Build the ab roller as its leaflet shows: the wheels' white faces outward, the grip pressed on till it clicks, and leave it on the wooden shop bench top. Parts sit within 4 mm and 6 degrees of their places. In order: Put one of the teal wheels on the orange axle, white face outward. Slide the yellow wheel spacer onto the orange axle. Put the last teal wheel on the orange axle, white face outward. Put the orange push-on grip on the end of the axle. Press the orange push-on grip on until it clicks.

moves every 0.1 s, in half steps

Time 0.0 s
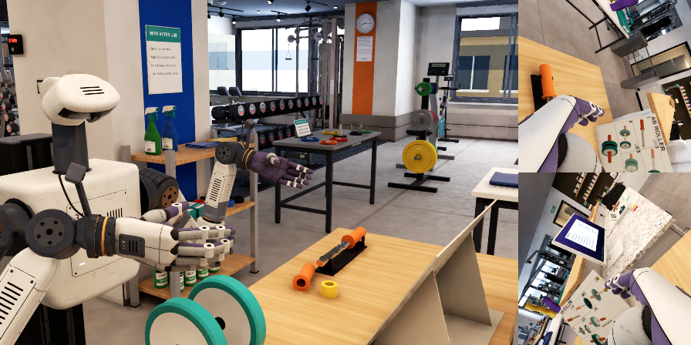C512 R477559437573495568567519429096t515488623i521606624m504606625r487607622l472604602e384622391 L523568586548498412419462456096t515512623i521394624m504394625r487393622l472396602e453639611

hold
R500498500 L500498500
R500490500e500490500 L500490500e500490500
R500480500e500478500 L500478500e500478500
R500468500e498468500 L500468500e498468498
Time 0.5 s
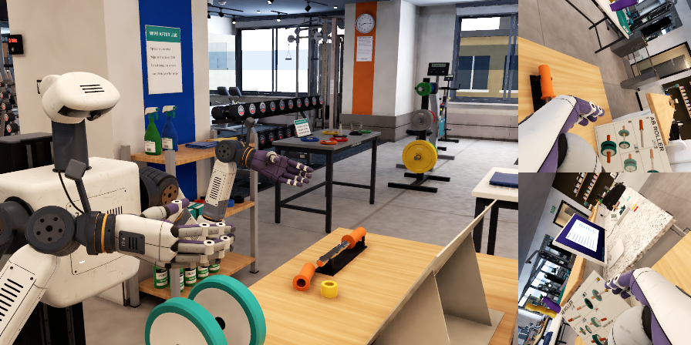C512 R477557437573495568567519429096t515488623i521606624m504606625r487607622l472604602e384620391 L523566586548498412419462456096t515512623i521394624m504394625r487393622l472396602e454637611

R500460500e500460500 L500460500e500460500
R500450500e504452498 L500450500e504452504
R500442500e508446496 L500442500e506446508
R500448500e506450498 L500448500e502450504
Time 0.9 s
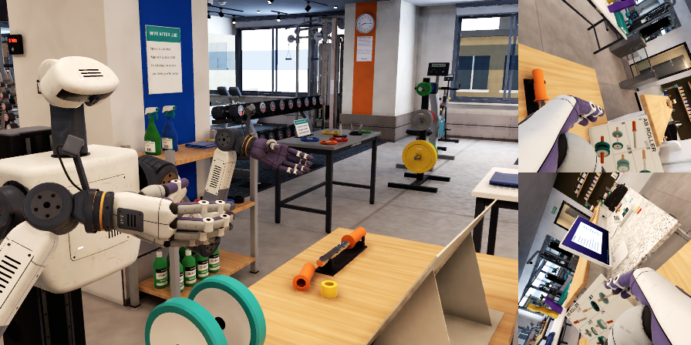C512 R477548437573495568567519429096t515488623i521606624m504606625r487607622l472604602e385611390 L523557586548498412419462456096t515512623i521394624m504394625r487393622l472396602e454628612

R500454500e502454500 L500456500e500454500
R500458500e500456500 L500458500e500456498
R500454500e500454500 L500454500e502456500
R500456500e498456500 L500456500e500456498
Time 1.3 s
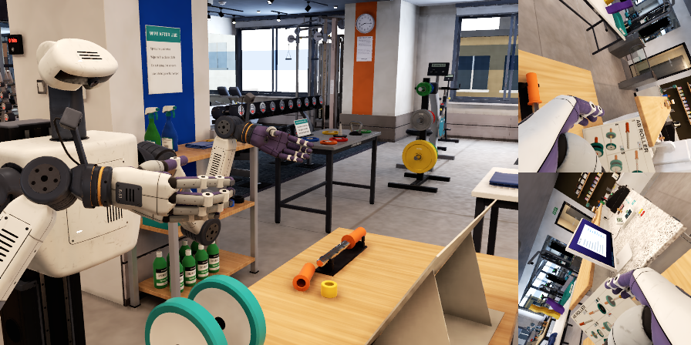C512 R477538437573495568567519429096t515488623i521606624m504606625r487607622l472604602e385602390 L523548586548498412419462456096t515512623i521394624m504394625r487393622l472396602e454619612

R500454500e500454500 L500454500e500454500
R500456500e498456500 L500456500e498456500
R500454500e500454500 L500452500e500454502
R500458500e500456502 L500456500e498456498
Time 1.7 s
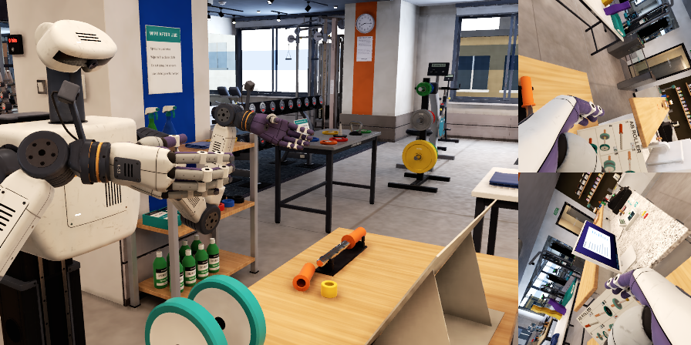C512 R477529437573495568567519429096t515488623i521606624m504606625r487607622l472604602e385593390 L523539586548498412419462456096t515512623i521394624m504394625r487393622l472396602e454610612

R500454500e500456500 L500454500e500454500
R500452500e500454500 L500454500e500454500
R500452500e502452500 L500452500e500452500
R500454500e500454500 L500454500e500454500
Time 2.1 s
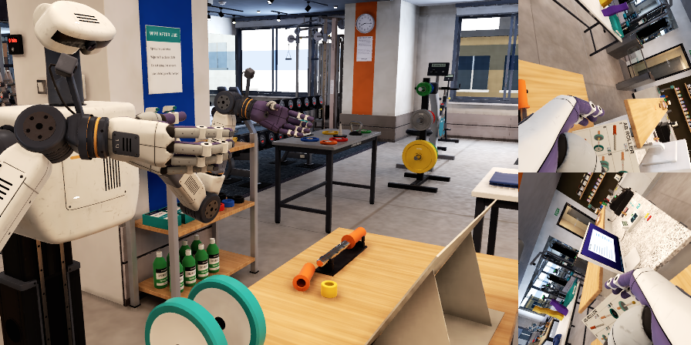C512 R477520437573495568567519429096t515488623i521606624m504606625r487607622l472604602e385584390 L523530586548498412419462456096t515512623i521394624m504394625r487393622l472396602e454601612

R500454500e500454500 L500456500e500456500
R500456500e498456500 L500458500e500458498
R500456500e498456500 L500456500e500456498
R500456500e498456500 L500454500e500454500
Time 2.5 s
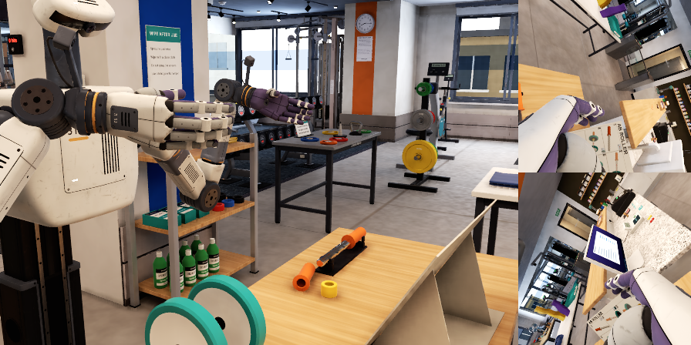C512 R477511437573495568567519429096t515488623i521606624m504606625r487607622l472604602e385575390 L523521586548498412419462456096t515512623i521394624m504394625r487393622l472396602e454592612

R500456500e500456500 L500456500e498456500
R500456500e500456500 L500456500e498456500
R500460500e496458502 L500460500e496458496
R500468500e490466504 L500468500e492466492
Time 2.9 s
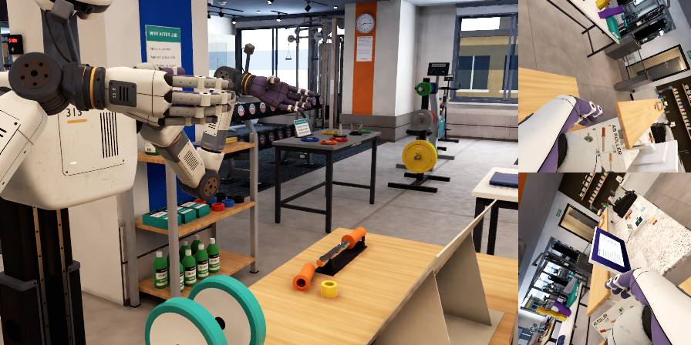C512 R477503437573495568567519429096t515488623i521606624m504606625r487607622l472604602e385566390 L523512586548498412419462456096t515512623i521394624m504394625r487393622l472396602e454583612

R500480500e492476504 L500480500e494478492
hold
R500498500
hold
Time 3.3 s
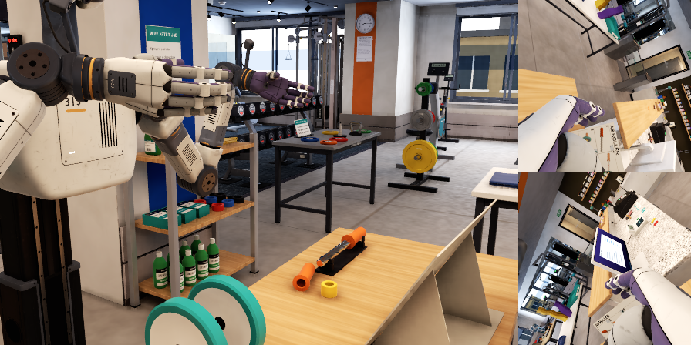C512 R477501437573495568567519429096t515488623i521606624m504606625r487607622l472604602e383563391 L523510586548498412419462456096t515512623i521394624m504394625r487393622l472396602e453581611

hold
hold
hold
B500502499
L500498500 B500508497
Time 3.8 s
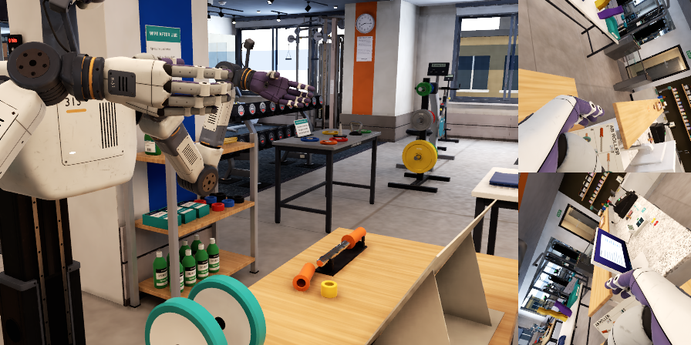C512 R477500437573495568567519429096t515488623i521606624m504606625r487607622l472604602e384563391 L523510586548498412419462456096t515512623i521394624m504394625r487393622l472396602e453580611

B500518495
B500528492
B500537489
B499545486
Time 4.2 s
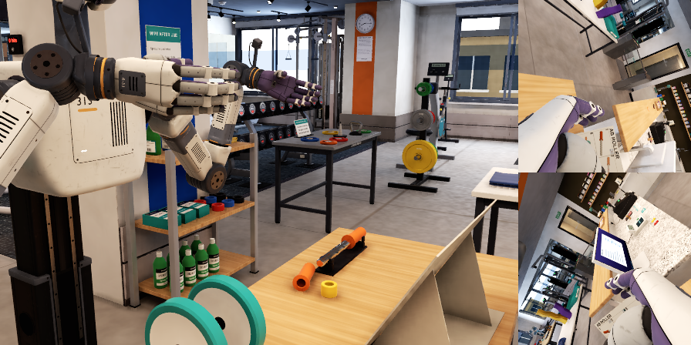C512 R480501441574495567566519427096t515488623i521606624m504606625r487607622l472604602e386563400 L528509590546498411418462458096t515512623i521394624m504394625r487393622l472396602e461580618

B499552484
B499558482
B497563480
B496567479
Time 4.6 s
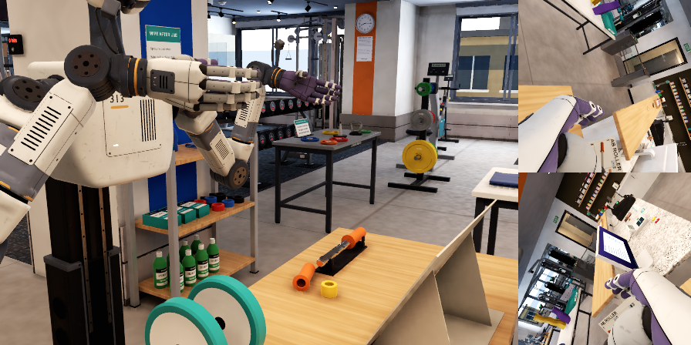C512 R489501459578495562562519424096t515488623i521606624m504606625r487607622l472604602e393563420 L546510604541498409416462462096t515512623i521394624m504394625r487393622l472396602e478580634

B495571478
B494571478
B493571478
B491571477
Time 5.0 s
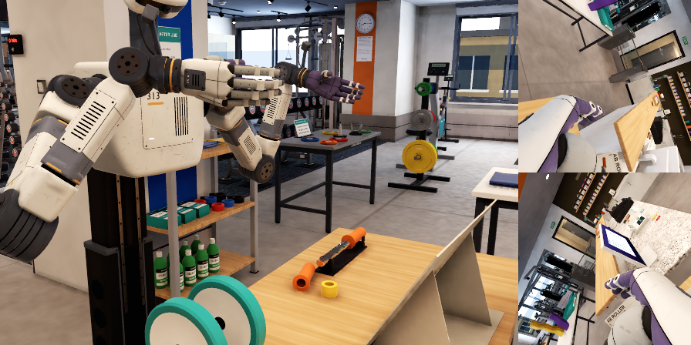C512 R500500479582495557557519420096t515488623i521606624m504606625r487607622l472604602e401563446 L566510621535498406413462468096t515512623i521394624m504394625r487393622l472396602e500580655

B490567478
B491563480
B491558482
B490552483
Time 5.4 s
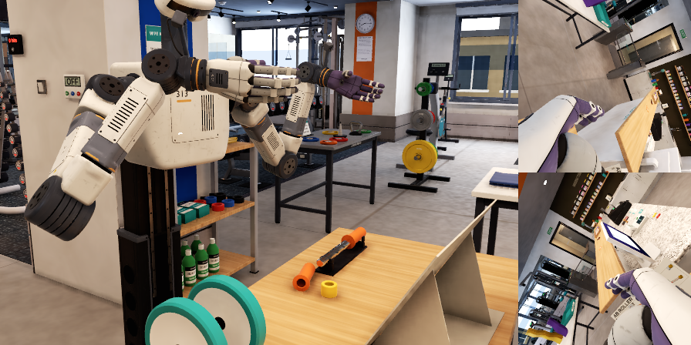C512 R508500496585495553553519417096t515488623i521606624m504606625r487607622l472604602e408563470 L582510633530498405412462473096t515512623i521394624m504394625r487393622l472396602e520580673

B490545485
B492538488
B494529491
B495521493
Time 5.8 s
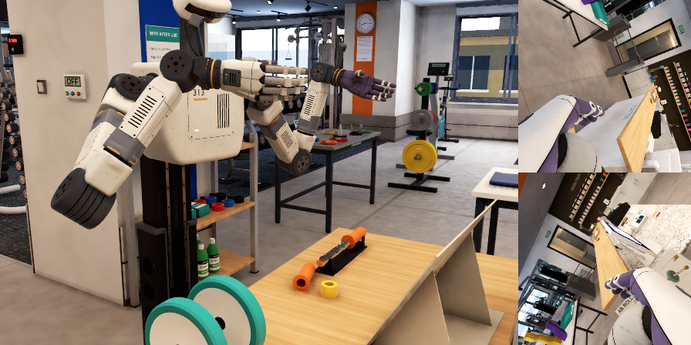C512 R514500510587495549549519415096t515488623i521606624m504606625r487607622l472604602e413563486 L594510644526498403411462477096t515512623i521394624m504394625r487393622l472396602e532580684

B497512496
hold
hold
hold
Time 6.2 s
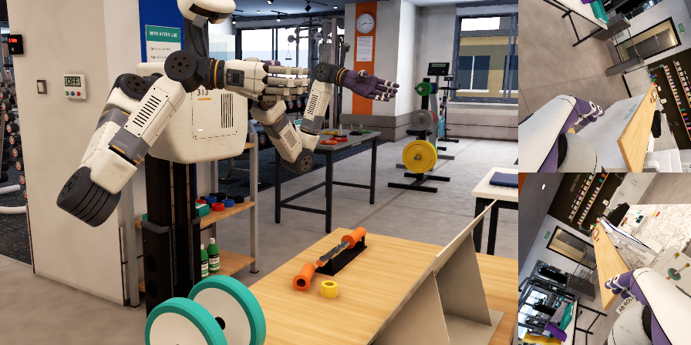C512 R516500511587495548548519414096t515488623i521606624m504606625r487607622l472604602e413563489 L596510645525498403410462477096t515512623i521394624m504394625r487393622l472396602e534580686

hold
hold
hold
hold
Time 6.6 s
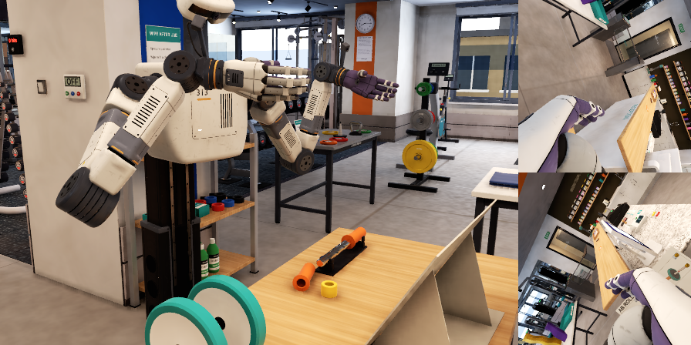C512 R515500511587495548548519415096t515488623i521606624m504606625r487607622l472604602e413563489 L596510645525498403411462477096t515512623i521394624m504394625r487393622l472396602e534580686

hold
hold
R494514492498502504500t500510501i500490501m500489500r500489500l500492504 L498514494504502500500t500490501i500510501m500511500r500511500l500508504
R490528484496506510500t500512501i500488501m500488500r500488500l500491505 L496534488508504498500t500489501i500512501m500512500r500512500l500509505
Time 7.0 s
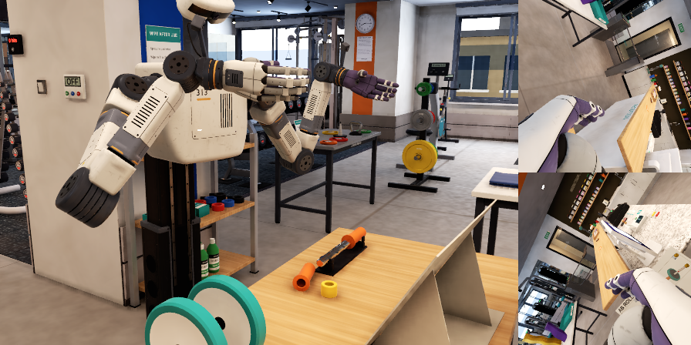C512 R515501511588496548548519414096t515490624i521603625m504604625r488604622l472603603e413563489 L596510644525499403410462477096t515510624i521397625m504396625r487396622l472397603e534581686

R483548468495510518500t500513501i500487501m500488500r500489500 L493560480516508496500t500487501i500513501m500512500r500512500
R479560457493514526500t500512500i500489500m500488500r500489500l501493503 L493576472524512493500t500489500i500510500m500511500r500511500l501507503
R477574447491516532500t500505500i500498500m500498500r500493500l501494502 L497590468530518491500t500489501i500505501m500503500r500506500l501506502
R480574445491518534500t501519500i500491500m500495500r500493500l500493502 L499594466534520489500t500496500i500502500m500504500l500502501
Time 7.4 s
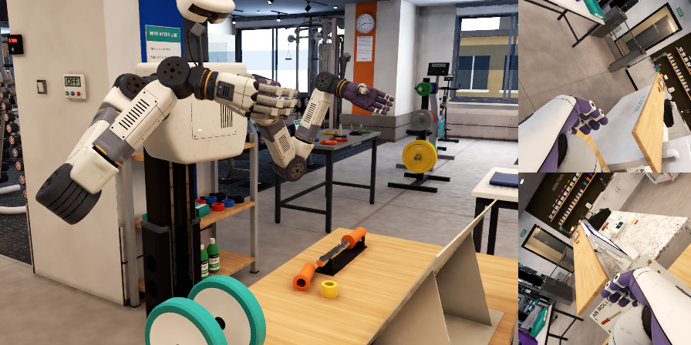C512 R511513503591512540537521410068t515506624i521588626m504589625r488589622l473592608e402561489 L594525640518512402407469479068t515494625i521412626m504411625r488411622l473408608e526586683

R483574446491518536500t500503500i500499500m500499500l500495501 L503594468536520487500t500492500i500503500m500502500r500502500l500503501
R485570448491518538500t501517499i500491500m500493500 L503590468536520487500t501479497i500511499m500507499
R485566448489518538500t499495500i500500499m500497500 L501588468534522487500t500498500i500499500m500501500
R485562450489520538500 L499584468532522485500t500507500i500498500m500501500
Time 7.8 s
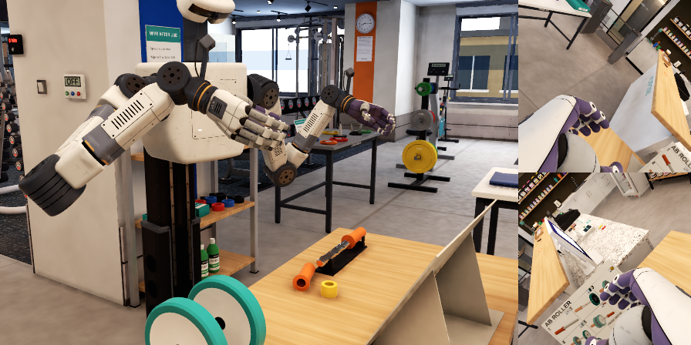C512 R508528492589536528521523405051t516518624i521582626m504585625r488586622l473587609e396556488 L594543633506533406403481487048t516479624i521418626m504415625r488413622l473411609e518590681

R485562452491520538500i500503500 L499584468532522483500
R485558454491520536500 L497582468532522483500
R485560458491518538500 L495582466532522483500
R485558460491518538500 L491582466531522481500
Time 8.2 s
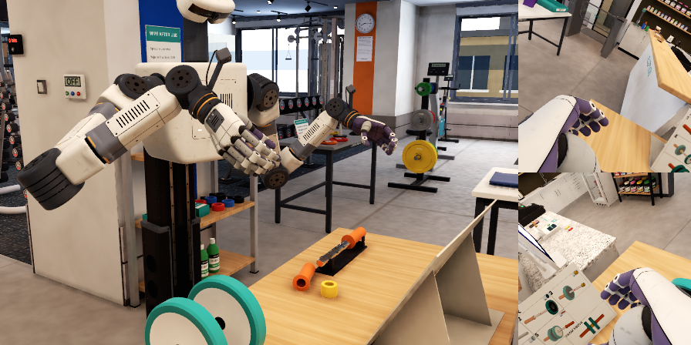C512 R504541482580559514502520402061t515509625i521585626m504585625r488586622l473587609e397553486 L593560627497553415400494500063t515492624i521414626m504414625r488413622l473411609e511592680

R483556462491518538500 L487580466529522479500
R481556463493520536500 L483578466527522479500
R479558465493520538500 L479580463527524477500
R479558465493520538500e520480487 L477582463527524475500
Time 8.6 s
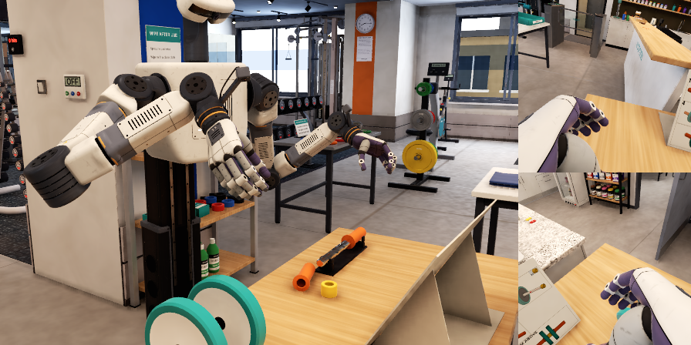C512 R500552474563577501486513402061t515509625i521585626m504585625r488586622l473587609e401551484 L590577621493569428401507516064t515492624i521414626m504414625r488413622l473411609e504593680

R477558467493520538500e514466484 L473582461525522475500
R473560467495522536500e509458482 L467582461523520473500
R467564471497522536500e510462484 L461580459521520471500e438498502
R459568471497522534500e508466488 L455582461521520469500e439482522
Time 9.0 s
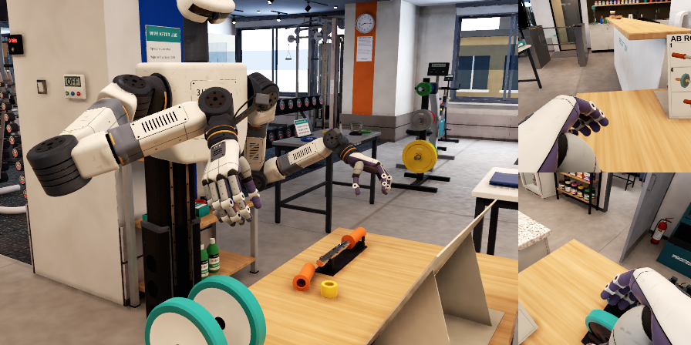C512 R494565468541591491470504405061t515509625i521585626m504585625r488586622l473587609e404544481 L584593613497581441407520532064t515492624i521414626m504414625r488413622l473411609e494593678

R447574473499524532500e496466490 L451586459521518467500e441466544
R439582480501526526500e486468494 L447586461519516467500e447458549
R436582488502524512500e468472499 L447584467517512468500e453464539
R442578496504518498500e454486507 L453576473513510472500e463470529
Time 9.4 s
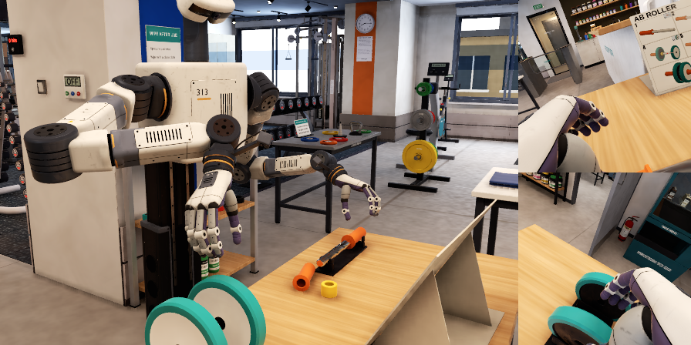C512 R483581463524596485454498411061t515509625i521585626m504585625r488586622l473587609e401538480 L575610606510587452418534546064t515492624i521414626m504414625r488413622l473411609e483587686

R462562499504510492500e460500509 L470562483509506478500e474482515
R484546498502506492500 L484544490506504486500e488490506
R500526500502502494500 L496526498e494498502
Le498500502
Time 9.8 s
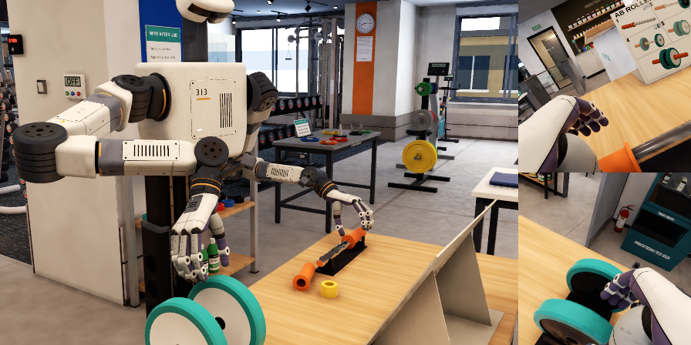C512 R478590463527595485450501414061t515509625i521585626m504585625r488586622l473587609e396539481 L571619604518588456423541550064t515492624i521414626m504414625r488413622l473411609e480584688

R502500500
hold
hold
hold
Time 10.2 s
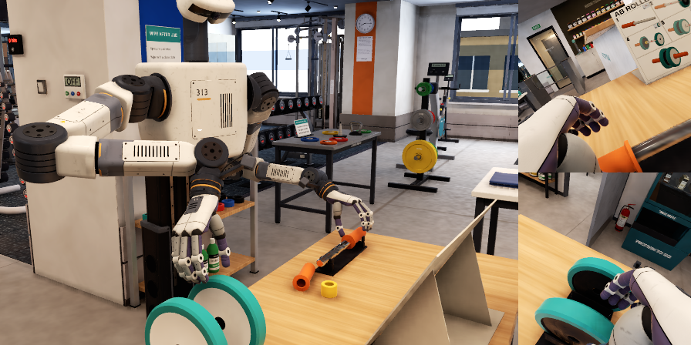C512 R478590463528595486450502414061t515509625i521585626m504585625r488586622l473587609e395539481 L571620604518588456423540550064t515492624i521414626m504414625r488413622l473411609e480584688

R502508498t500505500i500495500m500494500r500494500l500494500 L500510498t500495500i500503500m500505500r500505500l500505500
R506518496t500511500i500488500m500488500r500488500l500488500 L500520498500498500500
R508528494m500488500r500488500l500488500 L500530498i500503500m500505500r500505500l500504500
R508530494t500511500i500488500m500488500r500488500l500489500 L500534498t500496500i500504500m500505500r500505500l500504500
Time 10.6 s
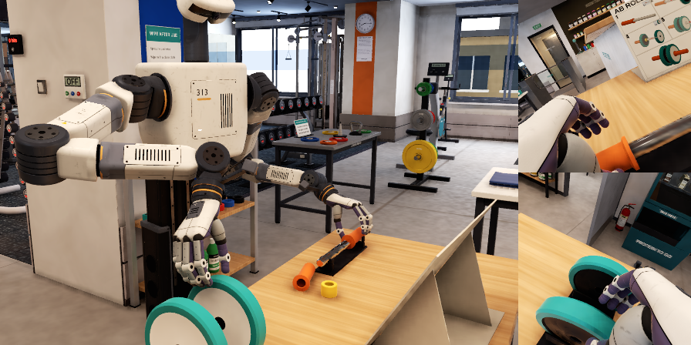C512 R479593462528595486450502414043t515518625i521575626m504575626r488576622l473576609e396540482 L571623604518588456423540549056t515488625i521416626m504419625r488418622l473416609e479585687

R508530494t500510500i500487500m500488500r500488500l500488500 L500534498t500496500m500505500r500505500l500505500
R508528494t500511500i500489500m500489500r500489500 L500534500t500496500i500504500m500505500r500505500
R506524496t500505500m500494500r500494500l500495500 L500526500t500496500i500505500m500505500r500505500l500504500
R504520498t501509498i500495499m500498499r500495500l500496500 L500520500t500496500i500506500m500505500r500505500l500505500
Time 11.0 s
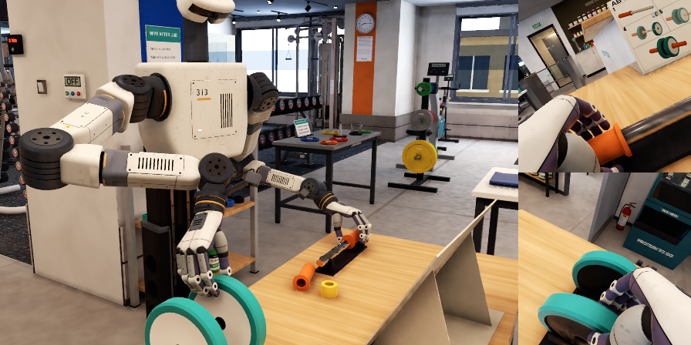C512 R480598461528595486450502414027t515523626i521565626m504565626r487564622l473565609e398542482 L571630604518588456423541549046t515484625i521421626m504425625r488424622l473421609e481585688

R504514500t502525492i499489496m500496497r500497499 L500512500t500496500i500506500m500505500r500505500
Rt504537485i499482493m500492496r500495498 Lt499496500i500506500m500505500r500505500l500504500
Rt503534487i499483494 Lt499497500i500507499m500505500r500505500l500499500
Rt503536486i499480493m501490497l500497500 Lt499497500i500507499m500505500r500505500
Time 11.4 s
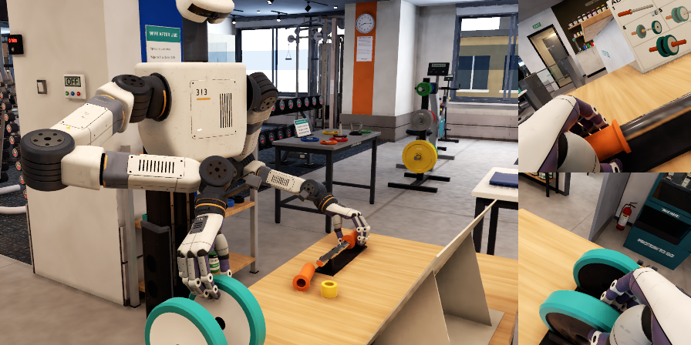C512 R480599461528595486450502414024t515526625i521565626m504565625r487563622l473563609e398543482 L571630604518588456423541549034t516478624i521428626m504430625r488429622l472424609e481585688

Ri499479493l500498499 Lt499497500i500506500m500505500r500505500
Rt503535486i500480493l500498499 Lm500505500r500505500
Rt503533487i500481494m500491497l500498499 Lt499497500i500504500m500505500r500505500
Rt502530489i500483494m500492497r501496499l500499500 Lt499497500i500501500m500513496r500512498l499513500
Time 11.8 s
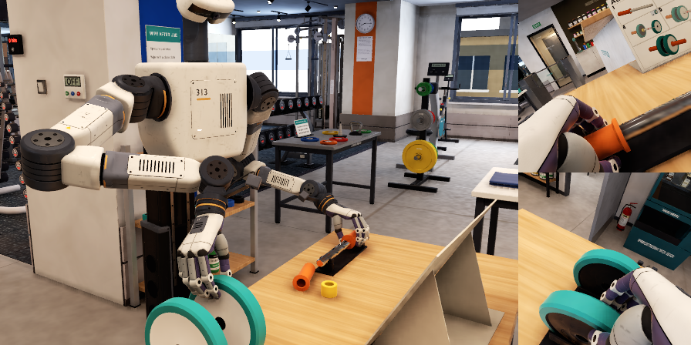C512 R481599461528595486450502413024t515526625i521565626m504564625r487563622l472562609e398543482 L571631604518588456423540549023t516474624i521435626m504437625r488435622l473423609e481585688

Rt501529490i499484495 Lt501480498m500515492r501515494l500515499
Rt501528491m500493498 Lt505468489m501515492l500506500
Rr500497499 Lt507463481m501514491l501506500
Lt507465477m501513490l502514497
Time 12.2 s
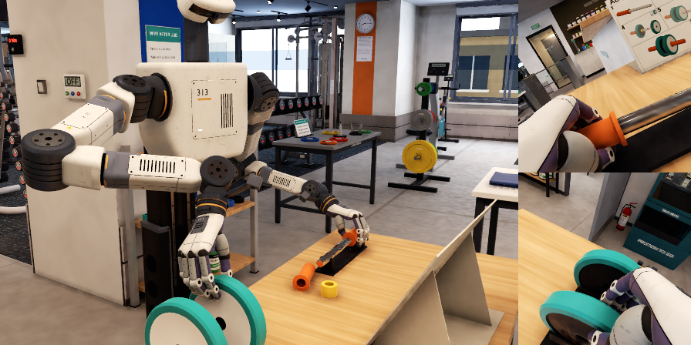C512 R481599461528595486450502413024t515525625i521565626m504564625r487563622l472562609e398543482 L572631603518588456424541550000t519453619i521435626m505451619r488444618l471430610e482585688

L496500504500498500500t506468474m500513490
Lt505474470i500505499m501512489l503513497
Lt505474469i500510498m501511488r500504498
Lt504475468i500513497m501510488
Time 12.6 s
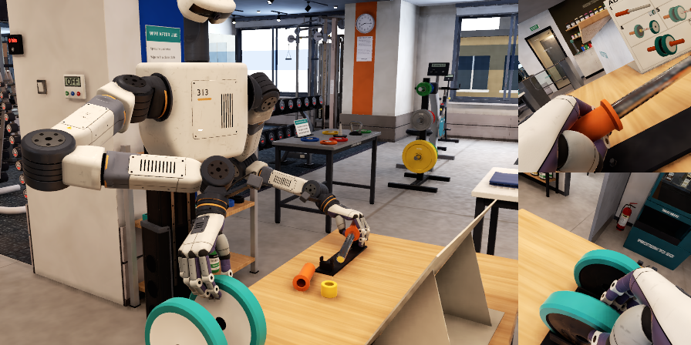C512 R481599461528595486450502413024t515525625i520565626m504564625r487563622l472562609e398543482 L572631603518588456424541551000t522437607i521430626m505464607r488447617l471434609e483585688

Lt503479474m501510487r500502499
Li500511498m500509487l504510498
hold
hold
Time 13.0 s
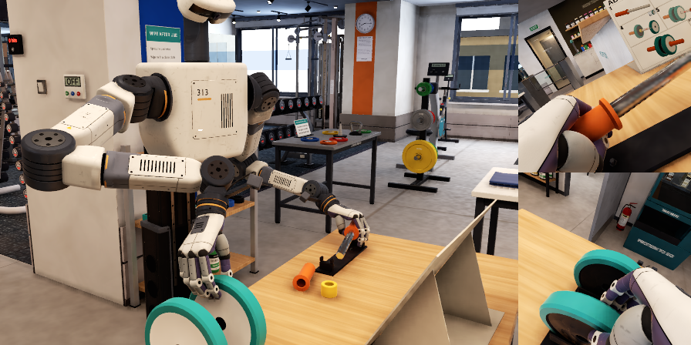C512 R481599461528595486450502413024t515525625i520565626m504564625r487563622l472562609e398543482 L572631603518588456424541551000t522438605i521434625m506468599r488447617l471434609e483585689

Rt500527491i500485495l501499500 Le494494506
Le511484524
Le525476535
Le529474537
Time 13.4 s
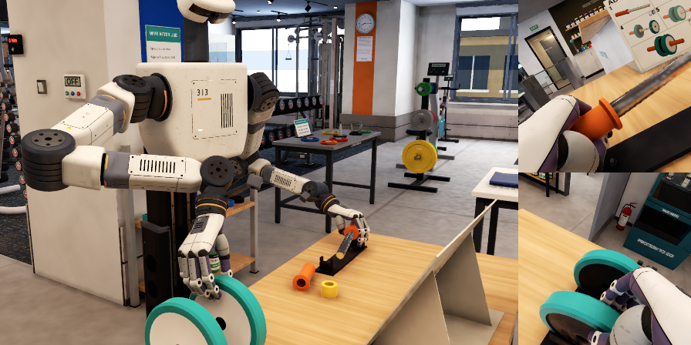C512 R481599461528595486450502414024t515525625i521565626m504564625r487563622l473562609e398543482 L572631603518588456424541551000t522437605i521434625m506469597r488447617l472434609e487583693

Rt500528490l500499500 Le527476533
Le523478527
Le521480523
Le519480521
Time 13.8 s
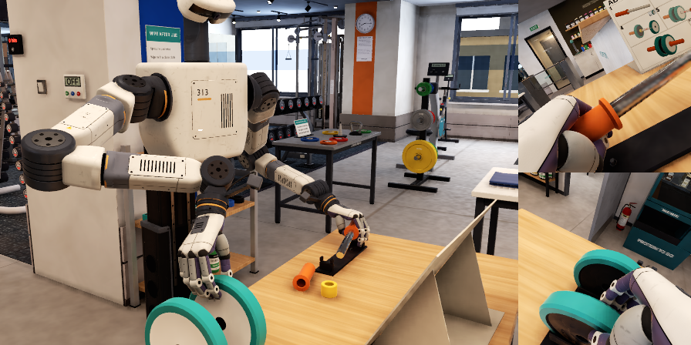C512 R481599461528595486450502414024t515525625i521565626m504564625r487563622l473562609e398543482 L572631603518588456424541551000t522437605i521434625m506469597r488447617l472434609e495578699

R498506502500500500500 Le519482519
Rt500529490i499484495r501497499 Le518482517
Le518482515
Le518482515
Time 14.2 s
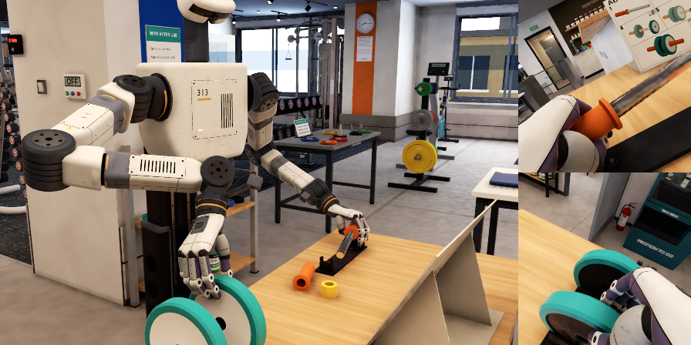C512 R481599461528595485450502414024t515525624i521565626m504564625r488563622l473562609e398543482 L572631603518588456424541551000t522437605i521434625m506469597r488447617l472434609e502574703

R498504502 Le518482513
R498492502 L492498506
R498476502 L492496506
R498454502 L492492506
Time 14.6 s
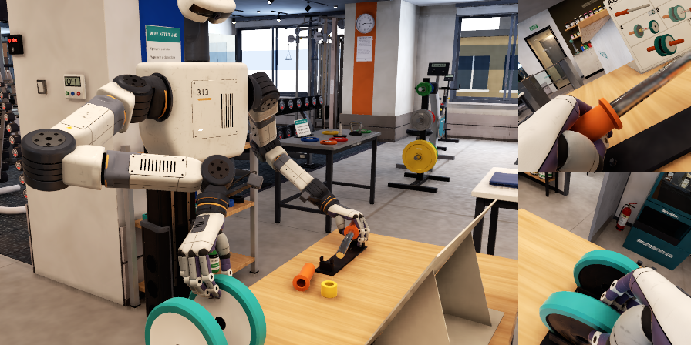C512 R481599461528595486450502414025t515525624i520565626m504564626r488563622l473562609e398542482 L572631603518588456424541551000t522437605i521434625m506469597r488447617l472434609e506571705

R498438502 L492486508
R498444504500502498500 L492482508
R496460504502504498500t500528491r500497499l500498499 L492478506
R498480508506512496500 L492474506e496488510
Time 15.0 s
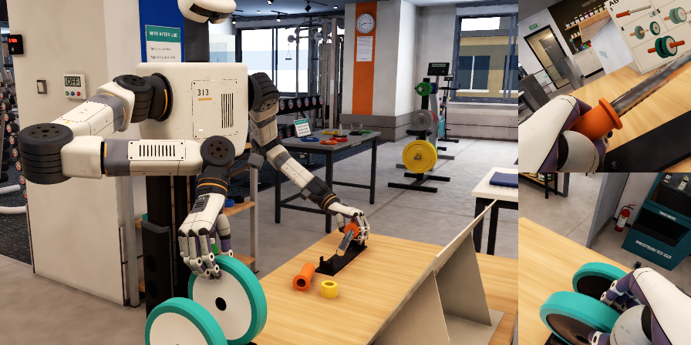C512 R481589461528595486449502414025t514525624i520565626m504564626r488563622l473562609e398539481 L572629603517588456424540551000t522437605i521434625m506469597r488447617l471434609e507570705

R502492510508518494500 L490472506m500498497
R509502520512526492500 L492472506m500496499r500502499l502508498
R517508526514530492500e538508495 L498472502m500495499l501504499
R523512531516534490500t500527491i500485495l500499500e544500493 L500474496498496500500m500497497
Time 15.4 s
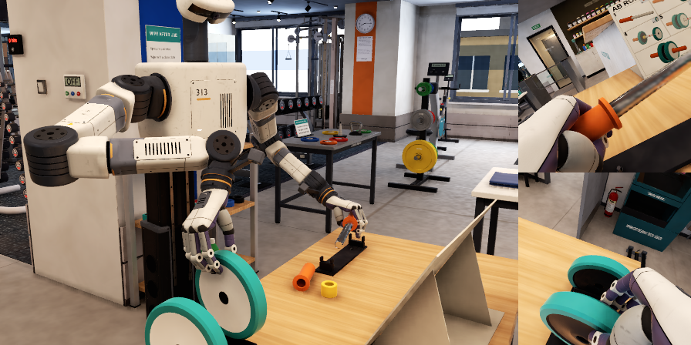C512 R483588464531594488436511424025t514525625i520565626m504564625r487563621l472561609e403540480 L571624604518588456423541550000t522437604i521433625m506465596r488450616l474443607e507567708

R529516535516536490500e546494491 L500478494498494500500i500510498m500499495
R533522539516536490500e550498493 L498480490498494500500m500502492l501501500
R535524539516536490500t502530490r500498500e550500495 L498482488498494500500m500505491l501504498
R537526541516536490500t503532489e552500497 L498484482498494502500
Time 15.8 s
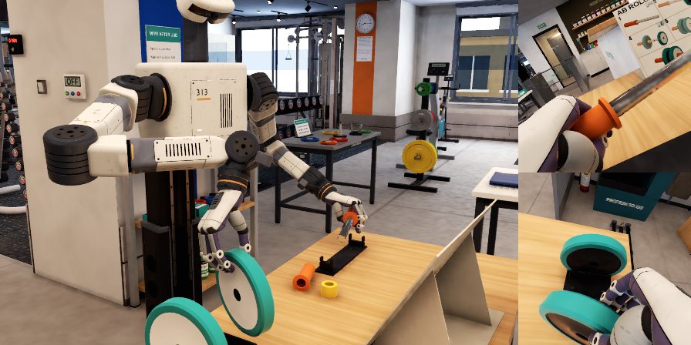C512 R489591471534593489421522443025t513524625i521564625m504564626r487563621l472561609e412540479 L571620603520588456422541547000t522436604i521433625m506464590r488450616l475445607e506568707

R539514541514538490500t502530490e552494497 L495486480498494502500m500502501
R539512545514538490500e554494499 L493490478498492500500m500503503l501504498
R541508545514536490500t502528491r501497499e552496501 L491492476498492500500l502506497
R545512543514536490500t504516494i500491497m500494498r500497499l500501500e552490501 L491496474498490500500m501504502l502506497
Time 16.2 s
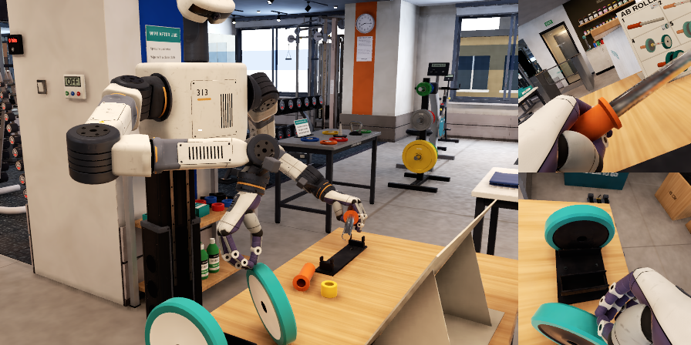C512 R497594480538592488411532467000t514546618i521554622m504558624r488562621l473561609e423539478 L570618598522587456419541542000t522436604i521434625m505466593r488450616l476451604e504573704

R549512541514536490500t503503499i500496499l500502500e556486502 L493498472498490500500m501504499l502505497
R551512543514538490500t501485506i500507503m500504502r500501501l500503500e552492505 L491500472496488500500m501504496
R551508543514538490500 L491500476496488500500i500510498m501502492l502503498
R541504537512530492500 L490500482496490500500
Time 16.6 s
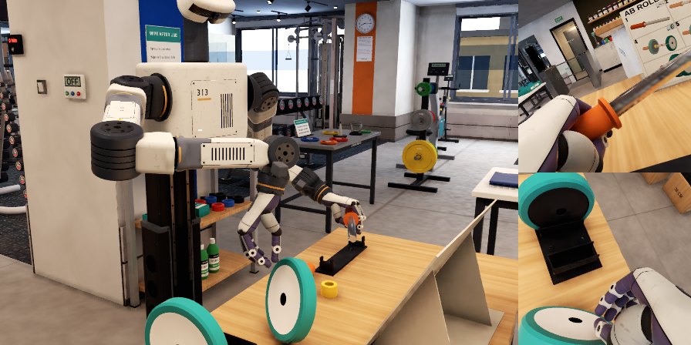C512 R507596488541590486409540494008t515537623i521559625m504560625r488561622l473563609e433538479 L568618593525587457416542535000t522436604i521434625m506467593r488450616l477456601e499580697

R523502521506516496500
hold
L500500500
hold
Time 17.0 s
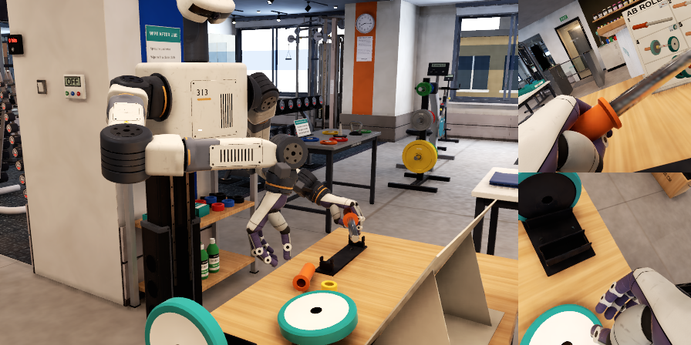C512 R510596490541590485409542501014t515532624i521561626m504561625r488562622l473564609e436539480 L568618592526586457415542533000t522436604i521434625m506467592r488450616l478457600e497582695

L500498500
R500500500
hold
Rt500498500i500502500m500502500r500502500l500502500
R492498492500498500500t500486500i500514500m500514500r500510500l500513501
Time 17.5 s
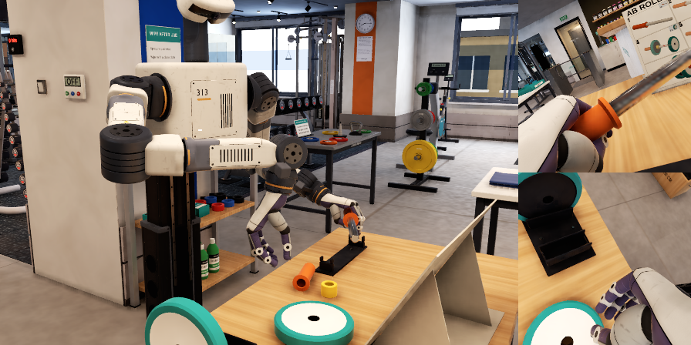C512 R510596490541590485409542501015t515532624i521561626m504561625r488562622l473564609e436539480 L568618592526586457415542533000t522436604i521434625m506467592r488450616l478457600e497582695

R479496481498494500500t500477500i500523500m500521500r500523500l500522500 L498500498
R463492465496484500500m500519500l499519500 L498500496
R447490451494476500500m500512500r500512499l500511499 L496500492
R436486442490468502500r500504499 L496500492
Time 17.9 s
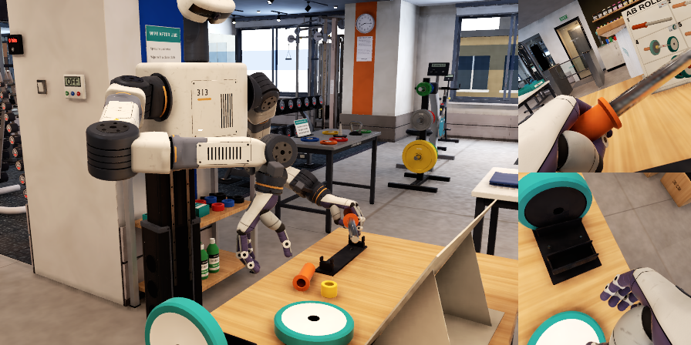C512 R505595486542590487409542494057t515511624i521583626m504582625r488583622l472585609e428537478 L568618591526586457415542533000t522436604i521434625m506467592r488450616l478457600e497582694

R432484440488464502500 L496500492
R434480442488460502500l500501500 L498500492
R436480442486462504500r500501500 L498500490
R438480444486462506500 L498502488
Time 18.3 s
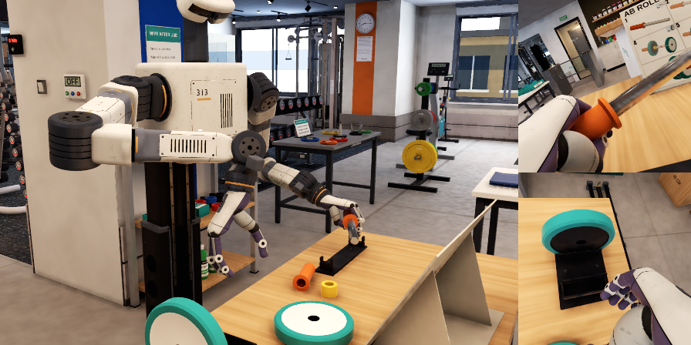C512 R491591473544589491414539466061t515509624i521584626m504585625r488585621l472588609e412532477 L567619589526586457415542533000t522436604i521434625m506467592r488450616l478457600e497584693

R436480442484462506500 L498502486
R436478442484464506500 L496502486
R434480442482464506500 L496502486
R434480442480464509500 L496502486500498502500
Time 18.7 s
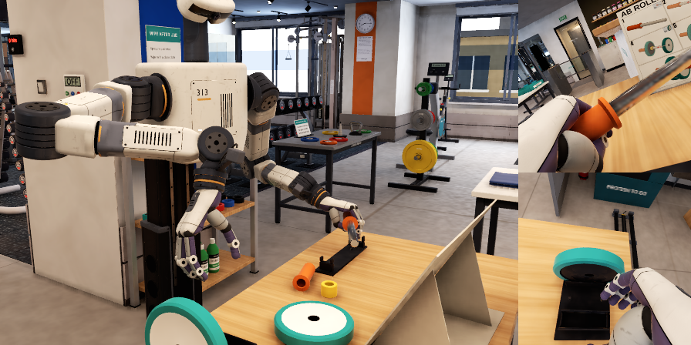C512 R480588463542590492423531444061t515509624i521584626m504585625r488585621l472588609e396527479 L567619587526586457415542533000t522436604i521434625m506467592r488450616l478457600e496586690

R436482442478466511500 L496500488
R438488438478468511500 L498500490
R440494438478470511500 L498500492
R448506441478472511500 L498500492
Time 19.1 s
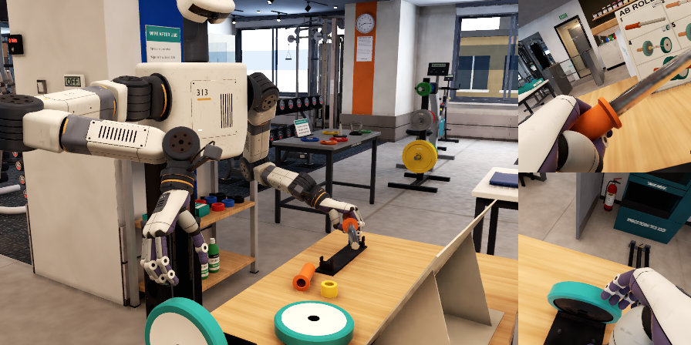C512 R466585449538592488439515423061t515509624i521584626m504585625r488585621l472588609e382525484 L566620585526587457415541532000t522436604i521434625m506467592r488450616l478457600e496587688

R463516451478476511500 L498500492
R481526465482482508500
R497530478488490506500 L500500496
R504524490
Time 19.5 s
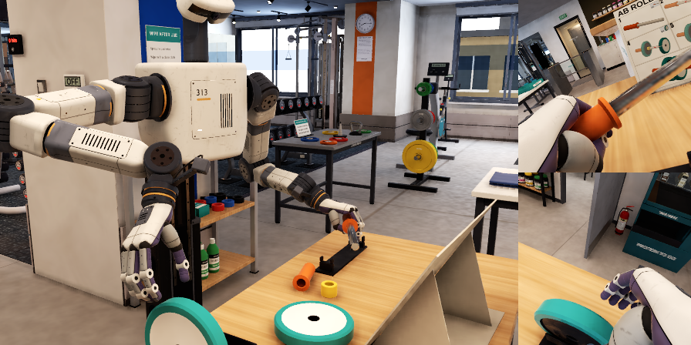C512 R461589442534592482449502414061t515509624i521584626m504585625r488585621l472588609e378525486 L566620583526587457415541532000t522436604i521434625m506467592r488450616l478457600e496588687

R504512496498498500500
hold
R500500502500500500500
hold
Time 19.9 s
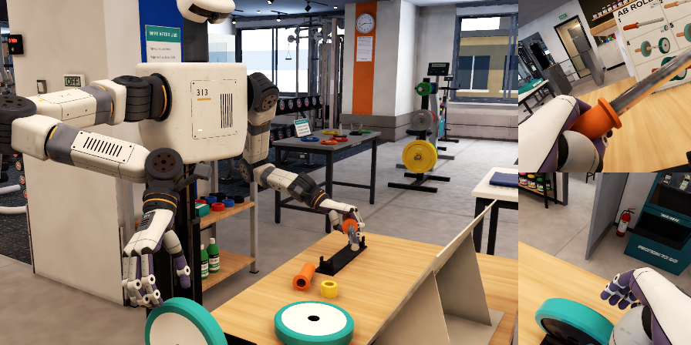C512 R461591441534592482450501414061t515509624i521584626m504585625r488585621l472588609e379526486 L566620583526587457415541532000t522436604i521434625m506467592r488450616l478457600e496588687

R500500500
R500502498t500509500i500492500m500492500r500491500l500491500
R502510496t500513500i500489500m500488500r500488500l500488500
R506518496t500512500i500488500m500488500r500488500l500489500
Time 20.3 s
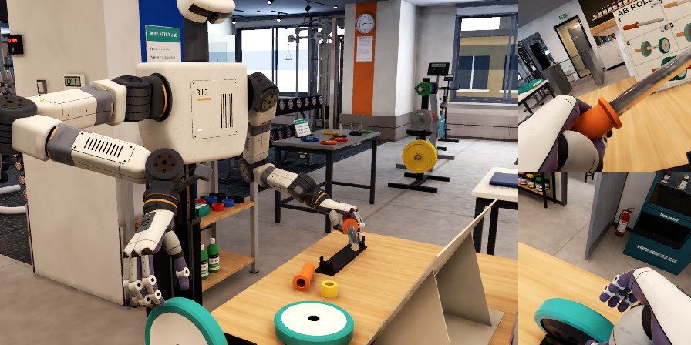C512 R462591441534592482449501414048t515515624i521578626m504578625r488578621l473580609e379526486 L566620583526587457415541532000t522436604i521434625m506467592r488450616l478457600e496588687

R508526494t500510500i500487500m500488500r500488500l500489500
R510528492t500509500i500487500m500488500r500488500l500488500e520506491
R510530492t500509500i500494500m500495500r500490500l500490500e520504491
R510526496t500499500m500494500r500495500
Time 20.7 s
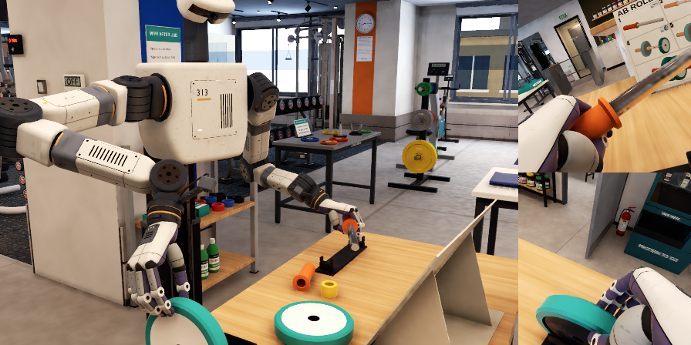C512 R463596439534592482449501414027t515524625i521566626m504566626r488566622l472567609e382527484 L566620583526587457415541532000t522436604i521434625m506467592r488450616l478457600e496588687

R506524498t501510498i500492498m500497499r500499500l500495500
R506518498t502526491i499484495m500493497r500497499
R504510498t504541482i499478491m501491495r500495498
R502508500t504541482i499477491m501490496l500497499
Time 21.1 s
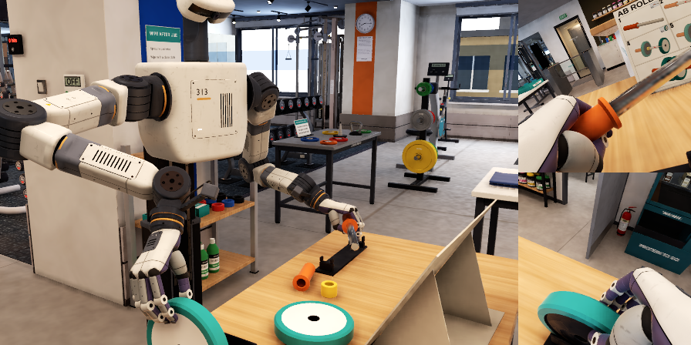C512 R465599439534592481449501414024t515526624i521565626m504565625r487564621l472562610e384528484 L566620583526587457415541532000t522436604i521434625m506467592r488450616l478457600e496588687

Rt504541482i499476491m501488496
Rt504539483l501497499
Rt503537484i500477492m500489496
Rt503534486i501479492m500490496r501496499
Rt502532488i501480493m500491497l501498500
R502504500t502529490i499482494m500492497r501497499
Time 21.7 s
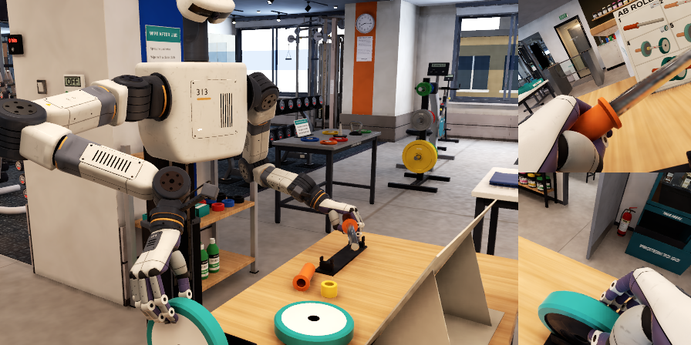C512 R465599439534592481450501414024t516526624i521565626m504564625r488563621l473562609e384528484 L566620583526587457415541532000t522436604i521434625m506467592r488450616l478457600e496588687

R500488500t501528490r500497499 L500498498
R500470500t501527491i499483495 L500498496
R500450500t501526491i499484495m501493498 L498498496
R500438502 L496498498
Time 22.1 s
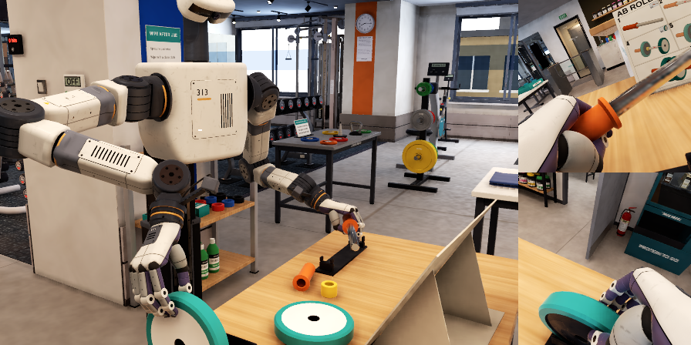C512 R465595439533592482449501414025t516525624i521565626m504564625r488563621l473561609e383527484 L566620583526587457415541532000t522436604i521434625m506467592r488450616l478457600e496588687

R500434502t501525492r500498499 L496498500
R500444504502504498500t500524492i500485495 L498496498
R506458512504510496500m500494497 L498496496
R513476526508516492500t500523493m500494498 L498496494
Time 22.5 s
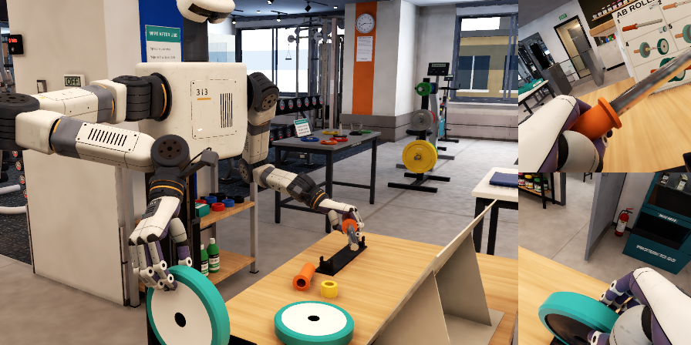C512 R465584440534592482447503415025t516525624i521565626m504564626r487563621l473561609e382524484 L565620582526587457415541532000t522436604i521434625m506467592r488450616l478457600e496589686

R523486545512524488500 L498498494
R534492563516530486500t500526492i499485495m500494498 L498496494
R542498573516532486500 L496496494
R548504575516534486500e555504478 L496496494
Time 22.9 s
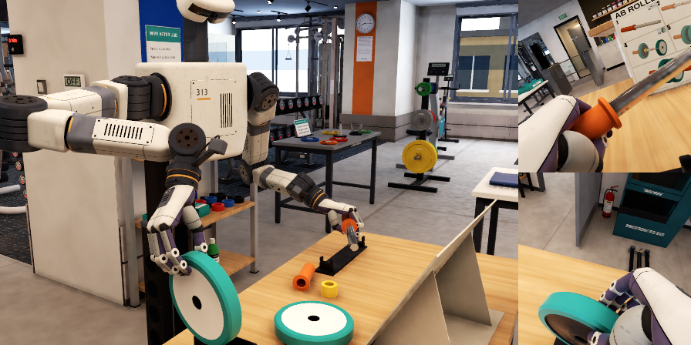C512 R471582450539591483433515427025t516525624i521564626m504564625r487563621l473561609e388525482 L564619581526587457415541532000t522436604i521434625m506467592r488450616l478457600e495589685

R550508575516534484500 L496496492498498502500
R550506571516534484500 L496496492
R550506567516534484500 L496496492
R550508563516534486500 L494496492
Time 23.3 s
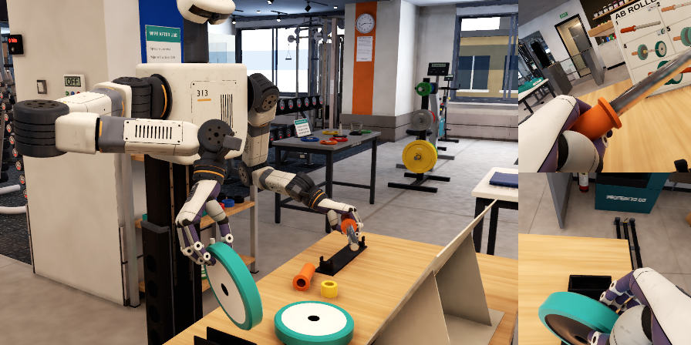C512 R481583464545588482421529446025t515525624i521564626m504564625r487563621l473561609e399527478 L564619579526587457414541531000t522436604i521434625m506467592r488450616l478457600e495591683

R552508561516534486500 L494496492
R552508559516534486500 L494496490500498502500
R551506553514534484500 L496496490
R551508549514536484500 L494494488
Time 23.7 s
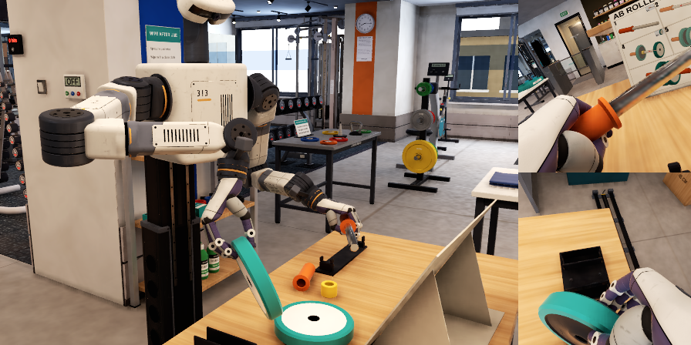C512 R491585475549585480414542469025t515525624i521564626m504564625r487563621l473561609e412531477 L563619577525587458414540530000t522436604i521434625m506467592r488450616l478457600e494592681

R551506545514536486500 L494494488
R551504543516536486500 L494494490500500502500e502502490
R549504541516534486500 L494494490500498502500e502502490
R549504537516534486500 L494494488
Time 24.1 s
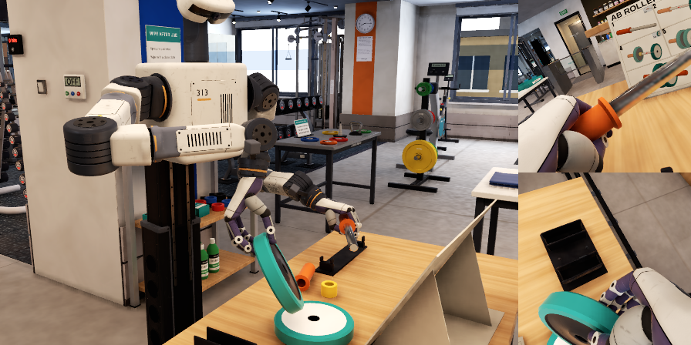C512 R501586484551582476415552495025t515525624i521564626m504564625r487563621l473561609e422535478 L562618575525587458413539530000t522436604i521434625m506467592r488450616l478457600e494593679

R549504533516534488500 L492496488498498502500
R549502529516536488500 L492494488
R547500527516534488500 L494494488
R547498525518534488500 L494494488500498502500
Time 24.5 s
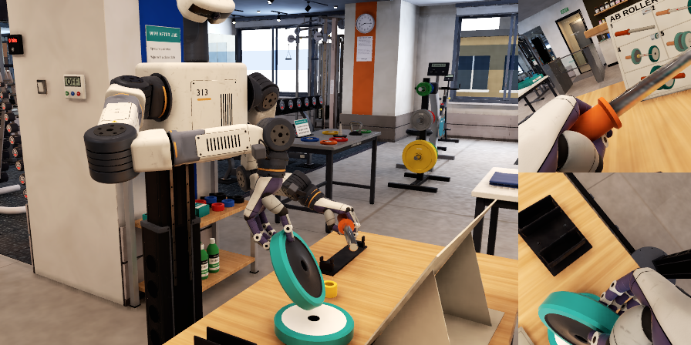C512 R510587489551581473420557518025t515525624i521564626m504564625r487563621l473561609e431539479 L560617573524587458412539529000t522436604i521434625m506467592r488450616l478457600e494594677

R547500521518534488500 L494496490
R547500519518534490500 L494494490
R546498517518534490500 L496494490
R544496515518534490500 L496496490
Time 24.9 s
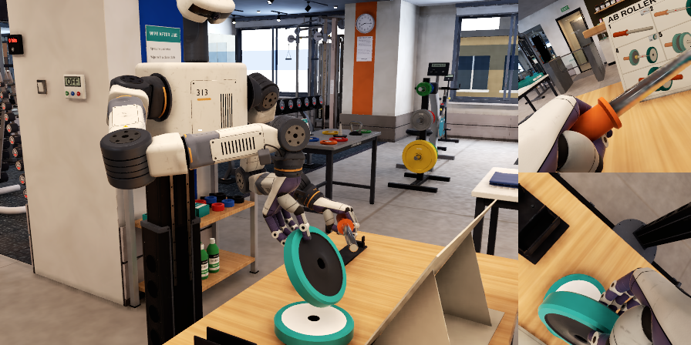C512 R520587493550581470433558546025t515525624i521564626m504564625r487563621l473561609e438542481 L559616571524588458412538528000t522436604i521434625m506467592r488450616l478457600e493595674

R544496511520534489500 L496496492
R542496509520534491500 L494496492500498502500
R540496507522534491500 L494496494
R540496507522532491500t500527491i499484495l499498500 L496496494
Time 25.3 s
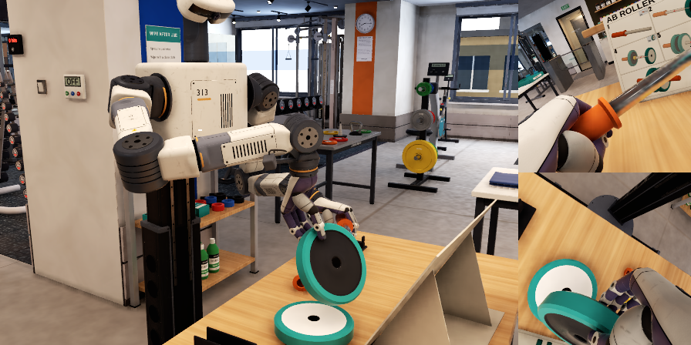C512 R529587495548583470449554567025t515525624i521564626m504564625r487563621l473561609e443545484 L558616569524588459411537528000t522436604i521434625m506467592r488450616l478457600e492596672

R540494503522532491500 L496496494
R538494503522532493500 L496496494
R538492499524532493500 L496496494
R536494499524532493500 L496496494
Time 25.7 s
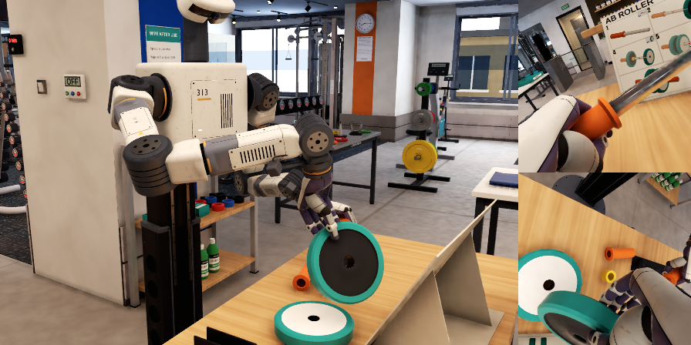C512 R537586496545585473468543584025t515525624i521564626m504564625r487563621l472561610e447546486 L558615568524588459411537528000t522436604i521434625m506467592r488450616l478457600e492597670

R534492497526530493500 L496496494e512502500
R532492497526530495500t499526492r501499500l501498499 Le518500503
R530492495526530495500 L498496498
R526494497526528495500 L498498498
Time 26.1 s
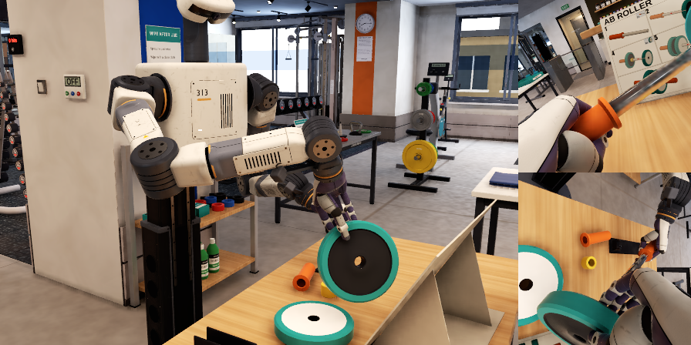C512 R542585495542588478485530594025t515525624i521564626m504564625r488564621l472561610e451548488 L557615567524588459411537528000t522436604i521434625m506467592r488450616l478457600e494597671

R518496500524524495500 L498498496
R512496502522520495500 L498498496
R506496504516516498500
R502498504510510498500
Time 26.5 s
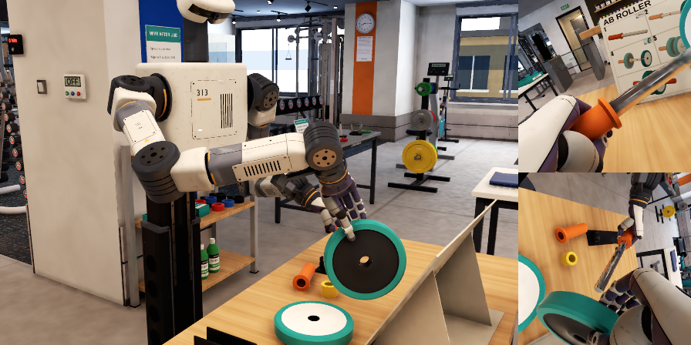C512 R546584495542590486502514599025t515525624i521564626m504564625r488564621l472561609e451550489 L557615566524588459411537528000t522436604i521434625m506467592r488450616l478457600e494597670

hold
L498498500
hold
Rt499526492i499485495l502498499
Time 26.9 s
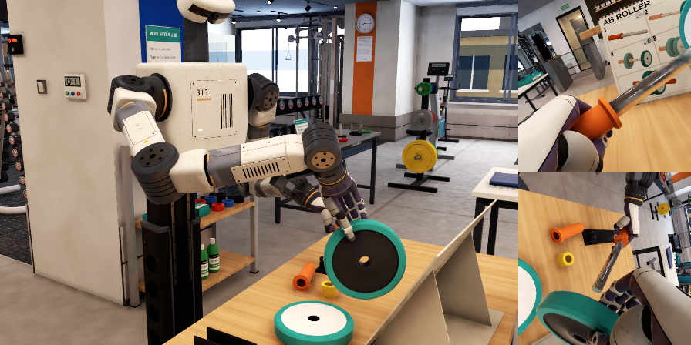C512 R546584496542590487505512599025t515525624i521564626m504564625r488564621l472561609e450551489 L557615566524588459411537528000t522436604i521434625m506467592r488450616l478457600e494598670

hold
R494498512
R491500528l501499500
R485500544
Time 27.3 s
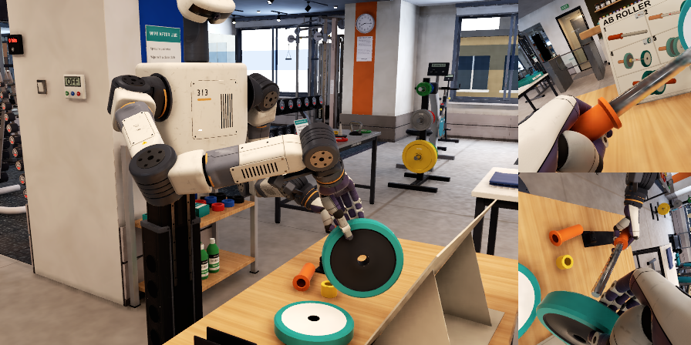C512 R545585499542590487505512599025t515525624i521564626m504564626r488564621l473562609e449552489 L557615566524588459411537528000t522436604i521434625m506467592r488450616l478457600e494598670

R482500555498500500500
R484500554
R491502546
R499502536
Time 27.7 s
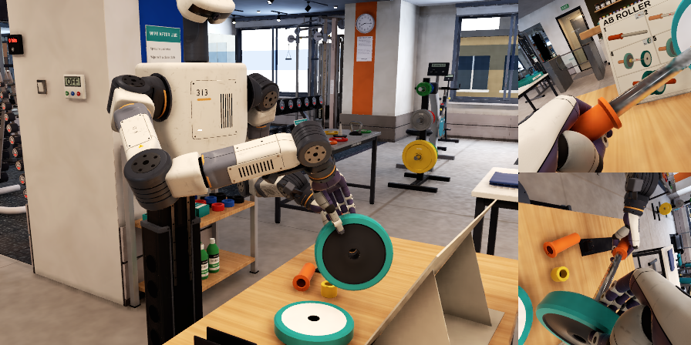C512 R543585508541590486505513599025t515525624i521564626m504564626r488564622l473562609e447554489 L557615566524588458411537528000t522436604i521434625m506467592r488450616l478457600e494597670

R501502530
R503500528
R501500530
R501502546
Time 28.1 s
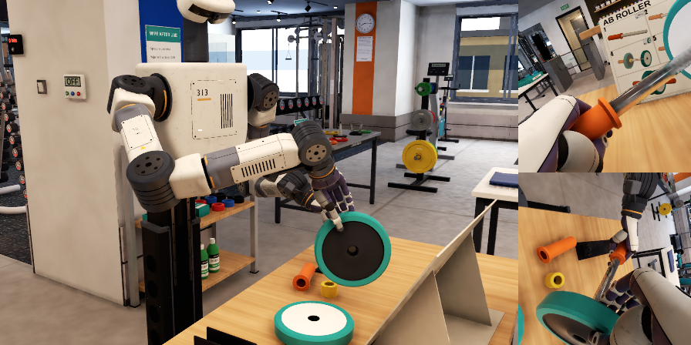C512 R543585514541590486505513599025t515525624i521564626m504564626r488564622l473562609e447555490 L557615566524588459411537528000t522436604i521434625m506467592r488450616l478457600e494597670

R504504562
R506504580t501526491l500498499 L500498502498498500500
R507504592
R507504598
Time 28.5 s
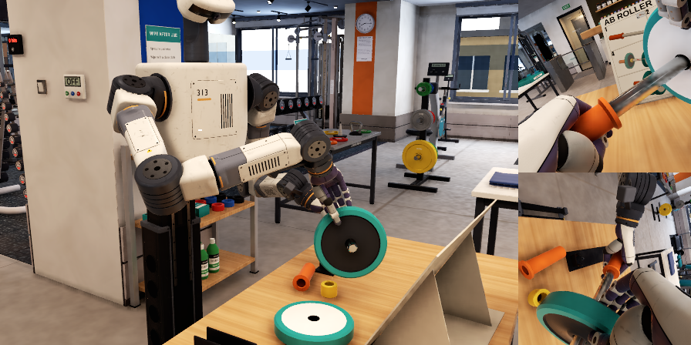C512 R544587530541590486505513599025t515525624i521564626m504564626r488564621l473562609e450558492 L557615566524588458411537527000t522436604i521434625m506467592r488450616l478457600e493598669

R505506600t501528491i499484495r500498499l500499500
R507506598
R505506596m500493497
R504504586
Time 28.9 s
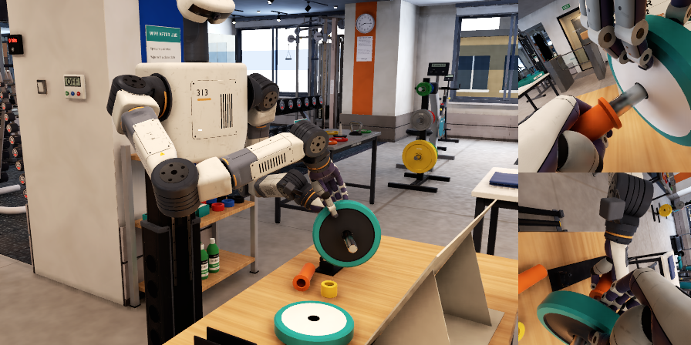C512 R546588549541590486505513599025t515525624i520565626m504564626r488564621l472562609e457560497 L557615566524588458411537527000t522436604i521434625m506467592r488450616l478457600e493598669

R504502568t501527491
R503502550t501526491
R501502538
R501500524
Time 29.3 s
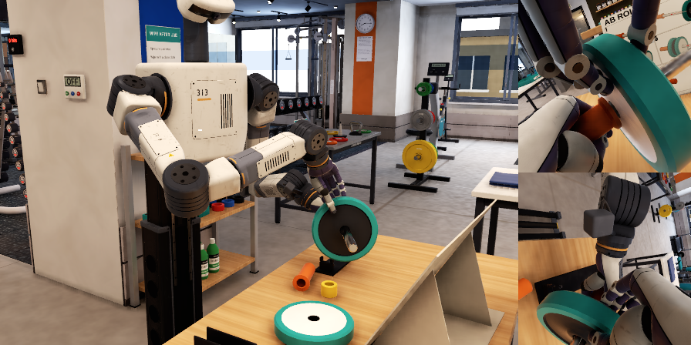C512 R546589558541590487505513599025t515525624i520565626m503564626r488564621l472562609e461562501 L557615566524588458411537527000t522436604i521434625m506467592r488450616l478457600e493597669

hold
hold
hold
R492486498t500517495i500489497m501496498r500499500
R486470496t500504499i500497499m500499499r500499500l500499500
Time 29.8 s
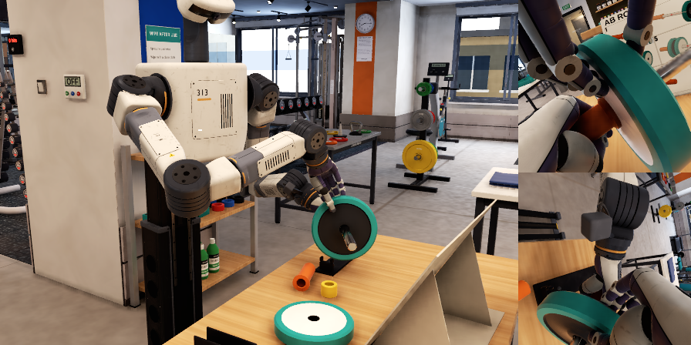C512 R546588559541590487505513599025t515525624i520565626m504564626r488564621l472562609e461562502 L557615566524588458411537527000t522436603i521434625m506467592r488450616l478457600e493597670

R478456493t500499500i500501500m500501500r500502500l500502500
R476452489498500500500t500496500i500503500m500503500r500504500l500503500 Lm499499501l501502498
R478460487496496500500t500493500i500507500m500506500r500506499l500509500 Lt503483478i499512497m498498503l502504497
R479476481494492502500t500483500i500518498m500513499r500516499l500519501 L502498502t503483476m498497504l503505496
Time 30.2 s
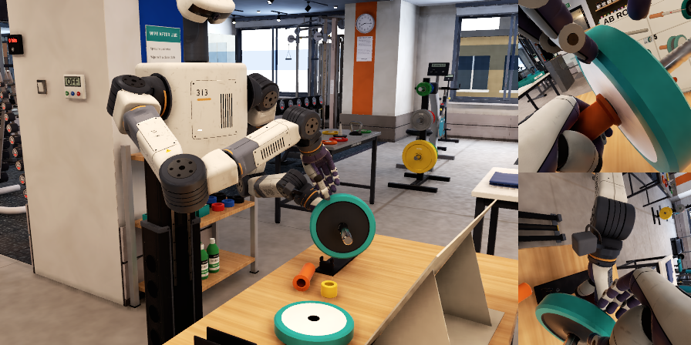C512 R542579557542590486503514599037t515520624i520572626m504571626r488570621l472568609e460559499 L557615566524588460411537527000t522433601i521433625m505466592r488450616l479460598e493598669

R471498463492484504500t500477500i500529497m500528497r500523501l499526499 Li500513497m498498503l503505496
R458514443488476506500t500483500i500521499m501524498r500518501 L504494502t504483476m500500499l503504496
R446528423486468506500i501509500m501513500r500512500l500513497 L504494502t504483475i500514496m501501498
R440536412484464506500i501498501m500501501l501505498 L504496502
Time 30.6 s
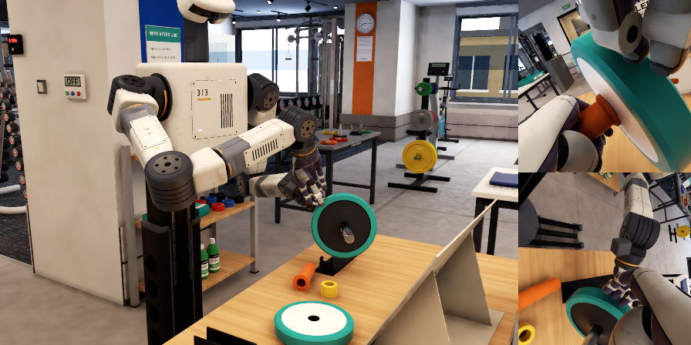C512 R535581548541590486488521597081t515501624i520596625m504596624r488591622l471592608e454556494 L558615566524588459411537527000t521432599i522433625m505465592r488450616l481463594e494598670

R437542406484462506500m500497501l501503499 L504496504
R442544412484462506500 L506496506
R448544417484462504500 L508496506
R454542425484462504500 L508496506498502500500
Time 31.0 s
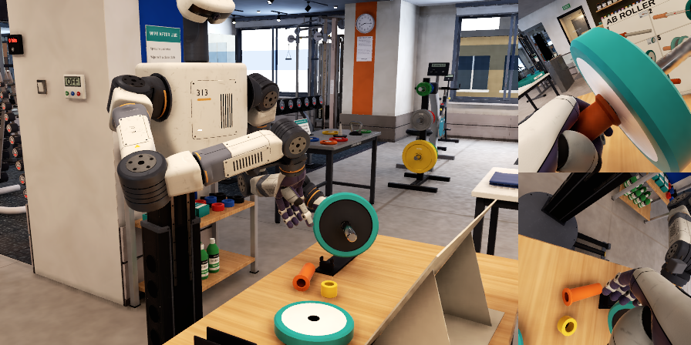C512 R522591528542590487460531587078t515500624i521593626m504593625r488593622l472595607e443555488 L559615567524588458411537527000t521431598i522433624m505466592r488450616l481464594e495597670

R460540429484460504500 L510496506
R464538437486460502500 L510496508
R470536445486460502500 L510494508498500500500
R475534451486462502500 L510494508
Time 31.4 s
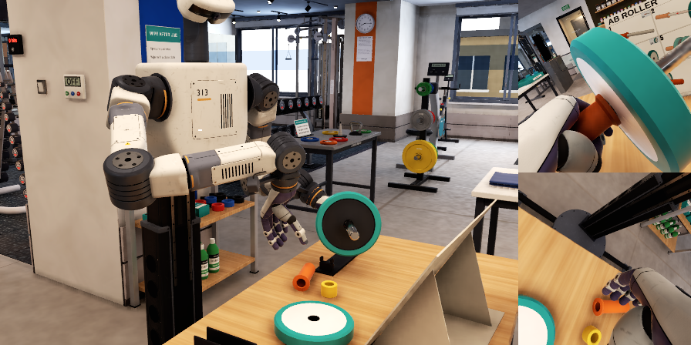C512 R516598516544589490438537569078t515500624i521593626m504593625r488593622l472595607e436553485 L561614568524587458411537528000t521431597i522433624m505466592r488450616l481464594e497597672

R481532457486460500500 L512494510496502500500
R487530464486460500500 L514494510
R491530470486460500500 L516496510
R495528476486460500500 L516494510498500500500e518492513
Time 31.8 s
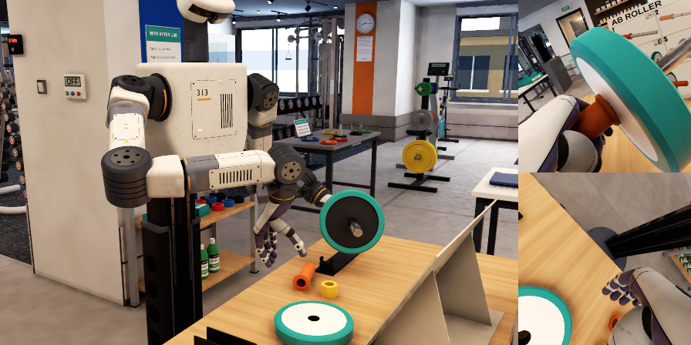C512 R514604510546589494423543547078t515500624i521593626m504593625r488593622l472595607e435552484 L564614570523587456412538528000t521431597i522433624m505466592r488450616l481464594e499596674

R497526480488460498500 L516496512496502500500e520490517
R502524486488460498500 L516494512496502498500e518490517
R506522492486462498500 L516496512496502498500
R510520498486462498500 L518494511
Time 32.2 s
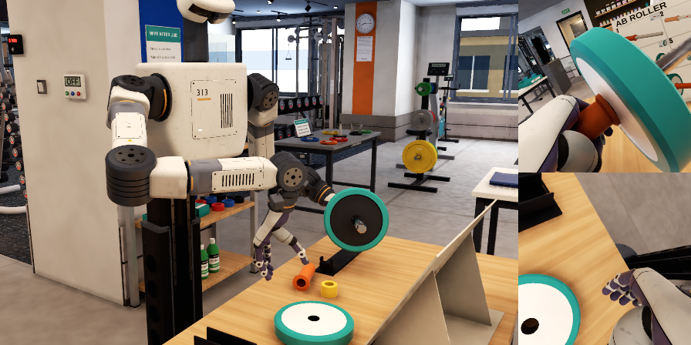C512 R514609507547588499415546524078t515500624i521593626m504593625r488593622l472595607e437551484 L567613572524586455412539528000t521431597i522432624m505466592r488450616l481464594e503594677

R514518502486462496500 L520494513496502500500
R516518506484462496500 L520494513496502500500
R518516509484462496500 L518496513496502500500
R520516515484462496500 L516494512
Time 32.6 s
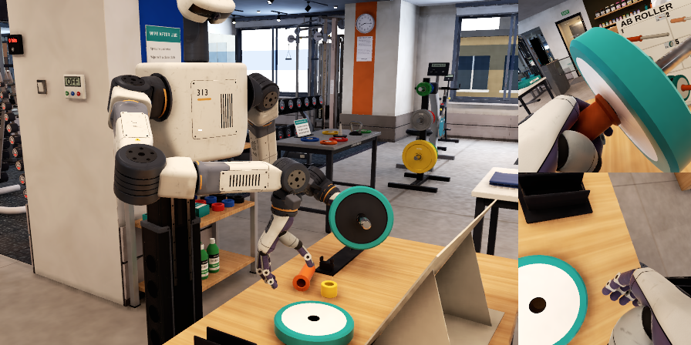C512 R517612508549587502413549496078t515500624i521593626m504593625r488593622l472595607e440551485 L571613574523585453413540529000t521431597i522432624m505466592r488450616l481464594e506592680

R524514517482462497500 L516494512496502498500
R527512521480462499500 L516494510
R529510523480464499500 L516496512
R531510527480464499500 L516494510496500500500
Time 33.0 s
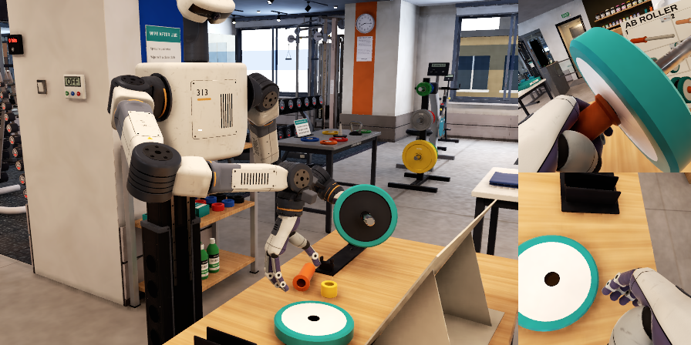C512 R522615512549587504418548468078t515500624i521593626m504593625r488593622l472595607e447550487 L575612576523584452413541529000t521431597i522432624m505466592r488450616l481464594e508591683

R531510529478464497500 L514496510
R531508531476466497500 L512494508498502500500
R533508533474468499500 L510496510
R535508535474468499500 L510496508498502500500
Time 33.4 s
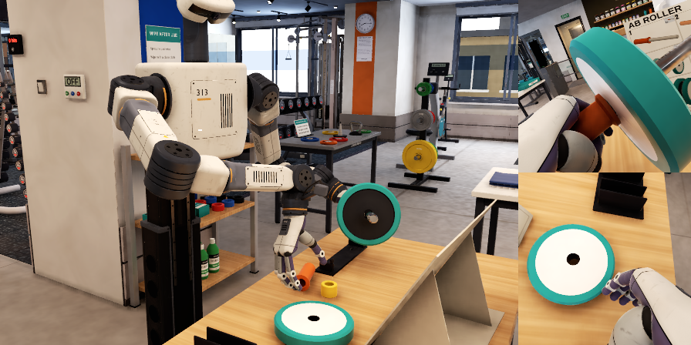C512 R530617519550587501431540440078t515500624i521593626m504593625r488593622l472595607e456550491 L577612578523584450414541529000t521431597i522432624m505466592r488450616l481464594e511589685

R535508537472468499500 L510496508
R533508537472470499500 L510496508
R533508539470472501500 L508496506498500500500
R533510537468474501500 L506496506
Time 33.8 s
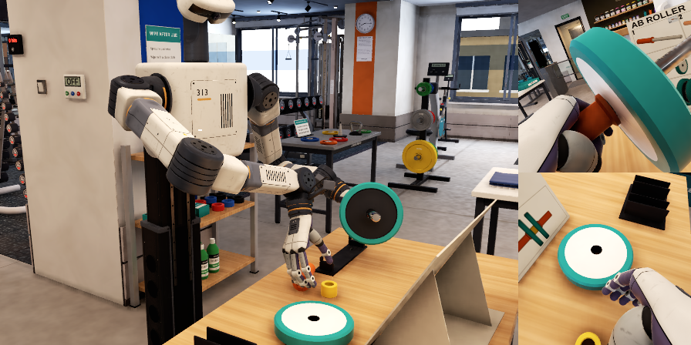C512 R536619526550586495446527420078t515500624i521593626m504593625r488593622l472595607e466549498 L579611579523583450414541529000t521431597i522432624m505466592r488450616l481464594e512588686

R531510535466474501500 L506496504
R529512535466476503500 L506496504
R523512529470480503500 L504496504
R517514522474484503500e527520541 L502496504
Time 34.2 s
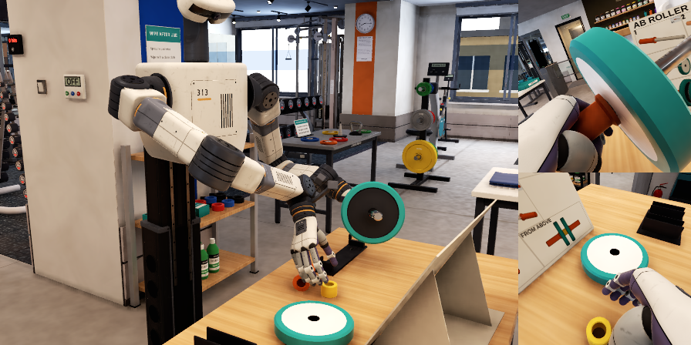C512 R541621531550585485457509410078t515500624i521593626m504593625r488593622l472595607e476549507 L581611579523583450414541529000t521431597i522432624m505466592r488450616l481464594e513588686

R508516512480488501500e509530528 L502496504
R502516506488494500500e498530518
R498510502494498500500
R498504500
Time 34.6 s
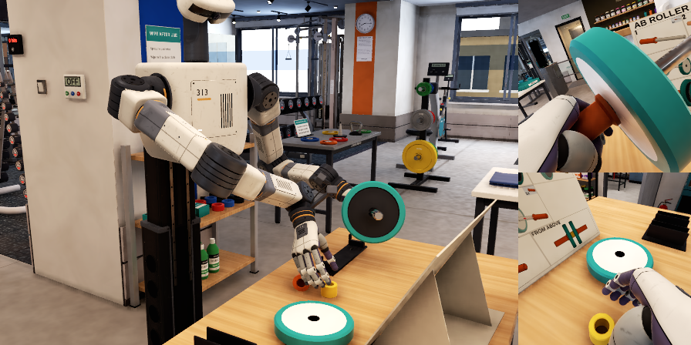C512 R543624532550584479462500407078t515500624i521593626m504593625r488593622l472595607e477554511 L581611580523583450414542529000t521431597i522432624m505466592r488450616l481464594e513587687

hold
hold
hold
R498506498t500513500i500489500m500488500r500488500l500489502e494510500
R498514498e490520502
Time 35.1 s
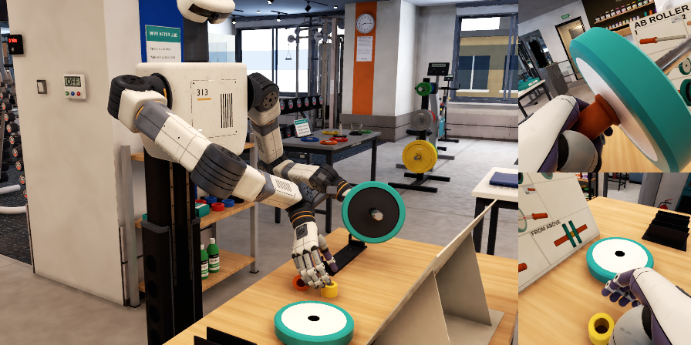C512 R542625532550584479462500407067t515506624i521587626m504587626r488587622l473589609e477555511 L581611580523583449414542529000t521431597i522432624m505466592r488450616l481464594e513587687

R498522498t500512500i500490500m500488500r500488500l500489501e488526504
R498526500t500511500i500489500m500488500r500488500l500488500e488528508
R498526500t500510500i500488500m500488500r500488500l500488500e486528508
R498524500t500509500i500487500m500489500r500489500l500489500e486526508
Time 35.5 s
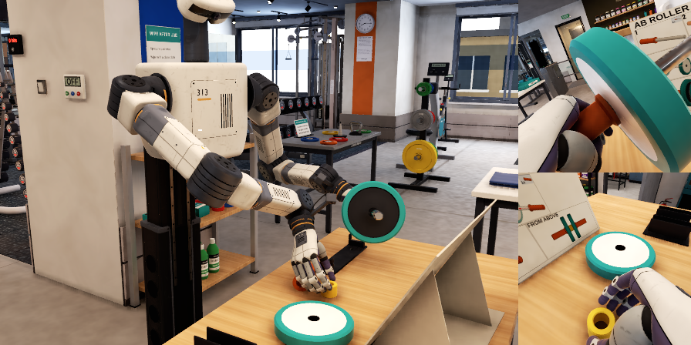C512 R542629532550584479462500407038t515520624i521573626m504572626r488572622l473574609e475560512 L581611580523583450414542529000t521431597i522432624m505466592r488450616l481464594e513587687

R500520500t500508500i500493500m500494500r500495500l500495500e488524508
R500516500t501504499i500496499m500498499r500495500l500495500e490520506
Rt502521495i499490497m500495498l500497500e494512504
Rt503534488i499483494m500491496
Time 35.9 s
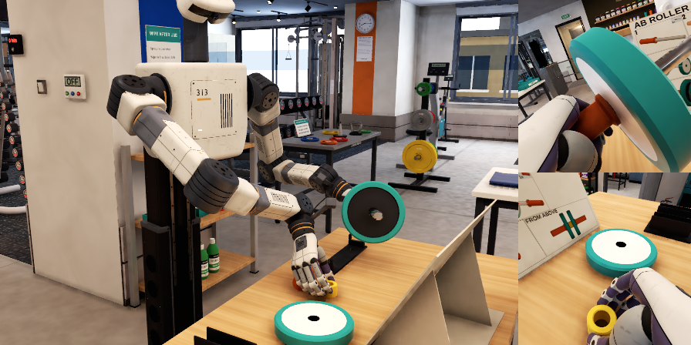C512 R542632532550584479462499407033t516522624i521569625m504571625r488567622l473568609e473564514 L581611580523583449414542529000t521431597i522432624m505466592r488450616l481464594e513587687

Rt502535487i499482494m500490496
Ri499480494m500487496r499496500l500497500
Rt502532489
Rt502530490
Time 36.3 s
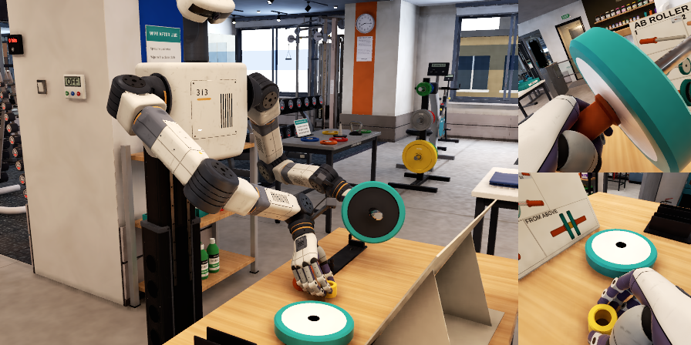C512 R542631532550584479462499407031t516524624i521570625m503571625r487564622l473565609e473564514 L581611580523583449414542529000t521431597i522432624m505466592r488450616l481464594e513587687

Rt501527491i499482495m501487497
R500502504t501524493i500485496m501489497r500499500
R500490504t500521494i500486497m501490497e506486494 L498500502
R498474502504500500500t499518495i500488497m501491497e508476488 L494500504498500500500
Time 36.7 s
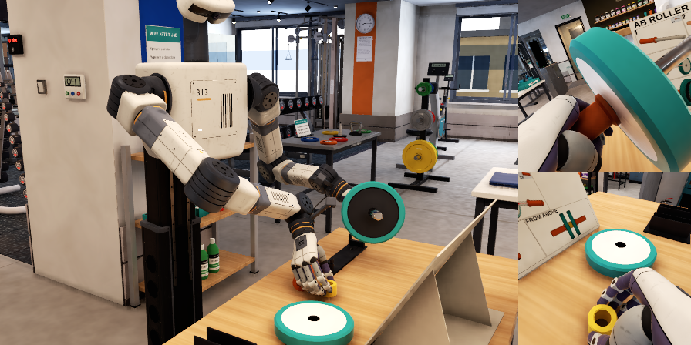C512 R542630532550584479462500407032t515523624i522570625m504571626r487563622l473565609e473563513 L581611580523583450414542529000t521431597i522432624m505466592r488450616l481464594e513587687

R494462496510504500500t499514497i499490498m501492498e503464474 L488502508
R486460490518510500500t499510498i499493498m501493498e497458464 L482504510496500500500
R476462487526514499500e487458454 L478506511494500498500
R470460485530516499500t500513497e473466449 L474508513494500498500
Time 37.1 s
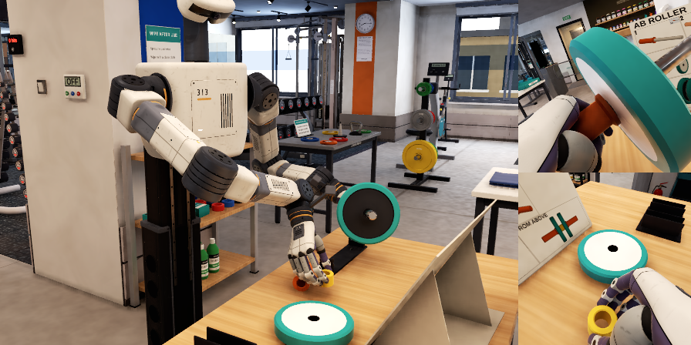C512 R539623531549586487456512411033t514522624i521569625m504570625r487563622l473565609e473556507 L578613582524582447414543528000t521431597i522432624m505466592r488450616l481464594e508587688

R468456487534518499500t501517496i500491498m500493498 L472510515492500498500
R470452493536518501500t502522495i499489498m500492498 L466514517490500500500
R474444501538516501500t502525493i499487497m500491497 L463516519488500500500
R478438509538514499500m500490497 L461516523488500498500
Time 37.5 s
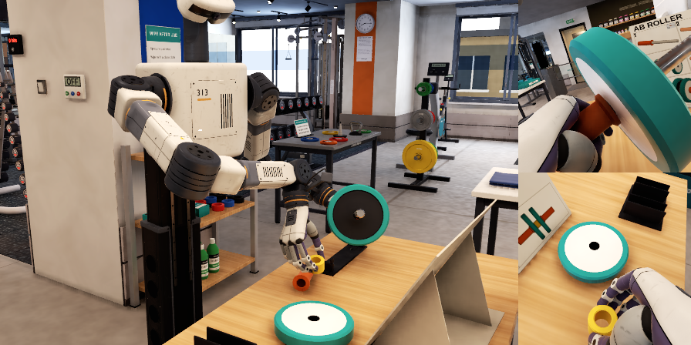C512 R534615530549587501447530420032t514523624i521569626m504571626r487563622l473565609e465552498 L572615584524579443414545526000t521431597i522432624m505466592r488450616l481464594e497586690

R482430514536514499500t502522494 L461518523486498498500
R487424518536514501500t502521494i500488497m501491497 L459520523486498498500
R493418524538514501500t501520495 L459520523486500498500
R495414528538514501500t501519495i500489497e491464480 L461518521486500498500
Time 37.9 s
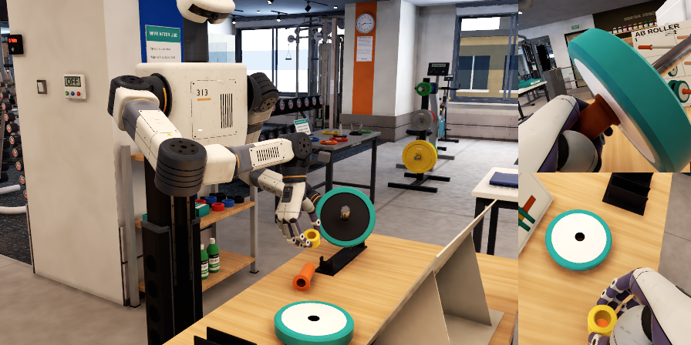C512 R531598535550584520440550438032t515523624i522569626m504571626r487563622l473565609e460549493 L563620589525573436415549521000t521431597i522432624m505466592r488450616l481464594e481585688

R501408536538512501500t501518495e500456482 L465516519488500500500
R505404538538512501500t501517496i499490498 L466514517490500500500
R509406542540510501500m500492498e506464492 L472512517492500500500
R511408542540508501500t501519495e508458492 L476510515494500500500
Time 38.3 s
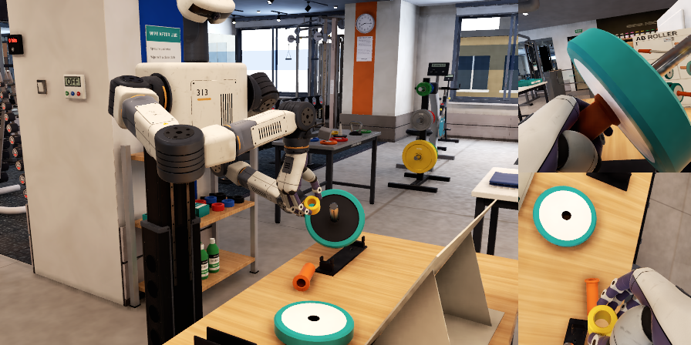C512 R532579543552577537435564458033t515522624i522569626m504571626r487563622l473565609e460541490 L558622592526568432415550518000t521431597i522432624m505466592r488450616l481464594e469582686

R515420538536508501500i499489497e510466496 L478508513496500500500
R515440532530506501500 L482506508
R513466520524504499500t501518496i499490497 L488504506498500500500
R508486508516502500500t501515497i499492498 L492502504
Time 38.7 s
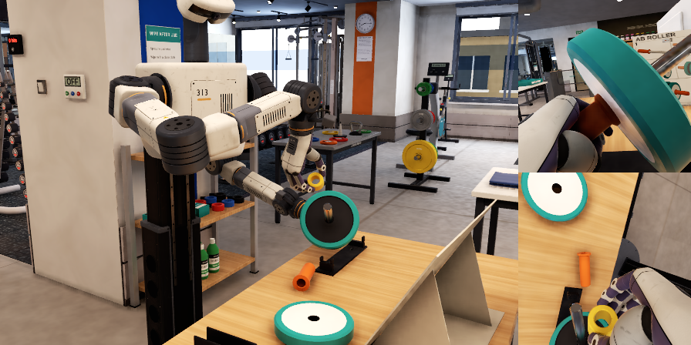C512 R535568549553569549434570473033t515523624i521569625m504571626r487563622l473565609e462537490 L555624594526567431415551517000t521431596i522432624m505466592r488450616l481464594e464581684

R504498502t501512498i499493499m500493498 L494500502
R502500500504500500500t501513497i500493498
hold
hold
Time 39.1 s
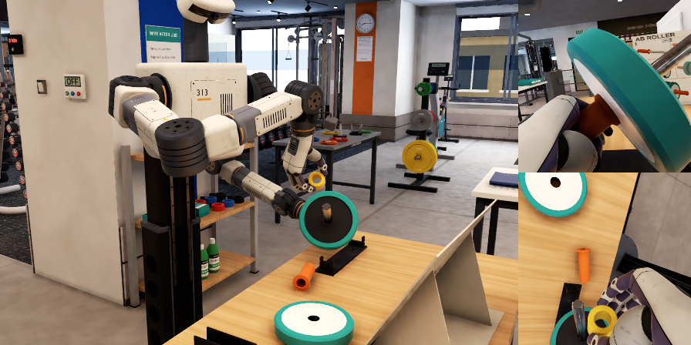C512 R535568549553568551434571475033t515522624i521569625m504570626r487563622l473565609e461538490 L554624594526567431415550517000t521430596i522432624m505466592r488450616l481464594e463580684

hold
R504514492t501516496i499492498
R509528482502498500500i499491498m500492497
R517546472502494502500t501517496
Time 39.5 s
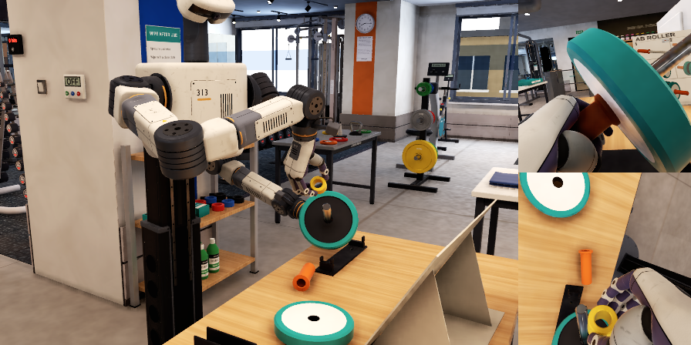C512 R537572547553567552434571475033t515522624i521569625m504570626r487563622l473565609e461539490 L554624594526567431415550517000t521430596i522432624m505466592r488450616l481464594e463580684

R521554465504492504500
R521556471
R518548486502496502500
R512532506t500519496i500490498
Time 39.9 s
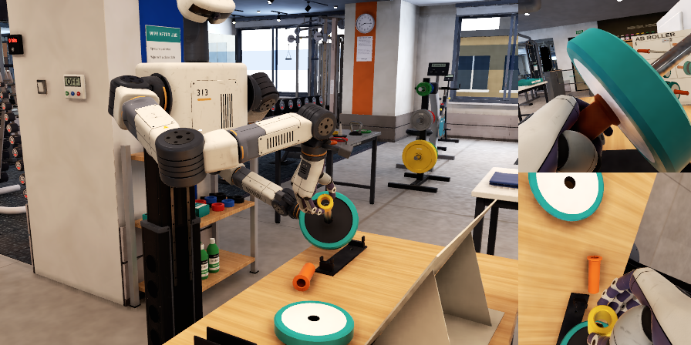C512 R540581543549567555433570474033t515522624i521569625m503570625r487563622l473565609e460543491 L554624594526567431415550517000t521430596i522432624m505466592r488450616l481464594e463580684

R507520520t500517496
R505514526m501492498
R503512526i499491498
R503514528
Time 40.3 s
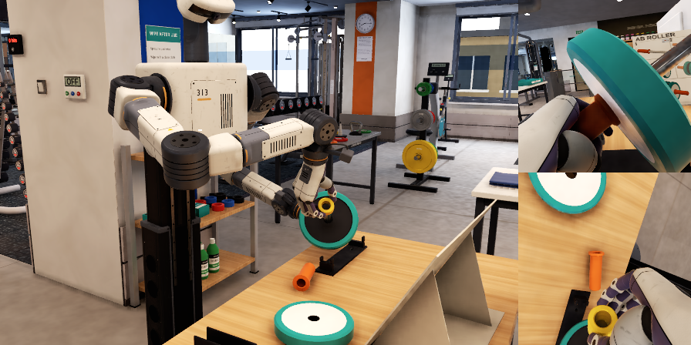C512 R542585547549568555433570474033t515522624i521569625m504570626r487563622l473565609e463545493 L554624594526567431415550517000t521430596i522432624m505466592r488450616l481464594e463580684

R505518532t500516496
R509526550i500492498
R512534566t500515496
R514542580 L500498502
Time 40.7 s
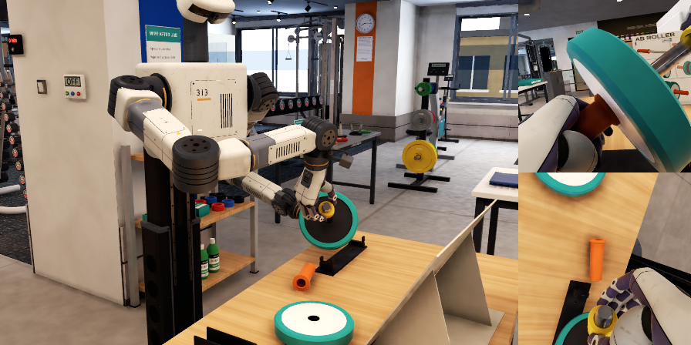C512 R543591558549568555433570474033t514522624i522569625m504570626r487563622l473565609e467548497 L554624594526567431415550517000t521430596i522432624m505466592r488450616l481464594e463580684

R514544582
R514544584
R514542582t501519496i499491498
R512536570t501518496
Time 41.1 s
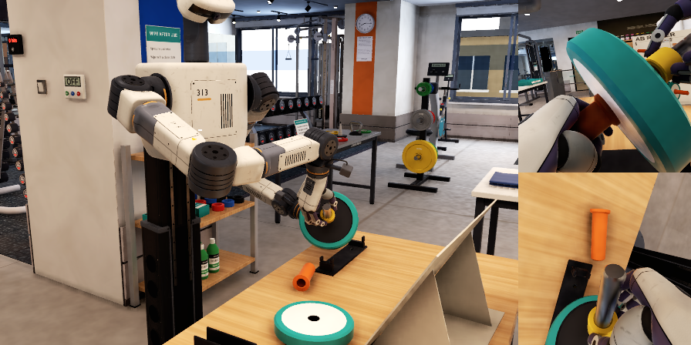C512 R547599574549568555433570474033t514522624i521569625m504570626r487563622l473565609e474553507 L554624594526567431415550517000t521430596i522432624m505466592r488450616l481464594e463580684

R509528554t501519496e525506531
R505520540t501521495i499489497m500491497e519496519
R503514528t501517496i499491498m500492497e516490512
R500508514t501516496e508492506
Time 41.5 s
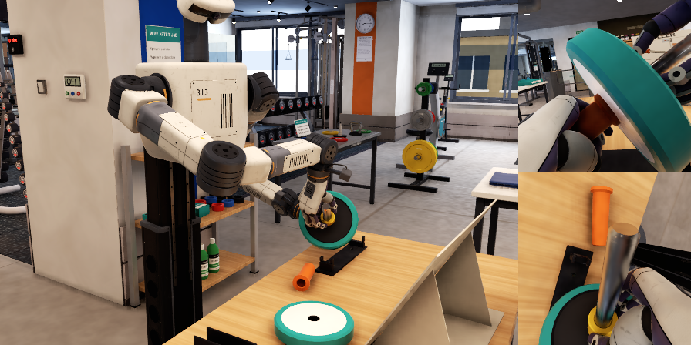C512 R548603581549568555433570474032t515522624i521569625m504570626r487563622l473565609e478553512 L554624594526567431415551517000t521430596i522432624m505466592r488450616l481464594e463580684

Ri500492498
Rt500515497
hold
hold
R488488498t500508498i500496499m500496499
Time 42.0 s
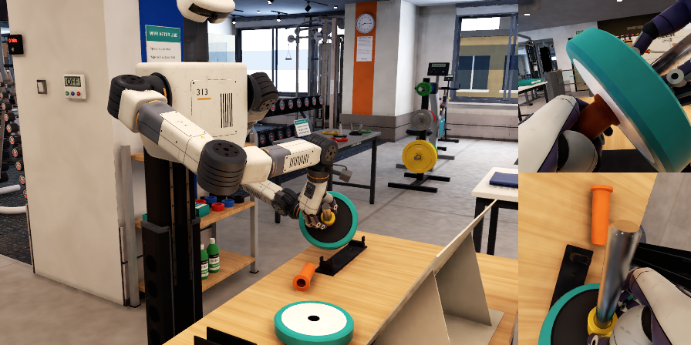C512 R548603581549568555433570474033t515522624i521568625m504570625r487563622l473565609e479553512 L554624594526567431415551517000t521430596i522432624m505466592r488450616l481464594e463580684

R478476497t500501500i500501500m500500501
R466464493t500498500i500503500m500502500r500502500l500502500
R460460491t500496500i500504500m500504500r500505500l500505500 Lt505485477l502502497
R464466493498500500500t500491500i500511500m500511499r500514500l500515500 Lt505486477i499514497l503504495
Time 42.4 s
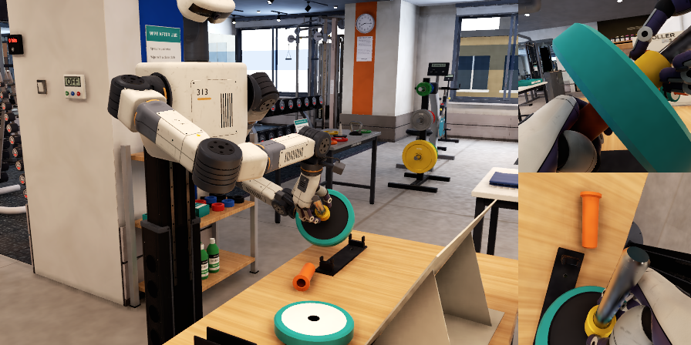C512 R542598580549568555433570474038t515519624i521572625m504572626r487565622l473567609e476551507 L554624594526567430416551517000t520429595i523431624m505465592r488450616l482464593e463580684

R470478493494500500500t500479500i499525499m500519500r500522501l500523500 Lt505486476l503504495
R470506487486500502500t500471499i500531499m500529500r500533500l499531495 Ll503503496
R461532475478500505500i500524499m500525500r500526501l500522494 Lt506487476l502502496
R453554455470500507500r500519499 Ll502502496
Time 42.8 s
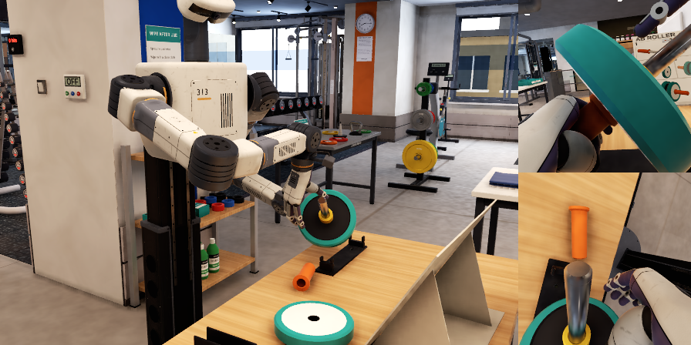C512 R536598577549572549433567468096t515491624i521604625m503601626r487598623l472598606e474549505 L554624594526567431415551517000t520428592i523430625m505465592r488450616l485468588e463580684

R446566439462502509500r500509499l500506497
R450568423460502509500
R454564413458500511500
R461554405458498513500
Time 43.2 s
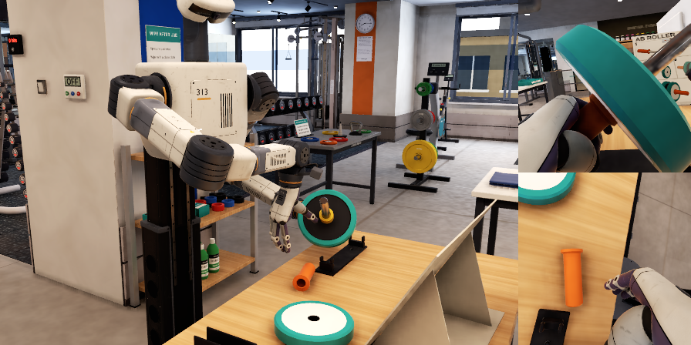C512 R527609565545584531429555455096t515488623i521604625m503606626r487607622l472604603e471548501 L554624594526567431415551517000t521428590i523430625m505465592r488450616l486470585e463580684

R467546401458498513500
R473538395460496515500 Ll501501498
R479530389462496515500 Li499515497l503502496
R483522386466494517500 Li499514497l503502494
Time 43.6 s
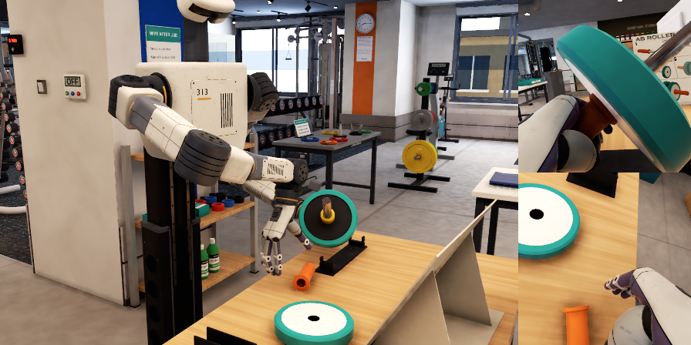C512 R520619541535593505426531440096t515488623i521604625m503606626r487607622l472604603e470545498 L554624594526567431415550517000t521427588i524429625m505465593r488450616l487470584e463580684

R487516384467494519500 Ll503502495
R491508382471492521500 Li499513497l502502496
R497502382473492521500 Ll501502496
R501496380477490523500
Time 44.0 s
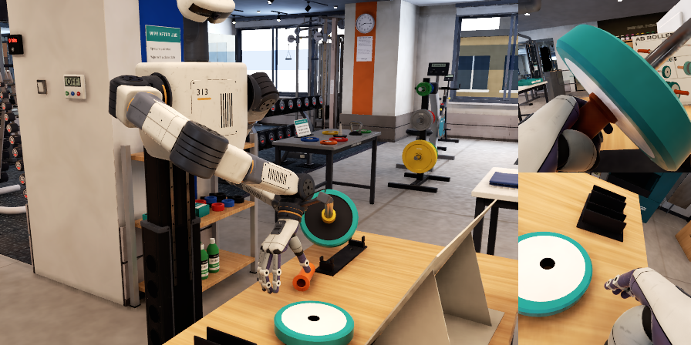C512 R518621521524596490427511433096t515488623i521604625m503606626r487607622l472604603e469540496 L554624594526567431415550517000t522427587i524430624m505464593r488450616l490472579e463580684

R503492382481490525500
R505486382487488526500
R509482382493486528500
R513482388499484532500
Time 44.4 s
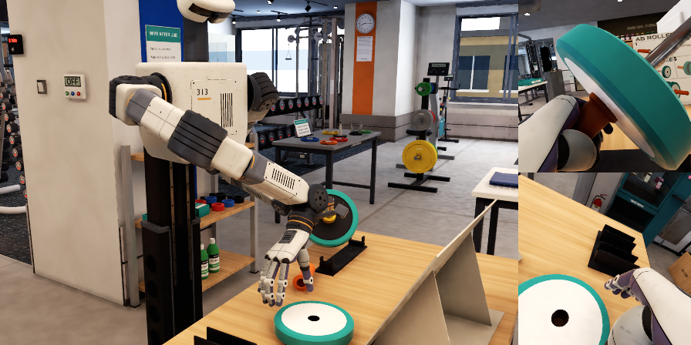C512 R518619494507598480433489426096t515488623i521604625m503606626r487607622l472604603e468534494 L554624594526567431415550517000t522427586i524430624m505464594r488450616l489473577e463580684

R513482398501484532500 Ll502501496
R510490426505486526500 Ll503501494
R509496454505490520500 Ll504501494
R505508480504494512500 Ll502501496
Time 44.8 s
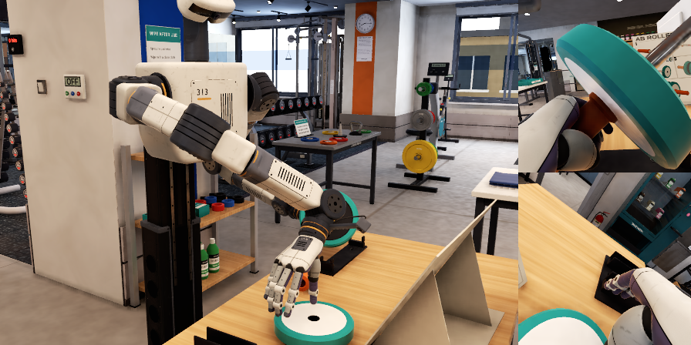C512 R520617478490598482443480420096t515488623i521604625m503606626r487607622l472604603e470532495 L554624594526567431415550517000t522427586i524430624m505464594r488450616l491473573e463580684

R502516496 Li499512497l501500498
R500514500
hold
hold
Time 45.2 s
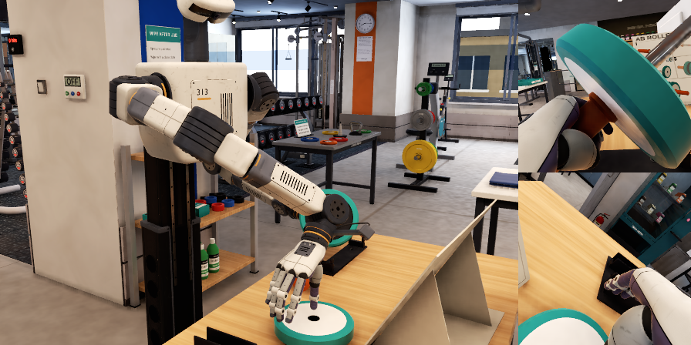C512 R520619477488598483445479419096t515488623i521604625m503606626r487607622l472604603e471533496 L554624594526567431415550517000t522427585i524431623m505464594r488450616l491473573e463580684

hold
R500514502
R500526500
R500534500
R500530500
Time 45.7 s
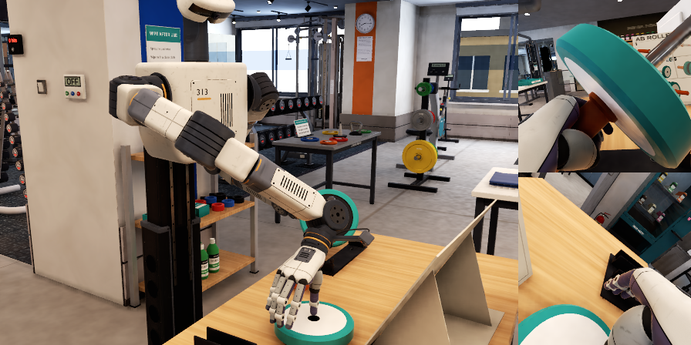C512 R520623477488598483445479419096t515488623i521604625m503606626r487607622l472604603e472536497 L554624594526567431415550517000t522427585i525431622m505464594r488450616l491473573e463580684

R498528502
R490524506
R476514515
R459506525
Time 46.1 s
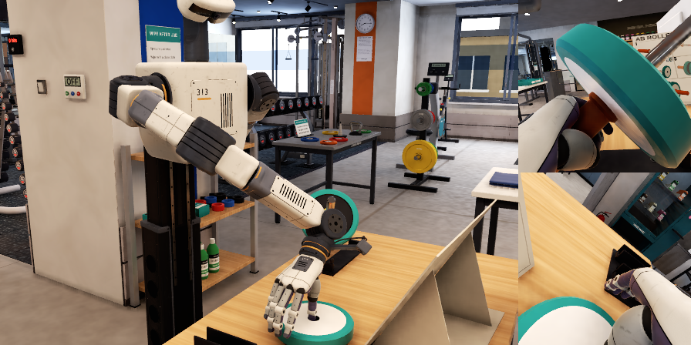C512 R518628478488598483445479419096t516488623i521604625m503606626r487607622l472604603e472539498 L554624594526567431415550517000t522427585i525431622m505464594r488450616l491473573e463580684

R449502533
R445500536
R445500536
R445498536
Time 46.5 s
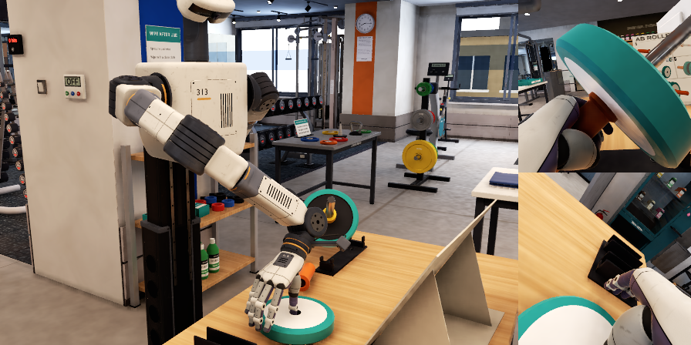C512 R508628485489598482445479419096t516488623i521604625m503606626r487607622l472604603e466537493 L554624594526567431415550517000t522427585i525431622m505464594r488450616l491473573e463580684

R447500533
R447500533
R445500536
R445500536t498499500
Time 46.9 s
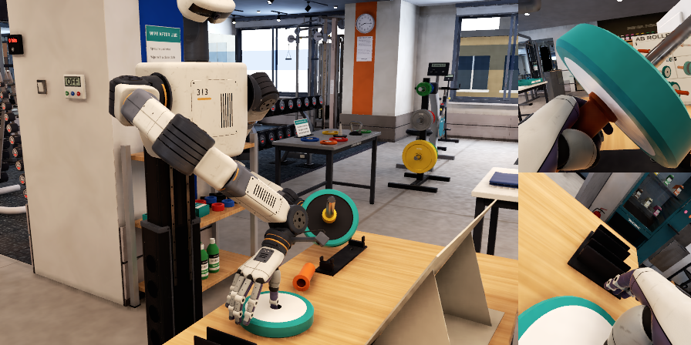C512 R499628491489598482445479419096t516488623i521604625m503606626r487607622l472604603e461537490 L554624594526567431415550517000t522427585i525431622m505464594r488450616l491473573e463580684

R445500536
R445500536
R447500535
R447500535
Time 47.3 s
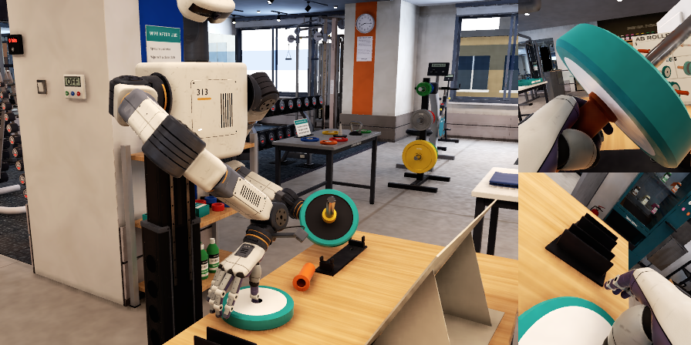C512 R487628499489598482445479419096t515487623i521604625m503606626r487607622l472604603e457537488 L554624594526567431415550517000t522427585i525431622m505464594r488450616l491473573e463580684

R445500536t498501500
R447498533
R457488527
R469476521
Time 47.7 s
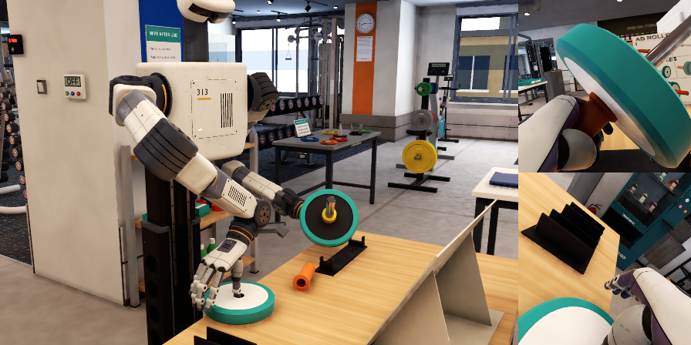C512 R477627505489598482445479419096t514488623i521604625m503606626r487607622l472604603e453539486 L554624594526567431415550517000t522427585i525431622m505464594r488450616l491473573e463580684

R484460510
R496450502
R502450498t501500500
R502460500e502468494
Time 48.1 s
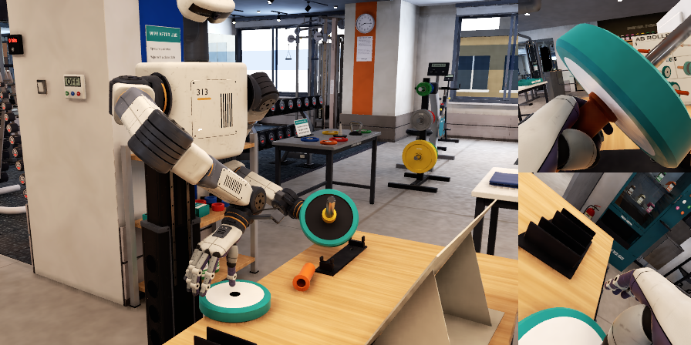C512 R476619506489598483445479419096t514488623i521604625m503606626r487607622l472604603e452534484 L554624594526567431415550517000t522427585i525431622m505464594r488450616l491473573e463580684

R500476500e504474496
hold
hold
hold
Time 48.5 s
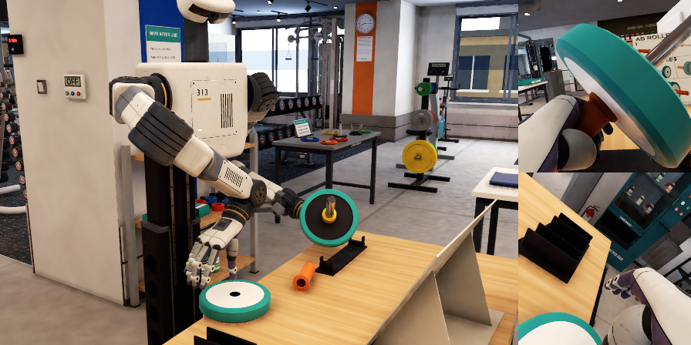C512 R476616506489598483445479419096t515488623i521604625m503606626r487607622l472604603e452530484 L554624594526567431415550517000t522427585i525431622m505464594r488450616l491473573e463580684

R496502500504500498500t500509502i500495501m501494500r500494500l500496502 L500496500
R494504502508500492500t500515502i500488501m501488500r500488500l500491505 L502496498
R486508504516502484500l500490505 L504494496
R480512507521502479500m500489499r500489500l500489504 L504494496
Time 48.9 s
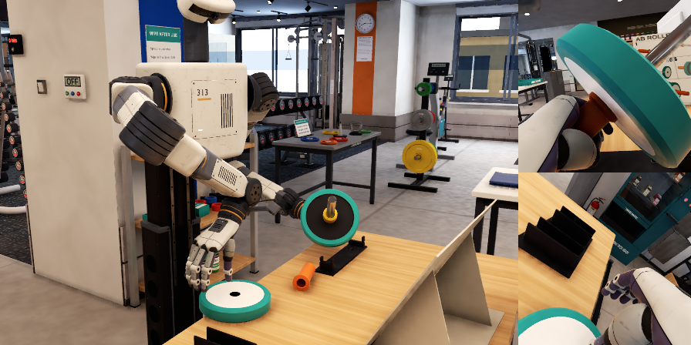C512 R475617507495599490443489419076t515503627i521592626m504595626r487596622l472594607e448530482 L555624593526567431415550517000t522427585i525431622m505464594r488450616l491473573e464581684

R472514507525504475500i500494499m500489500r500489500 L506492494502502500500
R470516507529504471500t500502498i500498499m500495500r500496500 L506490494
R470516507529506471500t500505499i500497499m500495500r500496500 L508490492502500500500
R468516507531506471500t500502500i500496500r500497500 L510490492504500500500
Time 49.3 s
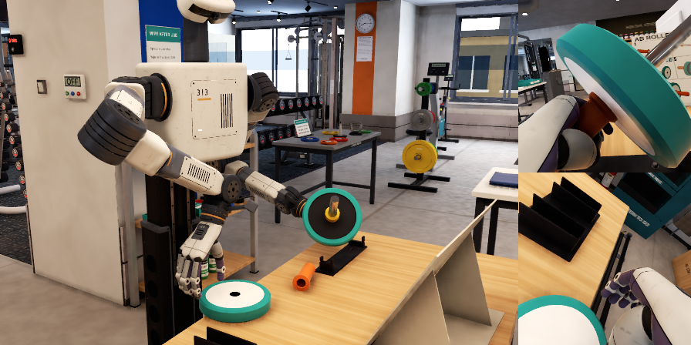C512 R470620509514599508441515421066t515507625i521588625m504587625r487588622l473588609e431529477 L556623592526568431416550518000t522427585i525431622m505464594r488450616l491473573e467581685

R468518509531506471500t500499500i500499500m499500500 L510488490
R468518507531508471500t500506500i500495500m500498500e366514504 L512488490506500500500
R470518507531510473500t500502500i500499500m500499500e372516514 L514488490506500500500
R468518507531510473500t500507500i500495500m500497500 L516486488508502498500
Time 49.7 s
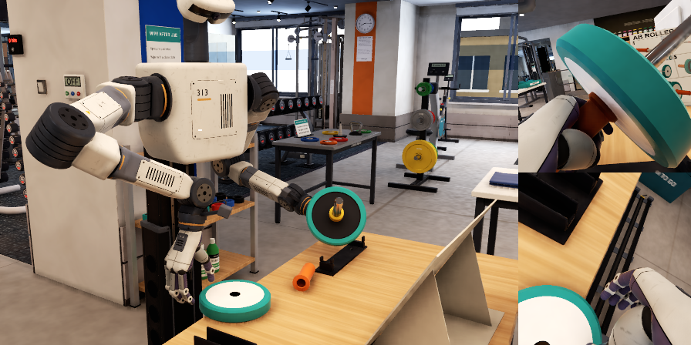C512 R465623512532591527442542430060t515510625i521584625m504585625r487585622l473588609e407530477 L559621590526571434416550521000t522427585i525431622m505464594r488450616l491473573e471583686

R470516507531510473500t500499500i500501500m499500500 L516484486506502500500
R468516509531512475500i500501500m500501500 L516484486508502500500
R470518509531514475500m500501500 L518484486508502500500e550506513
R470520509533514477500e413500536 L518484484510502500500e554506512
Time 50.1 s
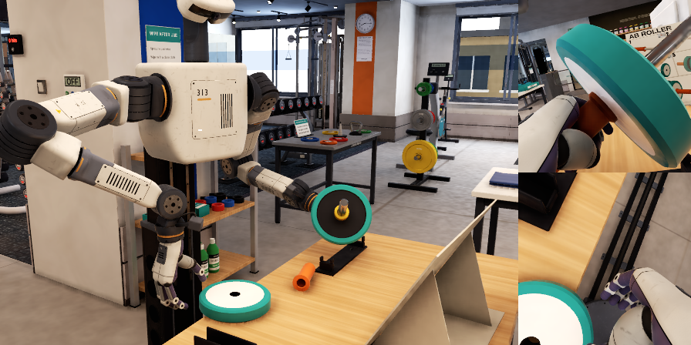C512 R460626513548578540445562444061t515509625i521585625m504585625r487585622l473588609e387529482 L562619588525574437416549524000t522427585i525431622m505464594r488450616l491473573e479584688

R470520511533514477500 L518484484510502500500e554506510
R470518511531516479500 L516484486510502500500e552504509
R472518511531516479500 L516484486510502498500e552504507
R474518513531518479500 L516486486510502498500e554504505
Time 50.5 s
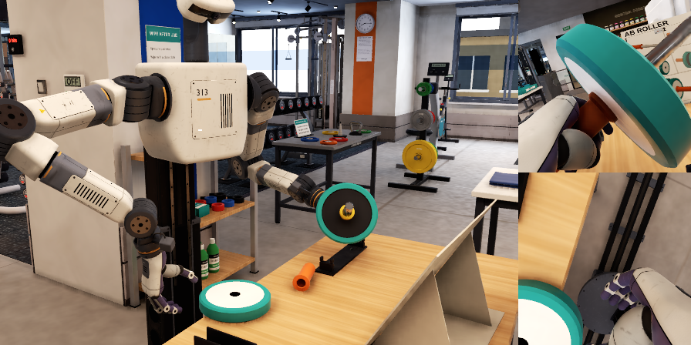C512 R455629516563560550451580465061t515509625i521585625m504585625r487585622l473588609e374529489 L565616585525578442417548529000t522427585i525432622m505464594r488450616l491473573e490585690

R474518515531520481500 L518486486510502500500
R476516517530522483500e471504521 L516484486510502500500
R476516517530526483500 L518484486510502500500
R479516519526528483500 L516484486508504500500
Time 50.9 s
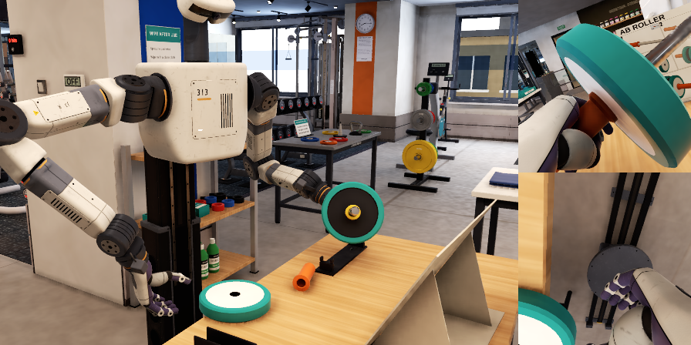C512 R451632519578539549460591493061t515509625i521585625m504585625r487585622l473588609e369529493 L569614581525582448418546534000t522427585i525432622m505464594r488450616l491473573e500586690

R481516519522532485500 L518484486508504500500
R487514522518534488500 L518484486508502500500
R491512522512538490500 L518484486508502500500
R495508522506540490500 L516484486508502500500
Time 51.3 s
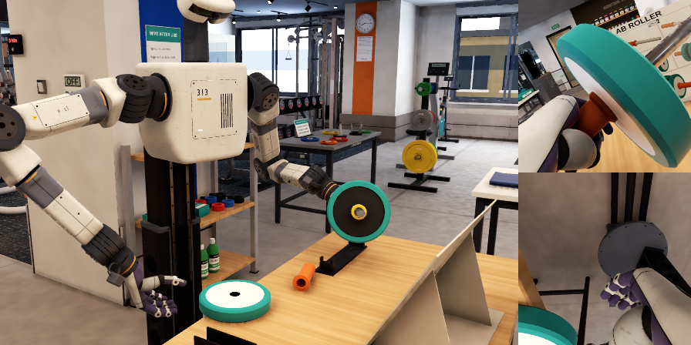C512 R449634523591527532468594511061t515509625i521585625m504585625r487585622l473588609e366531495 L572611579524585453419544538000t522427585i525432622m505464594r488450616l491473573e509586689

R499506520498540490500 L516484488508502500500
R502506518494540490500 L514486488506502500500
R508504516490538488500e506530502 L512488488504502500500
R510504516488538488500e508540504 L512488488504502500500
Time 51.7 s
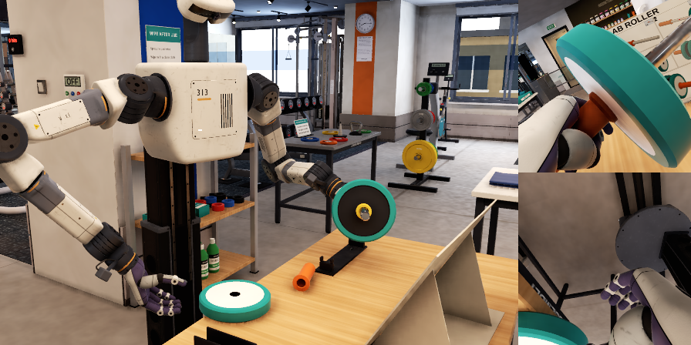C512 R450635525598521505479597514061t515509625i521585625m504585625r487585622l473588609e366535495 L575609576524587456420543541000t522427585i525432622m505464594r488450616l491473573e517587687

R514502514484536486500 L512488490
R516502512482536487500 L510488492502502500500
R520502507482534485500 L508490494
R524502505482534483500 L508492494502500500500
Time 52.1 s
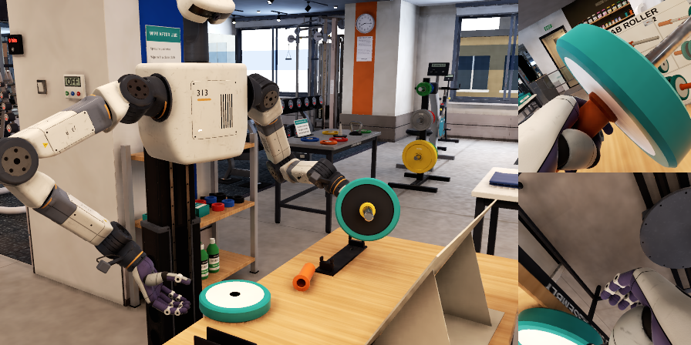C512 R454635526597510480490599506061t515509625i521585625m504585625r487585622l473588609e370546496 L577608574524587458420542543000t522427585i525432622m505464594r488450616l491473573e521587685

R524502501482530483500 L506492494
R524500499484524486500 L504494496
R522500495488516490500 L504492498
R518500496492510494500 L504494498500502500500
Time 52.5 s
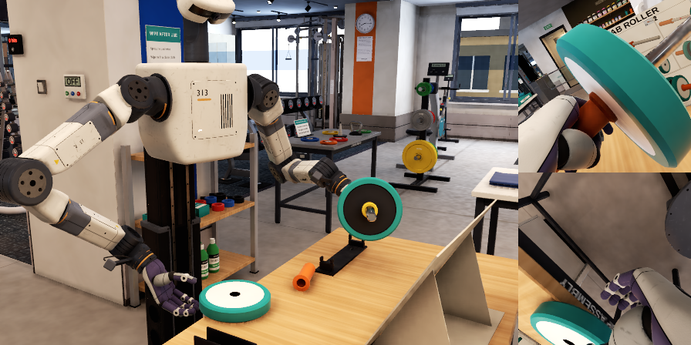C512 R458635525594500466499600497061t515509625i521585625m504585625r487585622l473588609e375557498 L578607574524588459420542543000t522427585i525432622m505464594r488450616l491473573e523587684

R510500498
R504500500
hold
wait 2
R508500496500500498500t500505500i500494500m500494500r500494500l500494500
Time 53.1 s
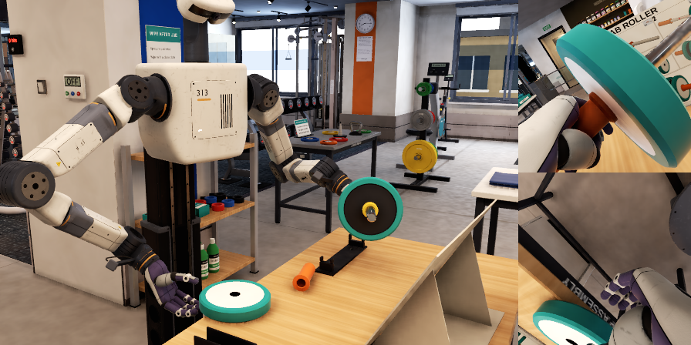C512 R459635525593498465500600496061t515509625i521585625m504585625r487585622l473588609e376559498 L579607573524588459420542544000t522427585i525432622m505464594r488450616l491473573e524587683

R518502494t500511500i500488500m500488500r500488500l500488500
R528502489t500511500i500488500m500488500r500488500
R530502489t500511500i500488500m500488500r500488499l500490500
R532500487t500510500i500488500m500488500r500487499l500489500
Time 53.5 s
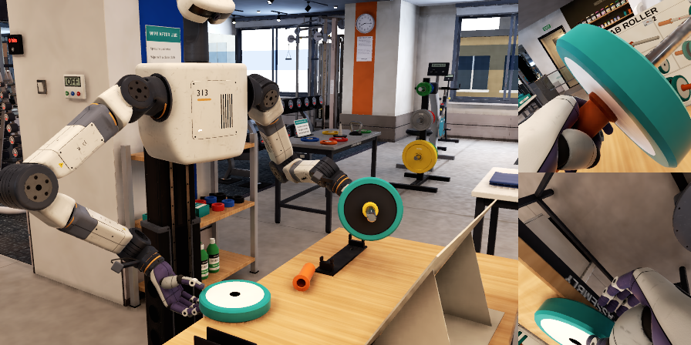C512 R464635523593498464501600496037t515520625i521572625m504572625r487572622l473575609e378560498 L579607573524588459420542544000t522427585i525432622m505464594r488450616l491473573e524587683

R530498489t500510500i500490500m500489500r500494500l500489500
R524498491t500498500i500495500m500494500r500495500l500495500
R518500494t501509498i500496499m500499499r500495500l500495500
R510500496t502525492i499489496m501495497
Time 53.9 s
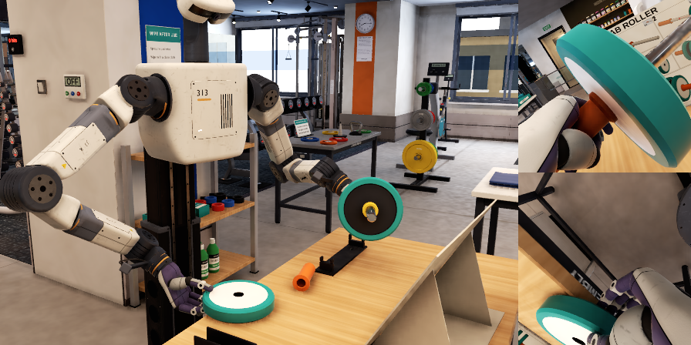C512 R468635521593498464501600496028t515522625i521565626m504564626r487564622l473566609e381561497 L579607573524588459420542544000t522427585i525432622m505464594r488450616l491473573e524587683

Rt504539485i499483493m501492496r501495499
Rt504541482i499480492m501490496r501493498
Rt505542481i499478491m500488495l500498500
Ri499478492
Rt504539483i500479492m500489496r501493497
Rt504537485i500480493m501490496
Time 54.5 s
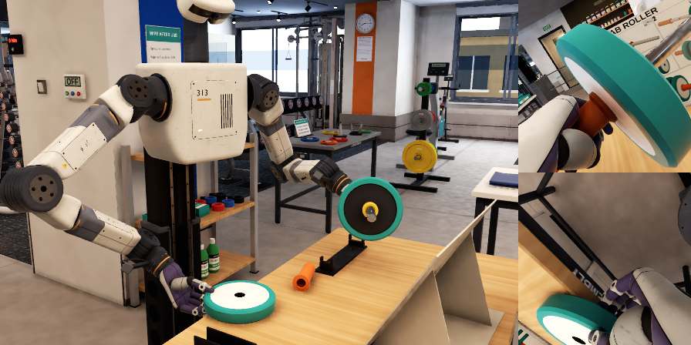C512 R469635521594498465501600495024t515525625i521564625m504564625r488563622l473561610e381561497 L579607573524588459420542544000t522427585i525432622m505464594r488450616l491473573e524587683

Rt503534487i500482494m501491497
Rt502532488i499484494r500495498
R498498500t502529490i499485495m500492497
R498484500t502528490i499486495e500490496 L498498502
R500466500t502526491m500493497r500495498e496480492 L496498502
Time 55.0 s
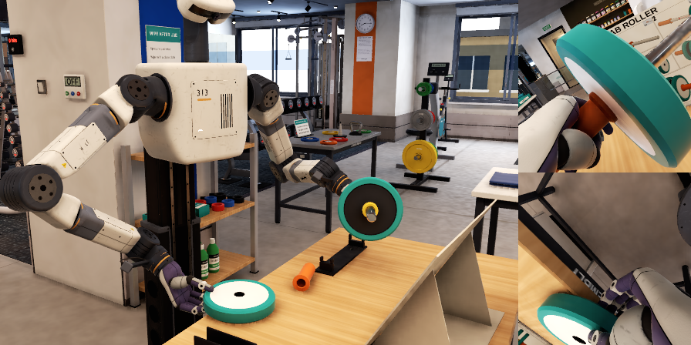C512 R469633521593498464500600495024t516526624i521565625m504564625r487563621l473561609e381561497 L579607574524588459420542544000t522427585i525432622m505464594r488450616l491473573e524587684

R502448500t501526492i499486496r501496499 L496500504498498502500
R500440500t501527491i499484495m500492497 L496500504
R500438500t501530489i499483494 L496500506
R502448500502502498500r500496499 L494500506500498500500
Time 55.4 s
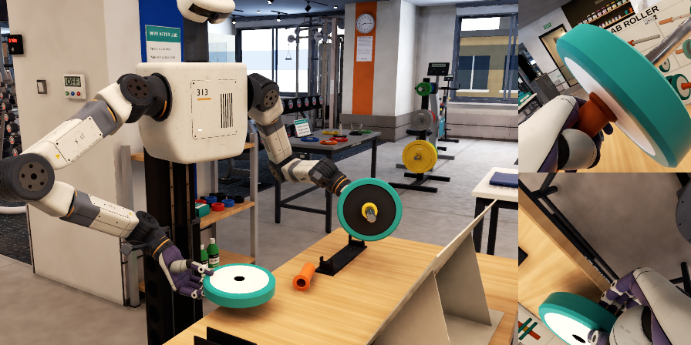C512 R469622521593499465500600496024t516526624i520565625m504564625r488563622l473561609e378555495 L578608574523588459420541543000t522427585i525432622m505464594r488450616l491473573e523587684

R518464494506508500500 L492502506
R538478487510514502500t501531489i500482494m500491497r500495498 L492504506500498498500
R569484478516522504500 L494506506
R595486471522526503500e581534478 L494506508498496500500
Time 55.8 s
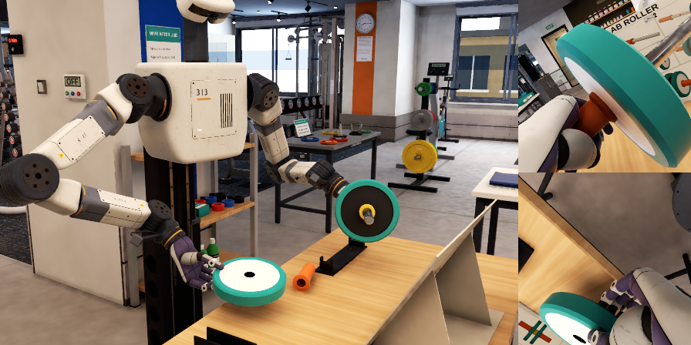C512 R478618518589504455498600504024t516525625i521565625m503564625r487562621l473561609e381555494 L577609575525588460420542542000t522427585i525432622m505464594r488450616l491473573e520587684

R615484469526528503500e601534473 L494506510498496500500
R619480471528526503500 L492506510500496500500
R617474477530526503500 L490506510500496498500
R618468483532526503500t500531489i500483494m501492497r501496499 L488506510500494498500e476502503
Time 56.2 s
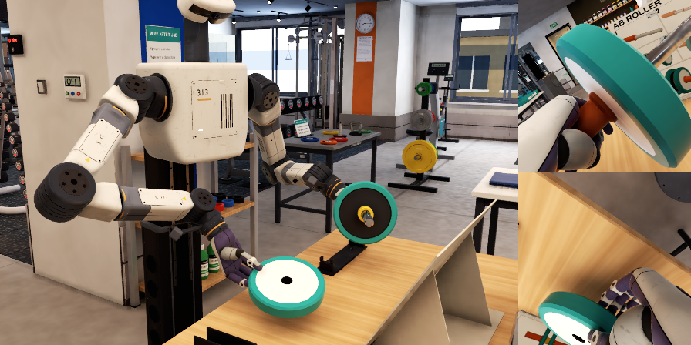C512 R498615512581515443498598521024t516525625i521565625m503564625r487562621l473561609e401561489 L576611577527588460419543540000t522427585i525432622m505464594r488450616l491473573e516588685

R614462489534524503500 L486508512498494498500e474502503
R610458491536522503500 L488510512498494498500
R602456495536520503500 L488510512500494498500
R598452497538518501500 L490508512500494498500
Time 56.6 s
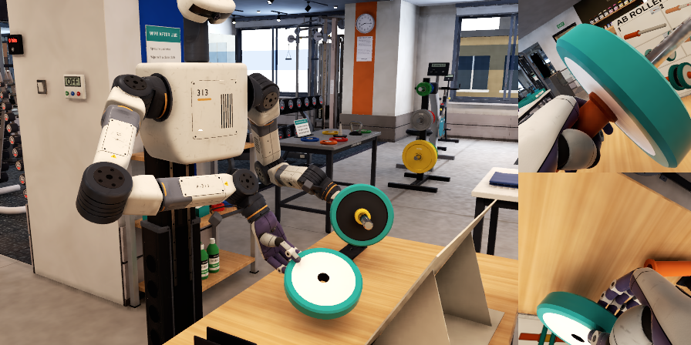C512 R522608510569534436500588547024t516525625i522565625m504564625r488563622l473561609e422560487 L574613580530587462418544536000t522427585i525432622m505464594r488450616l491473573e510589685

R590452502538516503500 L488508512
R584450502538514503500 L490508512498496500500
R578452506538512503500 L490506508498496500500
R572452508538512503500 L490506508500494500500
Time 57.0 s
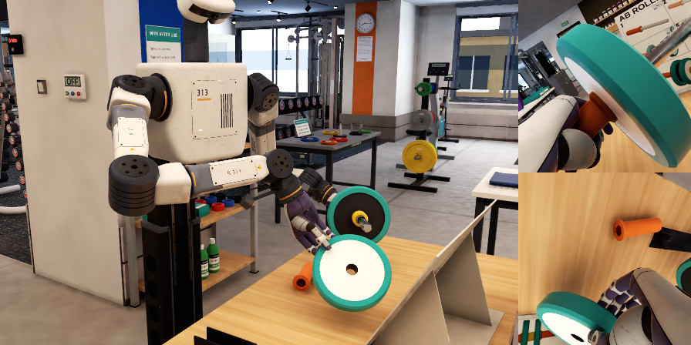C512 R538599511562552441504573568024t516525625i522565625m504564625r488563622l473561609e437557487 L572615582532587463417545534000t522427585i525432622m505464594r488450616l491473573e505589685

R566452508540510505500 L490504508500496498500
R560450510540508507500 L492504508
R554452510540508507500 L494504508498498500500
R552454513538506507500t499531489r500495498 L494504506498498500500
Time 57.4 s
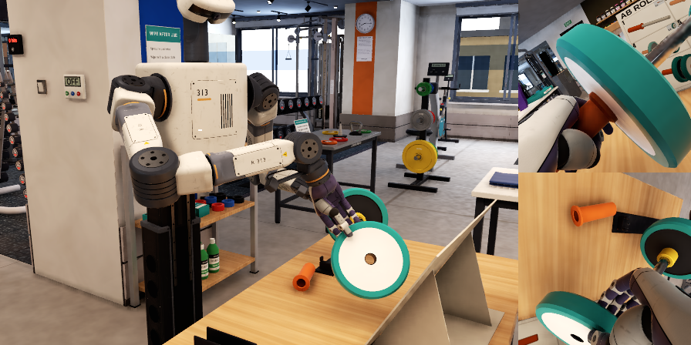C512 R550590513556570455505551586024t516525625i522565625m504564625r488563622l473561609e448553489 L571617583533587464417545532000t522427585i525432622m505464594r488450616l491473573e501590685

R546458511538504507500 L494502506
R540460511538504509500 L494500506
R530466511538502509500 L494500506498498500500
R520474509532502509500 L494500504
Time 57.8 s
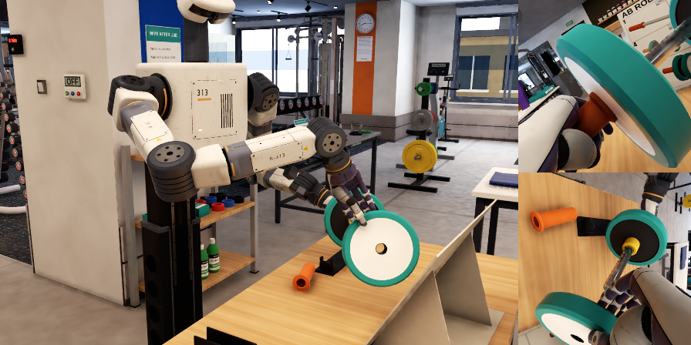C512 R557584516550583474504528596024t515525625i522564625m504564625r487563622l473561609e456551492 L570617584534587464417546531000t522427585i525432622m505464594r488450616l491473573e499589685

R512484506522500505500
R504490504514500504500 L496498502500500500500
R500496502508500502500 L498498502
hold
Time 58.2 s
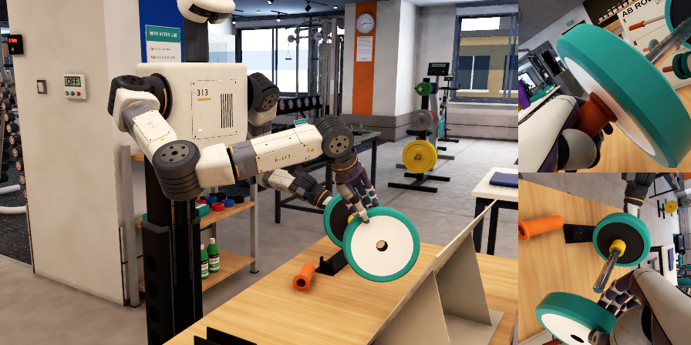C512 R558583517547586482504519598024t515525625i522564625m504564625r487563622l473561609e459550493 L570618584534587464417546531000t522427585i525432622m505464594r488450616l491473573e498590685

hold
hold
R490494512
R483488526
R473484541498498500500
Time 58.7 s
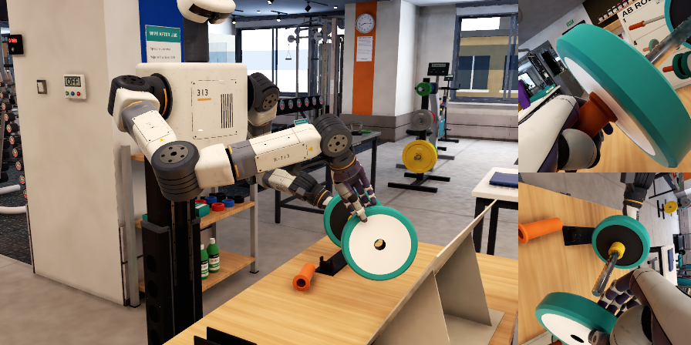C512 R557582519547586482504519598024t515525625i522564625m504564625r487563622l473561609e458551493 L570618584534587464417546531000t522427585i525432622m505464594r488450616l491473573e498590685

R469484545
R475488545498498500500
R487494540
R497500534
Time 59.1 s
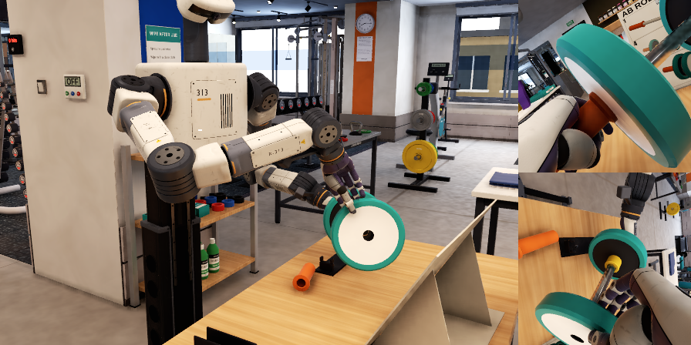C512 R552580526547586481503520598024t515525625i522564625m504564625r487563622l473561609e457552493 L570618584534587464417546531000t522427585i525432622m505464594r488450616l491473573e498590685

R501502530
R501502526
R499502526
R499502534
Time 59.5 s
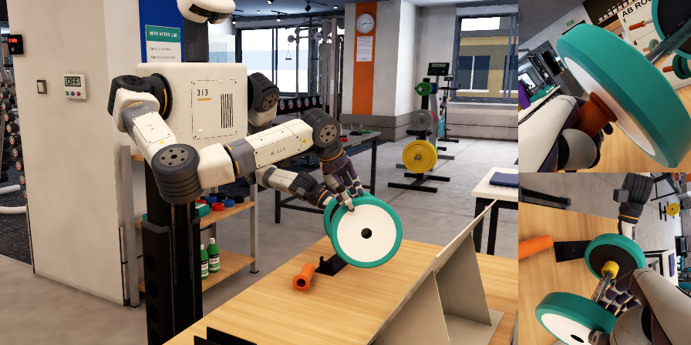C512 R553580532547586481503520598024t515525625i522564625m504564625r487563622l473561609e458552494 L570618584534587464417546531000t522427585i525432622m505464594r488450616l491473573e498590685

R501504546
R504506564e520504515
R504510580e527506521
R504510588e531508527
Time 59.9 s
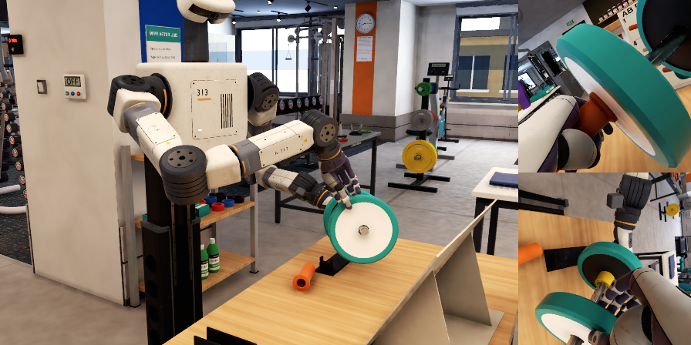C512 R553582544547586481503520598024t515525625i522564625m504564625r487563622l473561609e462554497 L570618584534587464417546531000t522427585i525432622m505464594r488450616l491473573e498589685

R502510588e533510529
R502508572
R502508556
R501504540
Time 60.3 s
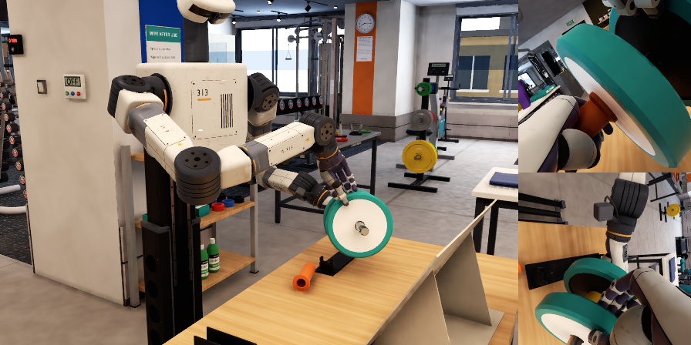C512 R554584559547586481503520598024t515525625i522564625m504564625r487563622l473561609e468555502 L570618584534587464417546531000t522427585i525432622m505464594r488450616l491473573e498590685

R499502530
R498500518
hold
hold
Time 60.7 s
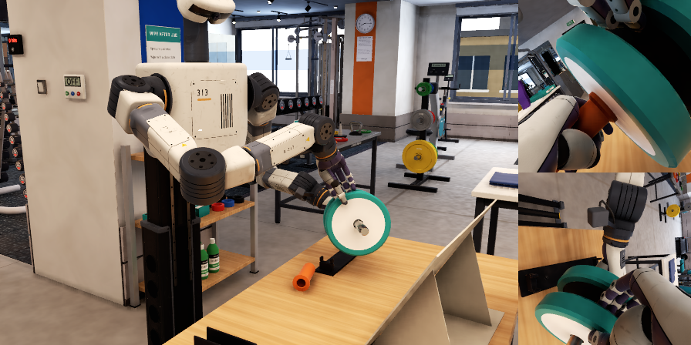C512 R554585563547586481503520598024t515525625i522564625m504564625r487563622l473561609e469556504 L570618584534587464417546531000t522427585i525432622m505464594r488450616l491473573e498590685

hold
R492486498t500516496i499492498m500496499r500497499
R484472496t499500500i500499500m500499500r500499500
R476456497t500498500i500502500m500502500r500502500l500502500
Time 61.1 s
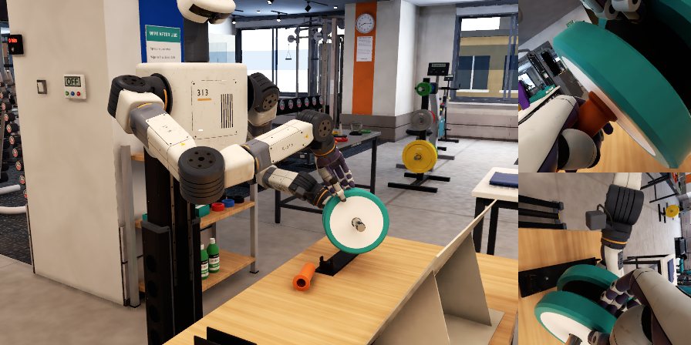C512 R553582562547586481503520598027t515524625i521566626m504565626r487564622l473561609e469555503 L570617584534587464417546531000t523426585i525431622m505464594r488450616l491473573e498590685

R470450495500498500500t500496500i500504500m500504500r500504500l500505500
R468452487498492504500t500491499i500510499m500511499r500512500l499513500
R463466479498484508500t500481500i500521500m500520500r500521500l499525500 L500494498
R457486469496476510500t500485500i500517500l498522500 L502496498
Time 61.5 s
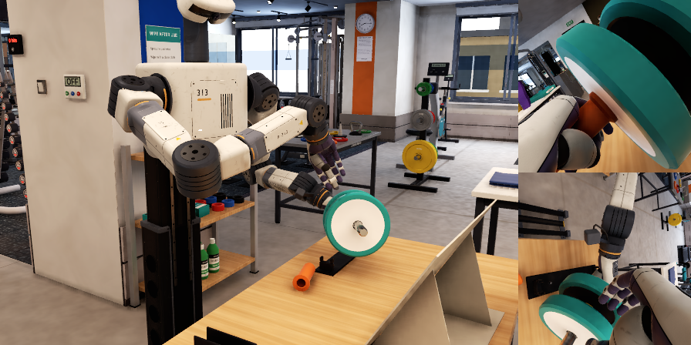C512 R547574560546587483497521598047t515515624i522577625m504576626r487575622l472575610e467551499 L570618584534587465417546531000t523426585i525431622m505464594r488450616l491473573e498590685

R453502459494468512500m500511500r500512500l501514499 L504498498
R451520453492464514500l501505499 L506500498
R453530453492462514500r500502500 L508500496
R457542459490462514500 L510500494
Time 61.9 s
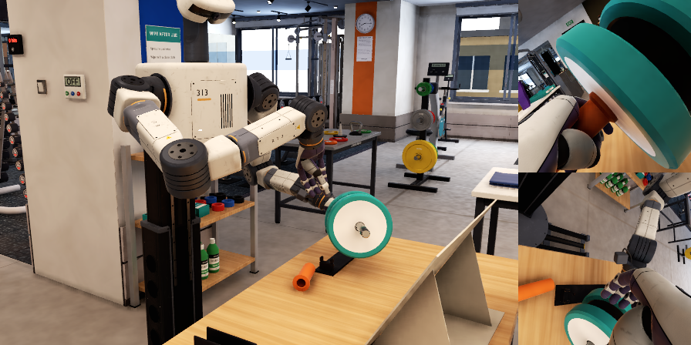C512 R537578551542590490470524592067t515506625i521587625m504587626r487587622l472590609e462550495 L572619584534587465417546531000t523426585i525431622m505464594r488450616l491473573e499590684

R461548465488462514500t500501500 L510502494
R467552471486464512500 L512502494496498502500
R473554475484464512500 L512504494
R478556483484466512500 L514502494
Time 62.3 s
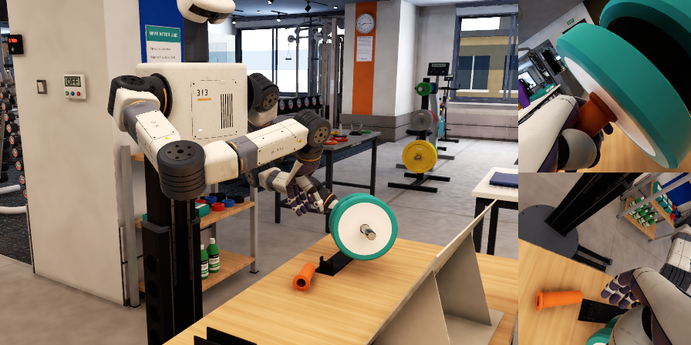C512 R531588545536593491446528579066t515506625i521587625m504587626r487588622l472590609e460550494 L574620582534587465416545530000t523426585i525431622m505464594r488450616l491473573e501591682

R482560489484466514500 L516504492496500502500
R486562492482466514500 L518504492
R492564496480466515500 L516504494496498502500
R494564500480466515500 L514504494
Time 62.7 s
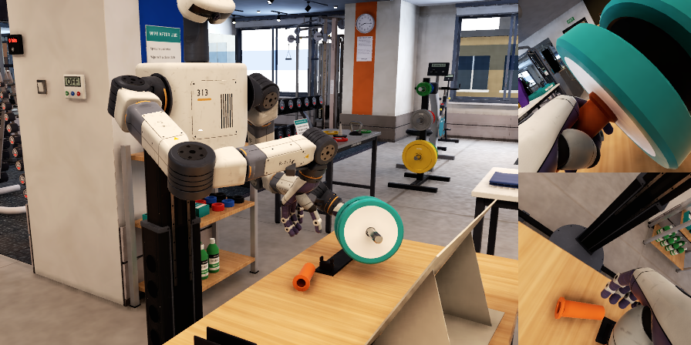C512 R528601544530595488427531561066t515506625i521587625m504587626r487588622l472590609e464551497 L577622580534587464416545530000t523426585i525431622m505464594r488450616l491473573e503593680

R496566504480466515500 L512502494
R498568508480468517500 L510502494496500502500e516500496
R502570510478470517500 L508500496
R504566512480472515500 L508500498
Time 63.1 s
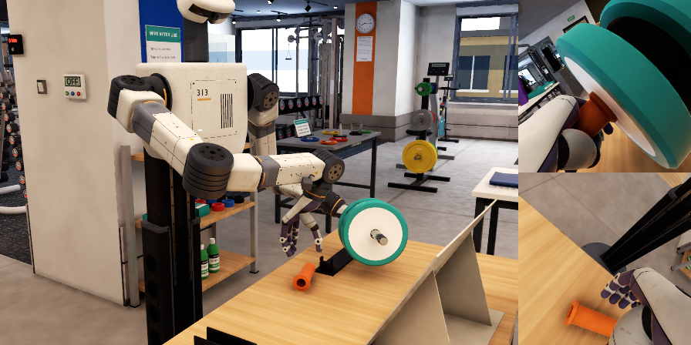C512 R528613545523596482414529542066t515506625i521587625m504587626r487588622l472590609e472553505 L579623579533587464415544529000t523426585i525431622m505464594r488450616l491473573e506593679

R504560510482476512500 L506500498
R502548508486482508500 L504498498
R500536504492490506500 L502498498
R498518502
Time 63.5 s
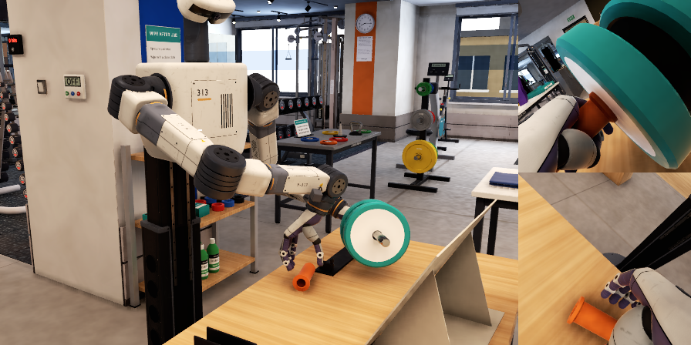C512 R528623546519595476407525528066t515506625i521587625m504587626r487588622l472590609e478555512 L581624579533587464415544529000t523426585i525431622m505464594r488450616l491473573e506593678

hold
R500500500
hold
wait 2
R498506500t500504500i500495500m500495500r500495500l500496500
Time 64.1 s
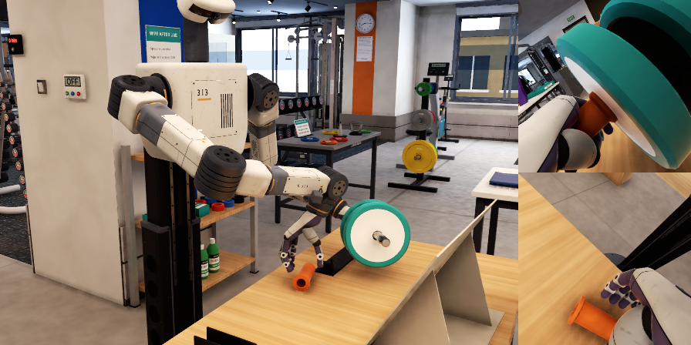C512 R528624546519595476407525528066t515506625i521587625m504587626r487587622l472590609e478556513 L581624579533587464415544529000t523426585i525431622m505464594r488450616l491473573e506594678

R496514500
R496524500t500504500i500495500m500495500l500496500
R498526500500498500500t500504500i500495500m500495500r500495500l500496500
R498526500t500504500i500495500m500495500r500495500l500495500
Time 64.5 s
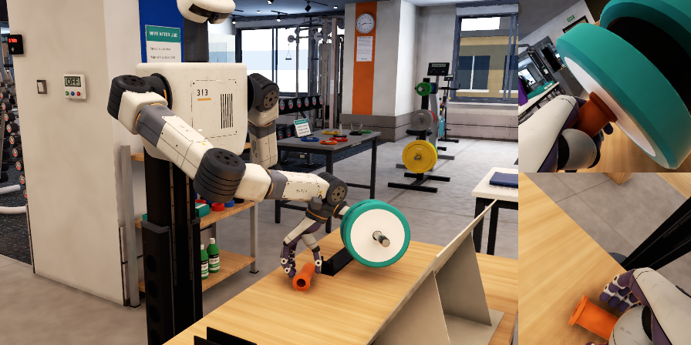C512 R528628546519595476407525527056t515511625i521581625m504581626r487582622l472585609e477558514 L581624579533587464415544529000t523426585i525431622m505464594r488450616l491473573e506594678

R498524500t500504500i500495500m500495500r500495500l500495500
R498520500t500504500i500495500m500494500r500495500l500496500
R498514500t500504500i500495500m500494500r500494500l500495500
R498508500t500504500i500495500m500494500r500494500l500495500
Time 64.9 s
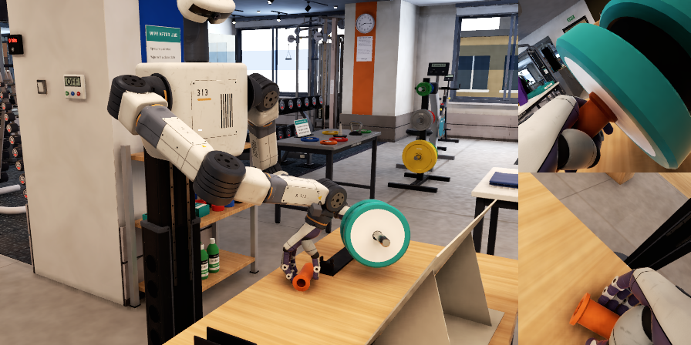C512 R528632546519595476407525527042t515516625i521574625m504573626r487574622l473577609e477559515 L581624579533587464415544529000t523426585i525431622m505464594r488450616l491473573e506594678

Rt500504500i500495500m500494500r500494500l500495500
Rt500505500i500495500m500494500r500494500l500495500
Rt500505500i500495500m500494500r500494500l500495500
Rt500505500i500495500m500494500r500494500l500495500
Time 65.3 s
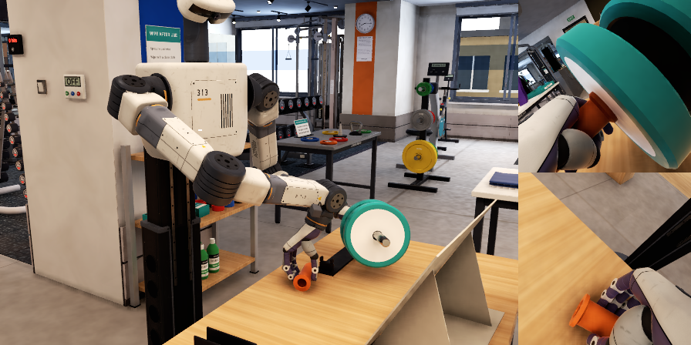C512 R528632546519595476407525527032t515521625i521568625m504566626r487567622l473571609e477559515 L581624579533587464415544529000t523426585i525431622m505464594r488450616l491473573e506594678

Rt500502500i500495500m500499500r500494500l500495500
Ri500499500m500498499r500494499l500494500
R500498500t501518496i499493498m500495498r501497499l500493500
R500486500t502534489i499485495m500491496r501495498
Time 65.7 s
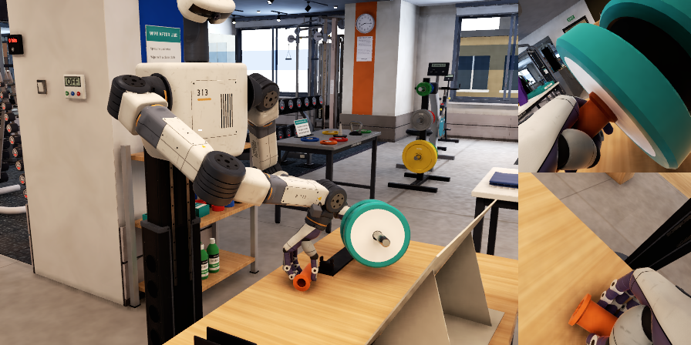C512 R528632546519595476407525527028t516522625i521566625m504565625r487564622l473564609e477559515 L581624579533587464415544529000t523426585i525431622m505464594r488450616l491473573e506594678

R500474500500502498500t504544481i499479492m501488495r501495498 L498494498
R498474498502506496500t503541483 L496494498
R498482496504510492500t502541483i499476491m501486495r500494498l500498500 L496494496
R496490490508518486500t501539483 L494494496
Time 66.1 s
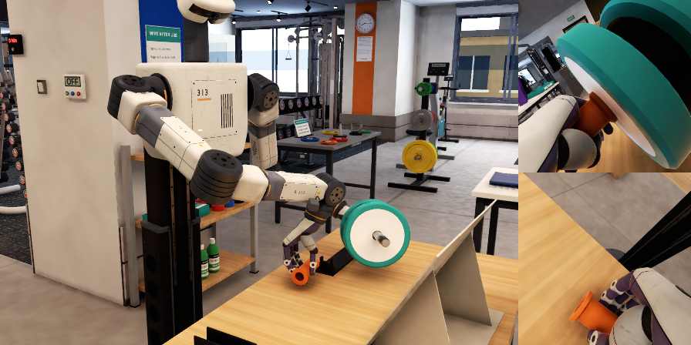C512 R528628545521595476409528532025t517525624i520566625m504564625r487563622l473561609e476558512 L581624578533587464415544529000t523426585i525431622m505464594r488450616l491473573e506594678

R494492484509524482500l500499500
R491492478513530480500 L494494496
R491492474515532480500 L494494494496498502500
R491494470515534482500 L494494492
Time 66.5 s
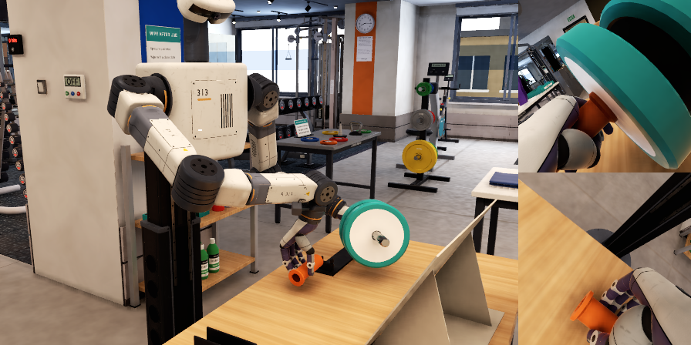C512 R527626541529593480422536552025t518525624i520566625m504564626r487563622l472561609e466560504 L580623577533587464415544528000t523426585i525431622m505464594r488450616l491473573e506594677

R493494468515536482500 L494494494
R495494466516536484500e435524474 L494494494
R495494466516536484500t500539483r501494498 L494492494496498502500
R495494464516536486500 L494492492
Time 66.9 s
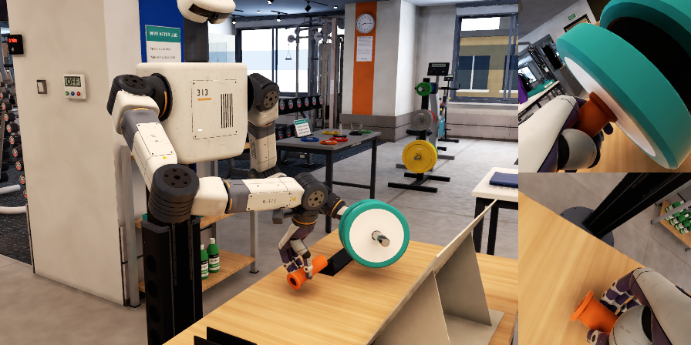C512 R526625534535592481442537572025t517525624i520566625m504564626r487563622l472561609e454564498 L579623576533587463414544527000t523426585i525431622m505464594r488450616l491473573e505595675

R497492462516536486500 L492492492496498502500
R499492460516536488500 L492494490
R499492460516536490500 L492494490496498502500
R501490460518536492500t499539483 L492492488496498504500
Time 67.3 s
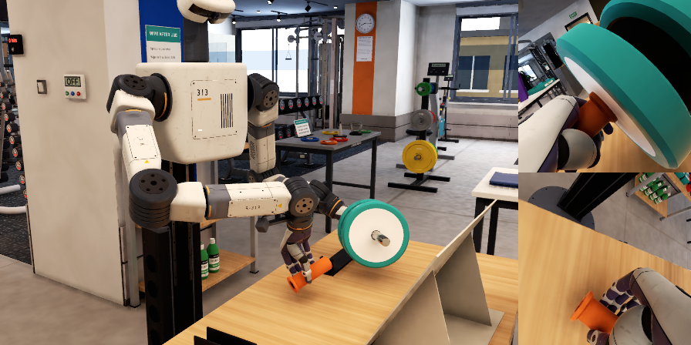C512 R526624527537591482464532588025t517525624i520566625m504564626r487563622l472561609e444566495 L578623574532587463414543526000t523426585i525431622m505464594r488450616l491473573e504596673

R503490460518538492500 L492492490496498504500
R505488458518538492500 L490492488494498504500
R507488460518538492500t498539483m500486494l501497499 L490494488
R509486460518536494500 L490492488494498502500
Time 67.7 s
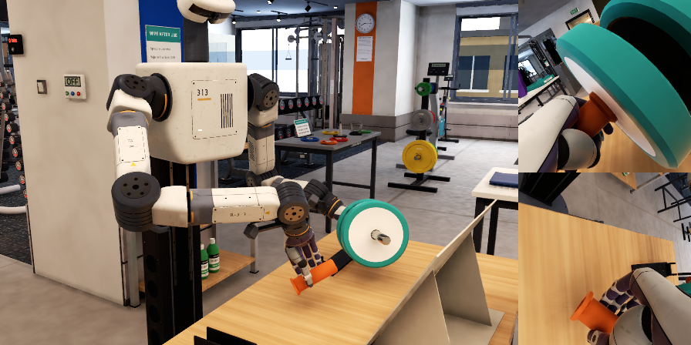C512 R528622518538591484490521597025t517525624i520566625m504564625r487563622l473561609e436567493 L576622571531587462412542524000t523426585i525431622m505464594r488450616l491473573e503597671

R509486460518536496500 L492492488496496502500
R513484460518536496500 L490492488496496504500
R515484458518538496500 L490492486496496504500
R517482458518538496500 L490492488494498504500
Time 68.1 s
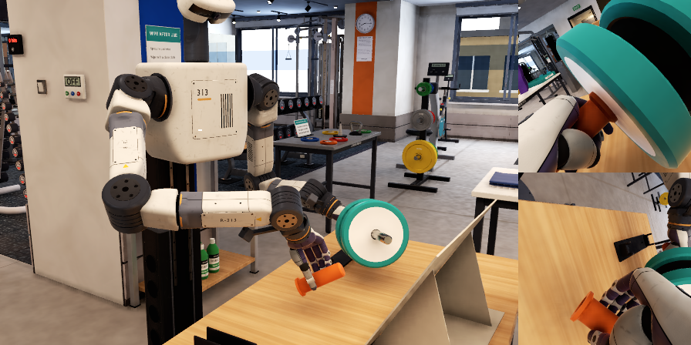C512 R530619510536592486515509598025t516525624i520566625m503564625r487562622l473560609e432568493 L574621569530587462411540522000t523426585i525431622m505464594r488450616l491473573e501598667

R519480459518538498500 L492492488e500504490
R523478461518538498500 L490492490496498502500e500504490
R527478463518538498500 L492492490496498502500e498504488
R529476463518538496500 L492492490496498502500e494502488
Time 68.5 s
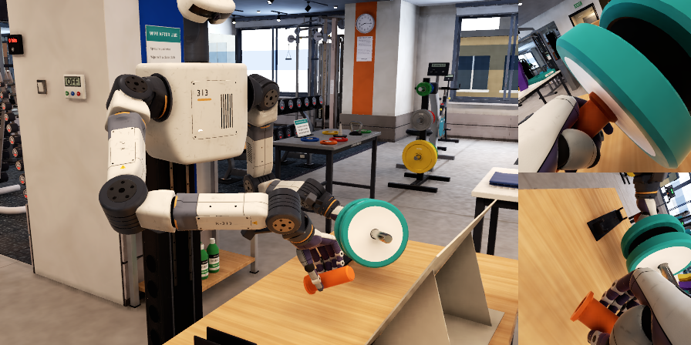C512 R535615503534593489540496592025t516525624i520566625m503564625r487562622l473560609e431568493 L573620566529587461410539520000t523426585i525431622m505464594r488450616l491473573e500599665

R531474463518538498500 L494492490496498502500e496502488
R533470465518538498500t497539483l500499500 L492494492496498502500
R537468467518538498500 L492494492496498502500
R541468469516538496500 L492494494e504500494
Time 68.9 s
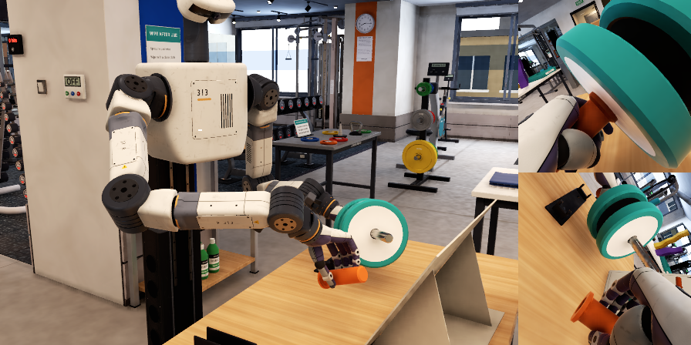C512 R542609496533594492562485577025t515525624i520565625m503564625r487563622l472561609e433568493 L572620564529587461409538518000t523426585i525431622m505464594r488450616l491473573e499600663

R543466471516538496500 L494492494e512500500
R547464477518536496500 L494494494e518498503
R551462481518536494500 L496494494496498502500e518498502
R556460484516538494500 L496494496e512498500
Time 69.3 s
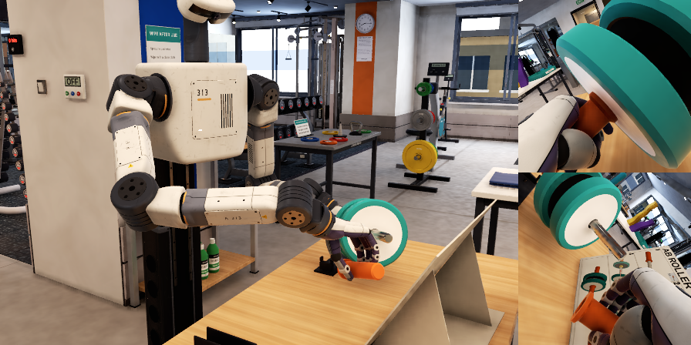C512 R552603491534594495578474557025t515525624i520565625m503564625r487563622l472561609e438567494 L571620563528587460409537518000t523426585i525431622m505464594r488450616l491473573e502600663

R560458488516538494500 L496494496
R562458496516538492500 L494494498
R564456504516536490500 L496494496
R560460514514534490500 L496494498
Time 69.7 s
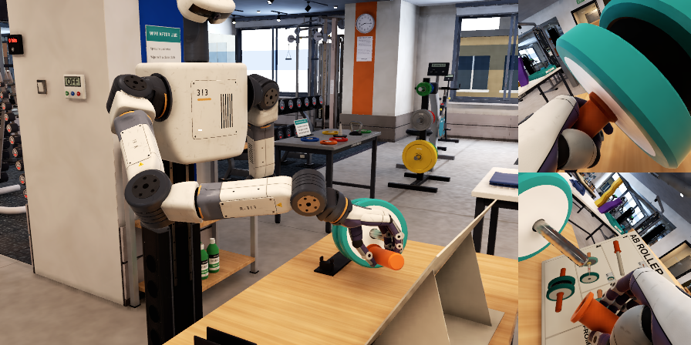C512 R564594491538592496588465532025t515525624i520565625m503564625r487563622l472561609e445566495 L570619562528587460409537517000t523426585i525431622m505464594r488450616l491473573e502600662

R553466523512530490500e528498511 L496494498
R535480529510524492500 L496496498
R519488525506516494500
R506496518
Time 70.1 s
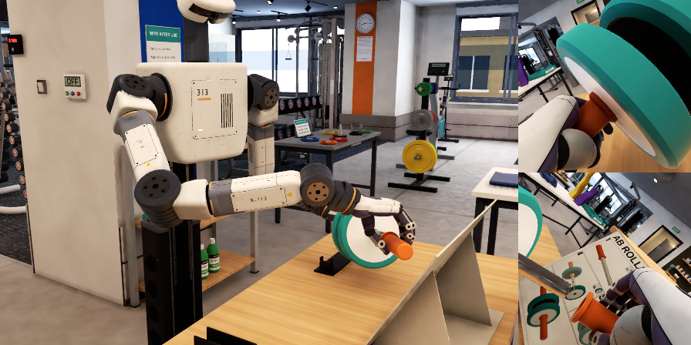C512 R571591495542591496590460517025t515525624i520565625m503564625r487563622l472561609e449567498 L570619562528587460409537517000t523426585i525431622m505464594r488450616l491473573e502600662

L498494500
hold
R498498500500500500500
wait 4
L496494502
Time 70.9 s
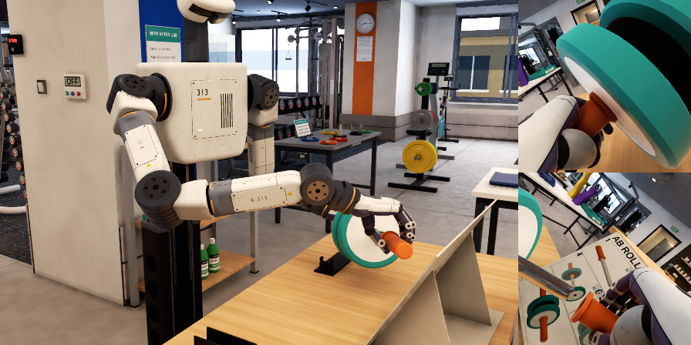C512 R571591496542591496590459517025t515525624i520565625m503564625r487563622l472561609e449567498 L570619562528587460409537517000t523426585i525431622m505464594r488450616l491473573e502600662

hold
hold
hold
R500496506496496500500
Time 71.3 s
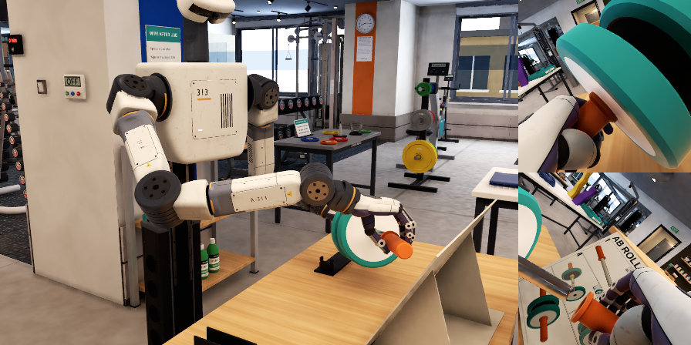C512 R571591496542591496590459517025t515525624i520565625m503564625r487563622l472561609e449567498 L570619562528587460409537517000t523426585i525431622m505464594r488450616l491473573e502600662

R502494510492492500500
R505494520490490502500
R505498526492490502500
R503500530
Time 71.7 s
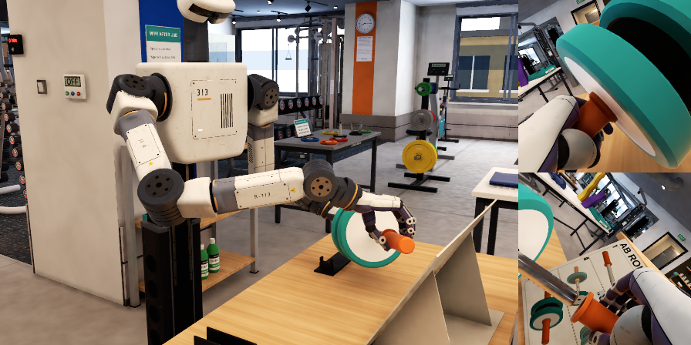C512 R572590499541591494589462525025t515525624i520565625m503564625r487563622l472561609e450566498 L570619562528587460409537517000t523426585i525431622m505464594r488450616l491473573e502600662

R499502528
R497504528
R495506530r501495499l501498499
R495508542
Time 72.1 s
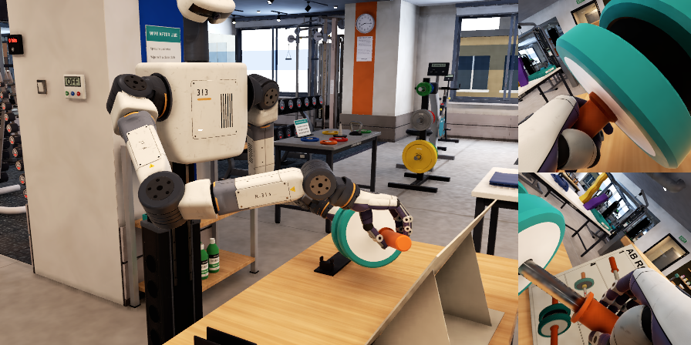C512 R572591504541591494589462525025t515525624i520565625m503564625r487563622l472561609e450568499 L570619562528587460409537517000t523426585i525431622m505464594r488450616l491473573e502600662

R494512556
R492516574
R492518584
R492516576
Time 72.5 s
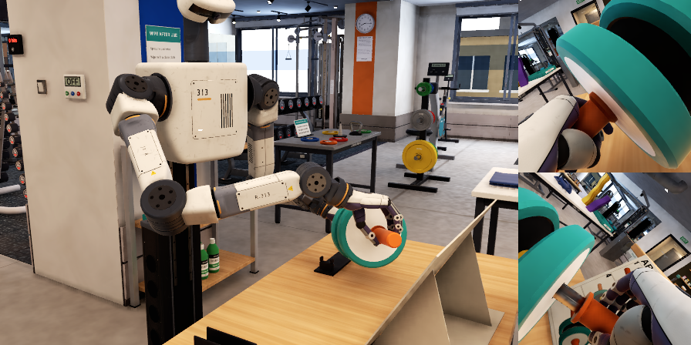C512 R571594517541591494589462525025t514525624i520565625m503564625r487563622l472561609e450573504 L570619562528587460409537517000t523426585i525431622m505464594r488450616l491473573e502600662

R494512560
R495508544
R497508538
R497506536
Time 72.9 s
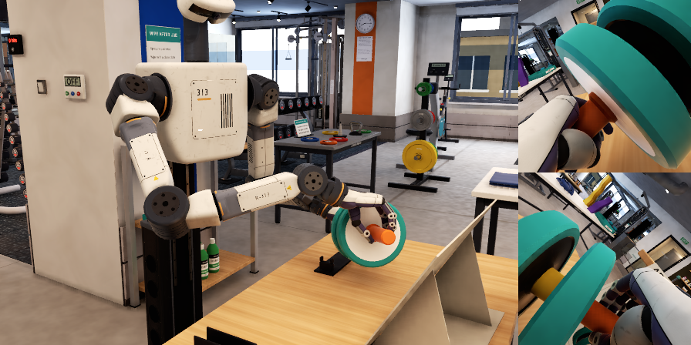C512 R570596527541591493589462525025t514525624i520565625m503564625r487563622l472561609e450577508 L570619562528587460409537517000t523426585i525431622m505464594r488450616l491473573e502600662

R495508538500498500500
R493508544t501539484r500493498
R493510546 Lt504489483
R495510548 Lt504490481
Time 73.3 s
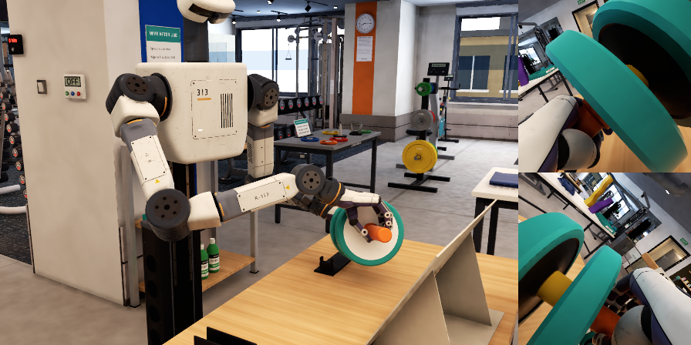C512 R569597532541591492589462525024t509525623i519565625m503563625r487562622l471562609e450580511 L570620563528587459409538517000t522427585i524432622m505464594r488450616l490473573e501600663

R497510544t506539484 Lt504490479
R497506538t513540483i501479492m502488495r502493497l502498500 Lt504491478
Lt505491478
Lt505491477i500509498
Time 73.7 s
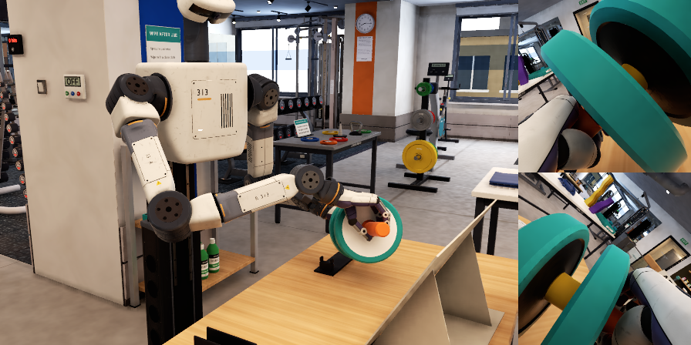C512 R569598535541591492589462525017t509529623i520562624m505559624r488559621l471562609e450581513 L570619563528586457409538516000t522427583i524433622m505464594r488450616l490473573e501600664

Rt511539483i500478492m500489496
Lt505491477
R497504524 Lt505491477
R497506532 Lt504492477
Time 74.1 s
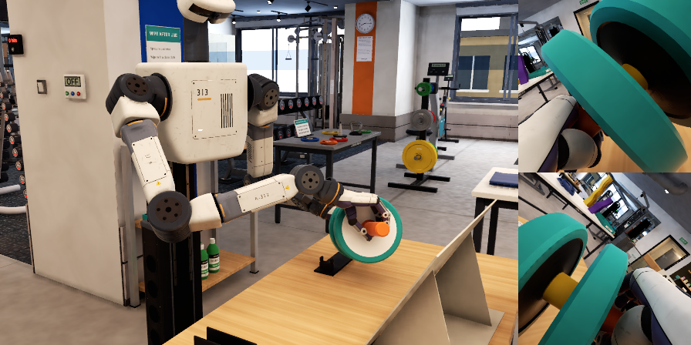C512 R569598535542591492589461524016t510528623i522561625m504557624r488558620l473562609e450581513 L570620563528586457409538515000t523428581i524434621m505464594r488450616l490473573e501600664

R495508538 Lm500502498
R495508542 Lt504492478
R495508542
L498488482506502500500
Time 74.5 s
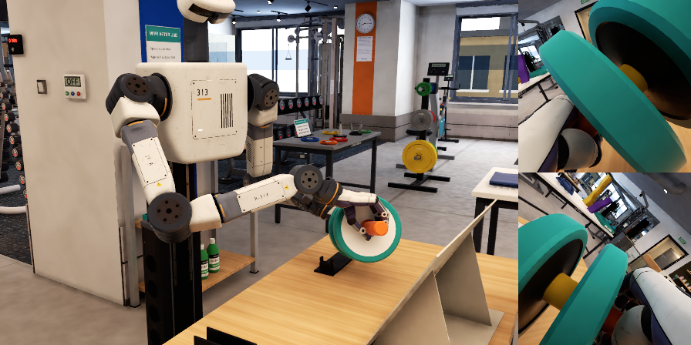C512 R569598536542590492589461524016t509528623i522561625m504557624r488558620l473562609e450582514 L570620564528586457409538515000t522430579i523436621m505464594r488450616l490473573e500599665

hold
Lt504492479
hold
R497508532
R499504520
R498502508
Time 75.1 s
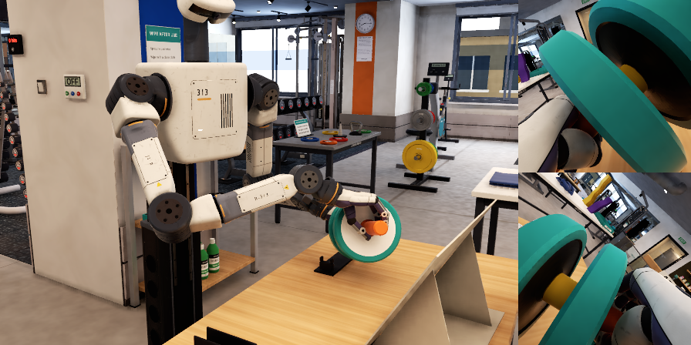C512 R569598536542590492589461524016t510528623i522561625m504557624r488558620l473562609e450582514 L570620564528585456408538514000t522430578i523436621m505464594r488450616l490473573e500599665

R500498494
R500498484
R501496478
R501494476
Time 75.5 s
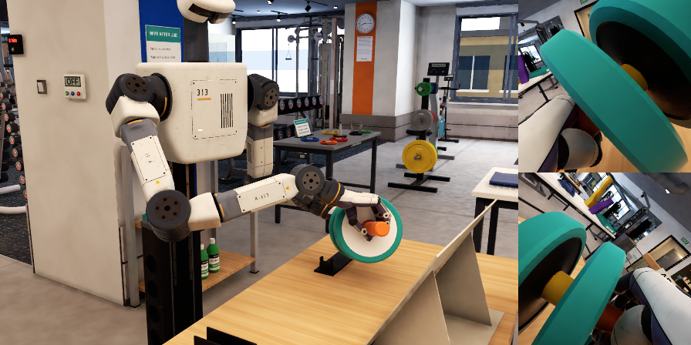C512 R569598533541591494589462525015t513530623i524562625m504557624r488557620l473562609e450580511 L570619562528586458409538515000t522430578i523436621m505464594r488450616l491473573e501600662

R502494482
Rt503530486i495475490m501494498l500495499
hold
hold
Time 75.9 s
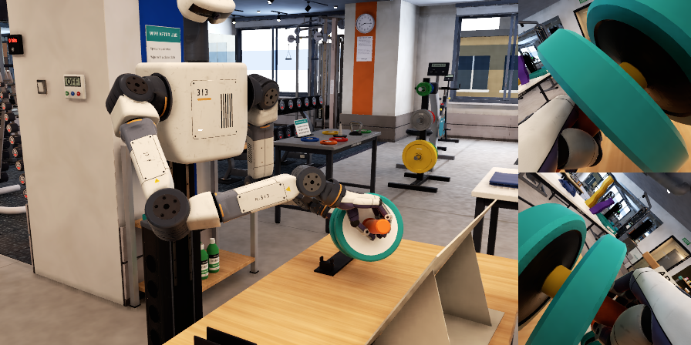C512 R569598531541591494589462525004t515537621i524560625m504551622r488555619l473560609e450579510 L570618561528586458409537515000t523430578i524435621m505464594r488450616l491473573e501600661

Rt502531485m500497499l501496499
R496496494 L494502498
R486504492500504498500 L488506490504506498500
R471512481504508498500t501531485l502497499 L479510477508510498500
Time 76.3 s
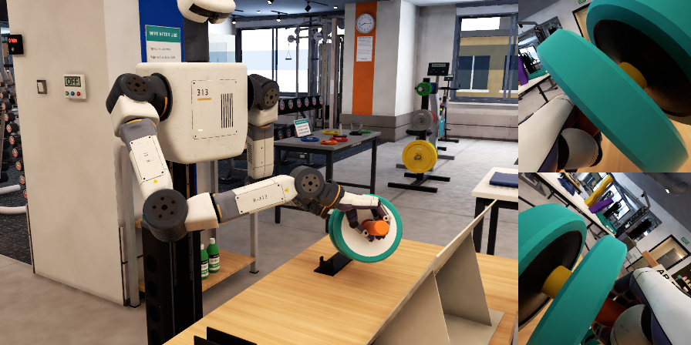C512 R568599530541591493589461524004t514536622i524559625m504551623r488555619l473559609e449580510 L569619560528587459409538517000t523430578i524435621m505464594r488450616l491473573e501600661

R455518463508512496500 L469512463512516496500
R440520446512518494500 L463508449516520494500
R428524436516524492500t501531485l503498499 L458506439520526491500e531508467
R424524434518526492500 L458504437522530491500e541506463
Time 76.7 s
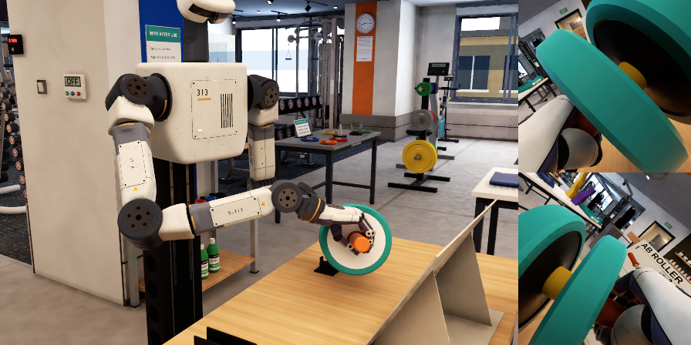C512 R556604519544590496590456508004t513536622i524559625m504551623r488555619l473560609e435585510 L562621550527589463414539532000t523430578i524435621m505464594r488450616l491473573e503602656

R424526436520528491500 L460502439524532489500e543504461
R430530444520526491500l503499499 L464506443524530491500e541502459
R435536448520526491500 L469512447524530491500
R445542458516524494500 L475520453522528493500
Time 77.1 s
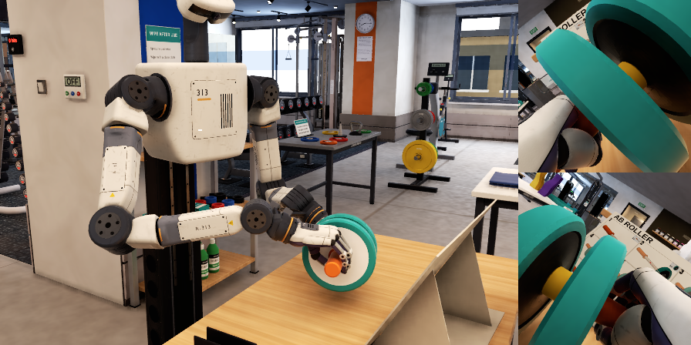C512 R545609509548588500587452487004t513536622i523559625m504551623r488555619l474561608e419589513 L556623541526592470422538550000t523430578i524435621m505464594r488450616l491473573e510602649

R457548469514520494500t501530486l502500500 L481528465520524493500
R472544483510514496500 L489532478514518496500
R486536494 L494530490510510498500
R496526500500502500500 L498524498506506498500
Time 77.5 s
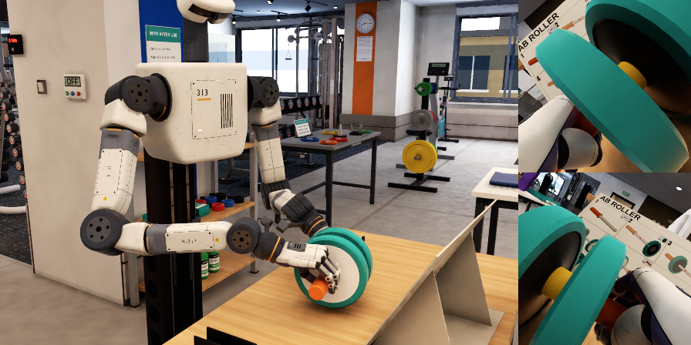C512 R538619504551586501583451474004t512536622i523559625m504551623r488555619l475562609e412593519 L554630535525594475430535562000t523430578i524435621m505464594r488450616l491473573e514602645

R500520502 L498520502
R500512502 L498514502
R498506502498498500500t501530486i496476489m500498499l500499500
hold
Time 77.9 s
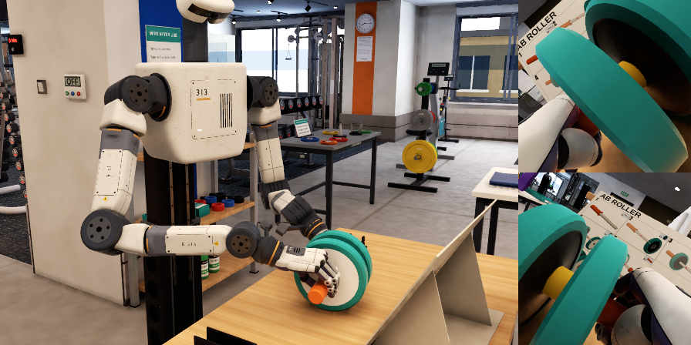C512 R538621504551586501583451473003t512537621i523559625m504551623r488555619l475562609e412593520 L554631536526593475430536562000t523430577i524434621m505464594r488450616l491473573e513602645

hold
Lt504492480
Rt501522491i497482493l500498499 L500512500506502500500t503493485i500506499
R500502500t500508498i499494498m500499500l500499500 L500508500t501497495i500502499m500501499l500500499
R498500500t500499500i501501500m500501500r500501500l500501500 L498502502t500501501i500499500m500499500r500499500l499500500
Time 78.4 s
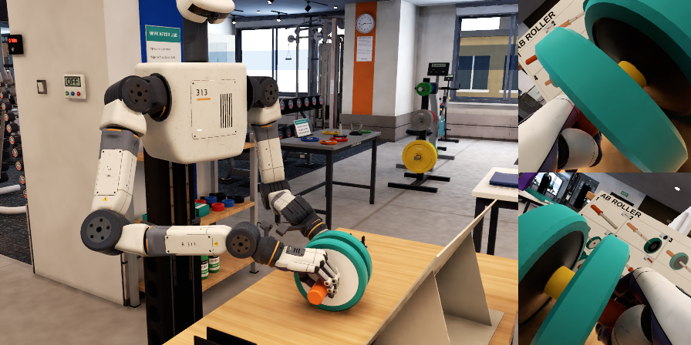C512 R538621504551586501583451473004t511537621i522560625m504551623r488555619l474561609e412593521 L554631535526594476430535563000t523430578i524434621m505464594r488450616l491473573e513602645

R498498500t501497500i501502500m500504500r500504500l500504501 L498498502t500502501i500497500m500497501r500497500l498500500
R498496500t500496500i501504500m500506500r500506500l501505500 L500496502t499502501i501495501m500496502r500494501l497499501
R498494500t501482501i500517500m500523501r500514502l500517500 L500494504t493522531i500478503m499472521r499470505l485476528
Rt503465501i501529500m500528502r500527502l498524500 L498492504t489560546i500469503m499456528r499464505l486436534
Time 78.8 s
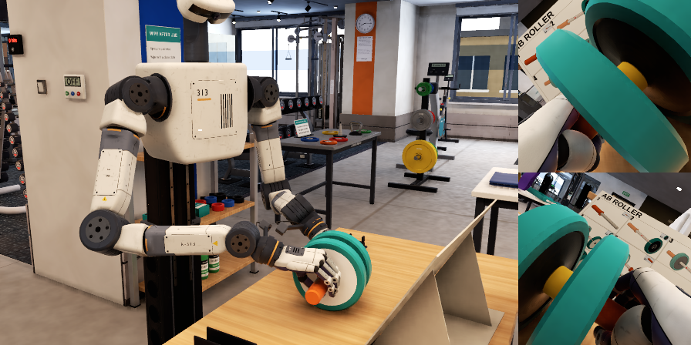C512 R537621504551586501583451474019t512530622i523566625m504559623r488562620l475568609e411593520 L553630536525594477431534563000t522433584i524427623m505458600r488441618l485471581e514602645

R498496498i498526500m500524502r499524502l499521500 L498490506t489578538i497466500m499454524r499467504l490430524
R496494496t502485501i498513500m500518501 L498488506t498551517i497487500m500474509r500481501l497454503
R490484494t501499500i498502500r499509500 L498480508t502521500i498499500m500484503r500491500l499487496
R482472493t500504501r500505500l499502499 L494468512i500507502m500490502r500496500l498498499
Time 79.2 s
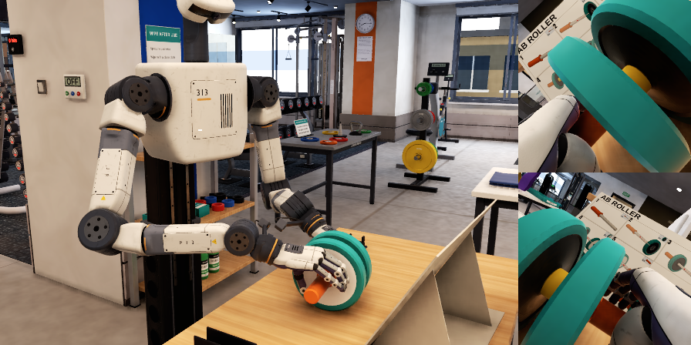C512 R537619504551586501583451474072t515502624i521590625m504587625r487587622l473590609e410592519 L553628537526594477431534564078t514499625i521400624m504413624r487407622l473408608e514602646

R470458491 L488452516t501501500i500505501r500498500
R464448491 L485440520t500502500e506498512
R460438491 L485436522l499495498
R462432495 L487434524m500499500
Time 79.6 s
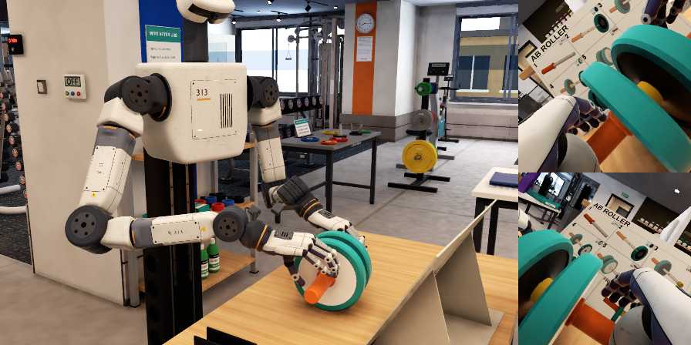C512 R530610502551586501583451474070t515505624i521589625m504589625r488590622l473588610e404589516 L551617541526594477431535564081t515501624i521405625m504406626r487405622l473407608e515602648

R462426499 L487434530
R464426503 L485430538500500500500
R470438503 L483428544
R480456503 L485430544e508496514
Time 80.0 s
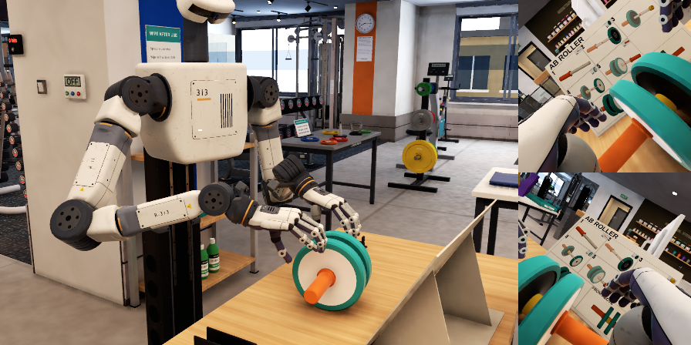C512 R523596502551586501583451474070t515505624i521589625m504589625r488590622l473588610e398585512 L548604548526594477431535564081t515501624i521405625m504405626r487405622l472405607e514602651

R490478502 L489444536
L495462524
L496482512
hold
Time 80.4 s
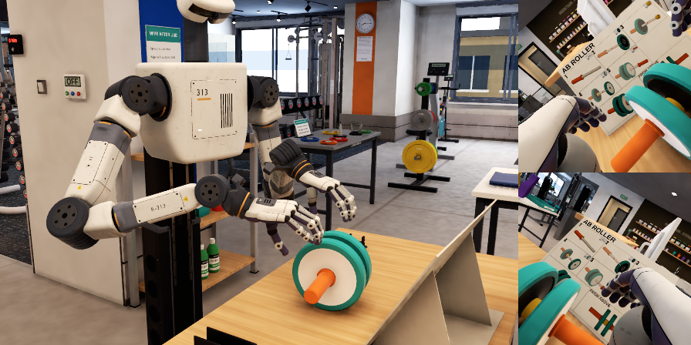C512 R522593503551586501583451474070t515505624i521589625m504589625r488590622l473588610e397584511 L546595553526594477431535564081t515501624i521405625m504405626r487405622l472405607e516601652

hold
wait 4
R502502498 L502500500
hold
hold
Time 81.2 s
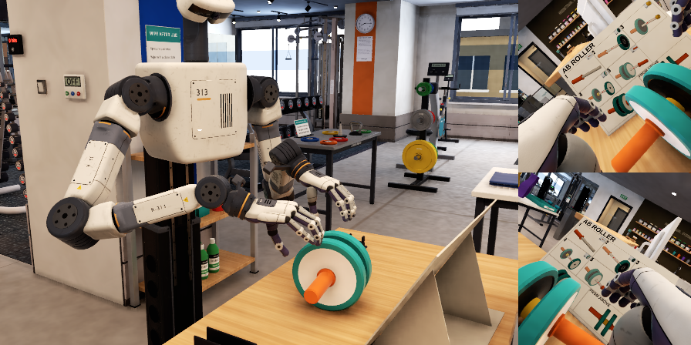C512 R522593502551586501583451474070t515505624i521589625m504589625r488590622l473588610e397584511 L546595553526594477431534564081t515501624i521405625m504405626r487405622l472405607e516601652

hold
hold
hold
hold
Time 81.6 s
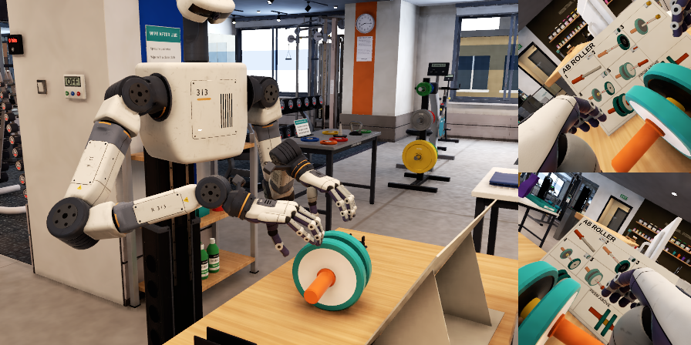C512 R522593502551586501583451474070t515505624i521589625m504589625r488590622l473588610e397584511 L546595553526594477431534564081t515501624i521405625m504405626r487405622l472405607e516601652

hold
hold
hold
hold
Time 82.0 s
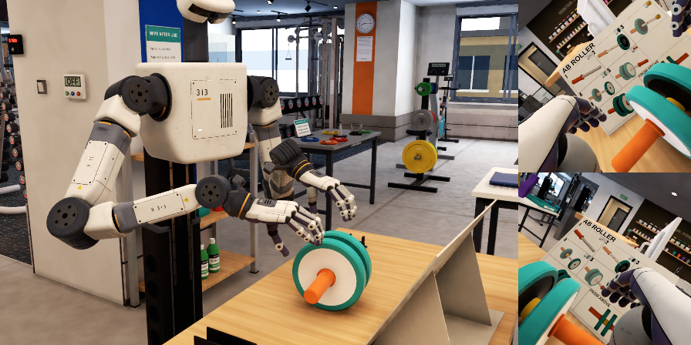C512 R522593502551586501583451474070t515505624i521589625m504589625r488590622l473588610e397584511 L546595553526594477431534564081t515501624i521405625m504405626r487405622l472405607e516601652

done
